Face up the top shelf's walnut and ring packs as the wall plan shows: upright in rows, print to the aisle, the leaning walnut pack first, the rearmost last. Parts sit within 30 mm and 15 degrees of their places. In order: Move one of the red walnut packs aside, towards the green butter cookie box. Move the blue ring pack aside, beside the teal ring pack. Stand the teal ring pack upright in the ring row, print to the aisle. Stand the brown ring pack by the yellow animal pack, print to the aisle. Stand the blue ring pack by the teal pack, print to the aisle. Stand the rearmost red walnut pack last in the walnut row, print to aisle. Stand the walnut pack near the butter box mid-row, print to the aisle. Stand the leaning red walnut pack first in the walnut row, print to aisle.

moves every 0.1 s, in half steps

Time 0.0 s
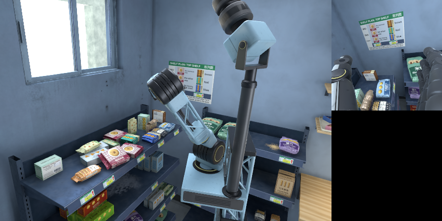C519 R514593658536509593590524463152t500408676i530590678m500590678r470590678e500553484

hold
R500498500
R500490500e500490500
R500480500e500480500
R501472501e499470501
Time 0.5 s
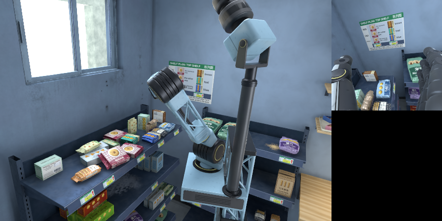C519 R514591658536509593590524463152t500408676i530590678m500590678r470590678e500551484

R501464501e499464501
R500456500e503458500
R500448500e507454499
R500450500e507454499
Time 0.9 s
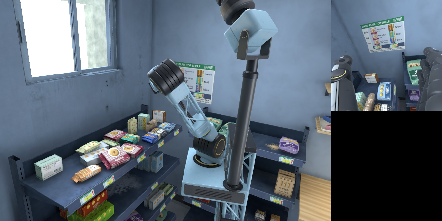C519 R514582658536509593590524463152t500408676i530590678m500590678r470590678e501542484

R500458500e503458500
R500462500e499462499
R500460500e499460499
R500460500e497460500
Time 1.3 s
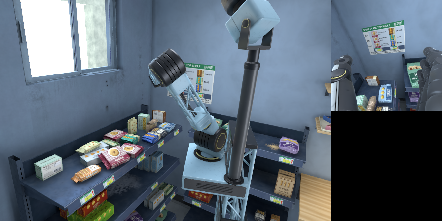C519 R514572658536509593590524463152t500408676i530590678m500590678r470590678e502533484

R501460501e497460500
R500460500e497460500
R500458500e500458500
R500456500e503458500
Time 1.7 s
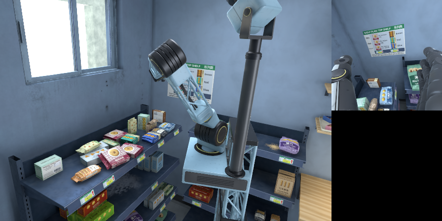C519 R514563658536509593590524463152t500408676i530590678m500590678r470590678e502524484

R500458500e501460499
R500462500e497460500
R500460500e497458500
R500458500e500458500
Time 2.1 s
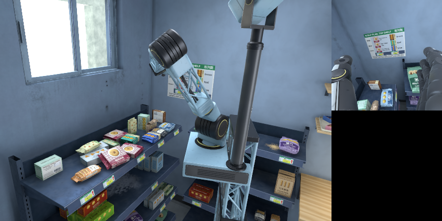C519 R514555658536509593590524463152t500408676i530590678m500590678r470590678e502515484

R501456501e500458500
R501458501e500458500
R500460500e500460500
R500462500e499462499
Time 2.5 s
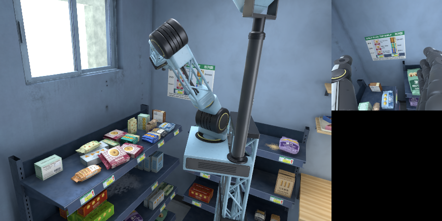C519 R514545658536509593590524463152t500408676i530590678m500590678r470590678e502506484

R500460500e497460500
R500458500e499458501
R500458500e500458500
R500460500e500460500
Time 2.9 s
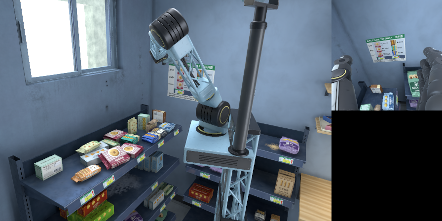C519 R514537658536509593590524463152t500408676i530590678m500590678r470590678e502497484

R500464500e496462501
R500472500e490466501
R501482501e492478500
Re497490500
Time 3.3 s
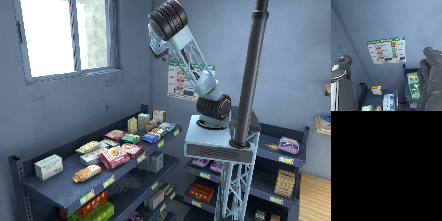C519 R514531658536509593590524463152t500408676i530590678m500590678r470590678e500490484

R500496500
hold
hold
hold
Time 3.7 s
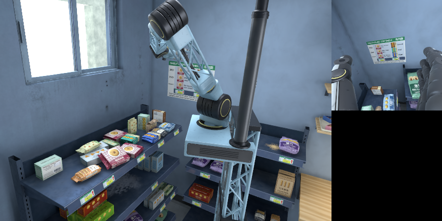C519 R514530658536509593590524463152t500408676i530590678m500590678r470590678e500490484

B497500500
B486500500
B472500500
B462500500
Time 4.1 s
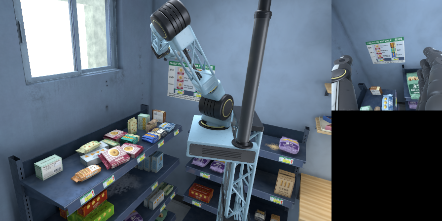C519 R518530657536509593590523463152t500408676i530590678m500590678r470590678e506490483

B461500500
B470500500
B485500500
hold
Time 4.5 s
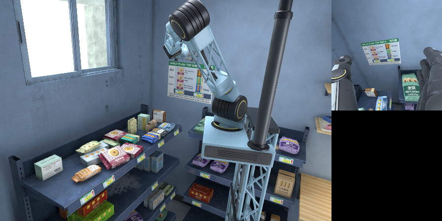C519 R533530654535509593590524463152t500408676i530590678m500590678r470590678e519490480

hold
hold
hold
hold
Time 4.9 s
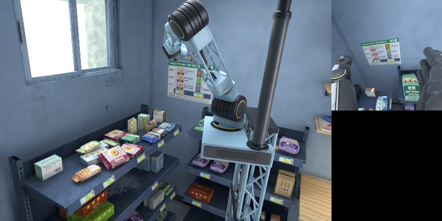C519 R532530654536509593590524463152t500408676i530590678m500590678r470590678e519490480

hold
hold
Rt500495498i500505498m500505498r500505498
Rt500486491i500514492m500514492r500514492
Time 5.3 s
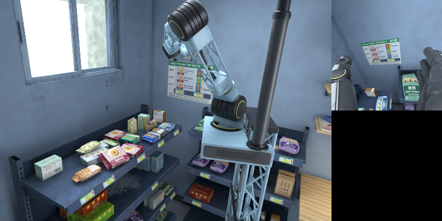C519 R532530654536509593590524463152t500407676i530591678m500591678r470591678e519490480

Rt500477484i500521487m500521487r500521487
Rt500477482i500520487m500520487r500520487
Ri500517488m500517488r500517488
hold
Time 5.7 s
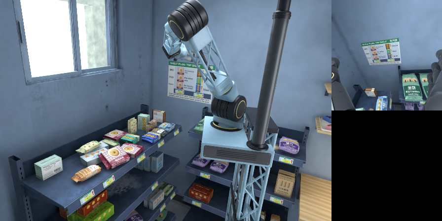C519 R532530654536509593590524463152t500385660i530613665m500613665r470613665e519490480

hold
Rt500498498
R500502500t500500499i500500499m500500499r500500499
R493514496497498506500t500501500
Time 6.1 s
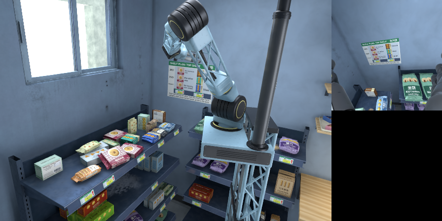C519 R532530654536509593590524463152t500381656i530618660m500618660r470618660e518490480

R486524491497498511500
R490518493497500508500i500501499m500501499r500501499e499504496
Ri500502499m500502499r500502499e483516491
Re476522490
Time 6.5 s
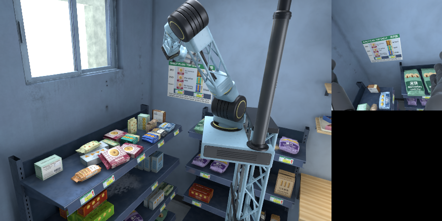C519 R530534653535513593589528463152t500382656i530616662m500616662r470616662e518491479

R499500501e473524490
R500502500500498503500i500499501m500499501r500499501e476522493
R487522493496498513500t500503503i500494503m500494503r500494503e506498494
R473548484490496527500t500506507i500491506m500491506r500491506
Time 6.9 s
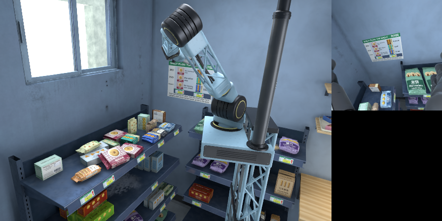C519 R528536652533515593588531464152t500382657i530616662m500616662r470616662e514494477

R465566479484496538500t500510509i500489508m500489508r500489508
R462572478480496545500t500511509i500489508m500489508r500489508
R459574478476496549500t500512509i500489508m500489508r500489508e589434533
R459574478471498554500t500512509i500493505m500493505r500493505e577444536
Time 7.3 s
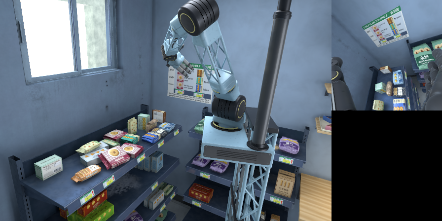C519 R520551647522537590575552460152t500392666i530603671m500603671r470603671e529483480

R461572480468502556500t500510507i500494504m500494504r500494504e573446546
R461568480467506555500t500506503i500494503m500494503r500494503e574446559
R463568483466510553500t500505502i500497501m500497501r500497501e574446570
R465568484466514551500t500506503i500497502m500497502r500497502e576448583
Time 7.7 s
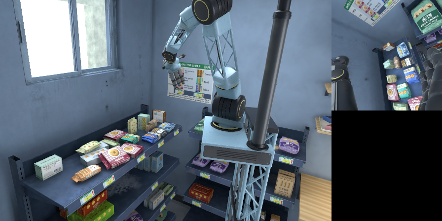C519 R511567642506562578548567443152t500402672i530596675m500596675r470596675e542474490

R463568483464518549500t500500501i500499500m500499500r500499500e573450594
R462568481464522549500t500505503i500496502m500496502r500496502e567456602
R466562486467522544500t500513505i500491503m500491503r500491503e554466595
R472554488473520532500t500499499i500501500m500501500r500501500e538478581
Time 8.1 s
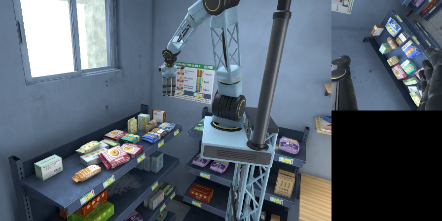C519 R503582638492579561514562422152t500407675i530592676m500592676r470592676e554465509

R476546487477520528500t500496498
R476542487479520524500
R482536490483518520500i500502499m500502499r500502499
R485530493486516517500e497498534
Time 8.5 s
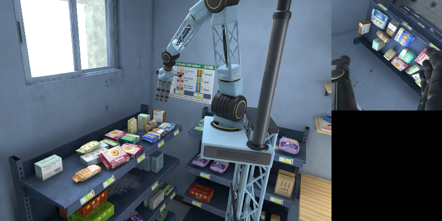C519 R498592635487585551491550414152t500403674i530595676m500595676r470595676e556463521

R483528491486516514500e487502524
R482530490486516514500e483502522
R483530491486518514500e481504521
R485532493487518513500
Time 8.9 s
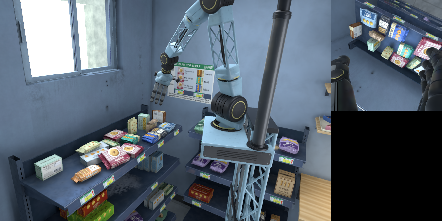C519 R494598633484588544475539412152t500403674i530595675m500595675r470595675e552464525

R483532491487518513500
R483532491487520513500
R482532490487522513500
R477540489483526514500
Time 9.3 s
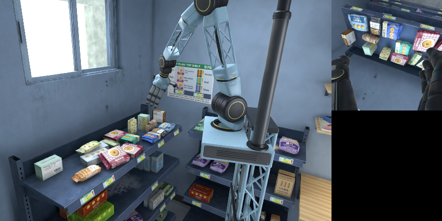C519 R490606631482591539458528414152t500403674i530595675m500595675r470595675e546466529

R472552486481532515500
R468560484479540515500
R462568478476546515500e428528523
R458574474476550515500e418536522
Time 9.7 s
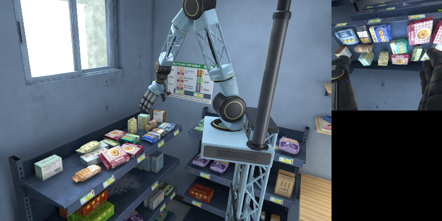C519 R483618627482594530431510428152t500403674i530595675m500595675r470595675e533471534

R456578476477552514500e412544519
R455580477477554511500
R455582477477554508500
R452582474477552505500
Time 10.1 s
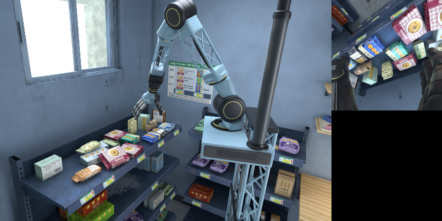C519 R473636621485597520408494461152t500403674i530595675m500595675r470595675e512482537

R452584474479552504500e405574498
R451586476480552500500
R448588473482550498500
R448590473483546497500
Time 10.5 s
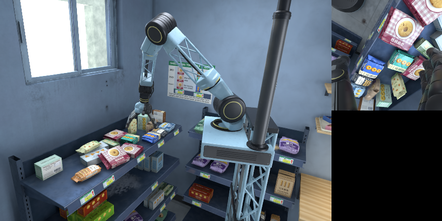C519 R463655615492599510400491501152t500403674i530595675m500595675r470595675e491500535

R452588474486542497500e422590492
R454584476487538496500
R459574478490530496500
R470562484493520499500
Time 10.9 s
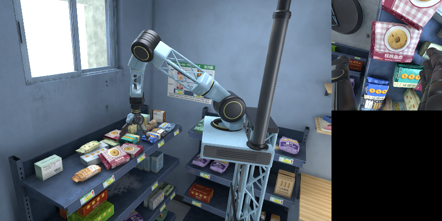C519 R453673610498600503405497531152t500403674i530595675m500595675r470595675e476519533

R486548491496512499500
R497536500497506500500e484530507
R499518501
R500504500
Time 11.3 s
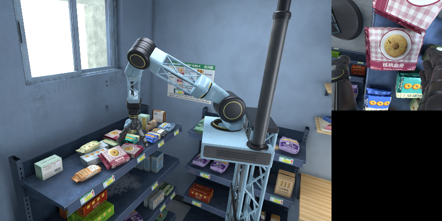C519 R451681609499600500407499536152t500403674i530595675m500595675r470595675e472526534

hold
hold
hold
R492500497
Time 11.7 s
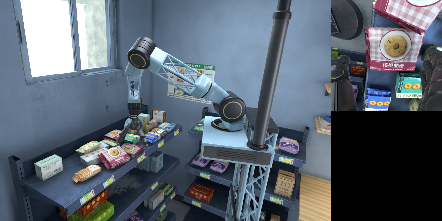C519 R451681609499600500407499536152t500403674i530595675m500595675r470595675e472525535

R484502496
R483512494
R489524494
R494538500
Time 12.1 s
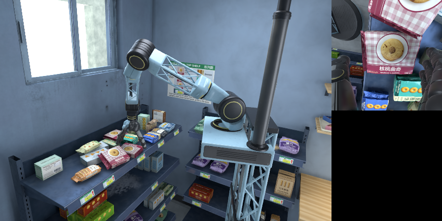C519 R448684607499600500407499536152t500403674i530595675m500595675r470595675e471528534

R499544501
R500538500501500501500
R501526499e490518501
R509512497e494508497
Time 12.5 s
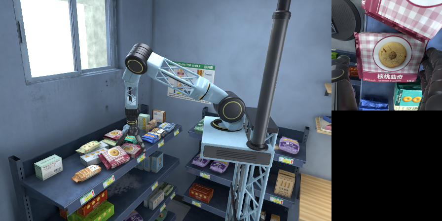C519 R448692608499600501407498536152t500403674i530595675m500595675r470595675e468533536

R516504493e501496499
R518500493e506490503
R514498494e504492501
R503498500r500499501
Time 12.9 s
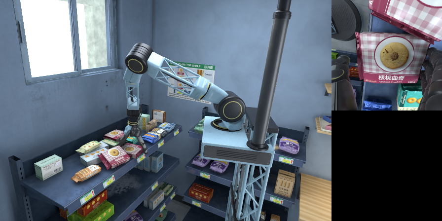C519 R451692606498600501407498536152t500403674i530596675m500595675r470596675e469532536

R490502504
R484512507
R486520506
R490522504
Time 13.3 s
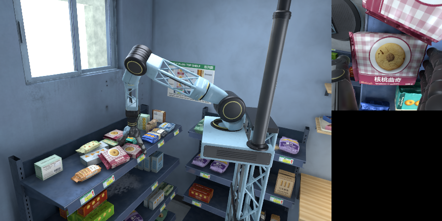C519 R448694607498600501407498536152t500403673i530596675m500595675r470595676e468535537

R497522503
R500518500
R500512500
hold
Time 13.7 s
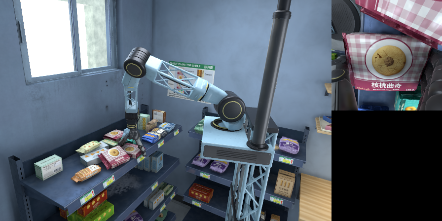C519 R448698608498600501407498536152t500403673i530596675m500595675r470595676e467537539

hold
Rr500500499
hold
Rt500503501i500498501m500498501r500496502
Rt500506503i500495503m500495503r500493503
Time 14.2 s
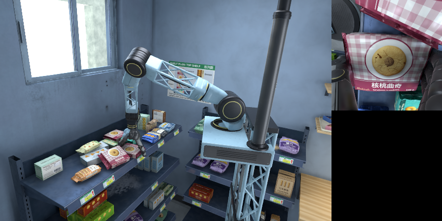C519 R448698608498600501407498536152t500403673i530595675m500595675r470595676e467537539

R500498500t500509503i500492503m500492503r500490503
Rt500510502i500489502m500489502r500489502
Rt500509501i500488501m500488501r500490501
Rt500503501i500490501m500489501r500490501
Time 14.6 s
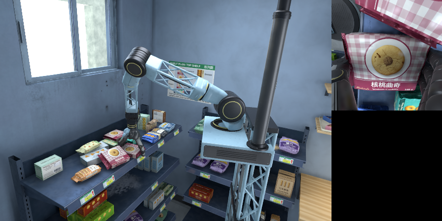C519 R448698608498600501407497536150t500412675i530586677m500586677r470585677e467537539

R500500497t500499501i500489501m500489501r500488501
Rt500499501i500487501m500487501r500486501
Ri500486501m500486501r500486501
R500502500i500486501m500486501r500487501
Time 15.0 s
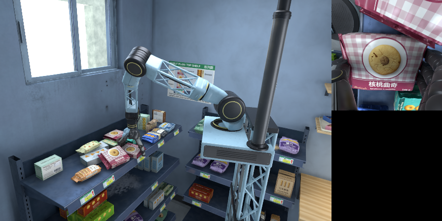C519 R447697608497600501407497536146t500407675i530576677m500576677r470575678e467536539

R500502500t500506502i500497501m500497501r500498501
R497502500t500513504i500495502m500496502r500496502
R497502500t500519505i500493502m500493502r500493502
R496502501t500519505i500490502m500491502
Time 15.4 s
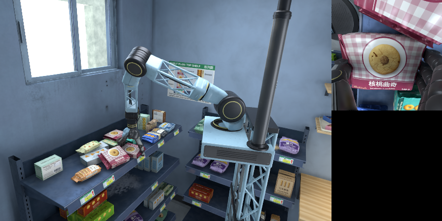C519 R447697608497600501407497536137t500414676i530574678m500573678r470573678e467536539

R496502501r500491501
R497502500t500514503i500490501m500491501r500491501
R497502500r500491501
R496502501t500513502i500491501m500491501r500491501
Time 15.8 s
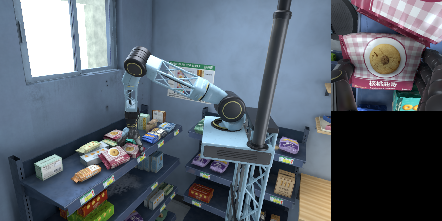C519 R446697608497600501407497536128t500419678i530571678m500570678r470570678e467536539

R496502501t500513502i500491501m500491501r500491501
R496502501t500513502i500491501m500491501r500490501
Rt500511501m500492500r500491500
R497502500t500507500i500494500m500494500r500494500
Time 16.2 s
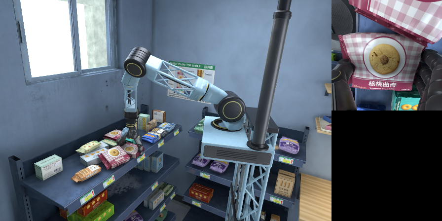C519 R445697609497600501407497536125t500420677i530568678m500568678r470567678e467537539

R497502500t500506500i500495500m500495500
Rt500507501i500495500m500495500r500495500
R500502500500500497500t500509501i500494500m500494500r500493500
R503500506t500511502m500493500
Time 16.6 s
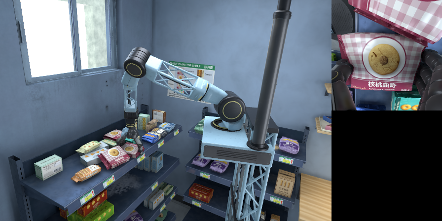C519 R445697609498600501407497536126t500418675i530568677m500568678r470567678e467537539

R506496511t500513503i500492501m500492501r500492501
R508484514t500513503i500491501m500492501r500492501
R508472514t500514503m500491501r500491501e504490496
R506460509t500515503i500491501
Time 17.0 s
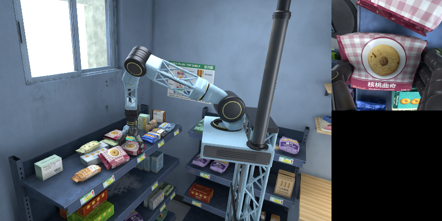C519 R446694611498600501407498536123t500420675i530566678m500566678r470565678e467536539

R501456501m500491501r500491501
R500462500t500516502i500491500r500491500
R503474500t500517502i500491500m500490500r500490500
Rt500517502i500490500m500490500r500490500
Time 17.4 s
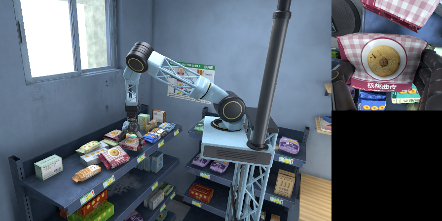C519 R447686612498600501407498536116t500424676i530563678m500563678r470563678e470531537

R500496500t500517502i500490501m500489500r500489500
hold
Rt500514501
Rt500511501i500492500m500493500r500492500
Rt500509501i500493500
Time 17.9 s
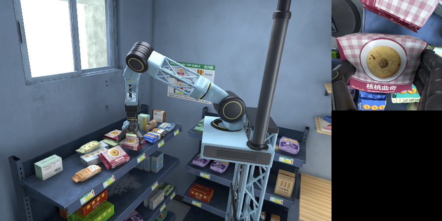C519 R447686612499600501407498536112t500426675i530561678m500561678r470561677e470530537

Rt500507501i500494500m500494500r500494500
hold
Rt500508501m500495500
R500490500t500508501i500495500
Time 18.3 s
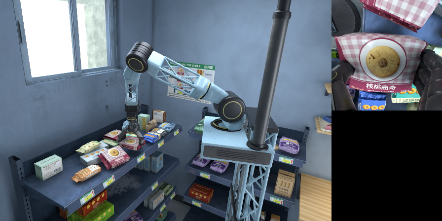C519 R447686612499600501407498536115t500423675i530561678m500561678r470561677e470530537

R500476500t500508501m500495500
R500458500499500499500t500508502r500495501e509480486
R499444496499502499500m500495500e513472479
R487446482t500508502e516470468
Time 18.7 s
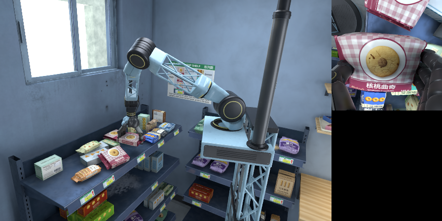C519 R446676611499600501407499537118t500421674i530562678m500562678r470562678e472526534

R475456463e513478456
R459468436500502500500e509486441
R446478416m500495500e506494427
R436484403500502500500e503502421
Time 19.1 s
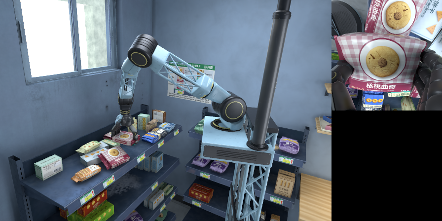C519 R437670596499600501408499538118t500421674i530562678m500562678r470562678e474522522

R432488396e505508419
R429492396500502500500e505512422
R432494396500504500500e505516425
R430496395499504501500e506518429
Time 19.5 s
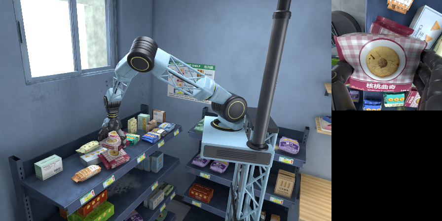C519 R422668574499600501409499541118t500421674i530562678m500562678r470562678e476524505

R430498395499504501500e508520434
R430498395e506524438
R432498396500502500500e506526441
R430500395499504501500e505530445
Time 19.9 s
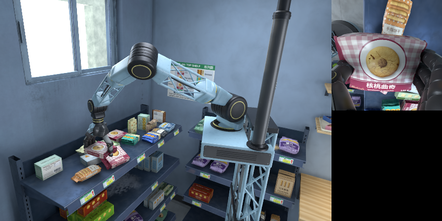C519 R407668551499600501410499543118t500421674i530562678m500562678r470562678e477530490

R430500395499504501500e505532448
R432502396499504501500e503534452
R432504396e500538458
R432506396499502501500e499542462
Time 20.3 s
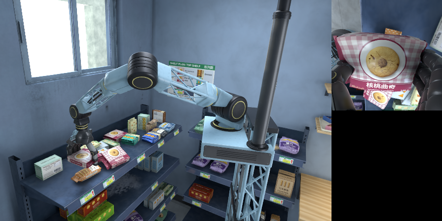C519 R392669528499600501411499545118t500421674i530562678m500562678r470562678e478538479

R432508396499504501500e497546466
R434512402e493550473
R440518410499502501500e492550480
R454528430e489548489
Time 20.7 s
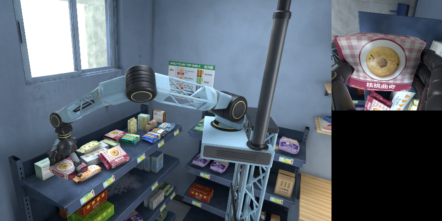C519 R379672507500600501412499548118t500421674i530562678m500562678r470562678e476549473

R466540452
R482552473
R492562491499502501500
R500558500
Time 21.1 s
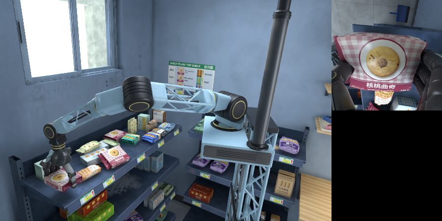C519 R375685502500600501413499548118t500421674i530562678m500562678r470562678e474560472

R501544501
R501524501e497518497
hold
R501502501
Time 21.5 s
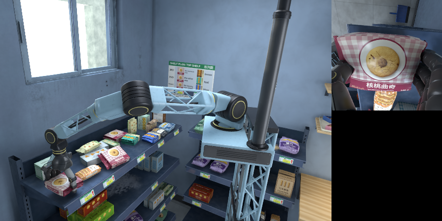C519 R375689502499600501412499548118t500421674i530562678m500562678r470562678e473564472

hold
hold
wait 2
R501496501
hold
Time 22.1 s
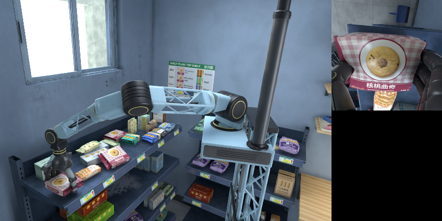C519 R375689502499600501412499548118t500421674i530562678m500562678r470562678e473564473

hold
hold
hold
hold
hold
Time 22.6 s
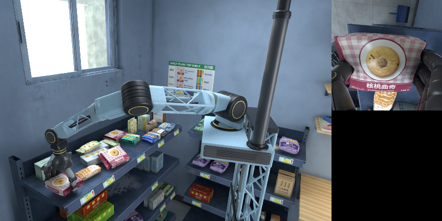C519 R375689502499600501412499548118t500421674i530562678m500562678r470562678e473564473

hold
hold
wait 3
R503504500
R504508499501500496500
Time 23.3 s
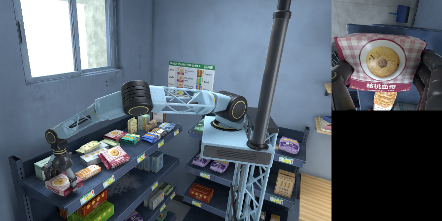C519 R376690502500600501412499548118t500421674i530562678m500562678r470562678e473564473

R506514497501500493500
R504518499503500492500
R504522501
R503522500
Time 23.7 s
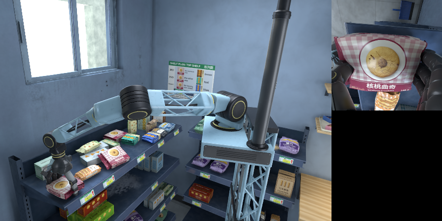C519 R377694502504600502413503549118t500421674i530562678m500562678r470562678e471569473

R500516500
R500508500
R501504501
R501506501t500508502i500496501m500496500r500495500
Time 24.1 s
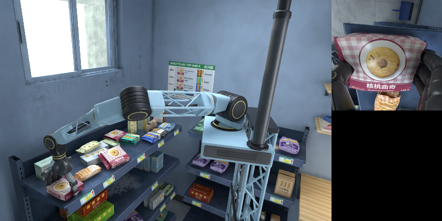C519 R377696502503600502413502548118t500421674i530562677m500562678r470562678e471570473

Rt500501503i500505502m500505502r500504502
R501504501500500497500t500493503i500519502m500516501r500521501
Rt500485499i500527499m500531497r500527498
Rt500487499i500529496r500522497
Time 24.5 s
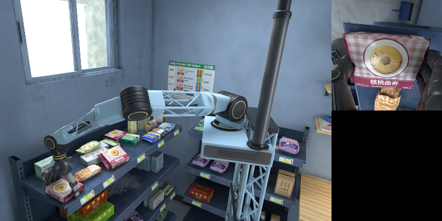C519 R377696502503600502412501548152t500409675i530583678m500585678r470585678e471569473

Rt500490497i500522494m500521495r500518495
Rt500495499i500516495m500509498r500510497
Rt500496498i500506497m500503499r500504498
Rt500498500i500498501
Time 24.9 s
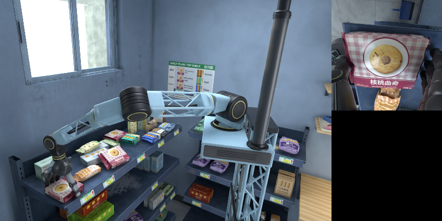C519 R377696502504600502413502548152t500402673i530601673m500598674r470597675e471570474

Rt500499499i500495502
hold
Rt500501500
hold
hold
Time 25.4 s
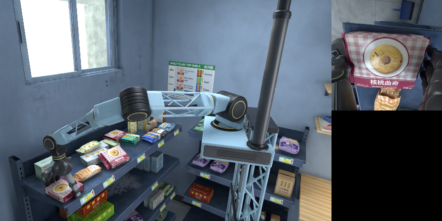C519 R377696502504600502413503548152t500401672i530597674m500597674r470596674e471570474

R500478500
R501456501
R508442509500504500500e513460490
R515442521501510499500t500501501i500498501m500499501r500501500e514462489
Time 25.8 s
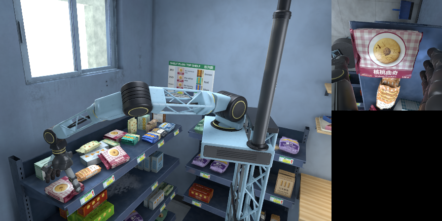C519 R378687503504600502414502550152t500401672i530597675m500597674r470596674e472565473

R528446545503520500500t500505503i500494503m500495503r500498502
R543454567503528500500t500508504i500491504m500492504r500494504
R556456585503536500500t500511503i500489503m500489503r500490504
R561458594504542499500t500511501i500489501m500488501r500488502e513456502
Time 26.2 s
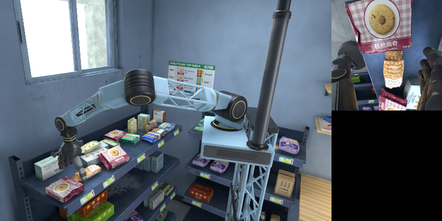C519 R387677518504600503427501569152t500410676i530587678m500587678r470590678e475553472

R563462595506546500500t500506500i500495500m500494500r500489501e511466500
R561466594506548500500t500499500i500496500m500496500r500495500e508472503
R560468592506552500500t500497500i500498500m500498500r500497500
R560472592507554501500t500501500
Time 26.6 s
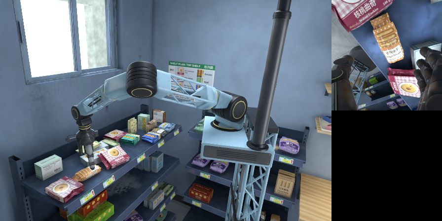C519 R401670538505600505458497591147t500411676i530581678m500581678r470581678e478545473

R559478591507554501500t500504500e500488508
R557482590507554501500t500505500e497496508
R559486588507556501500t500501500i500499500m500499500r500499500e494502511
R557488590507556501500t500505502i500497501m500497501r500497501e491504514
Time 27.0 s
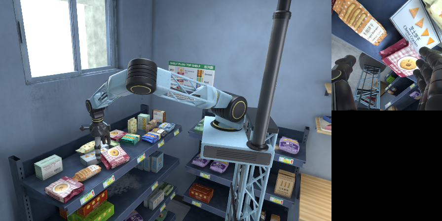C519 R413666558505600508499492600141t500416676i530580678m500580678r470580678e477543476

R557490590507556501500t500501500i500501500m500501500r500501500e489508517
R556494585507558504500i500501500m500501500r500501500e487510518
R556496585507558504500e486512520
R556496585507556504500e484514524
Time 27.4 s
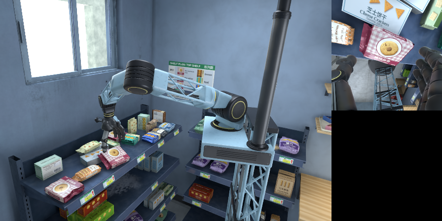C519 R425665576506599510541488590140t500417677i530580679m500580678r470580679e474545480

R556500585507556504500t500500499e483516525
R557502587508558506500e480520531
R557502587508556506500e480520534
R557502587508556506500e478522538
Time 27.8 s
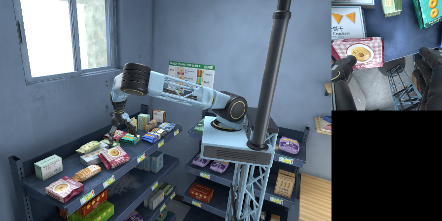C519 R437665595507599513576487564139t500418676i530580679m500580678r470580679e470548487

R557502587508556506500e478522544
R557504590508556506500e477524548
R559506591507554507500e477526554
R560508590507552507500e478524558
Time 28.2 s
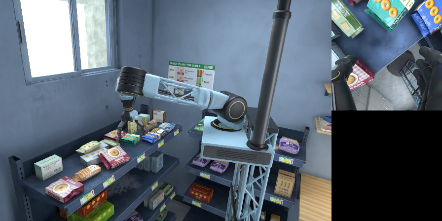C519 R449666615508599515596489526140t500417676i530580679m500580678r470580679e465553498

R563510592507552507500e478528563
R561508594508550509500
R563512595510548507500
R564514597507546507500e484530578
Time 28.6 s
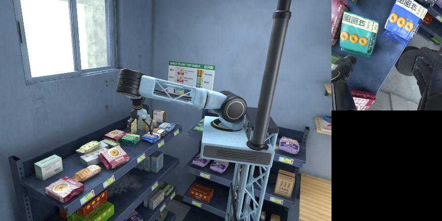C519 R463669635508598517599494488140t500417676i530580679m500580678r470580679e461558514

R563516595507542507500
R560516592506538506500
R553516580506530506500e495522575
R543518564504522504500e497526559
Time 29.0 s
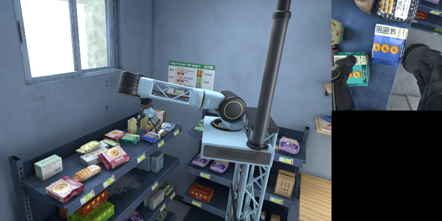C519 R475672654509598518593499463140t500417676i530580679m500580678r470580679e459563532

R528526540504514501500
R511530520
R504520507501502501500
hold
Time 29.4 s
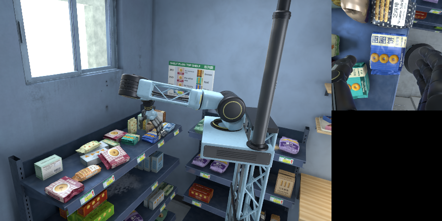C519 R477677658509598519591500458140t500417676i530580679m500580678r470580679e458568539

hold
hold
R500508500
R500518500500502500500
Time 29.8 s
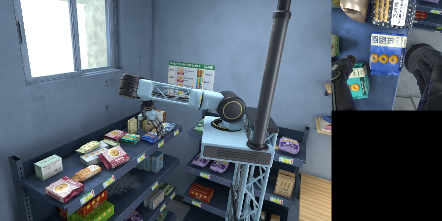C519 R477678658509598519591500458140t500417676i530580679m500580678r470580679e458568539

R501530501
R503538503500504500500e497530508
R503544506e497536511
R506546509e498532516
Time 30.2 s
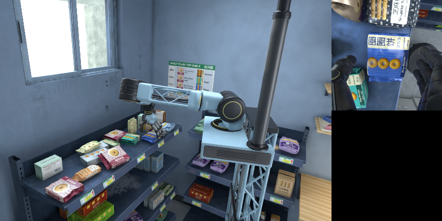C519 R478687659509598518590500456140t500417676i530580679m500580678r470580679e458573541

R506542509
R504534507
R501524504
R501518501
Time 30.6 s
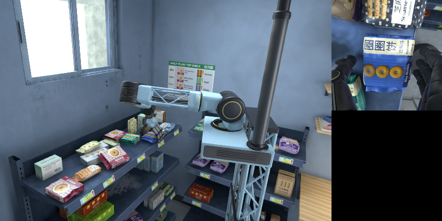C519 R478694661509598519590500456140t500417676i530580679m500580678r470580679e458578544

hold
hold
hold
hold
R501500501501502499500t500502500i500499499m500499499r500500499
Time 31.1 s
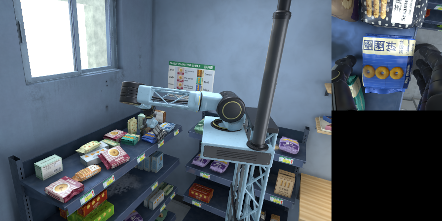C519 R479694661509598519590500456140t500417676i530580679m500580678r470580679e458578544

R501502501t500506500i500496499m500496499r500496499
Rt500509500i500493500m500492500r500493500
Rt500511500i500491500m500490500r500490500
Ri500489500m500489500r500489500
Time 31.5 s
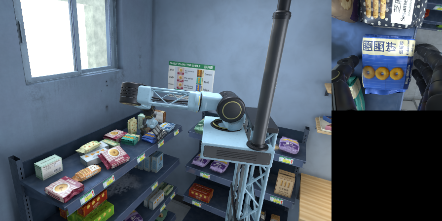C519 R479695661510598519589500455124t500426676i530574678m500573678r470574678e458579544

Rt500506500i500488500m500489500r500488500
Rt500505500i500488500m500489500r500489500
Rt500506500i500494500m500494500r500495500
Rt500507500i500495500m500494500r500495500
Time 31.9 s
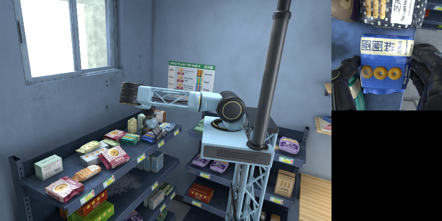C519 R479695661510598519589500455106t500432676i530561678m500561678r470561678e458579544

Rt500508500i500496500m500495500r500495500
R503500500t500499500i500498500m500498500r500498500
R504500499t500504500i500495500m500495500r500495500
R504498499t500509500i500492500m500492500r500493500
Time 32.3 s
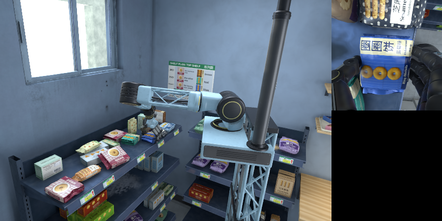C519 R479695661510598519589500455103t500433676i530559678m500559678r470560678e458579544

R506498497t500512500i500492500m500491500r500492500
R506500497t500512500i500492500m500492500r500492500
R504500499i500493500m500492500r500492500
R503500497t500511501i500493500
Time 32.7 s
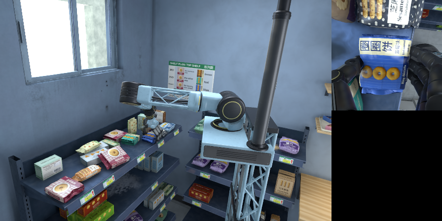C519 R480695660510598519589500455094t500437675i530555678m500555678r470555678e458578544

Rt500510501e500504500
Rt500508501
R500498500t500506500i500495500m500495500r500495500
R500492500t500505500i500496500m500496500r500496500
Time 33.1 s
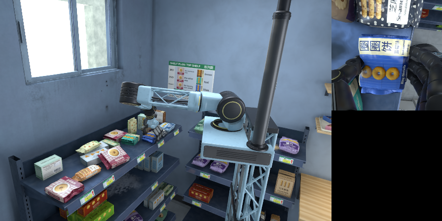C519 R480694660510598519589500455093t500437676i530554678m500554678r470554678e458578543

R500486500t500504500
R500478500t500504500i500497500r500497500
R500472500t500504500m500497500e500488494
R501464499e500486492
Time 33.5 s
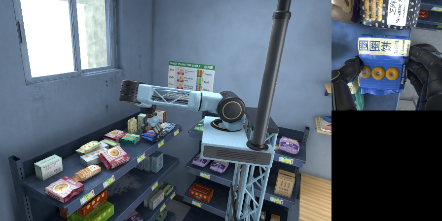C519 R480690660510598519589500455095t500436675i530554678m500554678r470555678e458576543

R501462499t500504500
R500468500
R500478500
R500490500i500498500
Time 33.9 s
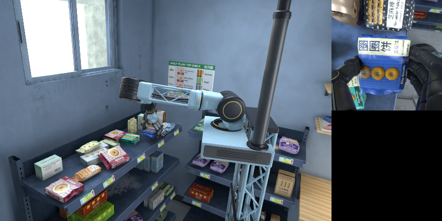C519 R480684660510598519589500455096t500435675i530554678m500554678r470554678e458572541

R500496500
Rt500504501
Rr500498500
hold
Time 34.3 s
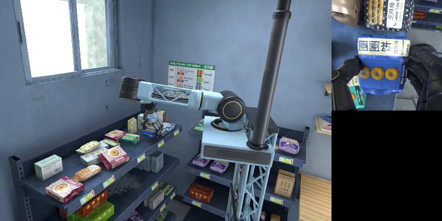C519 R480683660510598519589500455097t500434675i530554678m500554678r470555678e458572541

hold
hold
R497486494499500501500
R493472484
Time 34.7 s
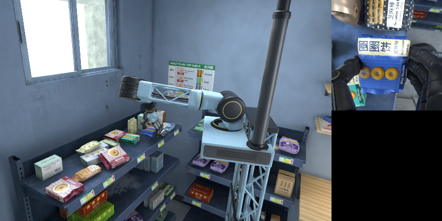C519 R480681659509598519589500455097t500434676i530554678m500554678r470555678e458571541

R482464462e500476458
R472464438e499478428
R458468415e502476411
R451476402500502500500e505480397
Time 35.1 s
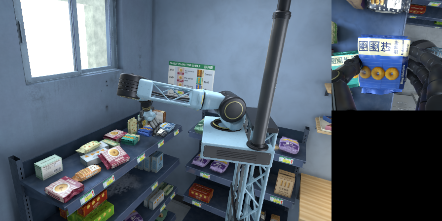C519 R473674645509598519589501455097t500434676i530554678m500554678r470555678e458565527

R449492394e509490393
R450510395e511504397
R455528406499502499500e511512417
R462538422e509518435
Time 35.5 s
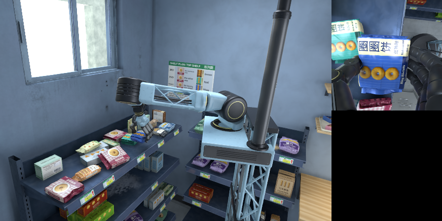C519 R463678623510598519589500454097t500434676i530554678m500554678r470555678e461565506

R472540443e507518453
R481536460499500501500e504518470
R489534480
R494530494
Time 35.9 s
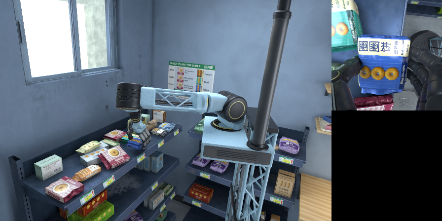C519 R459685616510598519589500454097t500434676i530554678m500554678r470555678e462569498

R500518500
R501504501
hold
hold
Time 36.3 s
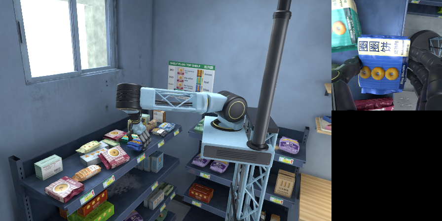C519 R460687616509598518589500454097t500434676i530554678m500554678r470555678e461570499

hold
hold
R501504499
R503510500503502500500
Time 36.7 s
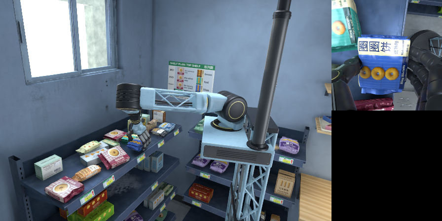C519 R460688616509598519589500453097t500434676i530554678m500554678r470555678e461570499

R503518500507502501500
R501524499508502500500
R501526499e500530489
R500524500503500500500
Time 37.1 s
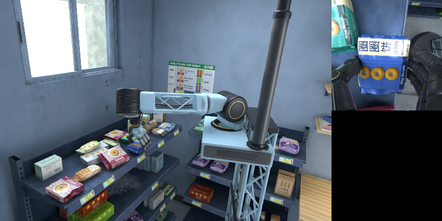C519 R460693616510597523588502452097t500434676i530554678m500554678r470555678e462575497

R501518501
R501512501
hold
Rm500498500
Rt500502501i500503501m500503501r500502501
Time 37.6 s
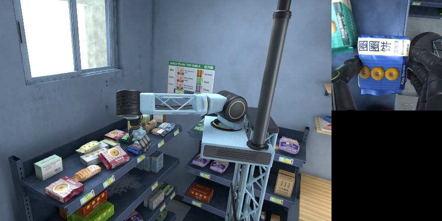C519 R460695616509597523588503453097t500434676i530554678m500554678r470555678e461577497

Rt500496501i500512501m500512501r500511501
Rt500492500i500517500m500517500r500517500
Rt500491500i500515499m500515499r500515499
Rt500494500
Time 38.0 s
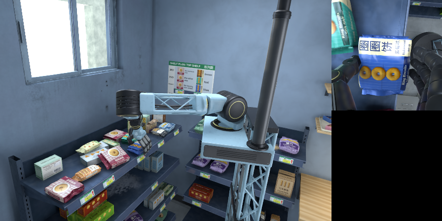C519 R460695616509597523588503453118t500428676i530569679m500569679r470569679e461577497

hold
Rr500501500
hold
hold
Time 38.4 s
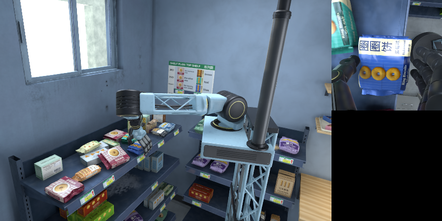C519 R460695616509597523588503453124t500425676i530572678m500572678r470573678e461577497

hold
hold
R500482500
R500462500
R504444501500492503500e506462494
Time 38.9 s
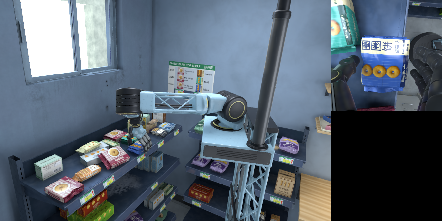C519 R460691616509597523588503453124t500425676i530572678m500572678r470573678e462574496

R506438503501484507500t500499500i500502500m500501500r500501500e509452492
R511444509501472510500t500496500i500505500m500505500r500505500e508442500
R518454516501464513500t500492500i500509500m500508500r500508500e506446511
R518462524503458514500t500491500i500511500m500511500r500511500e500476514
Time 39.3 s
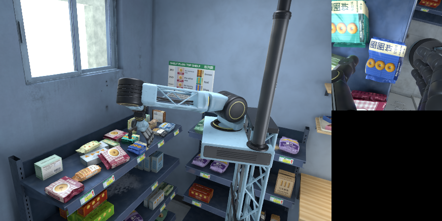C519 R462679618497597525595510471132t500421676i530577678m500577678r470577678e463563496

R505472534506454511500t500491500i500510500m500510500r500510500e494496523
R491480542507450510500e490502538
R478490549508442506500t500496500e487514549
R470496555508432500500e484526555
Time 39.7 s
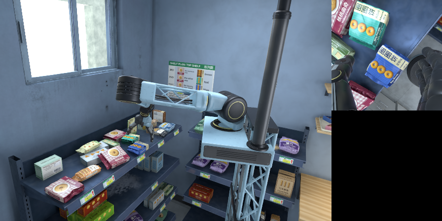C519 R460675626481595525598517509151t500413676i530587678m500587678r470587678e461564504

R461498555509428492500e484534558
R457500553507430487500t500499500e485536556
R454502551503432480500e488532562
R452500551497434475500e491526571
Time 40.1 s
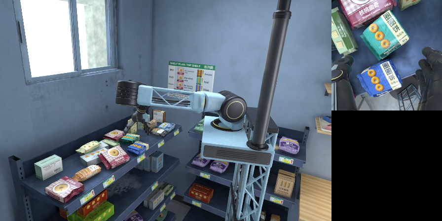C519 R451674637479596518581507559152t500411676i530587678m500587678r470587678e458571516

R450500549492440472500e492528575
R452500548489448472500e495526581
R457504539487458476500e498524578
R466510531487468482500e501522566
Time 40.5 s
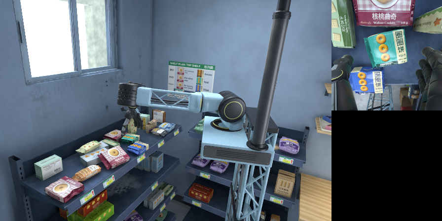C519 R441675647495600505552499586152t500411676i530587678m500587678r470587678e457577533

R480518520490480490500e501520550
R493526507496490496500e500522525
R499522501
hold
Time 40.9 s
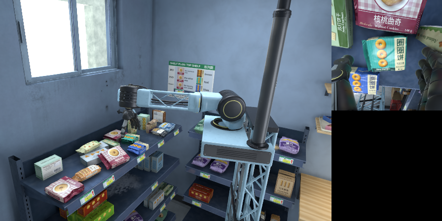C519 R438679650500600500543500590152t500411676i530587678m500587678r470587678e457581539

hold
hold
hold
hold
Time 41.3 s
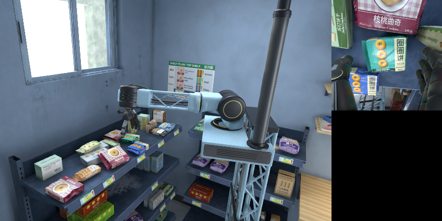C519 R438679650500600500543500590152t500411676i530587678m500587678r470587678e457581539

hold
R501508499
R501518501
R501530501
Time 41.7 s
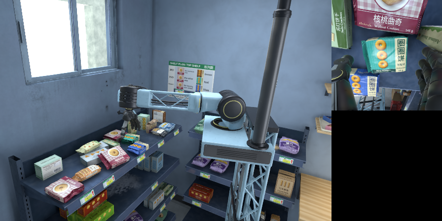C519 R439681650500600500543500590152t500411676i530587678m500587678r470587678e457582540

R501538501
R503546500
R501548501e501534504
R500544500e500534506
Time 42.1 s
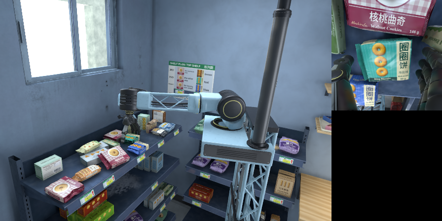C519 R439691650500600500543500590152t500411676i530587678m500587678r470587678e457587541

R500536500500500500500e501524504
R501526499e501516501
R500514500e500506506
Re500506500
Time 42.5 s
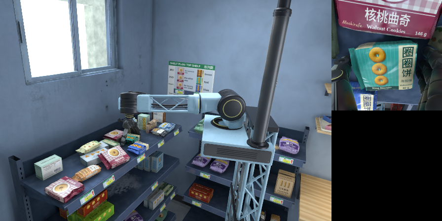C519 R439697650500600500543500590152t500411676i530587678m500587678r470587678e458591542

hold
R499504499500500500500
Rt500501500
Rt500502500i500498500m500498500r500498500
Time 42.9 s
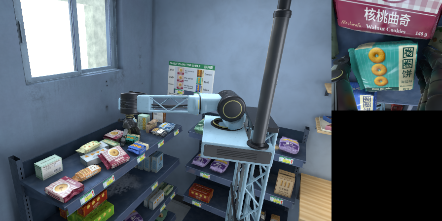C519 R439697650500600500543500590152t500411676i530587678m500587678r470587678e458591542

Rt500506500i500495500m500494500r500495500
R499502499t500509500i500491500m500491500r500491500
Rt500512500i500489500m500489500r500489500
Rt500512501i500489500m500489500r500488500
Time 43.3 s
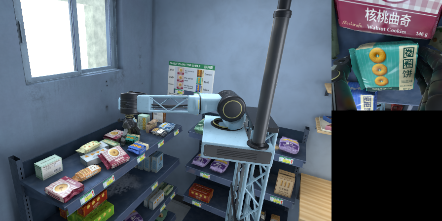C519 R439697650500600500543500590137t500417675i530577678m500577678r470579678e458591542

Rt500511501i500489500m500488500r500488500
Rt500509501i500488500m500488500r500487500
Rt500509500i500488500m500487500r500487500
Rt500509500i500487500m500487500r500486500
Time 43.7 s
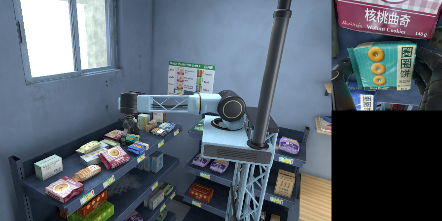C519 R439697650500600500543500590118t500424675i530565678m500566677r470567677e458591542

R499504499t500510501i500487501m500486501r500486501
Rt500502501i500497501m500496501r500496501
R500504500t500509502i500495501m500494501r500494501
R501504501t500515502i500492501m500492501r500491501
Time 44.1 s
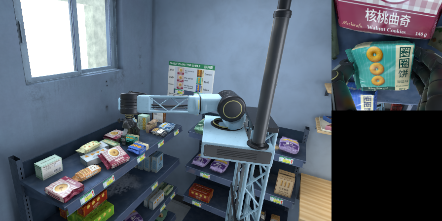C519 R439696650500600501543499590112t500426676i530561678m500561678r470562678e457591541

R501504504t500517501i500491500m500490500
R501504504t500516501i500490500m500490500r500489500
R500504503t500514501i500491500m500490500r500490500
R501504501t500513501i500491500m500490500r500490500
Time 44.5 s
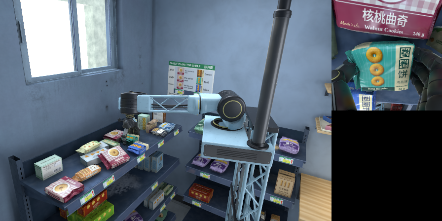C519 R439696651500600500543500590100t500434676i530556678m500557678r470558678e458591542

R501504501t500514501i500491500m500490500r500490500
R503504503t500514500i500490500m500490500r500490500
Rt500514500i500490500m500490500r500489500
R501504501t500514500i500490500m500490500
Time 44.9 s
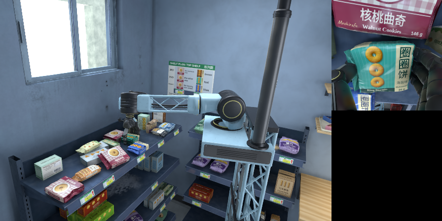C519 R439696651500600501543499590093t500437676i530553678m500554678r470555678e458591543

R501506501t500513500m500490500r500489500
R500506503t500513500i500490499m500489499
R501506501t500513500i500490499
R501506501r500490499
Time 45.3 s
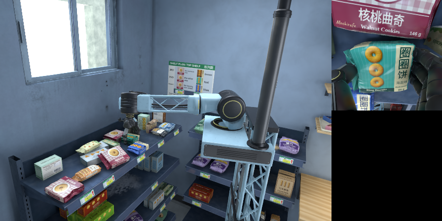C519 R440696652500600501543499590089t500439676i530550678m500551678r470553678e458591543

Rt500512500r500490500
R500504500t500509500i500494500m500493500r500492500
R500498500t500507500m500494500
R500490500t500505500i500496500m500495500r500494500
R500480500t500504500r500495500e500492494
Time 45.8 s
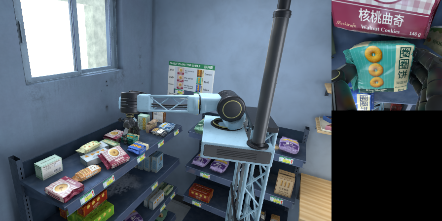C519 R439696652500600500543500590089t500438675i530550678m500551678r470552678e458590544

R500470500t500504501i500497500m500496500
R501464499r500496500
R500462500t500505501
R500468500t500508501i500496500m500495500r500495500
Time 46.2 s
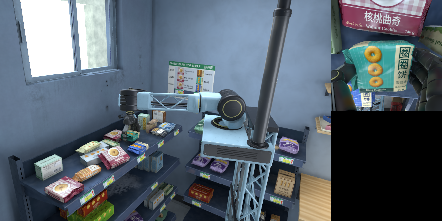C519 R440689652500600500543500590093t500435675i530550678m500551678r470552678e457586543

R500478500t500510501i500495500m500494500r500494500
R500488500t500511501e500500494
R500496500
hold
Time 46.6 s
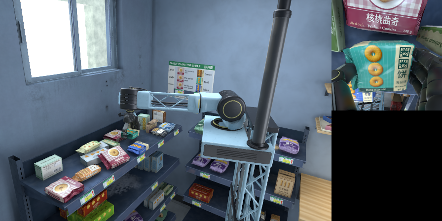C519 R440686652500600500543500590091t500436676i530550678m500550678r470552678e457585542

Rt500509500
Rt500508500
hold
hold
Rt500507501i500496500m500495500r500495500
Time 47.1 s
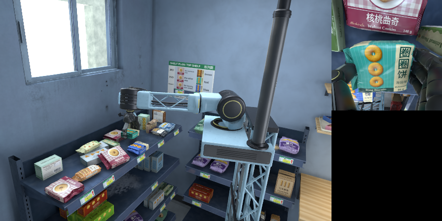C519 R440686652500600500543500590091t500436675i530550678m500551678r470552678e457585542

R500498500
R506488500503502503500t500506501
R513474502506502506500t500507501
R527464502511504511500t500509501i500495500
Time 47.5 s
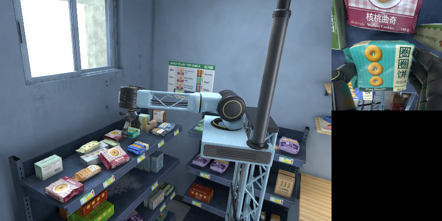C519 R441682652497600503544499590092t500435675i530550678m500551678r470552678e457583541

R542464503520508520500m500494500r500494500e498468449
R558468502525512528500e499468442
R568470501528514531500e500468446
R569478502527514536500e503454469
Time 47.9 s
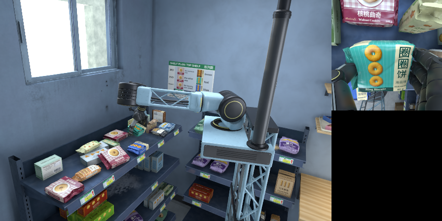C519 R453675653476595522552494585091t500436676i530550678m500550678r470551678e457576530

R565488503524512538500e506438497
R561500505522510537500e508440523
R554502503520506537500r500495500e508452542
R545504500518504538500t500508500m500495500e505478551
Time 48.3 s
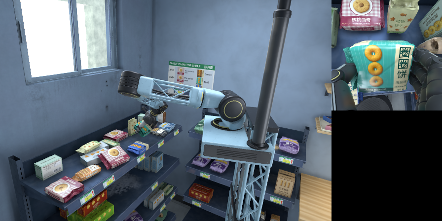C519 R465675654453580538559497581091t500436676i530549678m500550678r470551678e459564534

R541504502519502543500e505498568
R540506503521500547500e506522586
R535506505519498543500t500507501i500496500e506530586
R523504503513498527500t500506501e516496585
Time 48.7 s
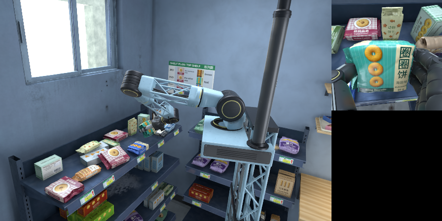C519 R472675655432556548559503580091t500436675i530550678m500551678r470551678e460566549

R511504500507498518500m500495500e526456592
R508504500503498514500e543434612
R510504501504498513500t500508500e556428622
R507500501504496513500t500509500e558440614
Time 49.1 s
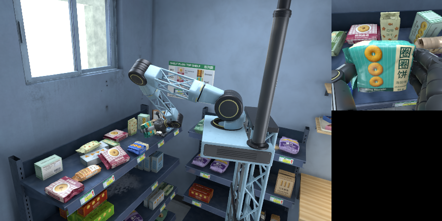C519 R474675655427546550559505581091t500436675i530550678m500551678r470551678e468554571

R506500500503496511500e553462594
R506500500503496511500e546480581
R506500500504498513500e539494568
R510502501506498514500t500507501e536508565
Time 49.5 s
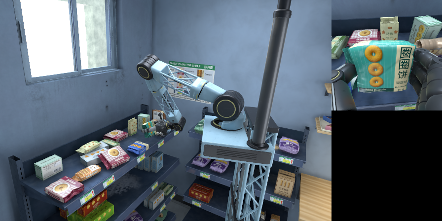C519 R475675655423539551558507581091t500437675i530550678m500551678r470551678e477549589

R516504502508496523500t500506501e545534585
R524506502512494533500e549564601
R530510504517494537500e550584599
R527514504517492537500t500508501e557588595
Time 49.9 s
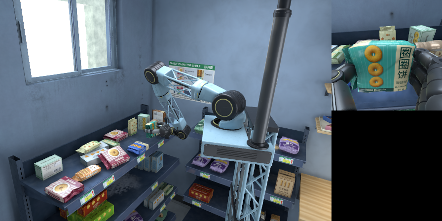C519 R480676656416514552553511584092t500436675i530550678m500551678r470551678e487560607

R518518502514494531500e557578581
R510524501508496520500e545558557
R503524500503496511500e527538533
R499514499e511520514
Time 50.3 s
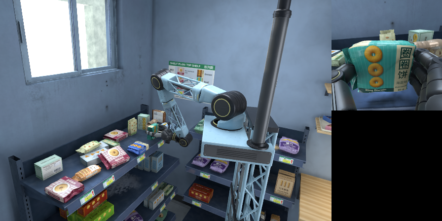C519 R481680657413500550550514586091t500436676i530550678m500551678r470551678e496573620

Re504506504
hold
hold
hold
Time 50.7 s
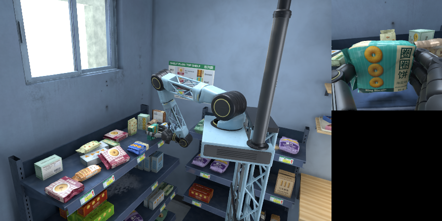C519 R481680657413500550549514586091t500436676i530550678m500551678r470551678e497573621

hold
R500500500
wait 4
R497504500501500499500e504498504
R492508500501500496500e511498509
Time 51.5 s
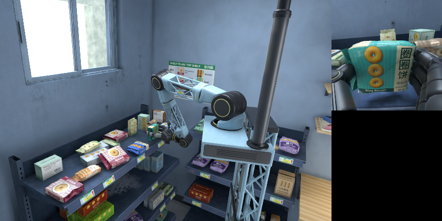C519 R481681657413500550549513586091t500436676i530550678m500551678r470551678e497573621

R489512500503502492500e508492506
R486516500506502489500e504488504
R483520500504500487500e511490509
R483524500503500492500e520494517
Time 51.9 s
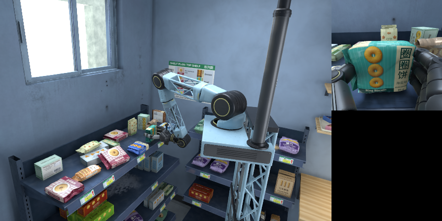C519 R478684657414505551551507586091t500436676i530550678m500551678r470551678e499572623

R486526500500500494500e527504521
R490522501500500497500e521508519
R496516501e520506517
R496514499e517506514
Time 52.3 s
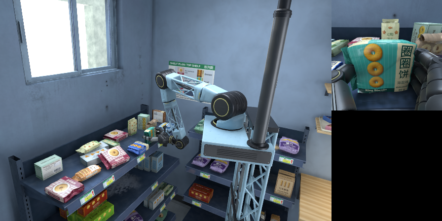C519 R476688657414506551552505586090t500437676i530550678m500550678r470550678e504573627

Re513506510
R500508500t500506500i500497499r500497500
Rt500500501i500505501m500504501r500505501
Rt500489501i500519501m500519501r500518501
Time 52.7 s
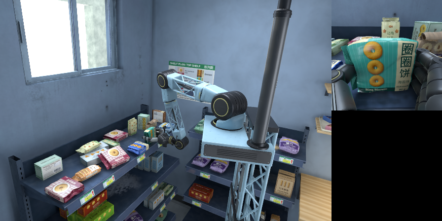C519 R475689657414506551551505586091t500436676i530551678m500550679r470551678e506573628

Rt500482501i500524500m500525500r500528500
Ri500524499m500524499r500526499
Rt500485499i500518498m500518498r500519498
Ri500509499m500509499r500507499
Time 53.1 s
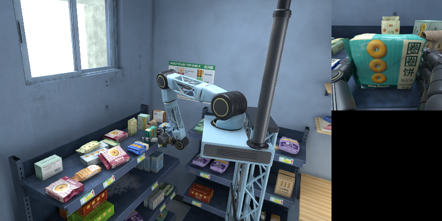C519 R475690657414506551551505586136t500419676i530578679m500578679r470580678e506574628

Rt500495499
Rt500499500r500499500
Rt500502500m500499500
Rt500502500r500499500
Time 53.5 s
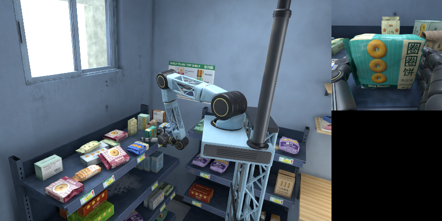C519 R475690657414506551551505586141t500416676i530581678m500581678r470582678e506574628

Rr500499500
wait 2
R516498490e521498516
R534496480e545502531
R547492474e558500539
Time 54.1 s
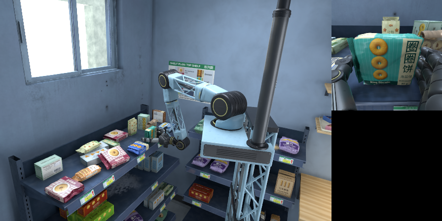C519 R479690655414507551552505585141t500417676i530581678m500581678r470581678e510573632

R545486475e559492537
R531464480e570468537
R517442489499498499500t500501500i500498500m500499500r500498500e572436530
R510430496496500493500t500505500i500495500m500495500r500495500e548402509
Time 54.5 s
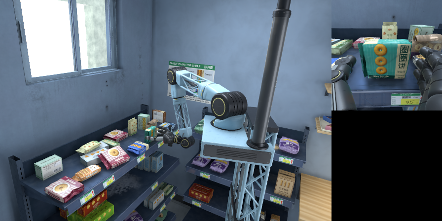C519 R486682651415507552552505585140t500417676i530581678m500580678r470581678e524566639

R504426499493502484500t500508500i500492500m500492500r500491500
R499432507490504479500t500511500i500490500m500490500r500490500e489370455
R498444521489504474500t500509500i500489500m500489500r500489500e464370432
R501450533487506473500t500507500i500488500m500489500r500489500e448376413
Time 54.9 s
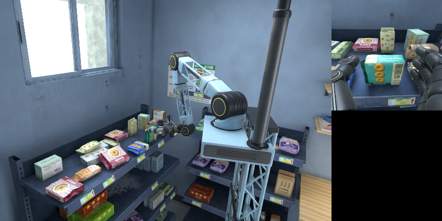C519 R486669653418523553555503584120t500427676i530570678m500570678r470570678e523540631

R503454540486508469500t500506500i500488500m500489500r500488500e444380398
R502462551485510465500t500506500i500488500m500489500r500488500e446386388
R502468559483510460500t500507500i500489500m500488500r500488500e449398382
R504470566482510459500t500508500i500495500m500489500r500495500e454414385
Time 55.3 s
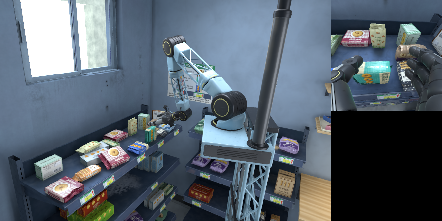C519 R487662663429547552559498581100t500433676i530556678m500557678r470556678e512517609

R504474572481510457500t500509500i500495500m500495500r500495500e458434395
R504478575482510456500t500510500i500496500m500496500r500496500e464454412
R504482575485508459500t500510500i500496500e472474438
R504486572486506466500t500501500i500498500m500497500r500498500e485488467
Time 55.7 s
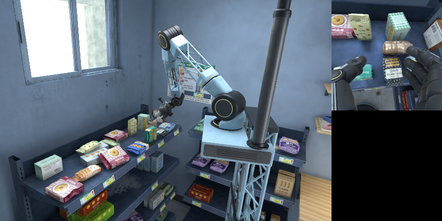C519 R488658678449572548561491579084t500443676i530551678m500550678r470550678e506507592

R504492569486504469500m500499500e509490497
R504492566489502472500t500500499i500499500e530488519
R505494562492502477500t500504500e538492530
R504494558494500483500e527500530
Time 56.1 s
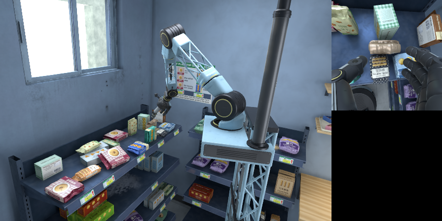C519 R489657692465584542560486579082t500444676i530550678m500549678r470550678e511505595

R504496555496500484500t500501500r500499500e501516521
R501496555494500486500t500505500i500497500m500497500r500497500e473532507
R501498566494498486500t500501500i500499500m500501500r500499500e458550508
R504498583494494486500t500502500i500499500m500499500r500499500e456566521
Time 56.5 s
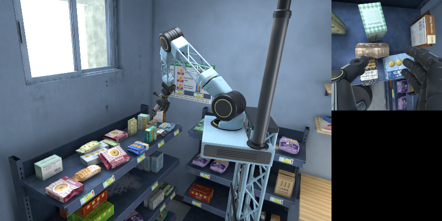C519 R490656705474589538557483580077t500448676i530548678m500548678r470548678e507512598

R509500600493494484500i500501500m500502500r500501500
R510500613493494487500m500501500
R510500622494492489500
R510500622494492491500e511596574
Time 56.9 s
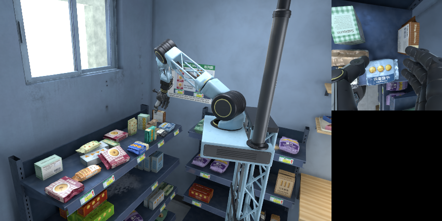C519 R492656725481593532552482583078t500448676i530549678m500549678r470549678e502530609

R510502616496494493500e522596577
R508504602497494497500e532586570
R506508583499496499500e538572561
R504514555500498500500e532552544
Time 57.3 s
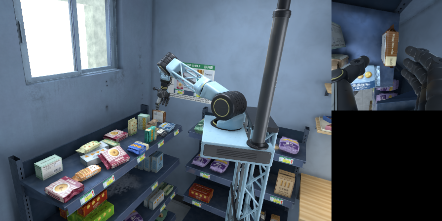C519 R494658751486595526547483587078t500448676i530549678m500549678r470549678e508550624

R497522528e517534523
R494520508e501520507
Re499504501
hold
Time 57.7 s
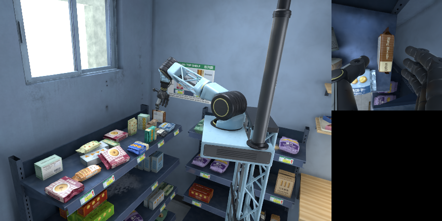C519 R493661754485595526547483587078t500448676i530549678m500549678r470549678e510556628

hold
R500502500
R500510500
R501518499
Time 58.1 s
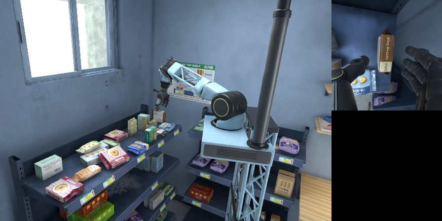C519 R493662755485595527547483587078t500448676i530549678m500549678r470549678e510556628

R501528499
R500538500
R497546506
R494548511
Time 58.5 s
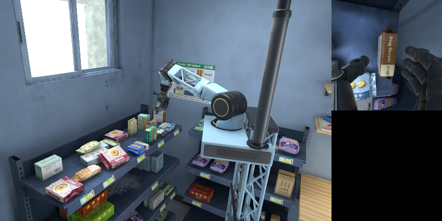C519 R493670755485595527547483587078t500448676i530549678m500549678r470549678e510561630

R494544511501500501500
R494536511
R496524507
R497516503
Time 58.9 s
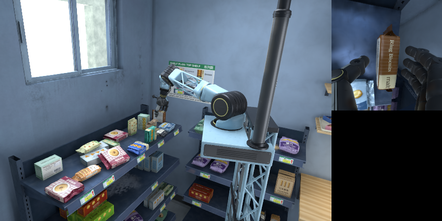C519 R492678757485595527547483587078t500448676i530549678m500549678r470549678e512568632

hold
R500502500
R500498500
hold
Rt500502500i500498500m500498500r500498500
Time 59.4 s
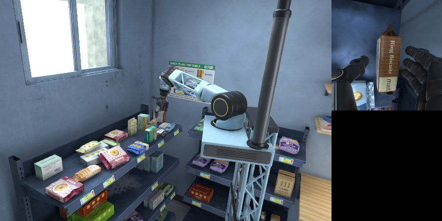C519 R492679757485595527547483587078t500448676i530549678m500549678r470549678e512569632

R500498500t500505500i500495500m500495500r500495500
R500498500500500497500t500508500i500491500m500491500r500491500
Rt500511500i500489500m500489500r500489500
R499498499t500512500i500488500m500488500r500488500
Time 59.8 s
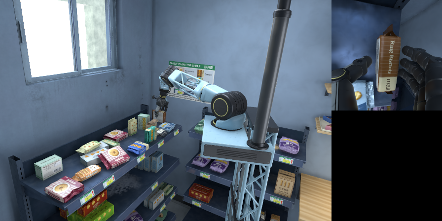C519 R492679758486595527547482587061t500456676i530540678m500540678r470540678e512569632

Rt500512500i500488500m500488500r500488500
Rt500512500i500488500m500488500r500488500
Rt500512500i500494500m500494500r500494500
Rt500506500i500495500m500494500r500495500
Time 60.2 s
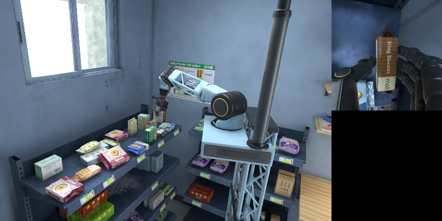C519 R492679758486595527547482587040t500466677i530530678m500529678r470529678e512569632

Rt500507500i500495500m500495500r500496500
Rt500504498i500497499m500497499r500498499
Rt500509497i500495498m500495498r500496499
Rt500513496i500493498m500493498r500494499
Rr500494499
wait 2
R500500500
hold
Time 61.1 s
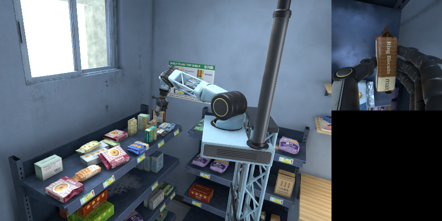C519 R492679758486595527547482587033t500471676i530527678m500527678r470525678e512569632

hold
hold
R500498500
R500492500
R501486499i500494499
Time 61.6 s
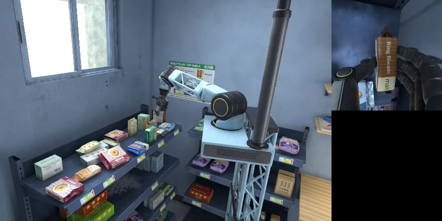C519 R492678758486595527547482587032t500472676i530527678m500527678r470524678e512569632

R501476499m500493499e494488494
R500470500e496486493
R499464499r500496499e497480494
R500462500e497480494
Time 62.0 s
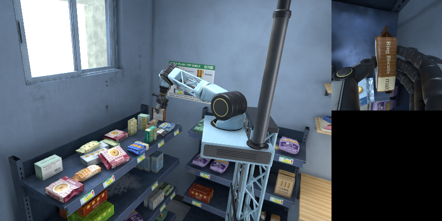C519 R492671758486595527547482587032t500472676i530526678m500526679r470524678e511565631

R500468500
R500478497
R500490497
R500496500r500497499
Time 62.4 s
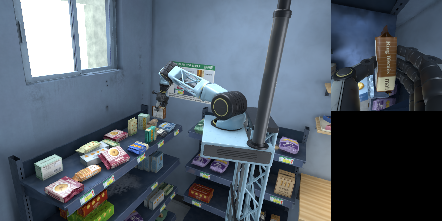C519 R492668757486595527547482587031t500472676i530526678m500526678r470524678e511562630

Rt500509498
Rm500495498
R501496499t500508498i500496499
R501480499
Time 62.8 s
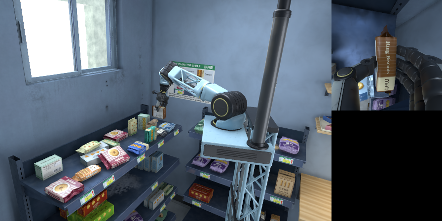C519 R492667758486595527547482587032t500472676i530526678m500526678r470524678e511562630

R500460497500502503500
R500436497
R499420496
R495420480
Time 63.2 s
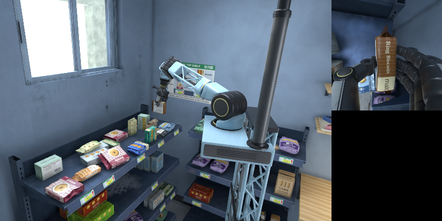C519 R492653757485595528548483586032t500472676i530526678m500526678r470524678e511554628

R489430460
R475444429e457428436
R465458402e444424418
R460470385499502499500e446422408
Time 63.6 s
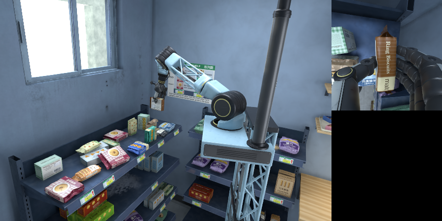C519 R486642740484595528548482586032t500472676i530526678m500526678r470524678e503538615

R460480382499506501500e453426406
R464490389499516504500e458438409
R467496398499528510500e465448413
R468498405497536514500e470456418
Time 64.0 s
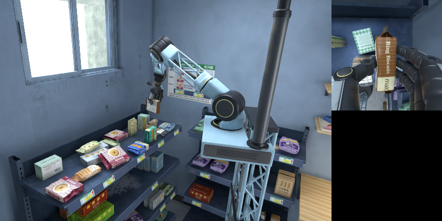C519 R479640717483594530561486578032t500472676i530526678m500526678r470524678e495523596

R470498409497540517500e471464422
R472500415496544516500e472470423
R472502418494544514500e472480426
R472504421493546513500
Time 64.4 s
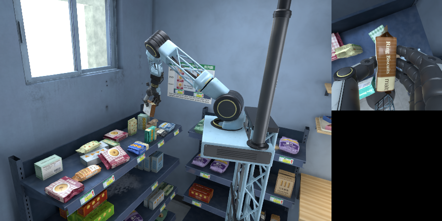C519 R473640699482593533584497554032t500472676i530526678m500526678r470524678e489516579

R472506423491546511500
R472508423491546508500
R472510426490548507500
R471512428489550503500
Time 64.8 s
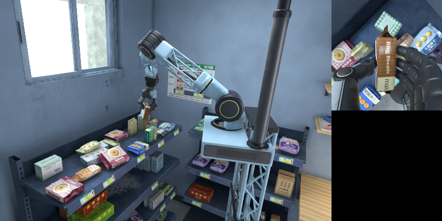C519 R467642682488594532598506521032t500472676i530526678m500526678r470524678e482517563

R472516429487550498500e443554419
R472526432489548494500e441570423
R472536438489546491500e444580435
R478550455490544487500i500495499
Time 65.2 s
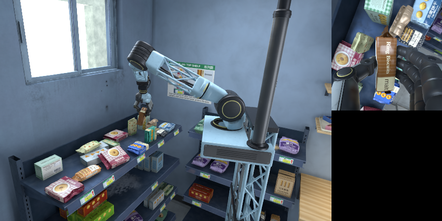C519 R462648668503596526599501484032t500472676i530526678m500526678r470524678e471530547

R485562473490542484500
R492568489490538484500
R496566499493534484500
R499564501494528486500
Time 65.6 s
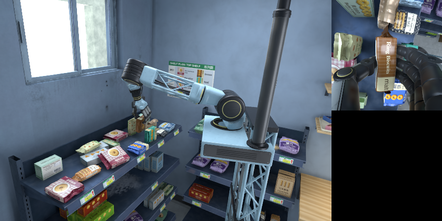C519 R461662666521596518590488458032t500472676i530526678m500526678r470524678e463551546

R497558500494522489500
R497546503496514493500
R496534504e494540511
R499518501500502500500e497520503
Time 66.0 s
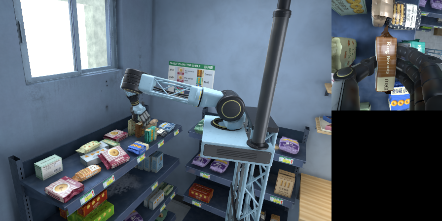C519 R460672666527595514585483451032t500472676i530526678m500526678r470524678e460563551

hold
hold
R500500500
hold
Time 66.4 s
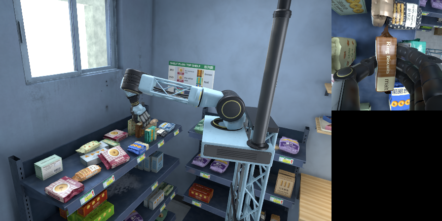C519 R460672666527595514585483450032t500472676i530526678m500526678r470524678e460564551

hold
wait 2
R500500500
hold
hold
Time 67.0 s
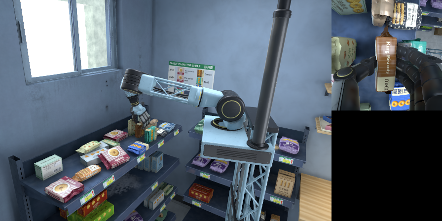C519 R460672666527595514585483450032t500472676i530526678m500526678r470524678e460564551

hold
hold
hold
hold
R500504500
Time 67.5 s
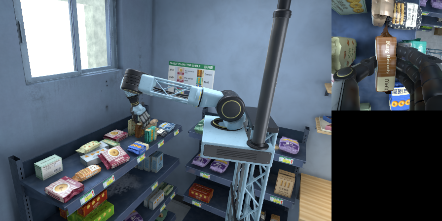C519 R460672666527595514585483450032t500472676i530526678m500526678r470523678e460564551

R499510501
R497518503
R494522503500500497500
R496522501
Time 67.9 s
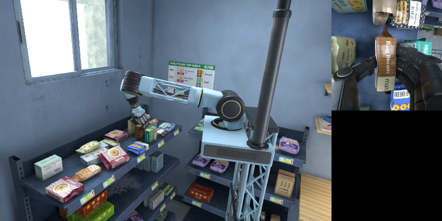C519 R459676666528595514585482450032t500472676i530526678m500526678r470523678e460567552

R497520503
R499516501
R499510501
hold
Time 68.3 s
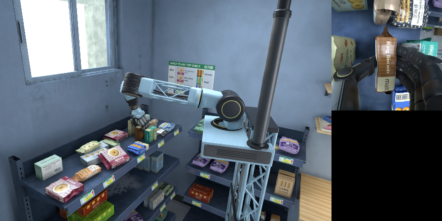C519 R459679667528595514585482450032t500472676i530526678m500526678r470523677e460569553

R500504500i500496499m500495499r500498500
Rt500503498i500500499m500499499r500502500
Rt500494500i500507500m500506500r500509501
Rt500488500i500512500m500511500r500514500
Rt500488500i500511500m500511500r500513500
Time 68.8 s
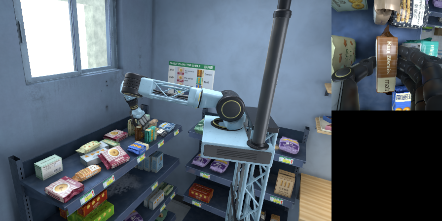C519 R459679667528595514585482450040t500468676i530532678m500531678r470530678e460569553

Rt500488500m500508500
Rt500494500i500503500m500503500
Rt500498500r500501500
Rt500501500
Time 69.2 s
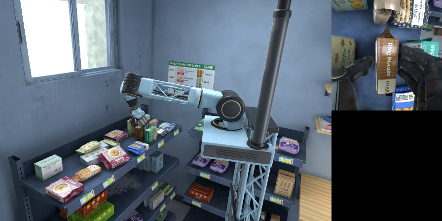C519 R459680667528595514585482450057t500458676i530539678m500539678r470539678e460569553

hold
hold
hold
R500480500
R500460500501498501500
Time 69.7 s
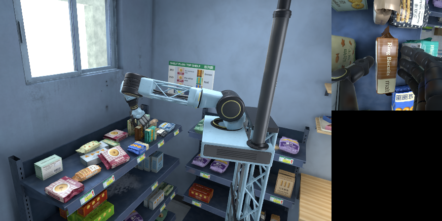C519 R459678667528595514585482450057t500459676i530539678m500539678r470539678e460568553

R501446499501494504500e503460486
R503440494499490507500e507446482
R503434489500478514500e512424472
R502432482501466521500t500498500i500501500m500502500r500502500e517408463
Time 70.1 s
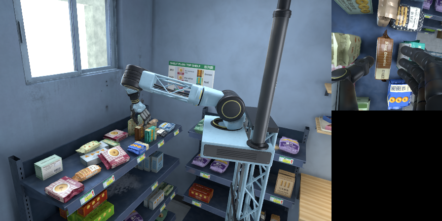C519 R459666666520597516590488459057t500459676i530539678m500539678r470539678e461556548

R502440467503460523500t500495500i500505500m500505500r500505500
R502452456504458521500t500491500i500508500m500509500r500508500
R499462450507456518500t500489500i500511500m500511500r500511500
R498474446507454516500t500488500i500512500m500512500r500512500e544400473
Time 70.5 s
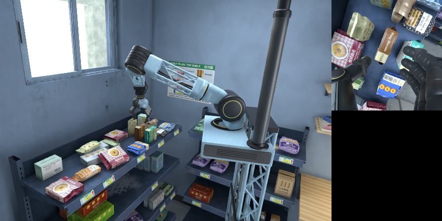C519 R458655657498597522599505489071t500452676i530546678m500546678r470546678e469532541

R495484441507452513500t500488500i500512500m500512500r500512500
R493490436508448509500t500487500i500512500m500512500r500512500
R495494432508444503500t500487500i500512500m500512500r500512500
R494500425509442497500t500487500i500512500m500512500r500512500e538442482
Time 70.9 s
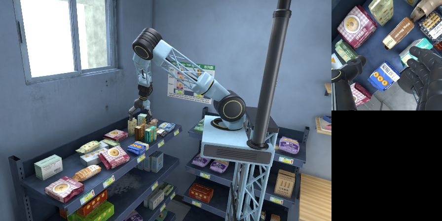C519 R457652644481595524595511529099t500439676i530560678m500560678r470560678e479513538

R491506419506438492500t500487500i500512500m500512500r500512500e524464476
R487518418502436484500t500486500i500512500m500511500r500512500
R486532424497436477500t500488500i500512500m500511500r500512500
R488550433495438475500t500488500i500511500m500511500r500511500
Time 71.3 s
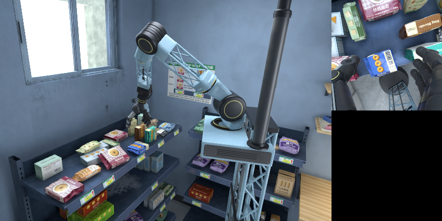C519 R454656626481597517572501569127t500424676i530575679m500574679r470575678e482509533

R490568453489444474500t500490500i500511499m500512499r500511499
R492578469485452473500t500490500i500509500m500512499r500508500e453570515
R493574484485462479500t500491500i500510499m500510499r500509499e455574519
R494564489487472484500i500507499m500507499r500508499
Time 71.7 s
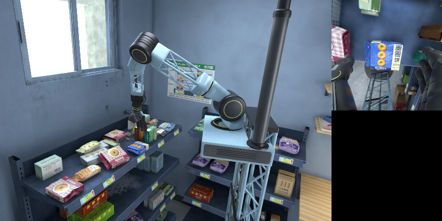C519 R453671618495600504542498591152t500412676i530588678m500589677r470587678e474521534

R499550493492484491500t500495499
R500534497496492496500t500496499
R500518500i500501500
hold
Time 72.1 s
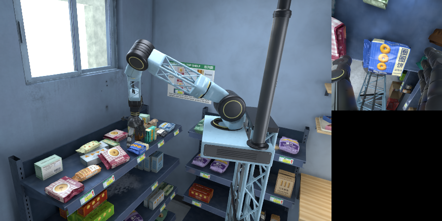C519 R453679617500600500534500594152t500407675i530591677m500592677r470593677e470528537

hold
R503498500
hold
hold
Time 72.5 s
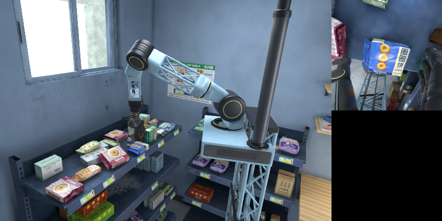C519 R453679617500600500534500594152t500405675i530592677m500592677r470593677e471528538

R501498501
hold
hold
hold
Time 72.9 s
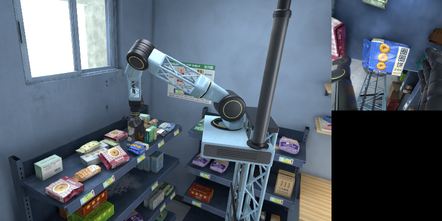C519 R453679617500600500534500594152t500405675i530592677m500592677r470593677e471528538

R497510500
R497520500
R497530500
R496540499499498499500
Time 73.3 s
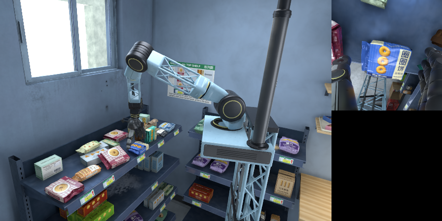C519 R452684617500600500534500594152t500405675i530592677m500592677r470593677e469530539

R496548499
R497548500e486534514
R501544501e489530511
R501536501e491524511
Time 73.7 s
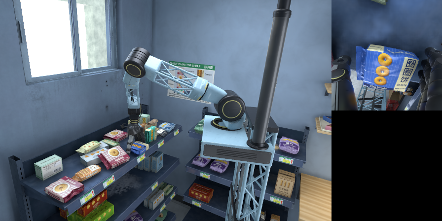C519 R452694617501600500533500594152t500405675i530592677m500592677r470593677e466538542

R500526500e494518508
R499518499e497510506
R501510499e499506504
Re499502499
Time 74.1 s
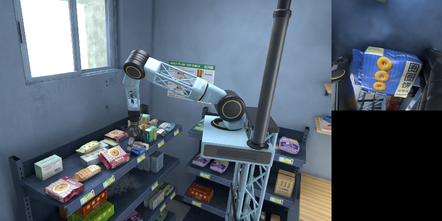C519 R452697617500600500533500594152t500405675i530592677m500592677r470593677e466540543

hold
Rr500499500
Rt500503501i500497501m500499501r500498501
Rt500507501i500493501m500496501r500495501
R501506499t500510501i500490501m500492501r500492501
Rt500511501i500489501m500489501r500490501
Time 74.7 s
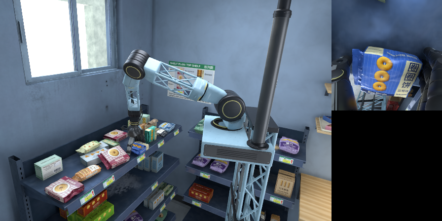C519 R452697617500600500533500594152t500408675i530588678m500590677r470589677e466540543

R501504499t500512501i500488500m500488501r500489501
Rt500513501i500487500m500488500r500488500
Rt500512501i500487500m500488500r500487500
Rt500511501i500488500m500487500r500487500
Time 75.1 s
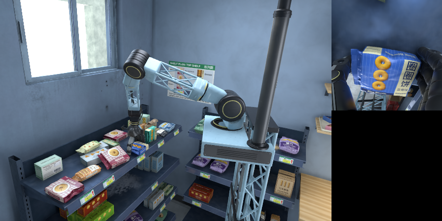C519 R452697617500600500533500594137t500417675i530575677m500577678r470577677e466540543

Rt500510502i500488501m500487501r500487501
R499506499t500510501i500487501m500486501r500487501
Rt500511501i500486501m500486501r500486501
Rt500498501i500487501m500500501r500486501
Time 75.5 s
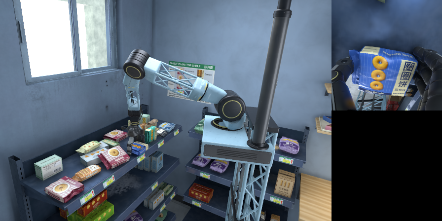C519 R452696617500600500533500594123t500422675i530565678m500568678r470567678e466540543

Rt500497501i500494501r500487501
R500506497t500507502i500498501m500495501r500497501
R500506497499500501500t500517502i500495500m500490500r500494500
R500506500t500522502i500493500m500488500r500492500
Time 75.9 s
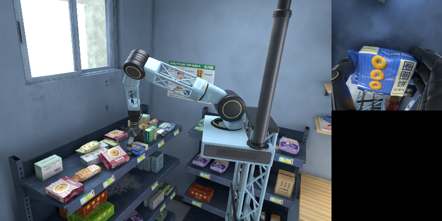C519 R452696617500600501533499594126t500419675i530562678m500569678r470564678e466540542

R503506503t500519502i500492500m500489500
R503506506t500518502i500493501m500489501r500490501
R501506504t500516501i500493500m500489500r500490500
R501506504t500516501m500489500r500490500
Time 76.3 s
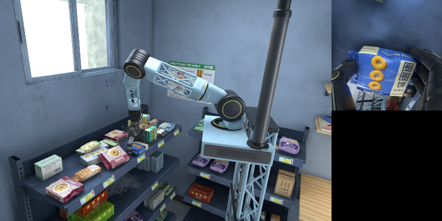C519 R452696618500600500533500594111t500430676i530555678m500564678r470561678e466540543

Rt500515501i500494500m500489500r500490500
R501506504t500515500i500494500m500488500r500489500
R501506504t500516500i500494500m500488500r500489500
R501506504i500494500m500488500r500489500
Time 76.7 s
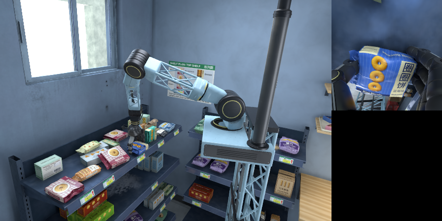C519 R453696619500600501533500594104t500434676i530551678m500561678r470558677e466540544

R501506504t500515500i500494500m500487500r500488500
R503506506t500515500i500494500
Ri500494500m500487500r500488500
R503506503t500515500i500494500
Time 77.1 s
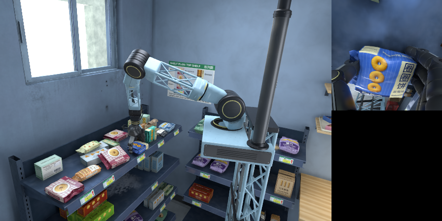C519 R453696620500600501533499594099t500436675i530548678m500558678r470555677e466540545

Rt500515501i500494500m500487500r500489500
R501506501t500516501r500489500
Ri500495500r500489500
R500500500t500514500
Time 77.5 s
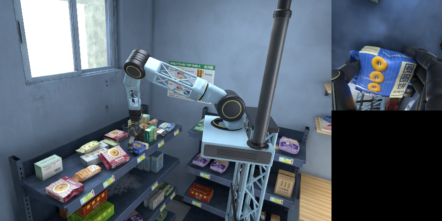C519 R453696620500600501533499594096t500438676i530545678m500557678r470554677e466540545

R500494500t500512500i500497500r500490500
R500482500t500510500i500499500m500489500
R501470501t500509500m500490500r500491500
R501462499t500508500m500491500r500492500
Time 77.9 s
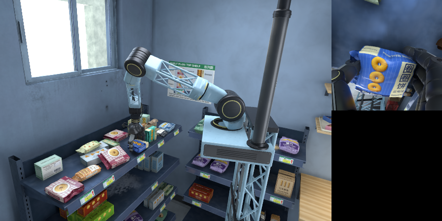C519 R453692620500600500533500594096t500437675i530544678m500556678r470554678e467537544

R501462499t500508501i500501500
R500468500t500508501e506484486
R500478500m500492500
R500490500t500510501i500499500m500491500
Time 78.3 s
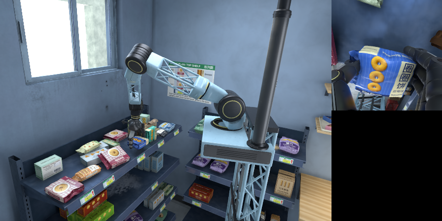C519 R453686620500600500533500594098t500436675i530545678m500557678r470554678e468533542

Rt500512501i500498500m500490500r500490500
Rt500513501
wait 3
Rt500511500r500491500
hold
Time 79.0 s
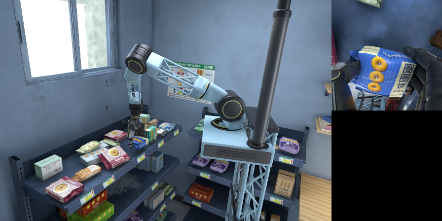C519 R453686620500600500533500594096t500437676i530544678m500556678r470554678e469533542

R500498500
R500484500501500501500t500510500i500499500
R500466500503500503500m500491500
R503446500508500509500
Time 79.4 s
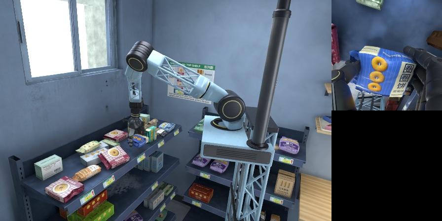C519 R453681620498600502533499594096t500437675i530544678m500556678r470554678e470530541

R504434499514502514500e536430476
R513430502517504517500r500491500e545418483
R520434509520504520500t500510501e557414500
R530452519517502520500e556424523
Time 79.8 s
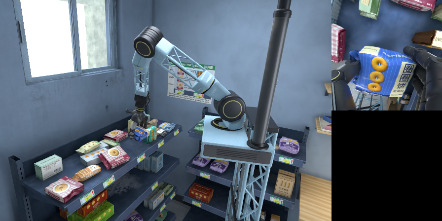C519 R455667622484597515536491593096t500437675i530544678m500556678r470554678e480513538

R537472523513502516500
R538484524511502514500
R537486523511502514500
R538490522510502516500t500512501m500490500e499500499
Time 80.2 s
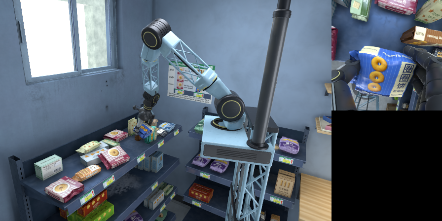C519 R463663627473593524539488591097t500436676i530544678m500556678r470554678e488503546

R537494523511502517500
R532498524511502517500
R534498526513502518500t500511500
R544500530515502527500e462552507
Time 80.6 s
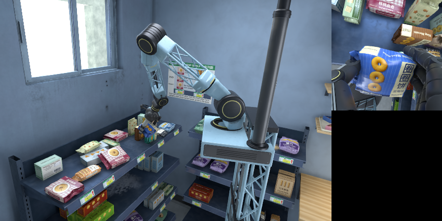C519 R470662633461586532542486590095t500437676i530544678m500556678r470554678e483509543

R549502533520500534500e469554542
R549504533521498538500m500491500e480554579
R545506531521498538500e479566593
R542506529521498538500t500509501
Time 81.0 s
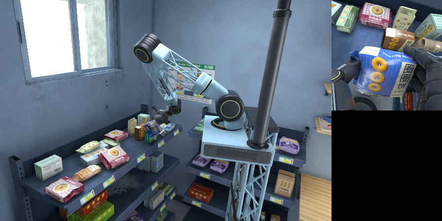C519 R480662640440567543545484588095t500438676i530544678m500556678r470554678e477521556

R537508523519496540500
R535510521521496541500
R534512523519496540500
R532514521519494540500t500511500
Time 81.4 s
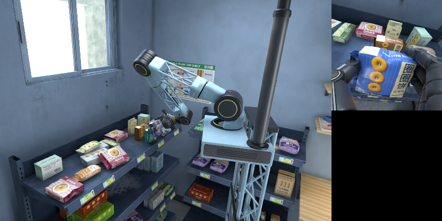C519 R487663646424541550548484586096t500437676i530544678m500556678r470554678e474542577

R530514519518494538500e529602620
R523516511512496530500t500512500e540576604
R514516509508496523500e539552582
R510518504507496521500t500510501e543546578
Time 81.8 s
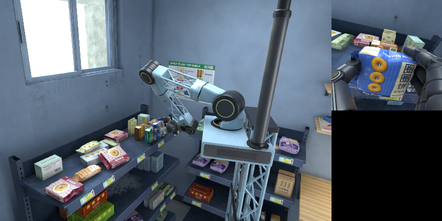C519 R491666649416520551549485586095t500438676i530544678m500556678r470554678e480558598

R508518506507496518500e562532588
R508522506506496514500t500509501e581510600
R506520503503496511500e595496600
R500516500503496511500t500510500e600496593
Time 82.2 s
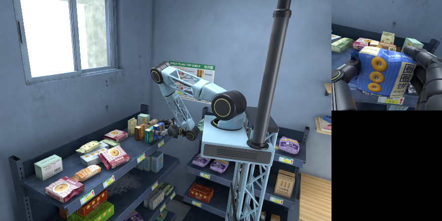C519 R493670650414509551550486586096t500437676i530544678m500556678r470554678e496561618

R497514497504496510500e590504577
R496514499503496509500e576514560
R497518500503496509500e562522549
R497522500503496506500e546528536
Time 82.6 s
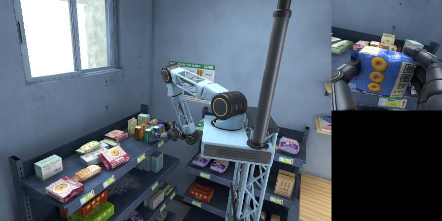C519 R492673650414501551550486585095t500437676i530544678m500556678r470554678e513564632

R496520499e528524520
R496510499
R499502499499498501500
Rt500509501m500492500
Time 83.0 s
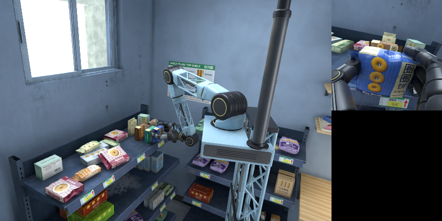C519 R492675650413500550549487586095t500437676i530544678m500556678r470554678e516567635

R500500500
hold
hold
R497500497m500491500
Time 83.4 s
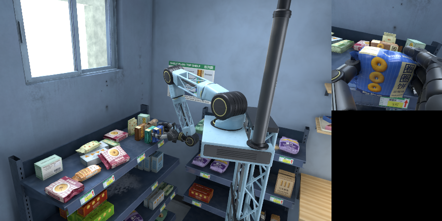C519 R492675650413500550549487586096t500437676i530544678m500556678r470554678e516567635

hold
Rt500511501
hold
hold
Rt500510500
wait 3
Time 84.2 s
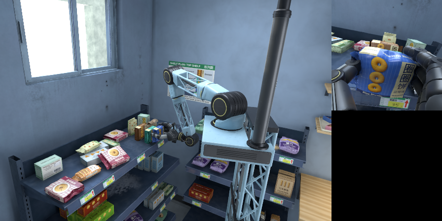C519 R491675650413500549549487586095t500437676i530544678m500556678r470554678e516567635

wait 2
Rm500492500
Rt500509501
R499502499501498499500e506502503
R496504499e513500507
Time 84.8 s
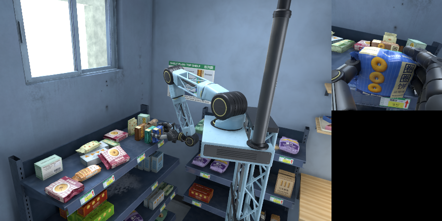C519 R491676649413500549548486586096t500437676i530544678m500556678r470554678e516567635

R493508499501496499500e515500510
R492510497503494497500t500510500m500491500e514506509
R489516497504492499500t500511500e513512510
R489520497504492499500e514512511
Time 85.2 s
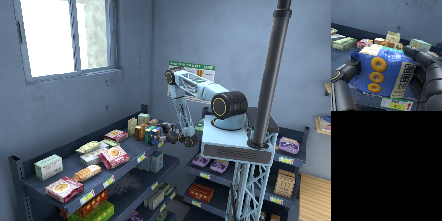C519 R489679649411500545545484588095t500437676i530544678m500556678r470554678e519568637

R487518501e517508511
R486512506e518504510
R482506510t500509501m500492500e518492510
R479502513e521490510
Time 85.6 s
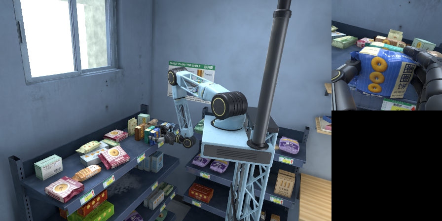C519 R485681650410500544544483588095t500437676i530544678m500556678r470554678e523570639

R479500513t500508501e521486510
R480502511e520492509
R483502508t500510501m500491500e520496509
R487504507t500511500e521498510
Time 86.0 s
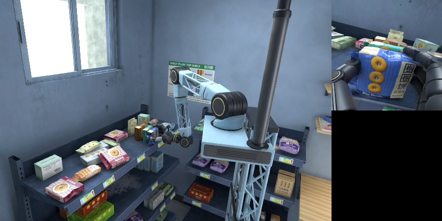C519 R481681653410500544544483588096t500437676i530544678m500556678r470554678e528569641

R493506504e521502510
R497508503e521506510
R500506500e517500509
hold
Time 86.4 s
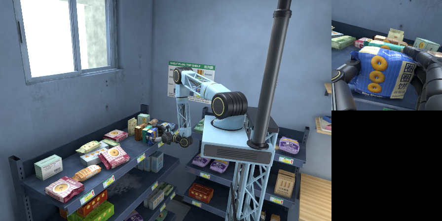C519 R480682653410500544544483588095t500438676i530544678m500556678r470554678e532569643

Rt500504502i500505501m500497501r500497501
Rt500492502i500520502m500512502r500513502
Rt500483501i500529500m500518500r500520500
Rt500482500i500533499m500520499r500525499
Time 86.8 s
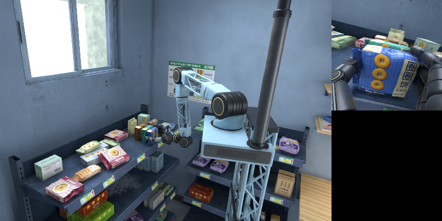C519 R480682653410500544543483589122t500426677i530565680m500571679r470569680e532569644

Rt500484498i500528496m500518497r500521497
Rt500487497i500516497m500513498r500512498
Rt500493498i500504499m500504499r500502499
Rt500499500i500498501m500499501
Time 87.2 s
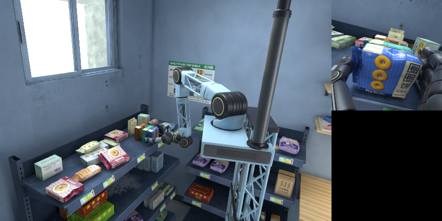C519 R480683653410500544543483588148t500413675i530585677m500584677r470584678e532569644

Rt500502501i500497501
Rm500498501
hold
Ri500499500
Rt500501500
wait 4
R501500501
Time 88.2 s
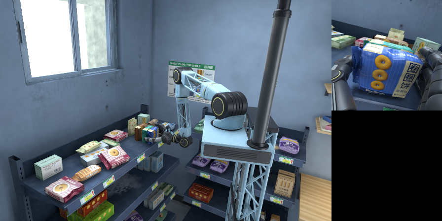C519 R480683653410500544543483588143t500416676i530582678m500582678r470582678e532569644

hold
hold
hold
R514500489e525500512
R530498476e552504522
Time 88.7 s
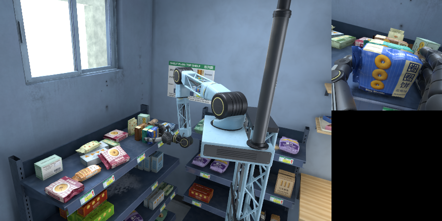C519 R481683652410500544543483588143t500416676i530582678m500582678r470582678e534569644

R541494471499500496500e568500523
R541488471497500494500e565482520
R530470476492500489500e541442505
R517454483486502480500t500498500i500502500m500502500r500501500e516400485
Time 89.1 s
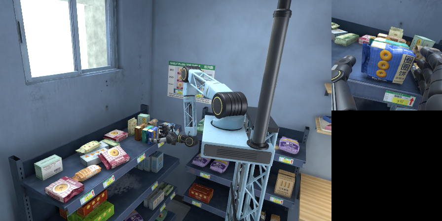C519 R490680647411506545544483588143t500416676i530582678m500582678r470582678e547565648

R506446492485504476500t500495500i500505500m500505500r500505500e514378475
R501448496486504477500t500491500i500506501m500507500r500506501e510376468
R501450501486502477500i500510498m500510498r500510498e499376456
R490454504486504474500t500489496i500511496m500511496r500511496e489374443
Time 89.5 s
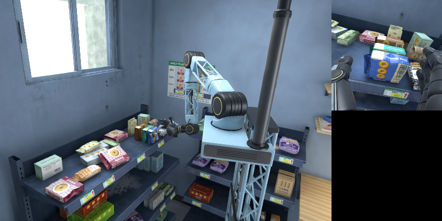C519 R491669646415526546543486589152t500408676i530589678m500590678r470589678e548539641

R477458505485504473500t500489494i500512494m500511494r500512494e479374431
R472462503483504472500t500486492i500512493m500511493r500512493e474378419
R469464505482506470500t500487491i500511492m500511492r500511492e474382414
R460468511480508469500e471392408
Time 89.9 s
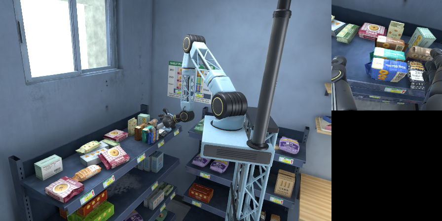C519 R485662647424547544544488589152t500395669i530603671m500603671r470603670e544514626

R449472514479508467500t500495496r500504497e470404404
R443476514480508466500r500502499e470418406
R438478514480508466500
R432482516478508466500
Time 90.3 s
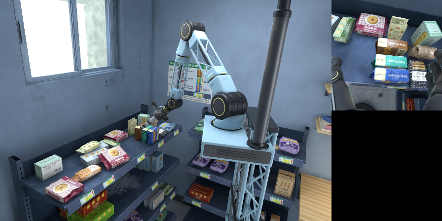C519 R474657650440569540546490588152t500390665i530607667m500607667r470607667e538497607

R428486518478508466500
R422488521479510467500e437488439
R414490521480510469500e432506454
R406492522482510470500e448522487
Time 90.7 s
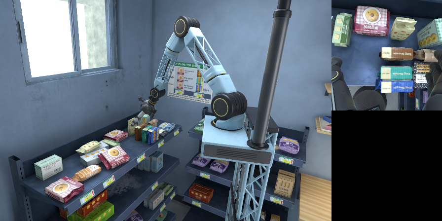C519 R457655653460587530550493586152t500390665i530607667m500607667r470607667e527494596

R404496528482510473500e462540521
R398498536482510473500e464560544
R395500530480510477500e470572558
R402502523482508479500e477582565
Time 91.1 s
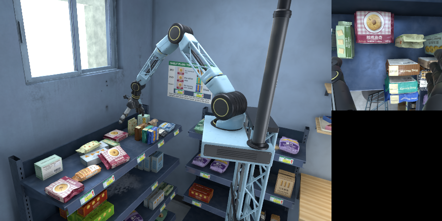C519 R436655659479596520556495583152t500390665i530607667m500607667r470607667e520505604

R409500522483506483500e475592566
R418500525485506484500e468594553
R421502522486504486500e461596541
R422504518487504487500e459604535
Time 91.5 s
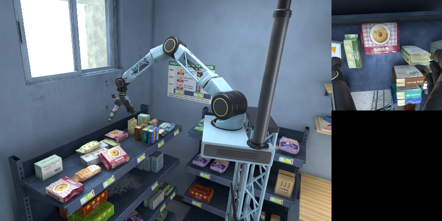C519 R418655664493599509559497581152t500390665i530607667m500607667r470607667e513526616

R428506515489504489500e457608528
R435508516492504491500e450606515
R452518514493502493500e460592505
R476528504e480562508
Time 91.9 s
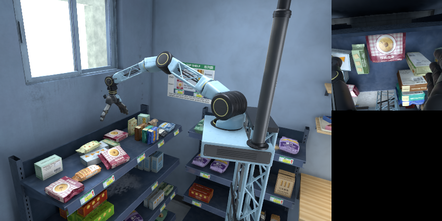C519 R405657667501600501561499579152t500390665i530607667m500607667r470607667e503548620

R494524500
hold
R500500500
R499500499500500500500
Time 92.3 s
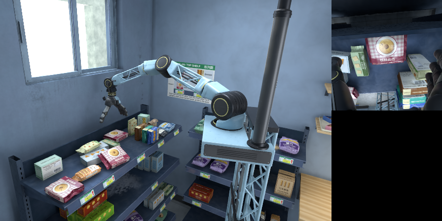C519 R404660667501600501561499579152t500390665i530607667m500607667r470607667e502552621

R499502499
hold
R500504500
R499512501
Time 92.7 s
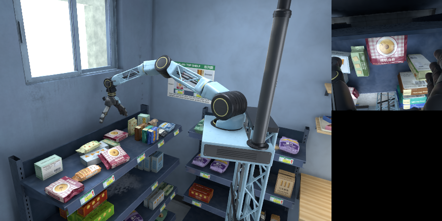C519 R404660667501600501561499579152t500390665i530607667m500607667r470607667e502552620

R496526504
R494536506
R496546504
R496556504
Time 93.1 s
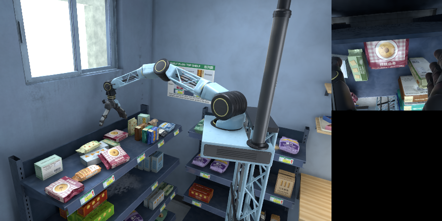C519 R403668668501600501561499579152t500390665i530607667m500607667r470607667e500559621

R499562504
R500564503
R500564503
R501564501
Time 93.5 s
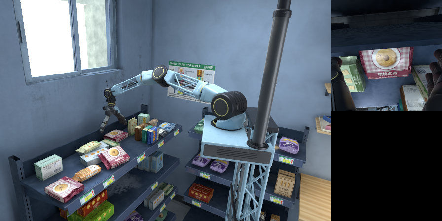C519 R402682669501600500561499579152t500390665i530607667m500607667r470607667e498569621

R500562500
R500558500
R500552500e492530491
R500542500
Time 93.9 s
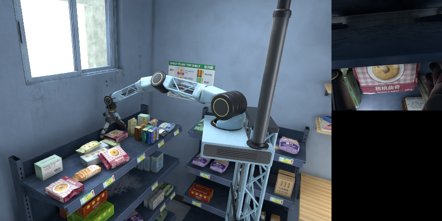C519 R403694669501600500561499579152t500390665i530607667m500607667r470607667e496578620

R500530500
R503524500
R501514501
R500506500
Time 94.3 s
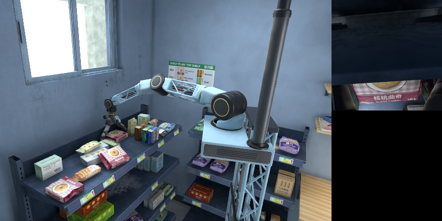C519 R403699669501600500561499579152t500389664i530607667m500607667r470607667e495582620

hold
Rt500502501
Ri500500501
Rt500505504i500498502m500497503r500496503
R500502500t500508506i500494504m500493505r500492505
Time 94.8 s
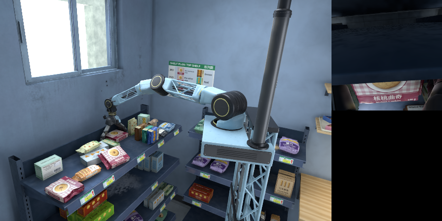C519 R403699669501600500561499579152t500390664i530608667m500608667r470607667e495582620

R500500500t500512508i500490506m500490507r500489507
R500500500t500514509i500488508m500487508r500487508
R501502499t500515509i500489507m500487508r500488507
R501502499t500514507i500489507m500487506r500488506
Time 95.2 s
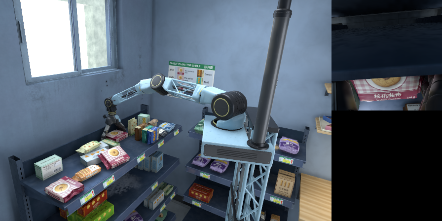C519 R402698669501600501561499579152t500396669i530600672m500600673r470599673e496581620

R501504499t500515506i500488505m500486504r500488504
R501506499t500514504i500487503m500486503r500488503
R501506499t500509504i500487502m500491502r500491502
Rt500493496m500491501r500491501
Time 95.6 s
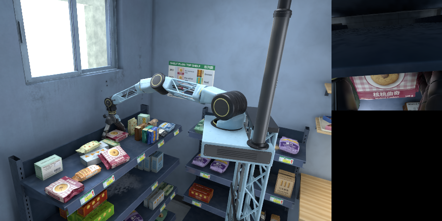C519 R402697669501600501561499579152t500405673i530588677m500587677r470589677e496580620

Rt500490495i500490501m500490501r500489501
R500506497500500500500i500488501m500487501r500487501
Ri500486501m500485501r500486501
Ri500485501m500485501r500486501
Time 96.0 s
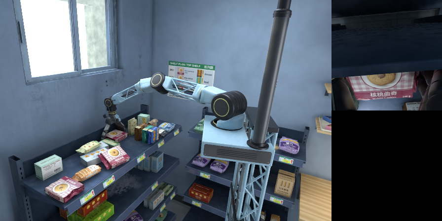C519 R403697670501600503561497579152t500394668i530579677m500578677r470579677e496579620

Rt500504502i500491501m500492501r500491501
Rt500523511i500496502m500496502r500496502
Rt500529512i500494502m500494502r500493502
R501504499t500530511i500491502m500491502r500491502
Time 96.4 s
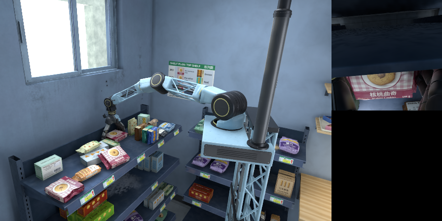C519 R402697669501600503561497579149t500403672i530575678m500575678r470575678e495579620

R503506503t500524508
R504508504t500520506
R503508503t500518504i500492501m500492501r500491501
R503508503t500518504m500492501r500491501
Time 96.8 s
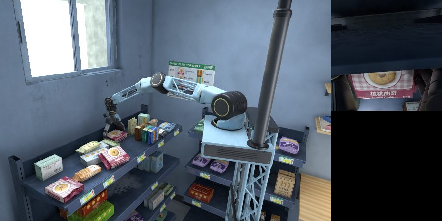C519 R403696669500600502561498579135t500412676i530571678m500571678r470572678e496579621

R504508504t500518504i500492501m500491501r500490501
R506508506t500518503i500491501m500490501r500489501
hold
R504508504t500518503i500492501m500491501r500489501
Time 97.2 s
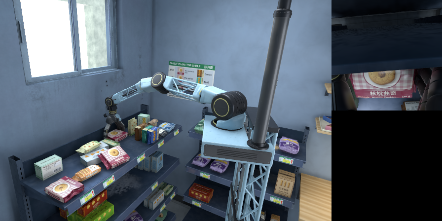C519 R403696670500600502561499579128t500417676i530568678m500568678r470570678e497579621

R504508504i500492501m500490501r500489501
R504508504t500518503i500491501r500489501
R504508504m500490501r500489501
R504508504t500518502i500492500r500488500
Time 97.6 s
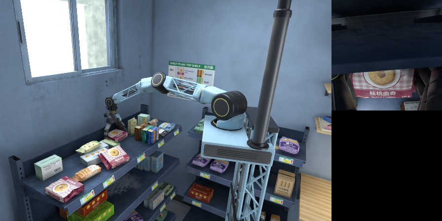C519 R404696671500600502561498579123t500419676i530565678m500565678r470568678e497579621

Rt500518502i500492500m500491500
Rt500518502i500492500m500491500r500488500
R503504500t500519502i500491500m500490500r500488500
R501498499m500490501r500488501
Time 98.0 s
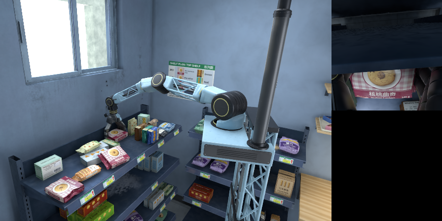C519 R404696671501600502561498579119t500421675i530562678m500563678r470565678e497579622

R501488499t500519503i500491501m500489501r500488501
R500476500t500517502
R500464500t500515502m500491500
R500460500t500513501i500494500m500493500r500490500
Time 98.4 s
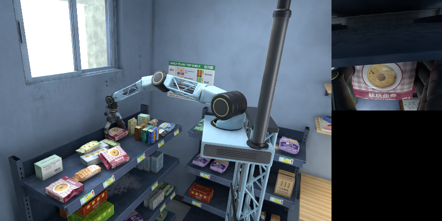C519 R404692671501600501561499579114t500424676i530560678m500561678r470563678e498575622

R503464500t500511501i500495500r500491500
R501472499t500509501i500496500m500494500r500492500
R500482500t500509501
Rt500509502m500495500r500493501
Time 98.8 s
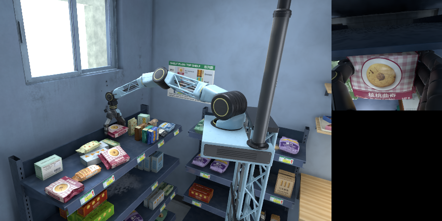C519 R404686671501600501561499579116t500421674i530560678m500561678r470563677e499571622

R500498500t500509502i500497500
Rm500495500
Rt500510502r500493500
Rt500510502m500495500
hold
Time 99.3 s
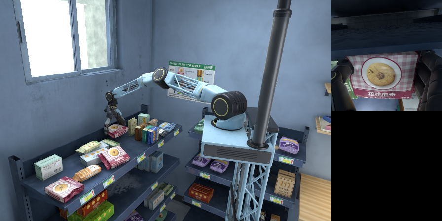C519 R404686671501600501561499579119t500419674i530561678m500562678r470564677e499571622

hold
Rt500509502
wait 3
Rt500510502
Re503508506
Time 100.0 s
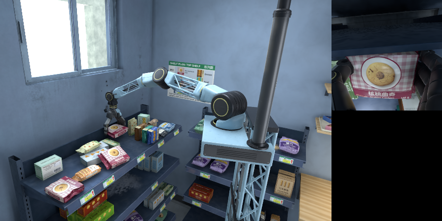C519 R404686671501600501561499579120t500419674i530561678m500562678r470564677e499571622

Re510516513
Rt500511502e515518516
Re517520517
Re517522517
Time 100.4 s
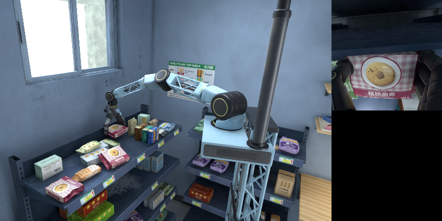C519 R404686671501600501561499579120t500419674i530561678m500562678r470564677e502574625

Re515524516
Re517524514
Re514528514
R500500497e513530513
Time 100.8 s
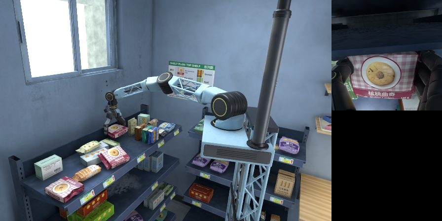C519 R404686671501600501561499579120t500419674i530561678m500562678r470564677e506580629

Re514526511
hold
hold
Re514540509
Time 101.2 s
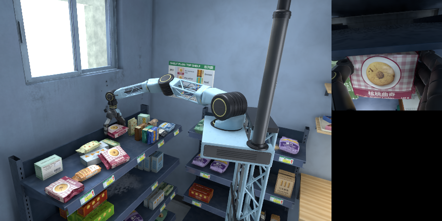C519 R404686671501600501561499579120t500419674i530561678m500562678r470564677e507583630

Re518554513
Re521568516
R506488500
R509470494500502500500
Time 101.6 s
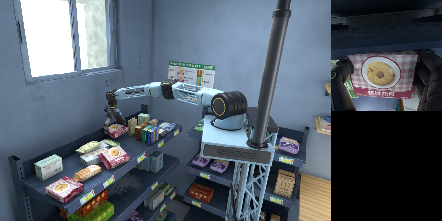C519 R405684671501600501562499579120t500419674i530561678m500562678r470564677e511591633

R514454480
R519448470
R526440466
R531434461
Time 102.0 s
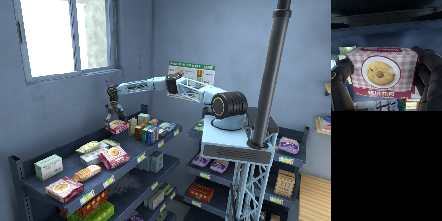C519 R409672665500600502562498579120t500419674i530561678m500562678r470564677e519582638

R534432455500500503500e556450529
R537440449506500509500e573448532
R539458451510500516500e583452533
R539472454513502521500
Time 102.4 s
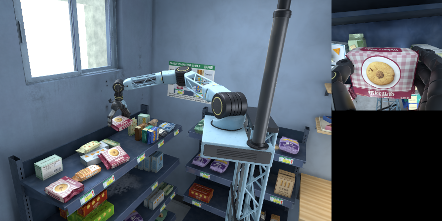C519 R417661655491599509562499578120t500419674i530561678m500562678r470564677e534570644

R536482456515502524500
R537492452518500527500e586468522
R539498448520500531500e590492523
R539502451518500533500e585500520
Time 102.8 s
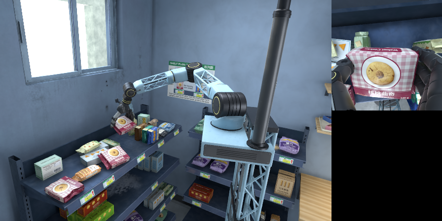C519 R424660645470593523563501578120t500419674i530561678m500562678r470564677e552564649

R534504458518500533500e568488512
R530506462520500534500e552478505
R526510463518500533500e542478503
R524510470517498531500e538514507
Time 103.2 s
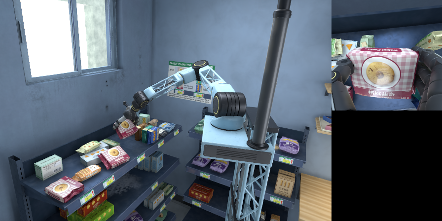C519 R430661637449579535562505578120t500419674i530561678m500562678r470564677e564560651

R523510475517498531500e545556514
R520512478518498533500
R516512479520498534500
R516512479520500534500
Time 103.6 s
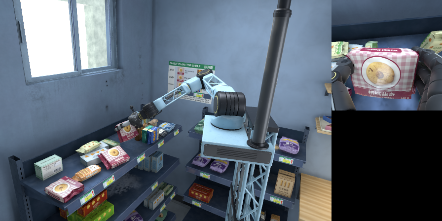C519 R434663633432559543559509580120t500419674i530561678m500562678r470564677e574575654

R516514482520500534500r500493501
R516514482521500536500e551628498
R516514482521498536500e550634488
R514516480521498536500t500510502e545630481
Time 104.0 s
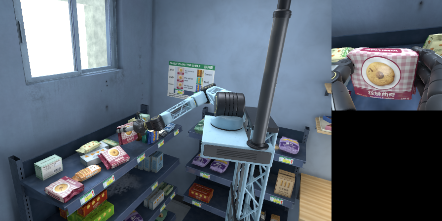C519 R437665628420534549555512582119t500419674i530561678m500562678r470565677e584600654

R514518480522498537500e541624473
R516522482521500536500
R513524485518500533500
R507528490515500527500
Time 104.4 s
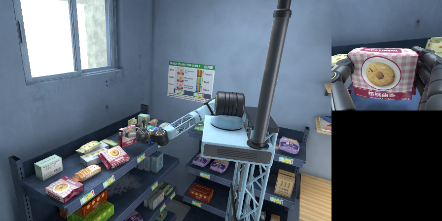C519 R440668625414507551552514584120t500419674i530561678m500562678r470565677e591623648

R501530496511500517500
R499526501506500509500
hold
hold
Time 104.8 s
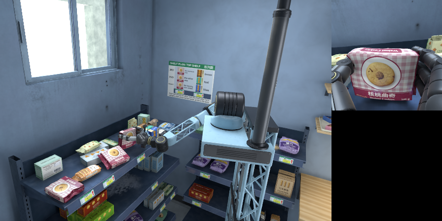C519 R440672625414500551551514585119t500419674i530561678m500562678r470565677e592631645

hold
hold
hold
hold
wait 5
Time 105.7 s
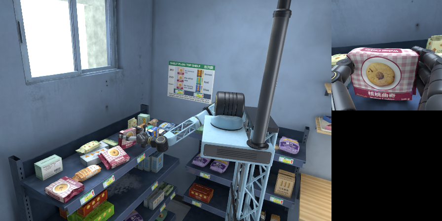C519 R440672625414500551551514585120t500419674i530561678m500562678r470565677e592631645

R497502500501496499500
R494506500503492497500
R493508501504486499500
R491508503506482497500
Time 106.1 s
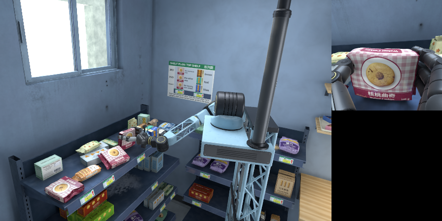C519 R439674624411500546546512588120t500419674i530561678m500562678r470564677e592628646

R490510504507478496500
R489514503507478496500e508468511
R490518504506486497500
R494520503501494499500
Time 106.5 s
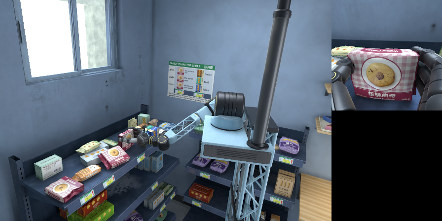C519 R436677625406500534534506594120t500419674i530561678m500562678r470564677e593623648

R496516501
R497514500
hold
Ri500497501m500495501
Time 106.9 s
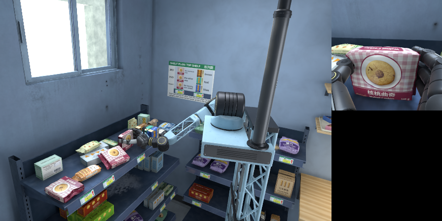C519 R436679625406500533533506594120t500419674i530561678m500562678r470564678e592624648

R499506499t500503503i500506502m500505502r500503502
Rt500494503i500517501m500517501r500520501
Rt500485499i500530497m500531497r500526498
R500504500t500487499r500521497
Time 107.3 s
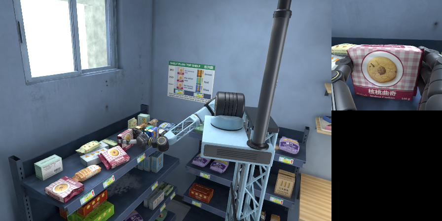C519 R435679625406501533533506594145t500410675i530578679m500579679r470582679e592624648

Rt500491498i500519496m500520495r500520494
Rt500494497i500509497m500509497r500510496
Rt500496498i500504499m500503499r500504499
Rt500498499
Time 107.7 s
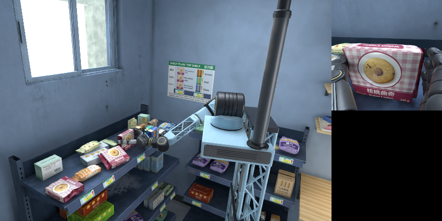C519 R436680625406501533533506594152t500401672i530597674m500598674r470598674e592624648

hold
Rt500501501
hold
hold
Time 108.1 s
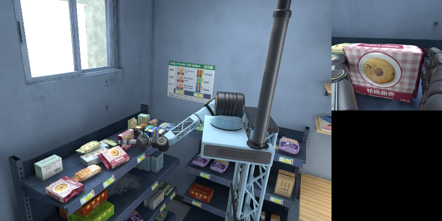C519 R436680625406501533533506594152t500400672i530597675m500597674r470597675e592624648

Rt500501500
hold
hold
hold
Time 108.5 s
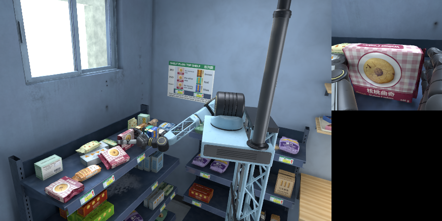C519 R436680625406501533533506594152t500401672i530597675m500597674r470597675e592624648

hold
hold
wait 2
R517498492
R533496482
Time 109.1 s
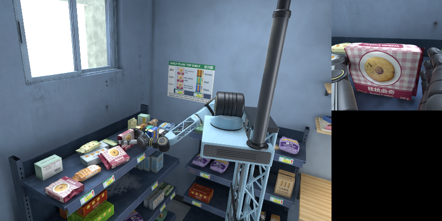C519 R438679624406501533533506594152t500401672i530597675m500597674r470597675e593624648

R544492473501500496500
R546486466501498493500
R536476459502498487500
R523466455502498479500t500498499i500501499m500501499r500501499
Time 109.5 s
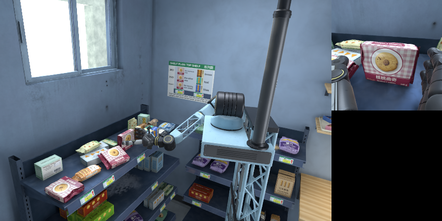C519 R447676616406508533533503594152t500401672i530597675m500597674r470597675e598618649

R510456451503496475500t500497498i500502498m500502498r500502498
R505454448503496472500
R495456438503494466500m500502499
R485460431505492462500
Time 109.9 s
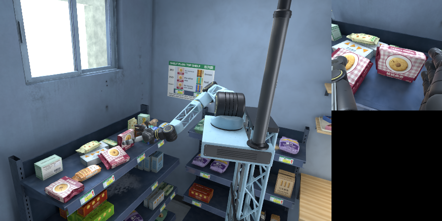C519 R447667604408527529529493596152t500398670i530599673m500600673r470599673e588597654

R475468426505492459500r500501500
R469474426505490459500e370366490
R467478426505488456500e369364475
R464482426505486456500
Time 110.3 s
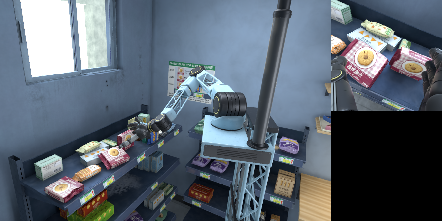C519 R442662589418552524517483597152t500398670i530599673m500600673r470600673e562570652

R460484425505484456500
R457486422506482458500
R454488419507480459500e375372413
R453490418507478459500e389394410
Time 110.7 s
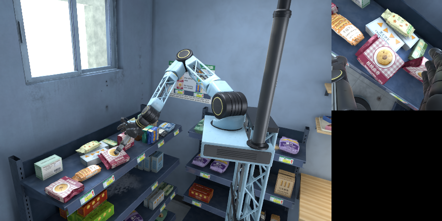C519 R433661572434573517497475597152t500398670i530599673m500600673r470600673e535543638

R451490419507478462500e400414410
R450492418507476465500e406424405
R448492413507474465500e409434399
R446494408507472468500e410450397
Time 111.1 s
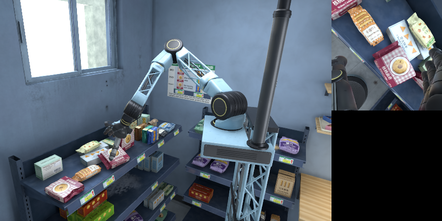C519 R423660553452587512473472592152t500398670i530599673m500600673r470600673e514527618

R441496403509470469500e412470402
R439500401510468470500e413498412
R436502398509466472500e416520420
R436504398509466472500e417538427
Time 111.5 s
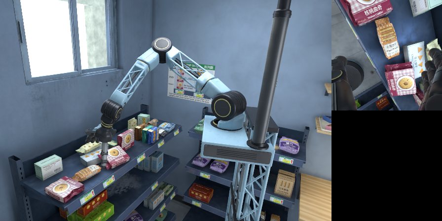C519 R409660531468594509446474580152t500398670i530599673m500600673r470600673e495526598

R433504398507468473500e417552427
R432508396507468473500e416568426
R426514399506470475500
R423522402504472476500
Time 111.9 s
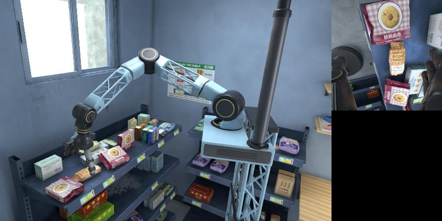C519 R395663509486599508425484564152t500398670i530599673m500600673r470600673e477540582

R421530417504476479500
R423540436503478483500
R428548456502482484500
R438550471500486489500
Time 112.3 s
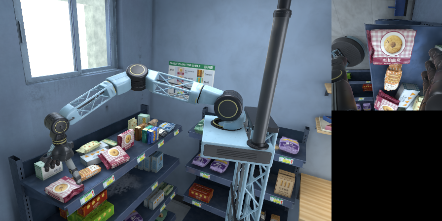C519 R381670497498600509415494553152t500398670i530599673m500600673r470600673e464560562

R456548484501492493500
R479542496501496499500
R494530503501498501500
hold
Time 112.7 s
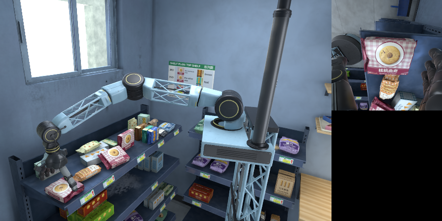C519 R375680494503600509413498549152t500398670i530599673m500600673r470600673e460570554

hold
hold
hold
R497508503
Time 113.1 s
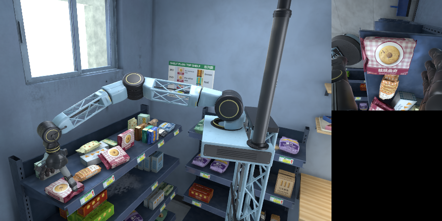C519 R375680495502600509413497549152t500398670i530599673m500600673r470600673e460570554

R494518503
R493532504
R493540504499502501500
R497548506
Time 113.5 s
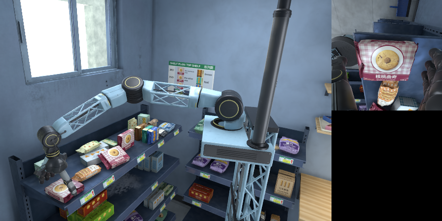C519 R373687495502600509413497549152t500398670i530599673m500600673r470600673e459575553

R500550506
R501548504
R500538503
R500526503
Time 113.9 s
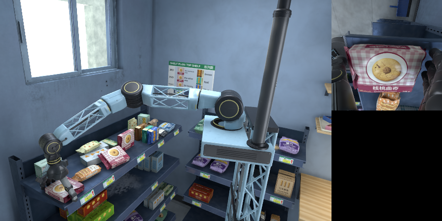C519 R373697496502600509413497549152t500398670i530599673m500600673r470600673e459581552

R501518504
R500508503
hold
R501502501500500500500
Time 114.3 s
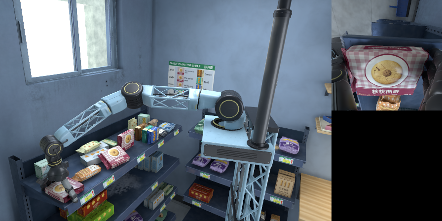C519 R373698496501600509413496549152t500398670i530600672m500600673r470600673e459582552

hold
hold
R500500500500500497500i500499501m500498502r500497502
R500498500501500496500t500504503i500496503m500494504r500493504
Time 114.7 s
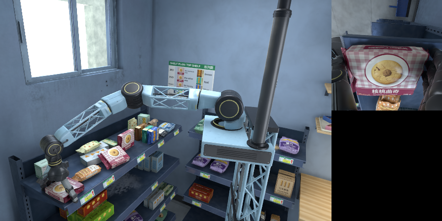C519 R373698496501600509413496549152t500398670i530600672m500599673r470599674e459582552

Rt500507505i500492505m500491505r500490505
R500498500t500511506i500489506m500489504r500489504
Rt500512504i500486505m500488503r500488502
Rt500502500i500485503m500488501r500489500
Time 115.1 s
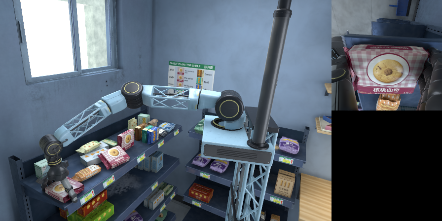C519 R374697496501600510413496549152t500404674i530593676m500587678r470585678e459582552

Rt500499499m500490500r500490500
R499504501t500495498i500491502m500490500r500490500
Ri500489502m500489500r500489500
Ri500487502m500488500r500487500
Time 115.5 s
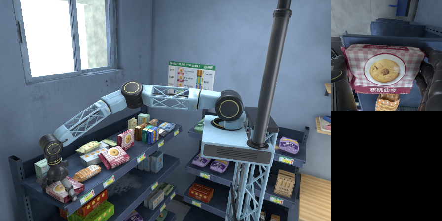C519 R373697497501600510413496549152t500399671i530587676m500577677r470574678e459581552

R503504500i500484502m500486501r500489500
Ri500483502m500493501r500494500
R500504500499500496500i500483502m500493501r500494501
R500504500t500512506i500495502m500497501r500497501
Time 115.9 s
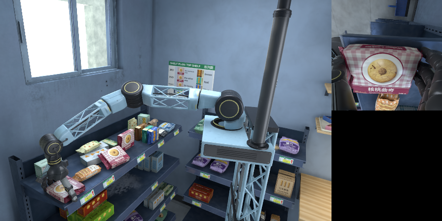C519 R372696497500600510413495549148t500398671i530577676m500569678r470569678e459581552

R500504500t500518508i500494503m500495501r500494501
R500506500t500522509i500492503m500493501r500492501
R497506503t500521508i500490503m500492501r500490501
R494506503i500490502
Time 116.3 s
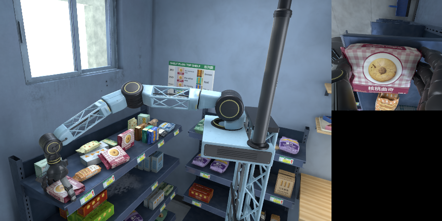C519 R372696497501600509413496549135t500408676i530576678m500566679r470566678e459581552

R494508503
hold
R497510503m500494500
hold
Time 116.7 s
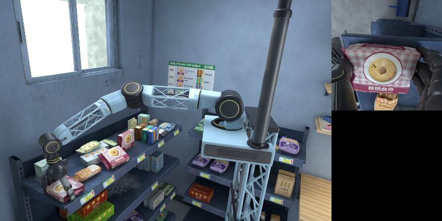C519 R372696497501600509413497550132t500410677i530574678m500565678r470565678e459582552

R496508501
R494508503t500514504
Ri500494501
Rm500494500r500493500
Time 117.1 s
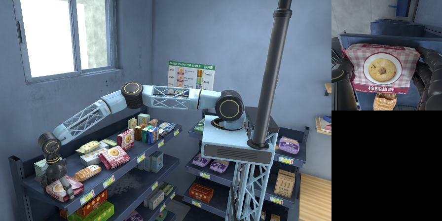C519 R371695498501600509413497550130t500412677i530572678m500565678r470565678e459582551

Rt500515503i500492501m500491500r500490500
Rt500516503
R500504500t500516503i500491501m500491500r500490500
R500496500t500517502i500490501m500490500r500489500
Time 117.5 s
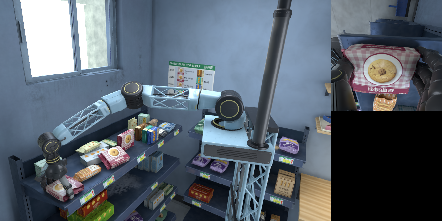C519 R371695498501600509413497550123t500416677i530570678m500563678r470563678e459582551

R500484500t500516502i500489501m500489500r500488500
R500472500t500515502i500490501m500489500r500488500
R500462500t500515502i500491500m500488500r500487500
R500460500t500515501i500491500m500488500r500487500
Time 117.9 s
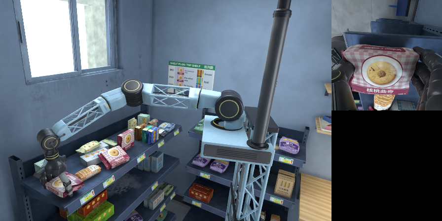C519 R371690498502600509413497549115t500421677i530564679m500559678r470559678e459579552

R500468500t500516501i500491500m500488500r500487500
R500478500i500492500r500488500
R501488501t500511501
Rt500509501
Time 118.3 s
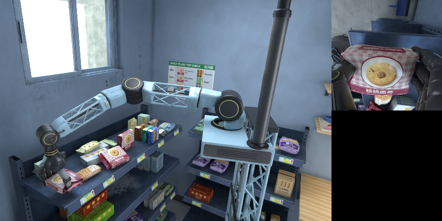C519 R371685498502600509413497549109t500424676i530560678m500556678r470556678e459576553

Rt500507501i500495500r500491500
Ri500496500
Rt500508501m500492500
Rt500508501
Ri500497500
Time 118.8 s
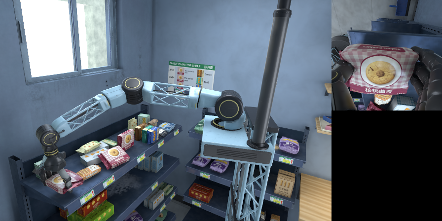C519 R371685498502600509413497549113t500420675i530560678m500556678r470556678e459576553

Rt500509502r500492500
Rt500509502
R503488497m500493500
R507470496t500509502
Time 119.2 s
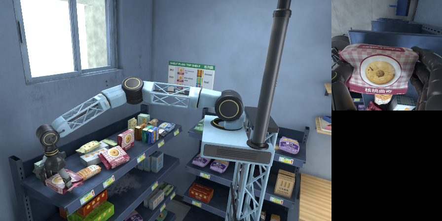C519 R371685498502600509413497549114t500419674i530560678m500556678r470556678e459575553

R517450492
R527434485
R538430490
R545436506t500509502
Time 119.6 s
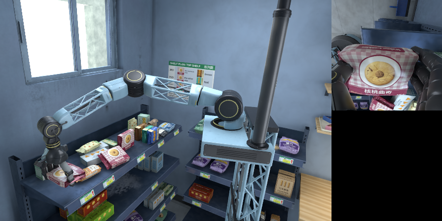C519 R376672495501600509413497549114t500419674i530560678m500556678r470556678e461565557

R556448534
R567460563
R576472585i500497500
R577478595
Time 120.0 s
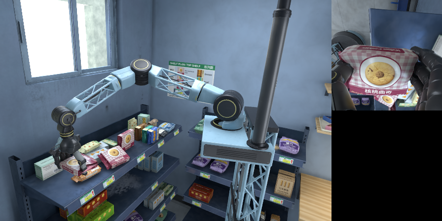C519 R390664507501600510413496549114t500419674i530560678m500556678r470556678e469552573

R577484598499502499500
R576488600
R573492600499508504500
R569494595500518514500
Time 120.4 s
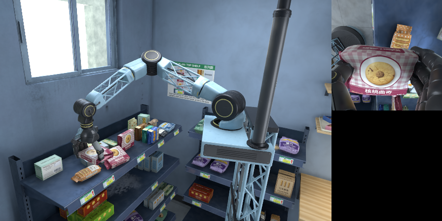C519 R404661525500600509414495550114t500419674i530560678m500556678r470556678e483542593

R564496588500524520500
R562498580497528523500
R557498578496530524500
R556498577494532525500
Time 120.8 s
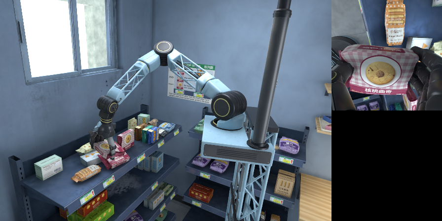C519 R418661546483598509429481568114t500419674i530560678m500556678r470555678e500529607

R555500575493534524500
R553500571493536524500e577470544
R550500571494536525500e577482547
R549500573493536527500e577492550
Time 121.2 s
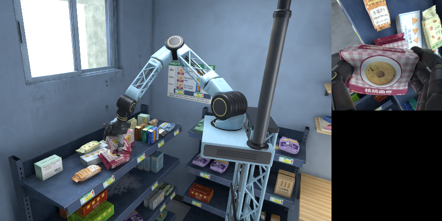C519 R428661560469595510450475583114t500419674i530560678m500556678r470555678e517522616

R550502571493536527500e579510560
R549504567493536530500e581534571
R548504565494536531500e586556578
R545504563494534534500
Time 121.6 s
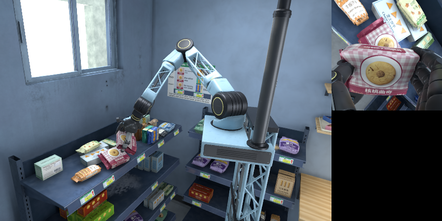C519 R439661577451586516484473595114t500419674i530560678m500556678r470555678e535528631

R542504563497534537500
R542504563500532540500e593612574
R541506558500530542500r500493500e597628570
R538506555501526544500e593634557
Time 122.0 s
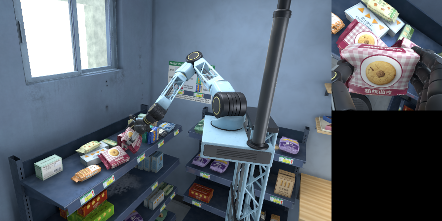C519 R448661591434570528514475596114t500419674i530560678m500556678r470555678e555550647

R535508555502524545500
R534510554504522547500
R532512555505522545500
R529514558505520545500
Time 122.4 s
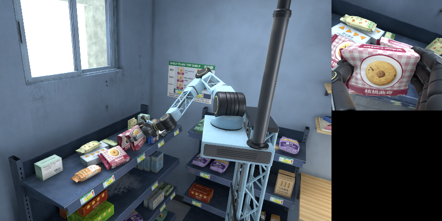C519 R454662603421546540537483591114t500419674i530560678m500556678r470555678e575577654

R517518557505516545500e589638499
R501526550505512542500e568636489
R486532539504510535500e534620483
R473536527504508530500e504600484
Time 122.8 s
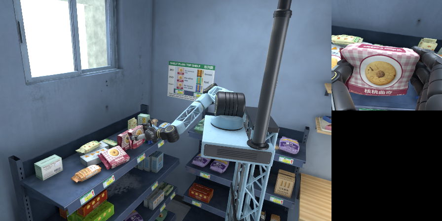C519 R455666615415520549549494587114t500419674i530560678m500556678r470555678e589603653

R473538515503506523500
R483538508503504514500
R493528504501502507500
R497514500
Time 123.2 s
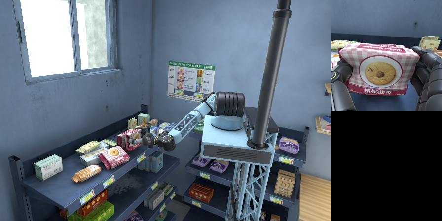C519 R451673617415509552553499585114t500419674i530560678m500556678r470555678e588616651

R500504500
hold
hold
hold
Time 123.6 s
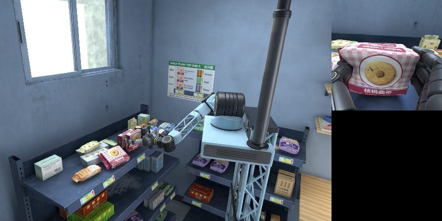C519 R451674617415509552553500585114t500419674i530560678m500556678r470555678e588617651

hold
hold
hold
hold
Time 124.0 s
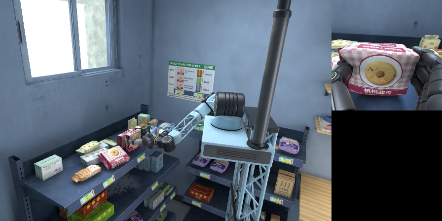C519 R451674617415509552553499585114t500419674i530560678m500556678r470555678e587617651

hold
hold
hold
R499502501500498500500
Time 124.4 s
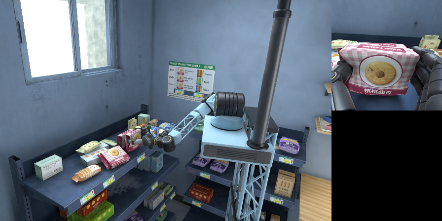C519 R451674617415509552553499585114t500419674i530560678m500556678r470555678e587617651

R497506503503496500500
R496510504506494497500
R496512507506492494500
R494514508507490493500
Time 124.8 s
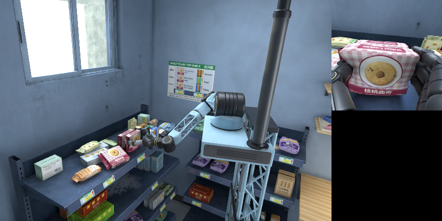C519 R450676618413509549549496587114t500419674i530560678m500556678r470555678e587614651

R494516508506492494500
R494518506503494497500
R494518503501498499500
R497514500
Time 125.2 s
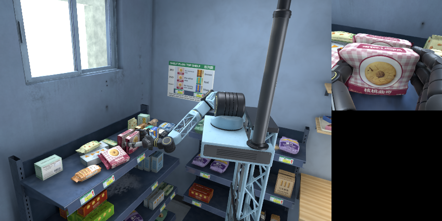C519 R449680619412510546545492589114t500419674i530560678m500556678r470555678e586613652

R500510500
hold
R500506500t500508502i500497500
Rt500502503i500506501m500504502r500504502
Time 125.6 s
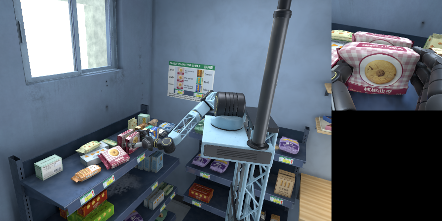C519 R449680620412510546545492589114t500419674i530560678m500556678r470555678e585613652

R499504499t500490501i500518501m500519501r500520501
Rt500484499i500532498m500536498r500537497
Rt500490500i500525497m500531496r500531496
Rt500494499i500519495m500522495
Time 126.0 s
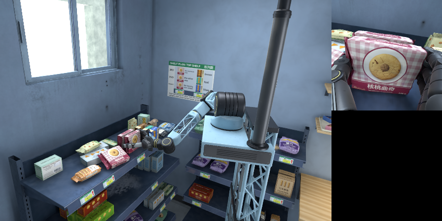C519 R448681619412510546545492589152t500406674i530585678m500582679r470582679e585613651

Rt500496499i500508497m500510497r500510497
Rt500496498m500504498r500504498
Rt500498499i500501500m500501500
hold
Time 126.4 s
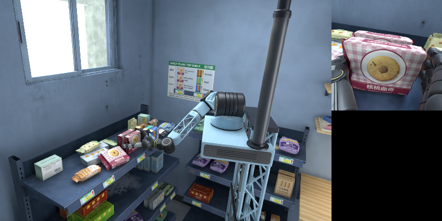C519 R448681619412510546545492589152t500401672i530597674m500597675r470596675e585613651

hold
hold
hold
hold
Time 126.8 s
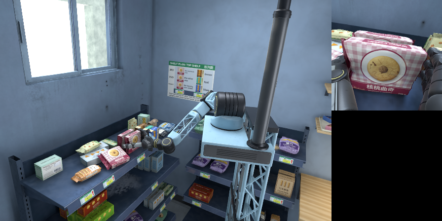C519 R448681619412510546545492589152t500401672i530597675m500597675r470596674e585613651

R517498492
R535496482
R544492476497500497500
R543488475494500491500e530482502
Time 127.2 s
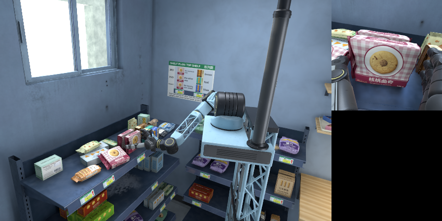C519 R455680616412511546545492589152t500401672i530597675m500597675r470596674e589612652

R530480473489500483500e514460506
R516472473483500477500r500501500
R506466472480500472500t500496497i500504497m500504497r500504497
R502464470478502469500
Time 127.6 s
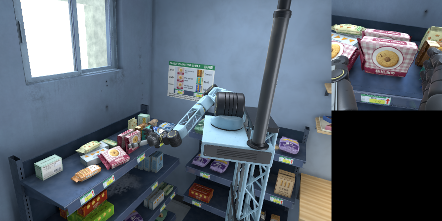C519 R459675610415530543544495590152t500401672i530597674m500597675r470597674e589600654

R500464472478502469500t500497498r500503498
R499466473479502467500
R497466475479502467500
R496466473479502467500
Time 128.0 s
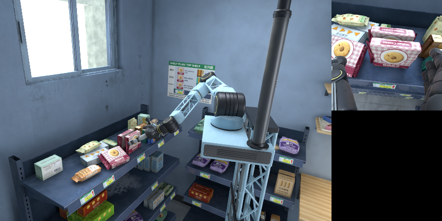C519 R460669604425555538545499589152t500398670i530601672m500601672r470600672e581578655

R493466470478502469500
R488468467478504469500e448388481
R486468469478504469500e444392471
R480470466478506469500e441398468
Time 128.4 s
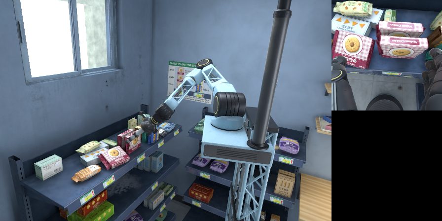C519 R458662598441575529547503588152t500398670i530601672m500601672r470600672e570555651

R469476457478508469500e423416464
R458482449479510467500e410438465
R445486447479510467500e408474472
R428492447479512467500e397500472
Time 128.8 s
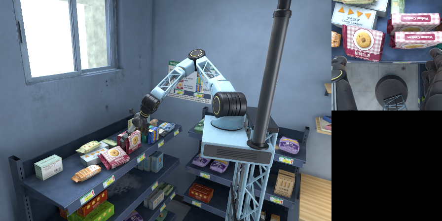C519 R451659587462590520554505584152t500398670i530601672m500601672r470600672e552543644

R417496450479516467500e383512467
R407498457482516467500e383520464
R404500465485514470500e386534461
R418504477487510476500
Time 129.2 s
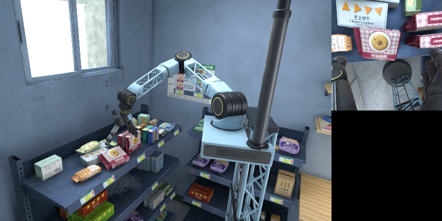C519 R433658577486598510565501576152t500398670i530601672m500601672r470600672e528547636

R439508484492506483500
R466516494496504490500
R487526498499502496500
R497522503
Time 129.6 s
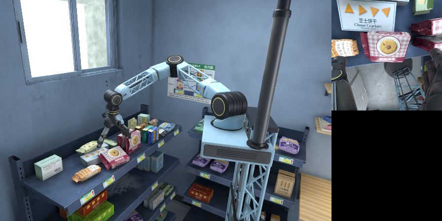C519 R424662575496600506567498574152t500398670i530601672m500601672r470600672e517553632

R500510503500500500500
hold
hold
R500506497501500501500
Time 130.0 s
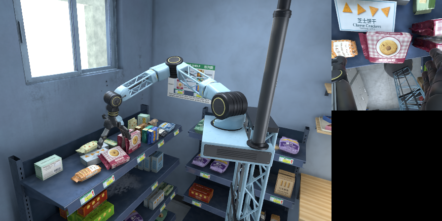C519 R424663575496600506567498574152t500398670i530601672m500601672r470600672e517554632

R500516494
R499526493501500504500
R496536490501500507500
R496546490500498508500e497528506
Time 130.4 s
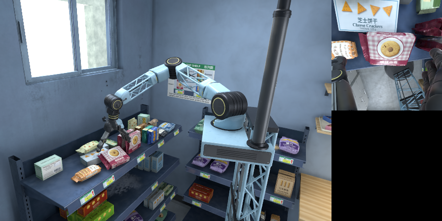C519 R423669574493600507567499574152t500398670i530601672m500601672r470600672e515556632

R496552493e494536506
R494554500500500503500e491534503
R494552503e489532500
R497542503e492526500
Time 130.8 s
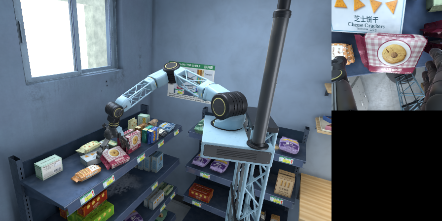C519 R422680573491599507567501574152t500398670i530601672m500601672r470600672e513563632

R499528501e494518500
R497514497
R493504493
R492498491
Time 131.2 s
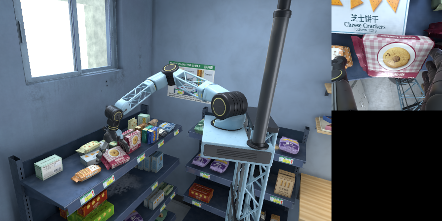C519 R421684573491599507567501574152t500398670i530601672m500601672r470600672e512566631

R494498494
R501500501
R508502509i500499501
R511508514
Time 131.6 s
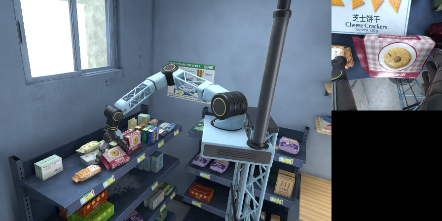C519 R421684573491599507567501574152t500398670i530601672m500601672r470600672e512566631

R510518516
R503526514
R496526510
R493524507
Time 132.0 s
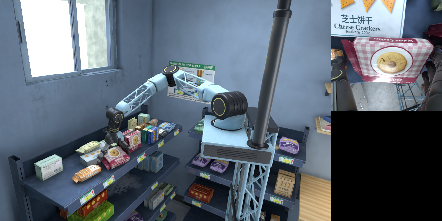C519 R422688576491599507567501574152t500398670i530600672m500601672r470600672e512568633

R494520506
R497514503
R497508503
R497504500
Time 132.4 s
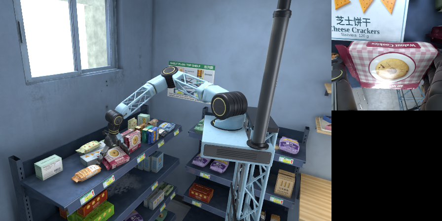C519 R421692577491599507567501574152t500397670i530600672m500601672r470600672e512571632

hold
hold
hold
Rt500504502i500496502m500496502r500497502
R499498501t500507504i500492504m500492504r500494504e504508504
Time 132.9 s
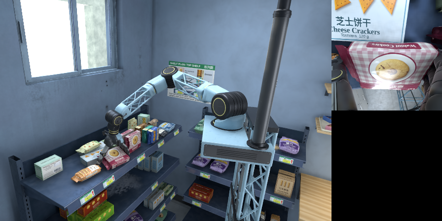C519 R421692577491599507567501574152t500399671i530599673m500599673r470600672e511571632

Rt500510506i500489506m500489506r500490506e504508504
R501498501t500510505i500489505m500489505r500488506
Rt500511503i500490503m500490503r500487503
R500498497t500510502i500489502m500490502r500488502
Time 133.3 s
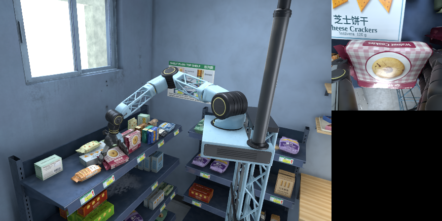C519 R421692577491599507567501574152t500409675i530588678m500588678r470588678e512571633

Rt500505501i500490501m500490501r500490501
Rt500499500i500489500m500489500r500490500
R500500500t500486494i500489500m500488500r500489501
Ri500488500m500488500r500487500
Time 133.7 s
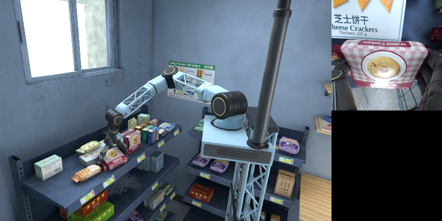C519 R421692577491599507567501574152t500402672i530576678m500577678r470578678e512571633

Ri500488500m500487500r500487500
R500498500t500506503i500499500m500499500r500499500
R501498501t500522509i500498501m500497501r500498501
R503498503t500528510i500496501m500495501r500495501
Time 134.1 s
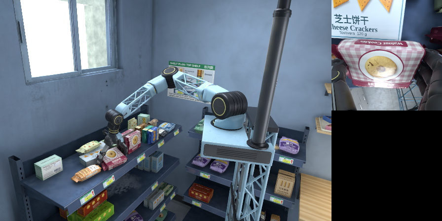C519 R421691577491599507567501574146t500404673i530572678m500573678r470575678e512571633

R504500504t500527508i500492501m500491501r500491501
R504500504t500521506r500491502
Rt500518504i500492501m500491501r500490502
R503498503t500517503m500491501r500490501
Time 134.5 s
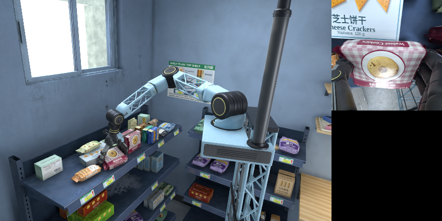C519 R422691578491599507567501574130t500416676i530568678m500570678r470571678e513571633

R503498503i500492501m500491501
R503498503t500515503i500492501m500491501r500490501
R503500503t500515502i500491500m500490501r500490501
R504500504t500515502i500491500m500490501r500490501
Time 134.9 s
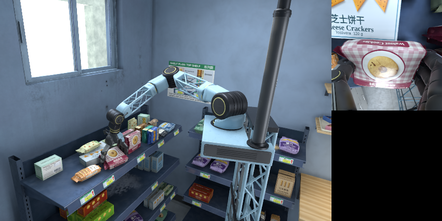C519 R422691578491599507567501574124t500420677i530565678m500567678r470569678e514571634

Rt500516502m500490501r500489501
R503498503t500516501i500492500m500490500r500489500
R503498503t500516502i500492500m500490500r500489500
Ri500491500m500490500r500488500
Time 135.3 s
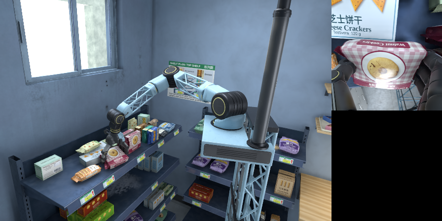C519 R423691579491599507567501574117t500423676i530562678m500563678r470566678e514570634

Rt500516501i500491500m500490500r500488500
Rt500517502i500491501m500490501
R500492500i500491500m500490500r500488500
R500484500t500515501
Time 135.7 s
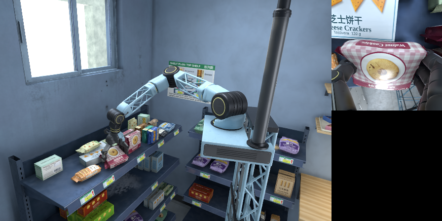C519 R423690579491599507567501574113t500424676i530559678m500561678r470564677e514570634

R501476499t500512501i500494500m500492500r500490501
R500470500t500511501r500491501
R500464500t500509501i500496500r500492501
R500462500t500509501m500494500
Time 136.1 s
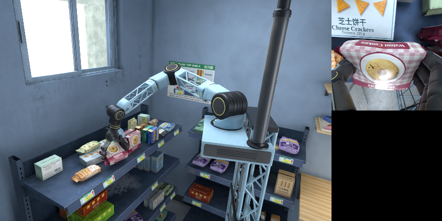C519 R423685579491599507567501574114t500423675i530558678m500560678r470564678e515566634

R500468500t500509501i500497500
R500478500m500495500r500493500
R501490499t500510502
Rt500510502
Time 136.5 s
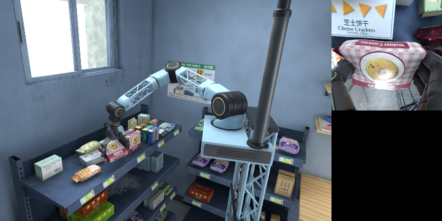C519 R423680579491599507567501574118t500420674i530559678m500561678r470564677e516562634

hold
Rt500510502i500497501
hold
Rt500509502r500493501
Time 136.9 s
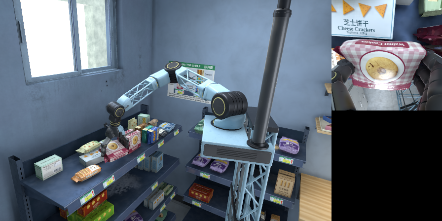C519 R423680579491599507567501574118t500420674i530560678m500561678r470564677e516562634

Ri500496500
hold
hold
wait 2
R500480500e510494504
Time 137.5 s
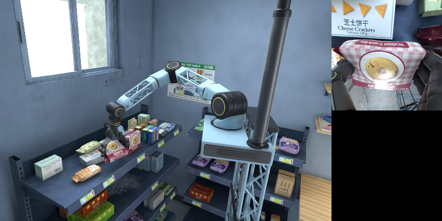C519 R423680579491599507567501574119t500419674i530559678m500561678r470564678e516562634

R500458497
R501436499499500501500
R503424503500498503500
R517426514503496509500e544448510
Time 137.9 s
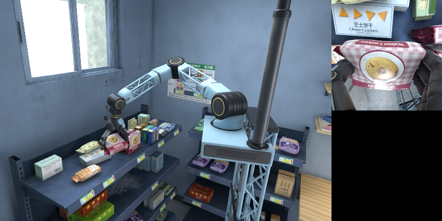C519 R423668579489599507566502575119t500419674i530559678m500561678r470564678e520555634

R532436524507494516500e565450520
R553454543511494523500e592452530
R572470559513492527500e610458532
R579484563517490528500e621470535
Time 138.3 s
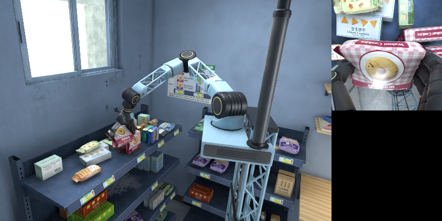C519 R435657590471594515561507579119t500419674i530559678m500561678r470564678e539545640

R579494563520490531500
R570502554520492531500
R562506546521492530500e603538533
R553508540522494528500e599572538
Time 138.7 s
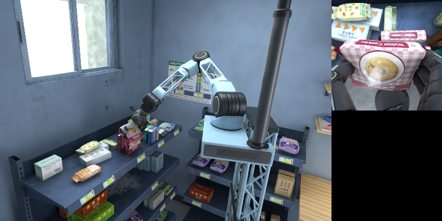C519 R449657601449582526554507584119t500419674i530559678m500561678r470564678e563546647

R548512537522498531500
R541514533522498531500
R535518527522498531500
R531524523522500531500
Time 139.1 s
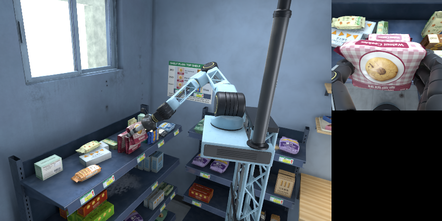C519 R458660609432564536551505586119t500419674i530559678m500561678r470564678e581563653

R527528519522500531500e566622513
R517536511522500531500
R508544503521500530500
R503548500520500528500
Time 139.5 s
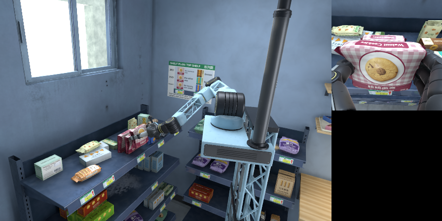C519 R461667611420541544549503587119t500419674i530559678m500561678r470564678e592589654

R500550500520502526500
R500546500515502521500
R499538499508500511500
R497526500503500506500e504536493
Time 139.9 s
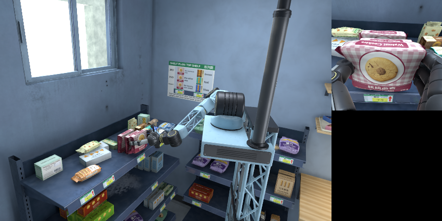C519 R460676611416527547550501587119t500419674i530559678m500561678r470564678e594608652

Re503520494
R500502500500500500500
hold
hold
hold
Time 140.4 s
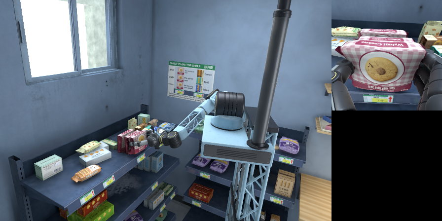C519 R460677612416527548550502587119t500419674i530559678m500561678r470564678e594610651

hold
hold
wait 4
R500504497501500501500
R499510499503500506500
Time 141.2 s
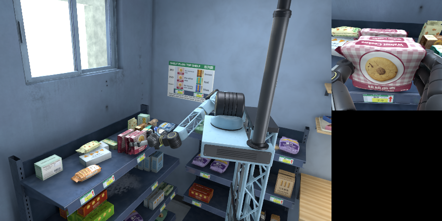C519 R460678611416526548550501587119t500419674i530559678m500561678r470564678e594611651

R497514500507500510500
R497518500508502511500
R499522499506502509500
R497522500
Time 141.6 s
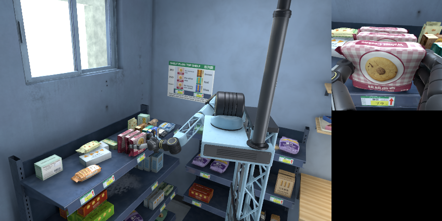C519 R460682612415518550550501586119t500419674i530559678m500561678r470564678e594619649

R497516500
R499512501
hold
Ri500497500m500495500r500494500
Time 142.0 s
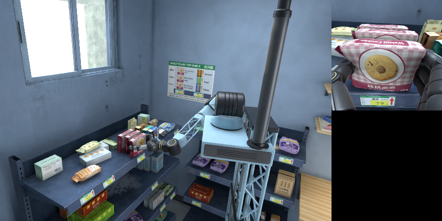C519 R459683612415517550550501586119t500419674i530559678m500561677r470564678e594620649

Rt500502502i500507501m500505501r500504501
Rt500489501i500520500m500518500r500516500
Rt500481497i500536496m500533496r500531496
Rt500487498m500528496
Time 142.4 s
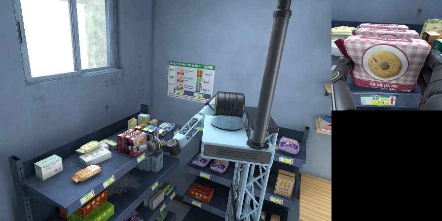C519 R459684612415518549550501586152t500405673i530585677m500585677r470586677e594620649

Rt500491497i500519495m500518496r500518496
R500500500t500494497i500509497m500509497r500509497
Rm500504499r500504499
Rt500499499i500502499
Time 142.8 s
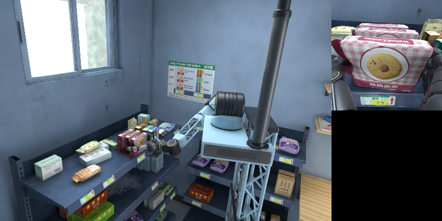C519 R459684612415518550550501586152t500398670i530599673m500599673r470599673e594620649

Rt500501501
Rt500501501
hold
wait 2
R500500500
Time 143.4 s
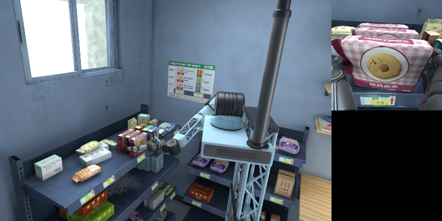C519 R459684612415518550550501586152t500399671i530599673m500599673r470599673e594620649

hold
R507498493
R519496482
R529492472501498501500e520510495
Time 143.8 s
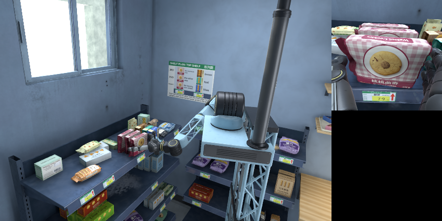C519 R462683609415518549550501586152t500399671i530599673m500599673r470599673e594621649

R534490466
R534478472501496501500
R527460487501494501500
R520440503501488504500
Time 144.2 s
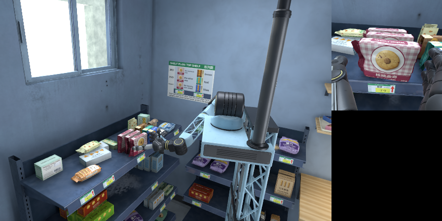C519 R468677605413516546547501588152t500399671i530599673m500599673r470599673e600618649

R518420513501482504500
R521412521503478506500
R524412527504476507500e575370499
R528422531503476509500
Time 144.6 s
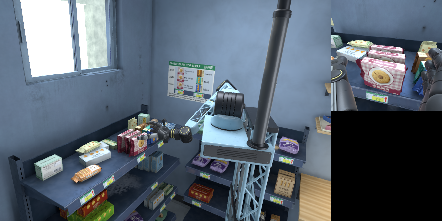C519 R473658609406512532532500595152t500399671i530599673m500599673r470599673e611593651

R534446537501478507500
R539470543503482506500e569414477
R545488551503484506500e540412481
R545496551501486504500e511408486
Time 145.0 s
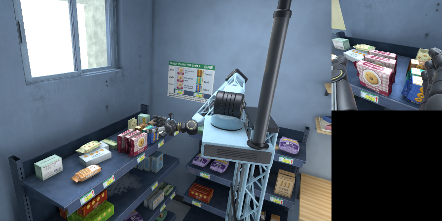C519 R480652617403508521521500598152t500399671i530599673m500599673r470599673e625573647

R536500540503490503500e487424493
R522502526e477448500
R508500511e484476501
R501500504500500500500
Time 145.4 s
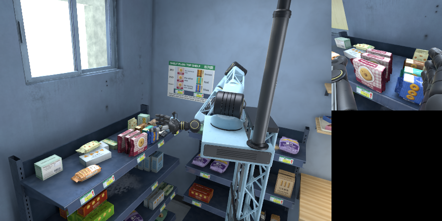C519 R486653623402507517517499599152t500399671i530599673m500599673r470599673e622561646

hold
hold
hold
hold
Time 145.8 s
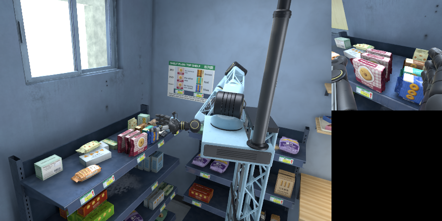C519 R486653623402507517517500599152t500399671i530599673m500599673r470599673e622561646

hold
hold
hold
hold
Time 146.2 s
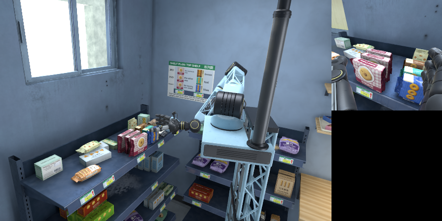C519 R486653623402507517517500599152t500399671i530599673m500599673r470599673e622561646

done
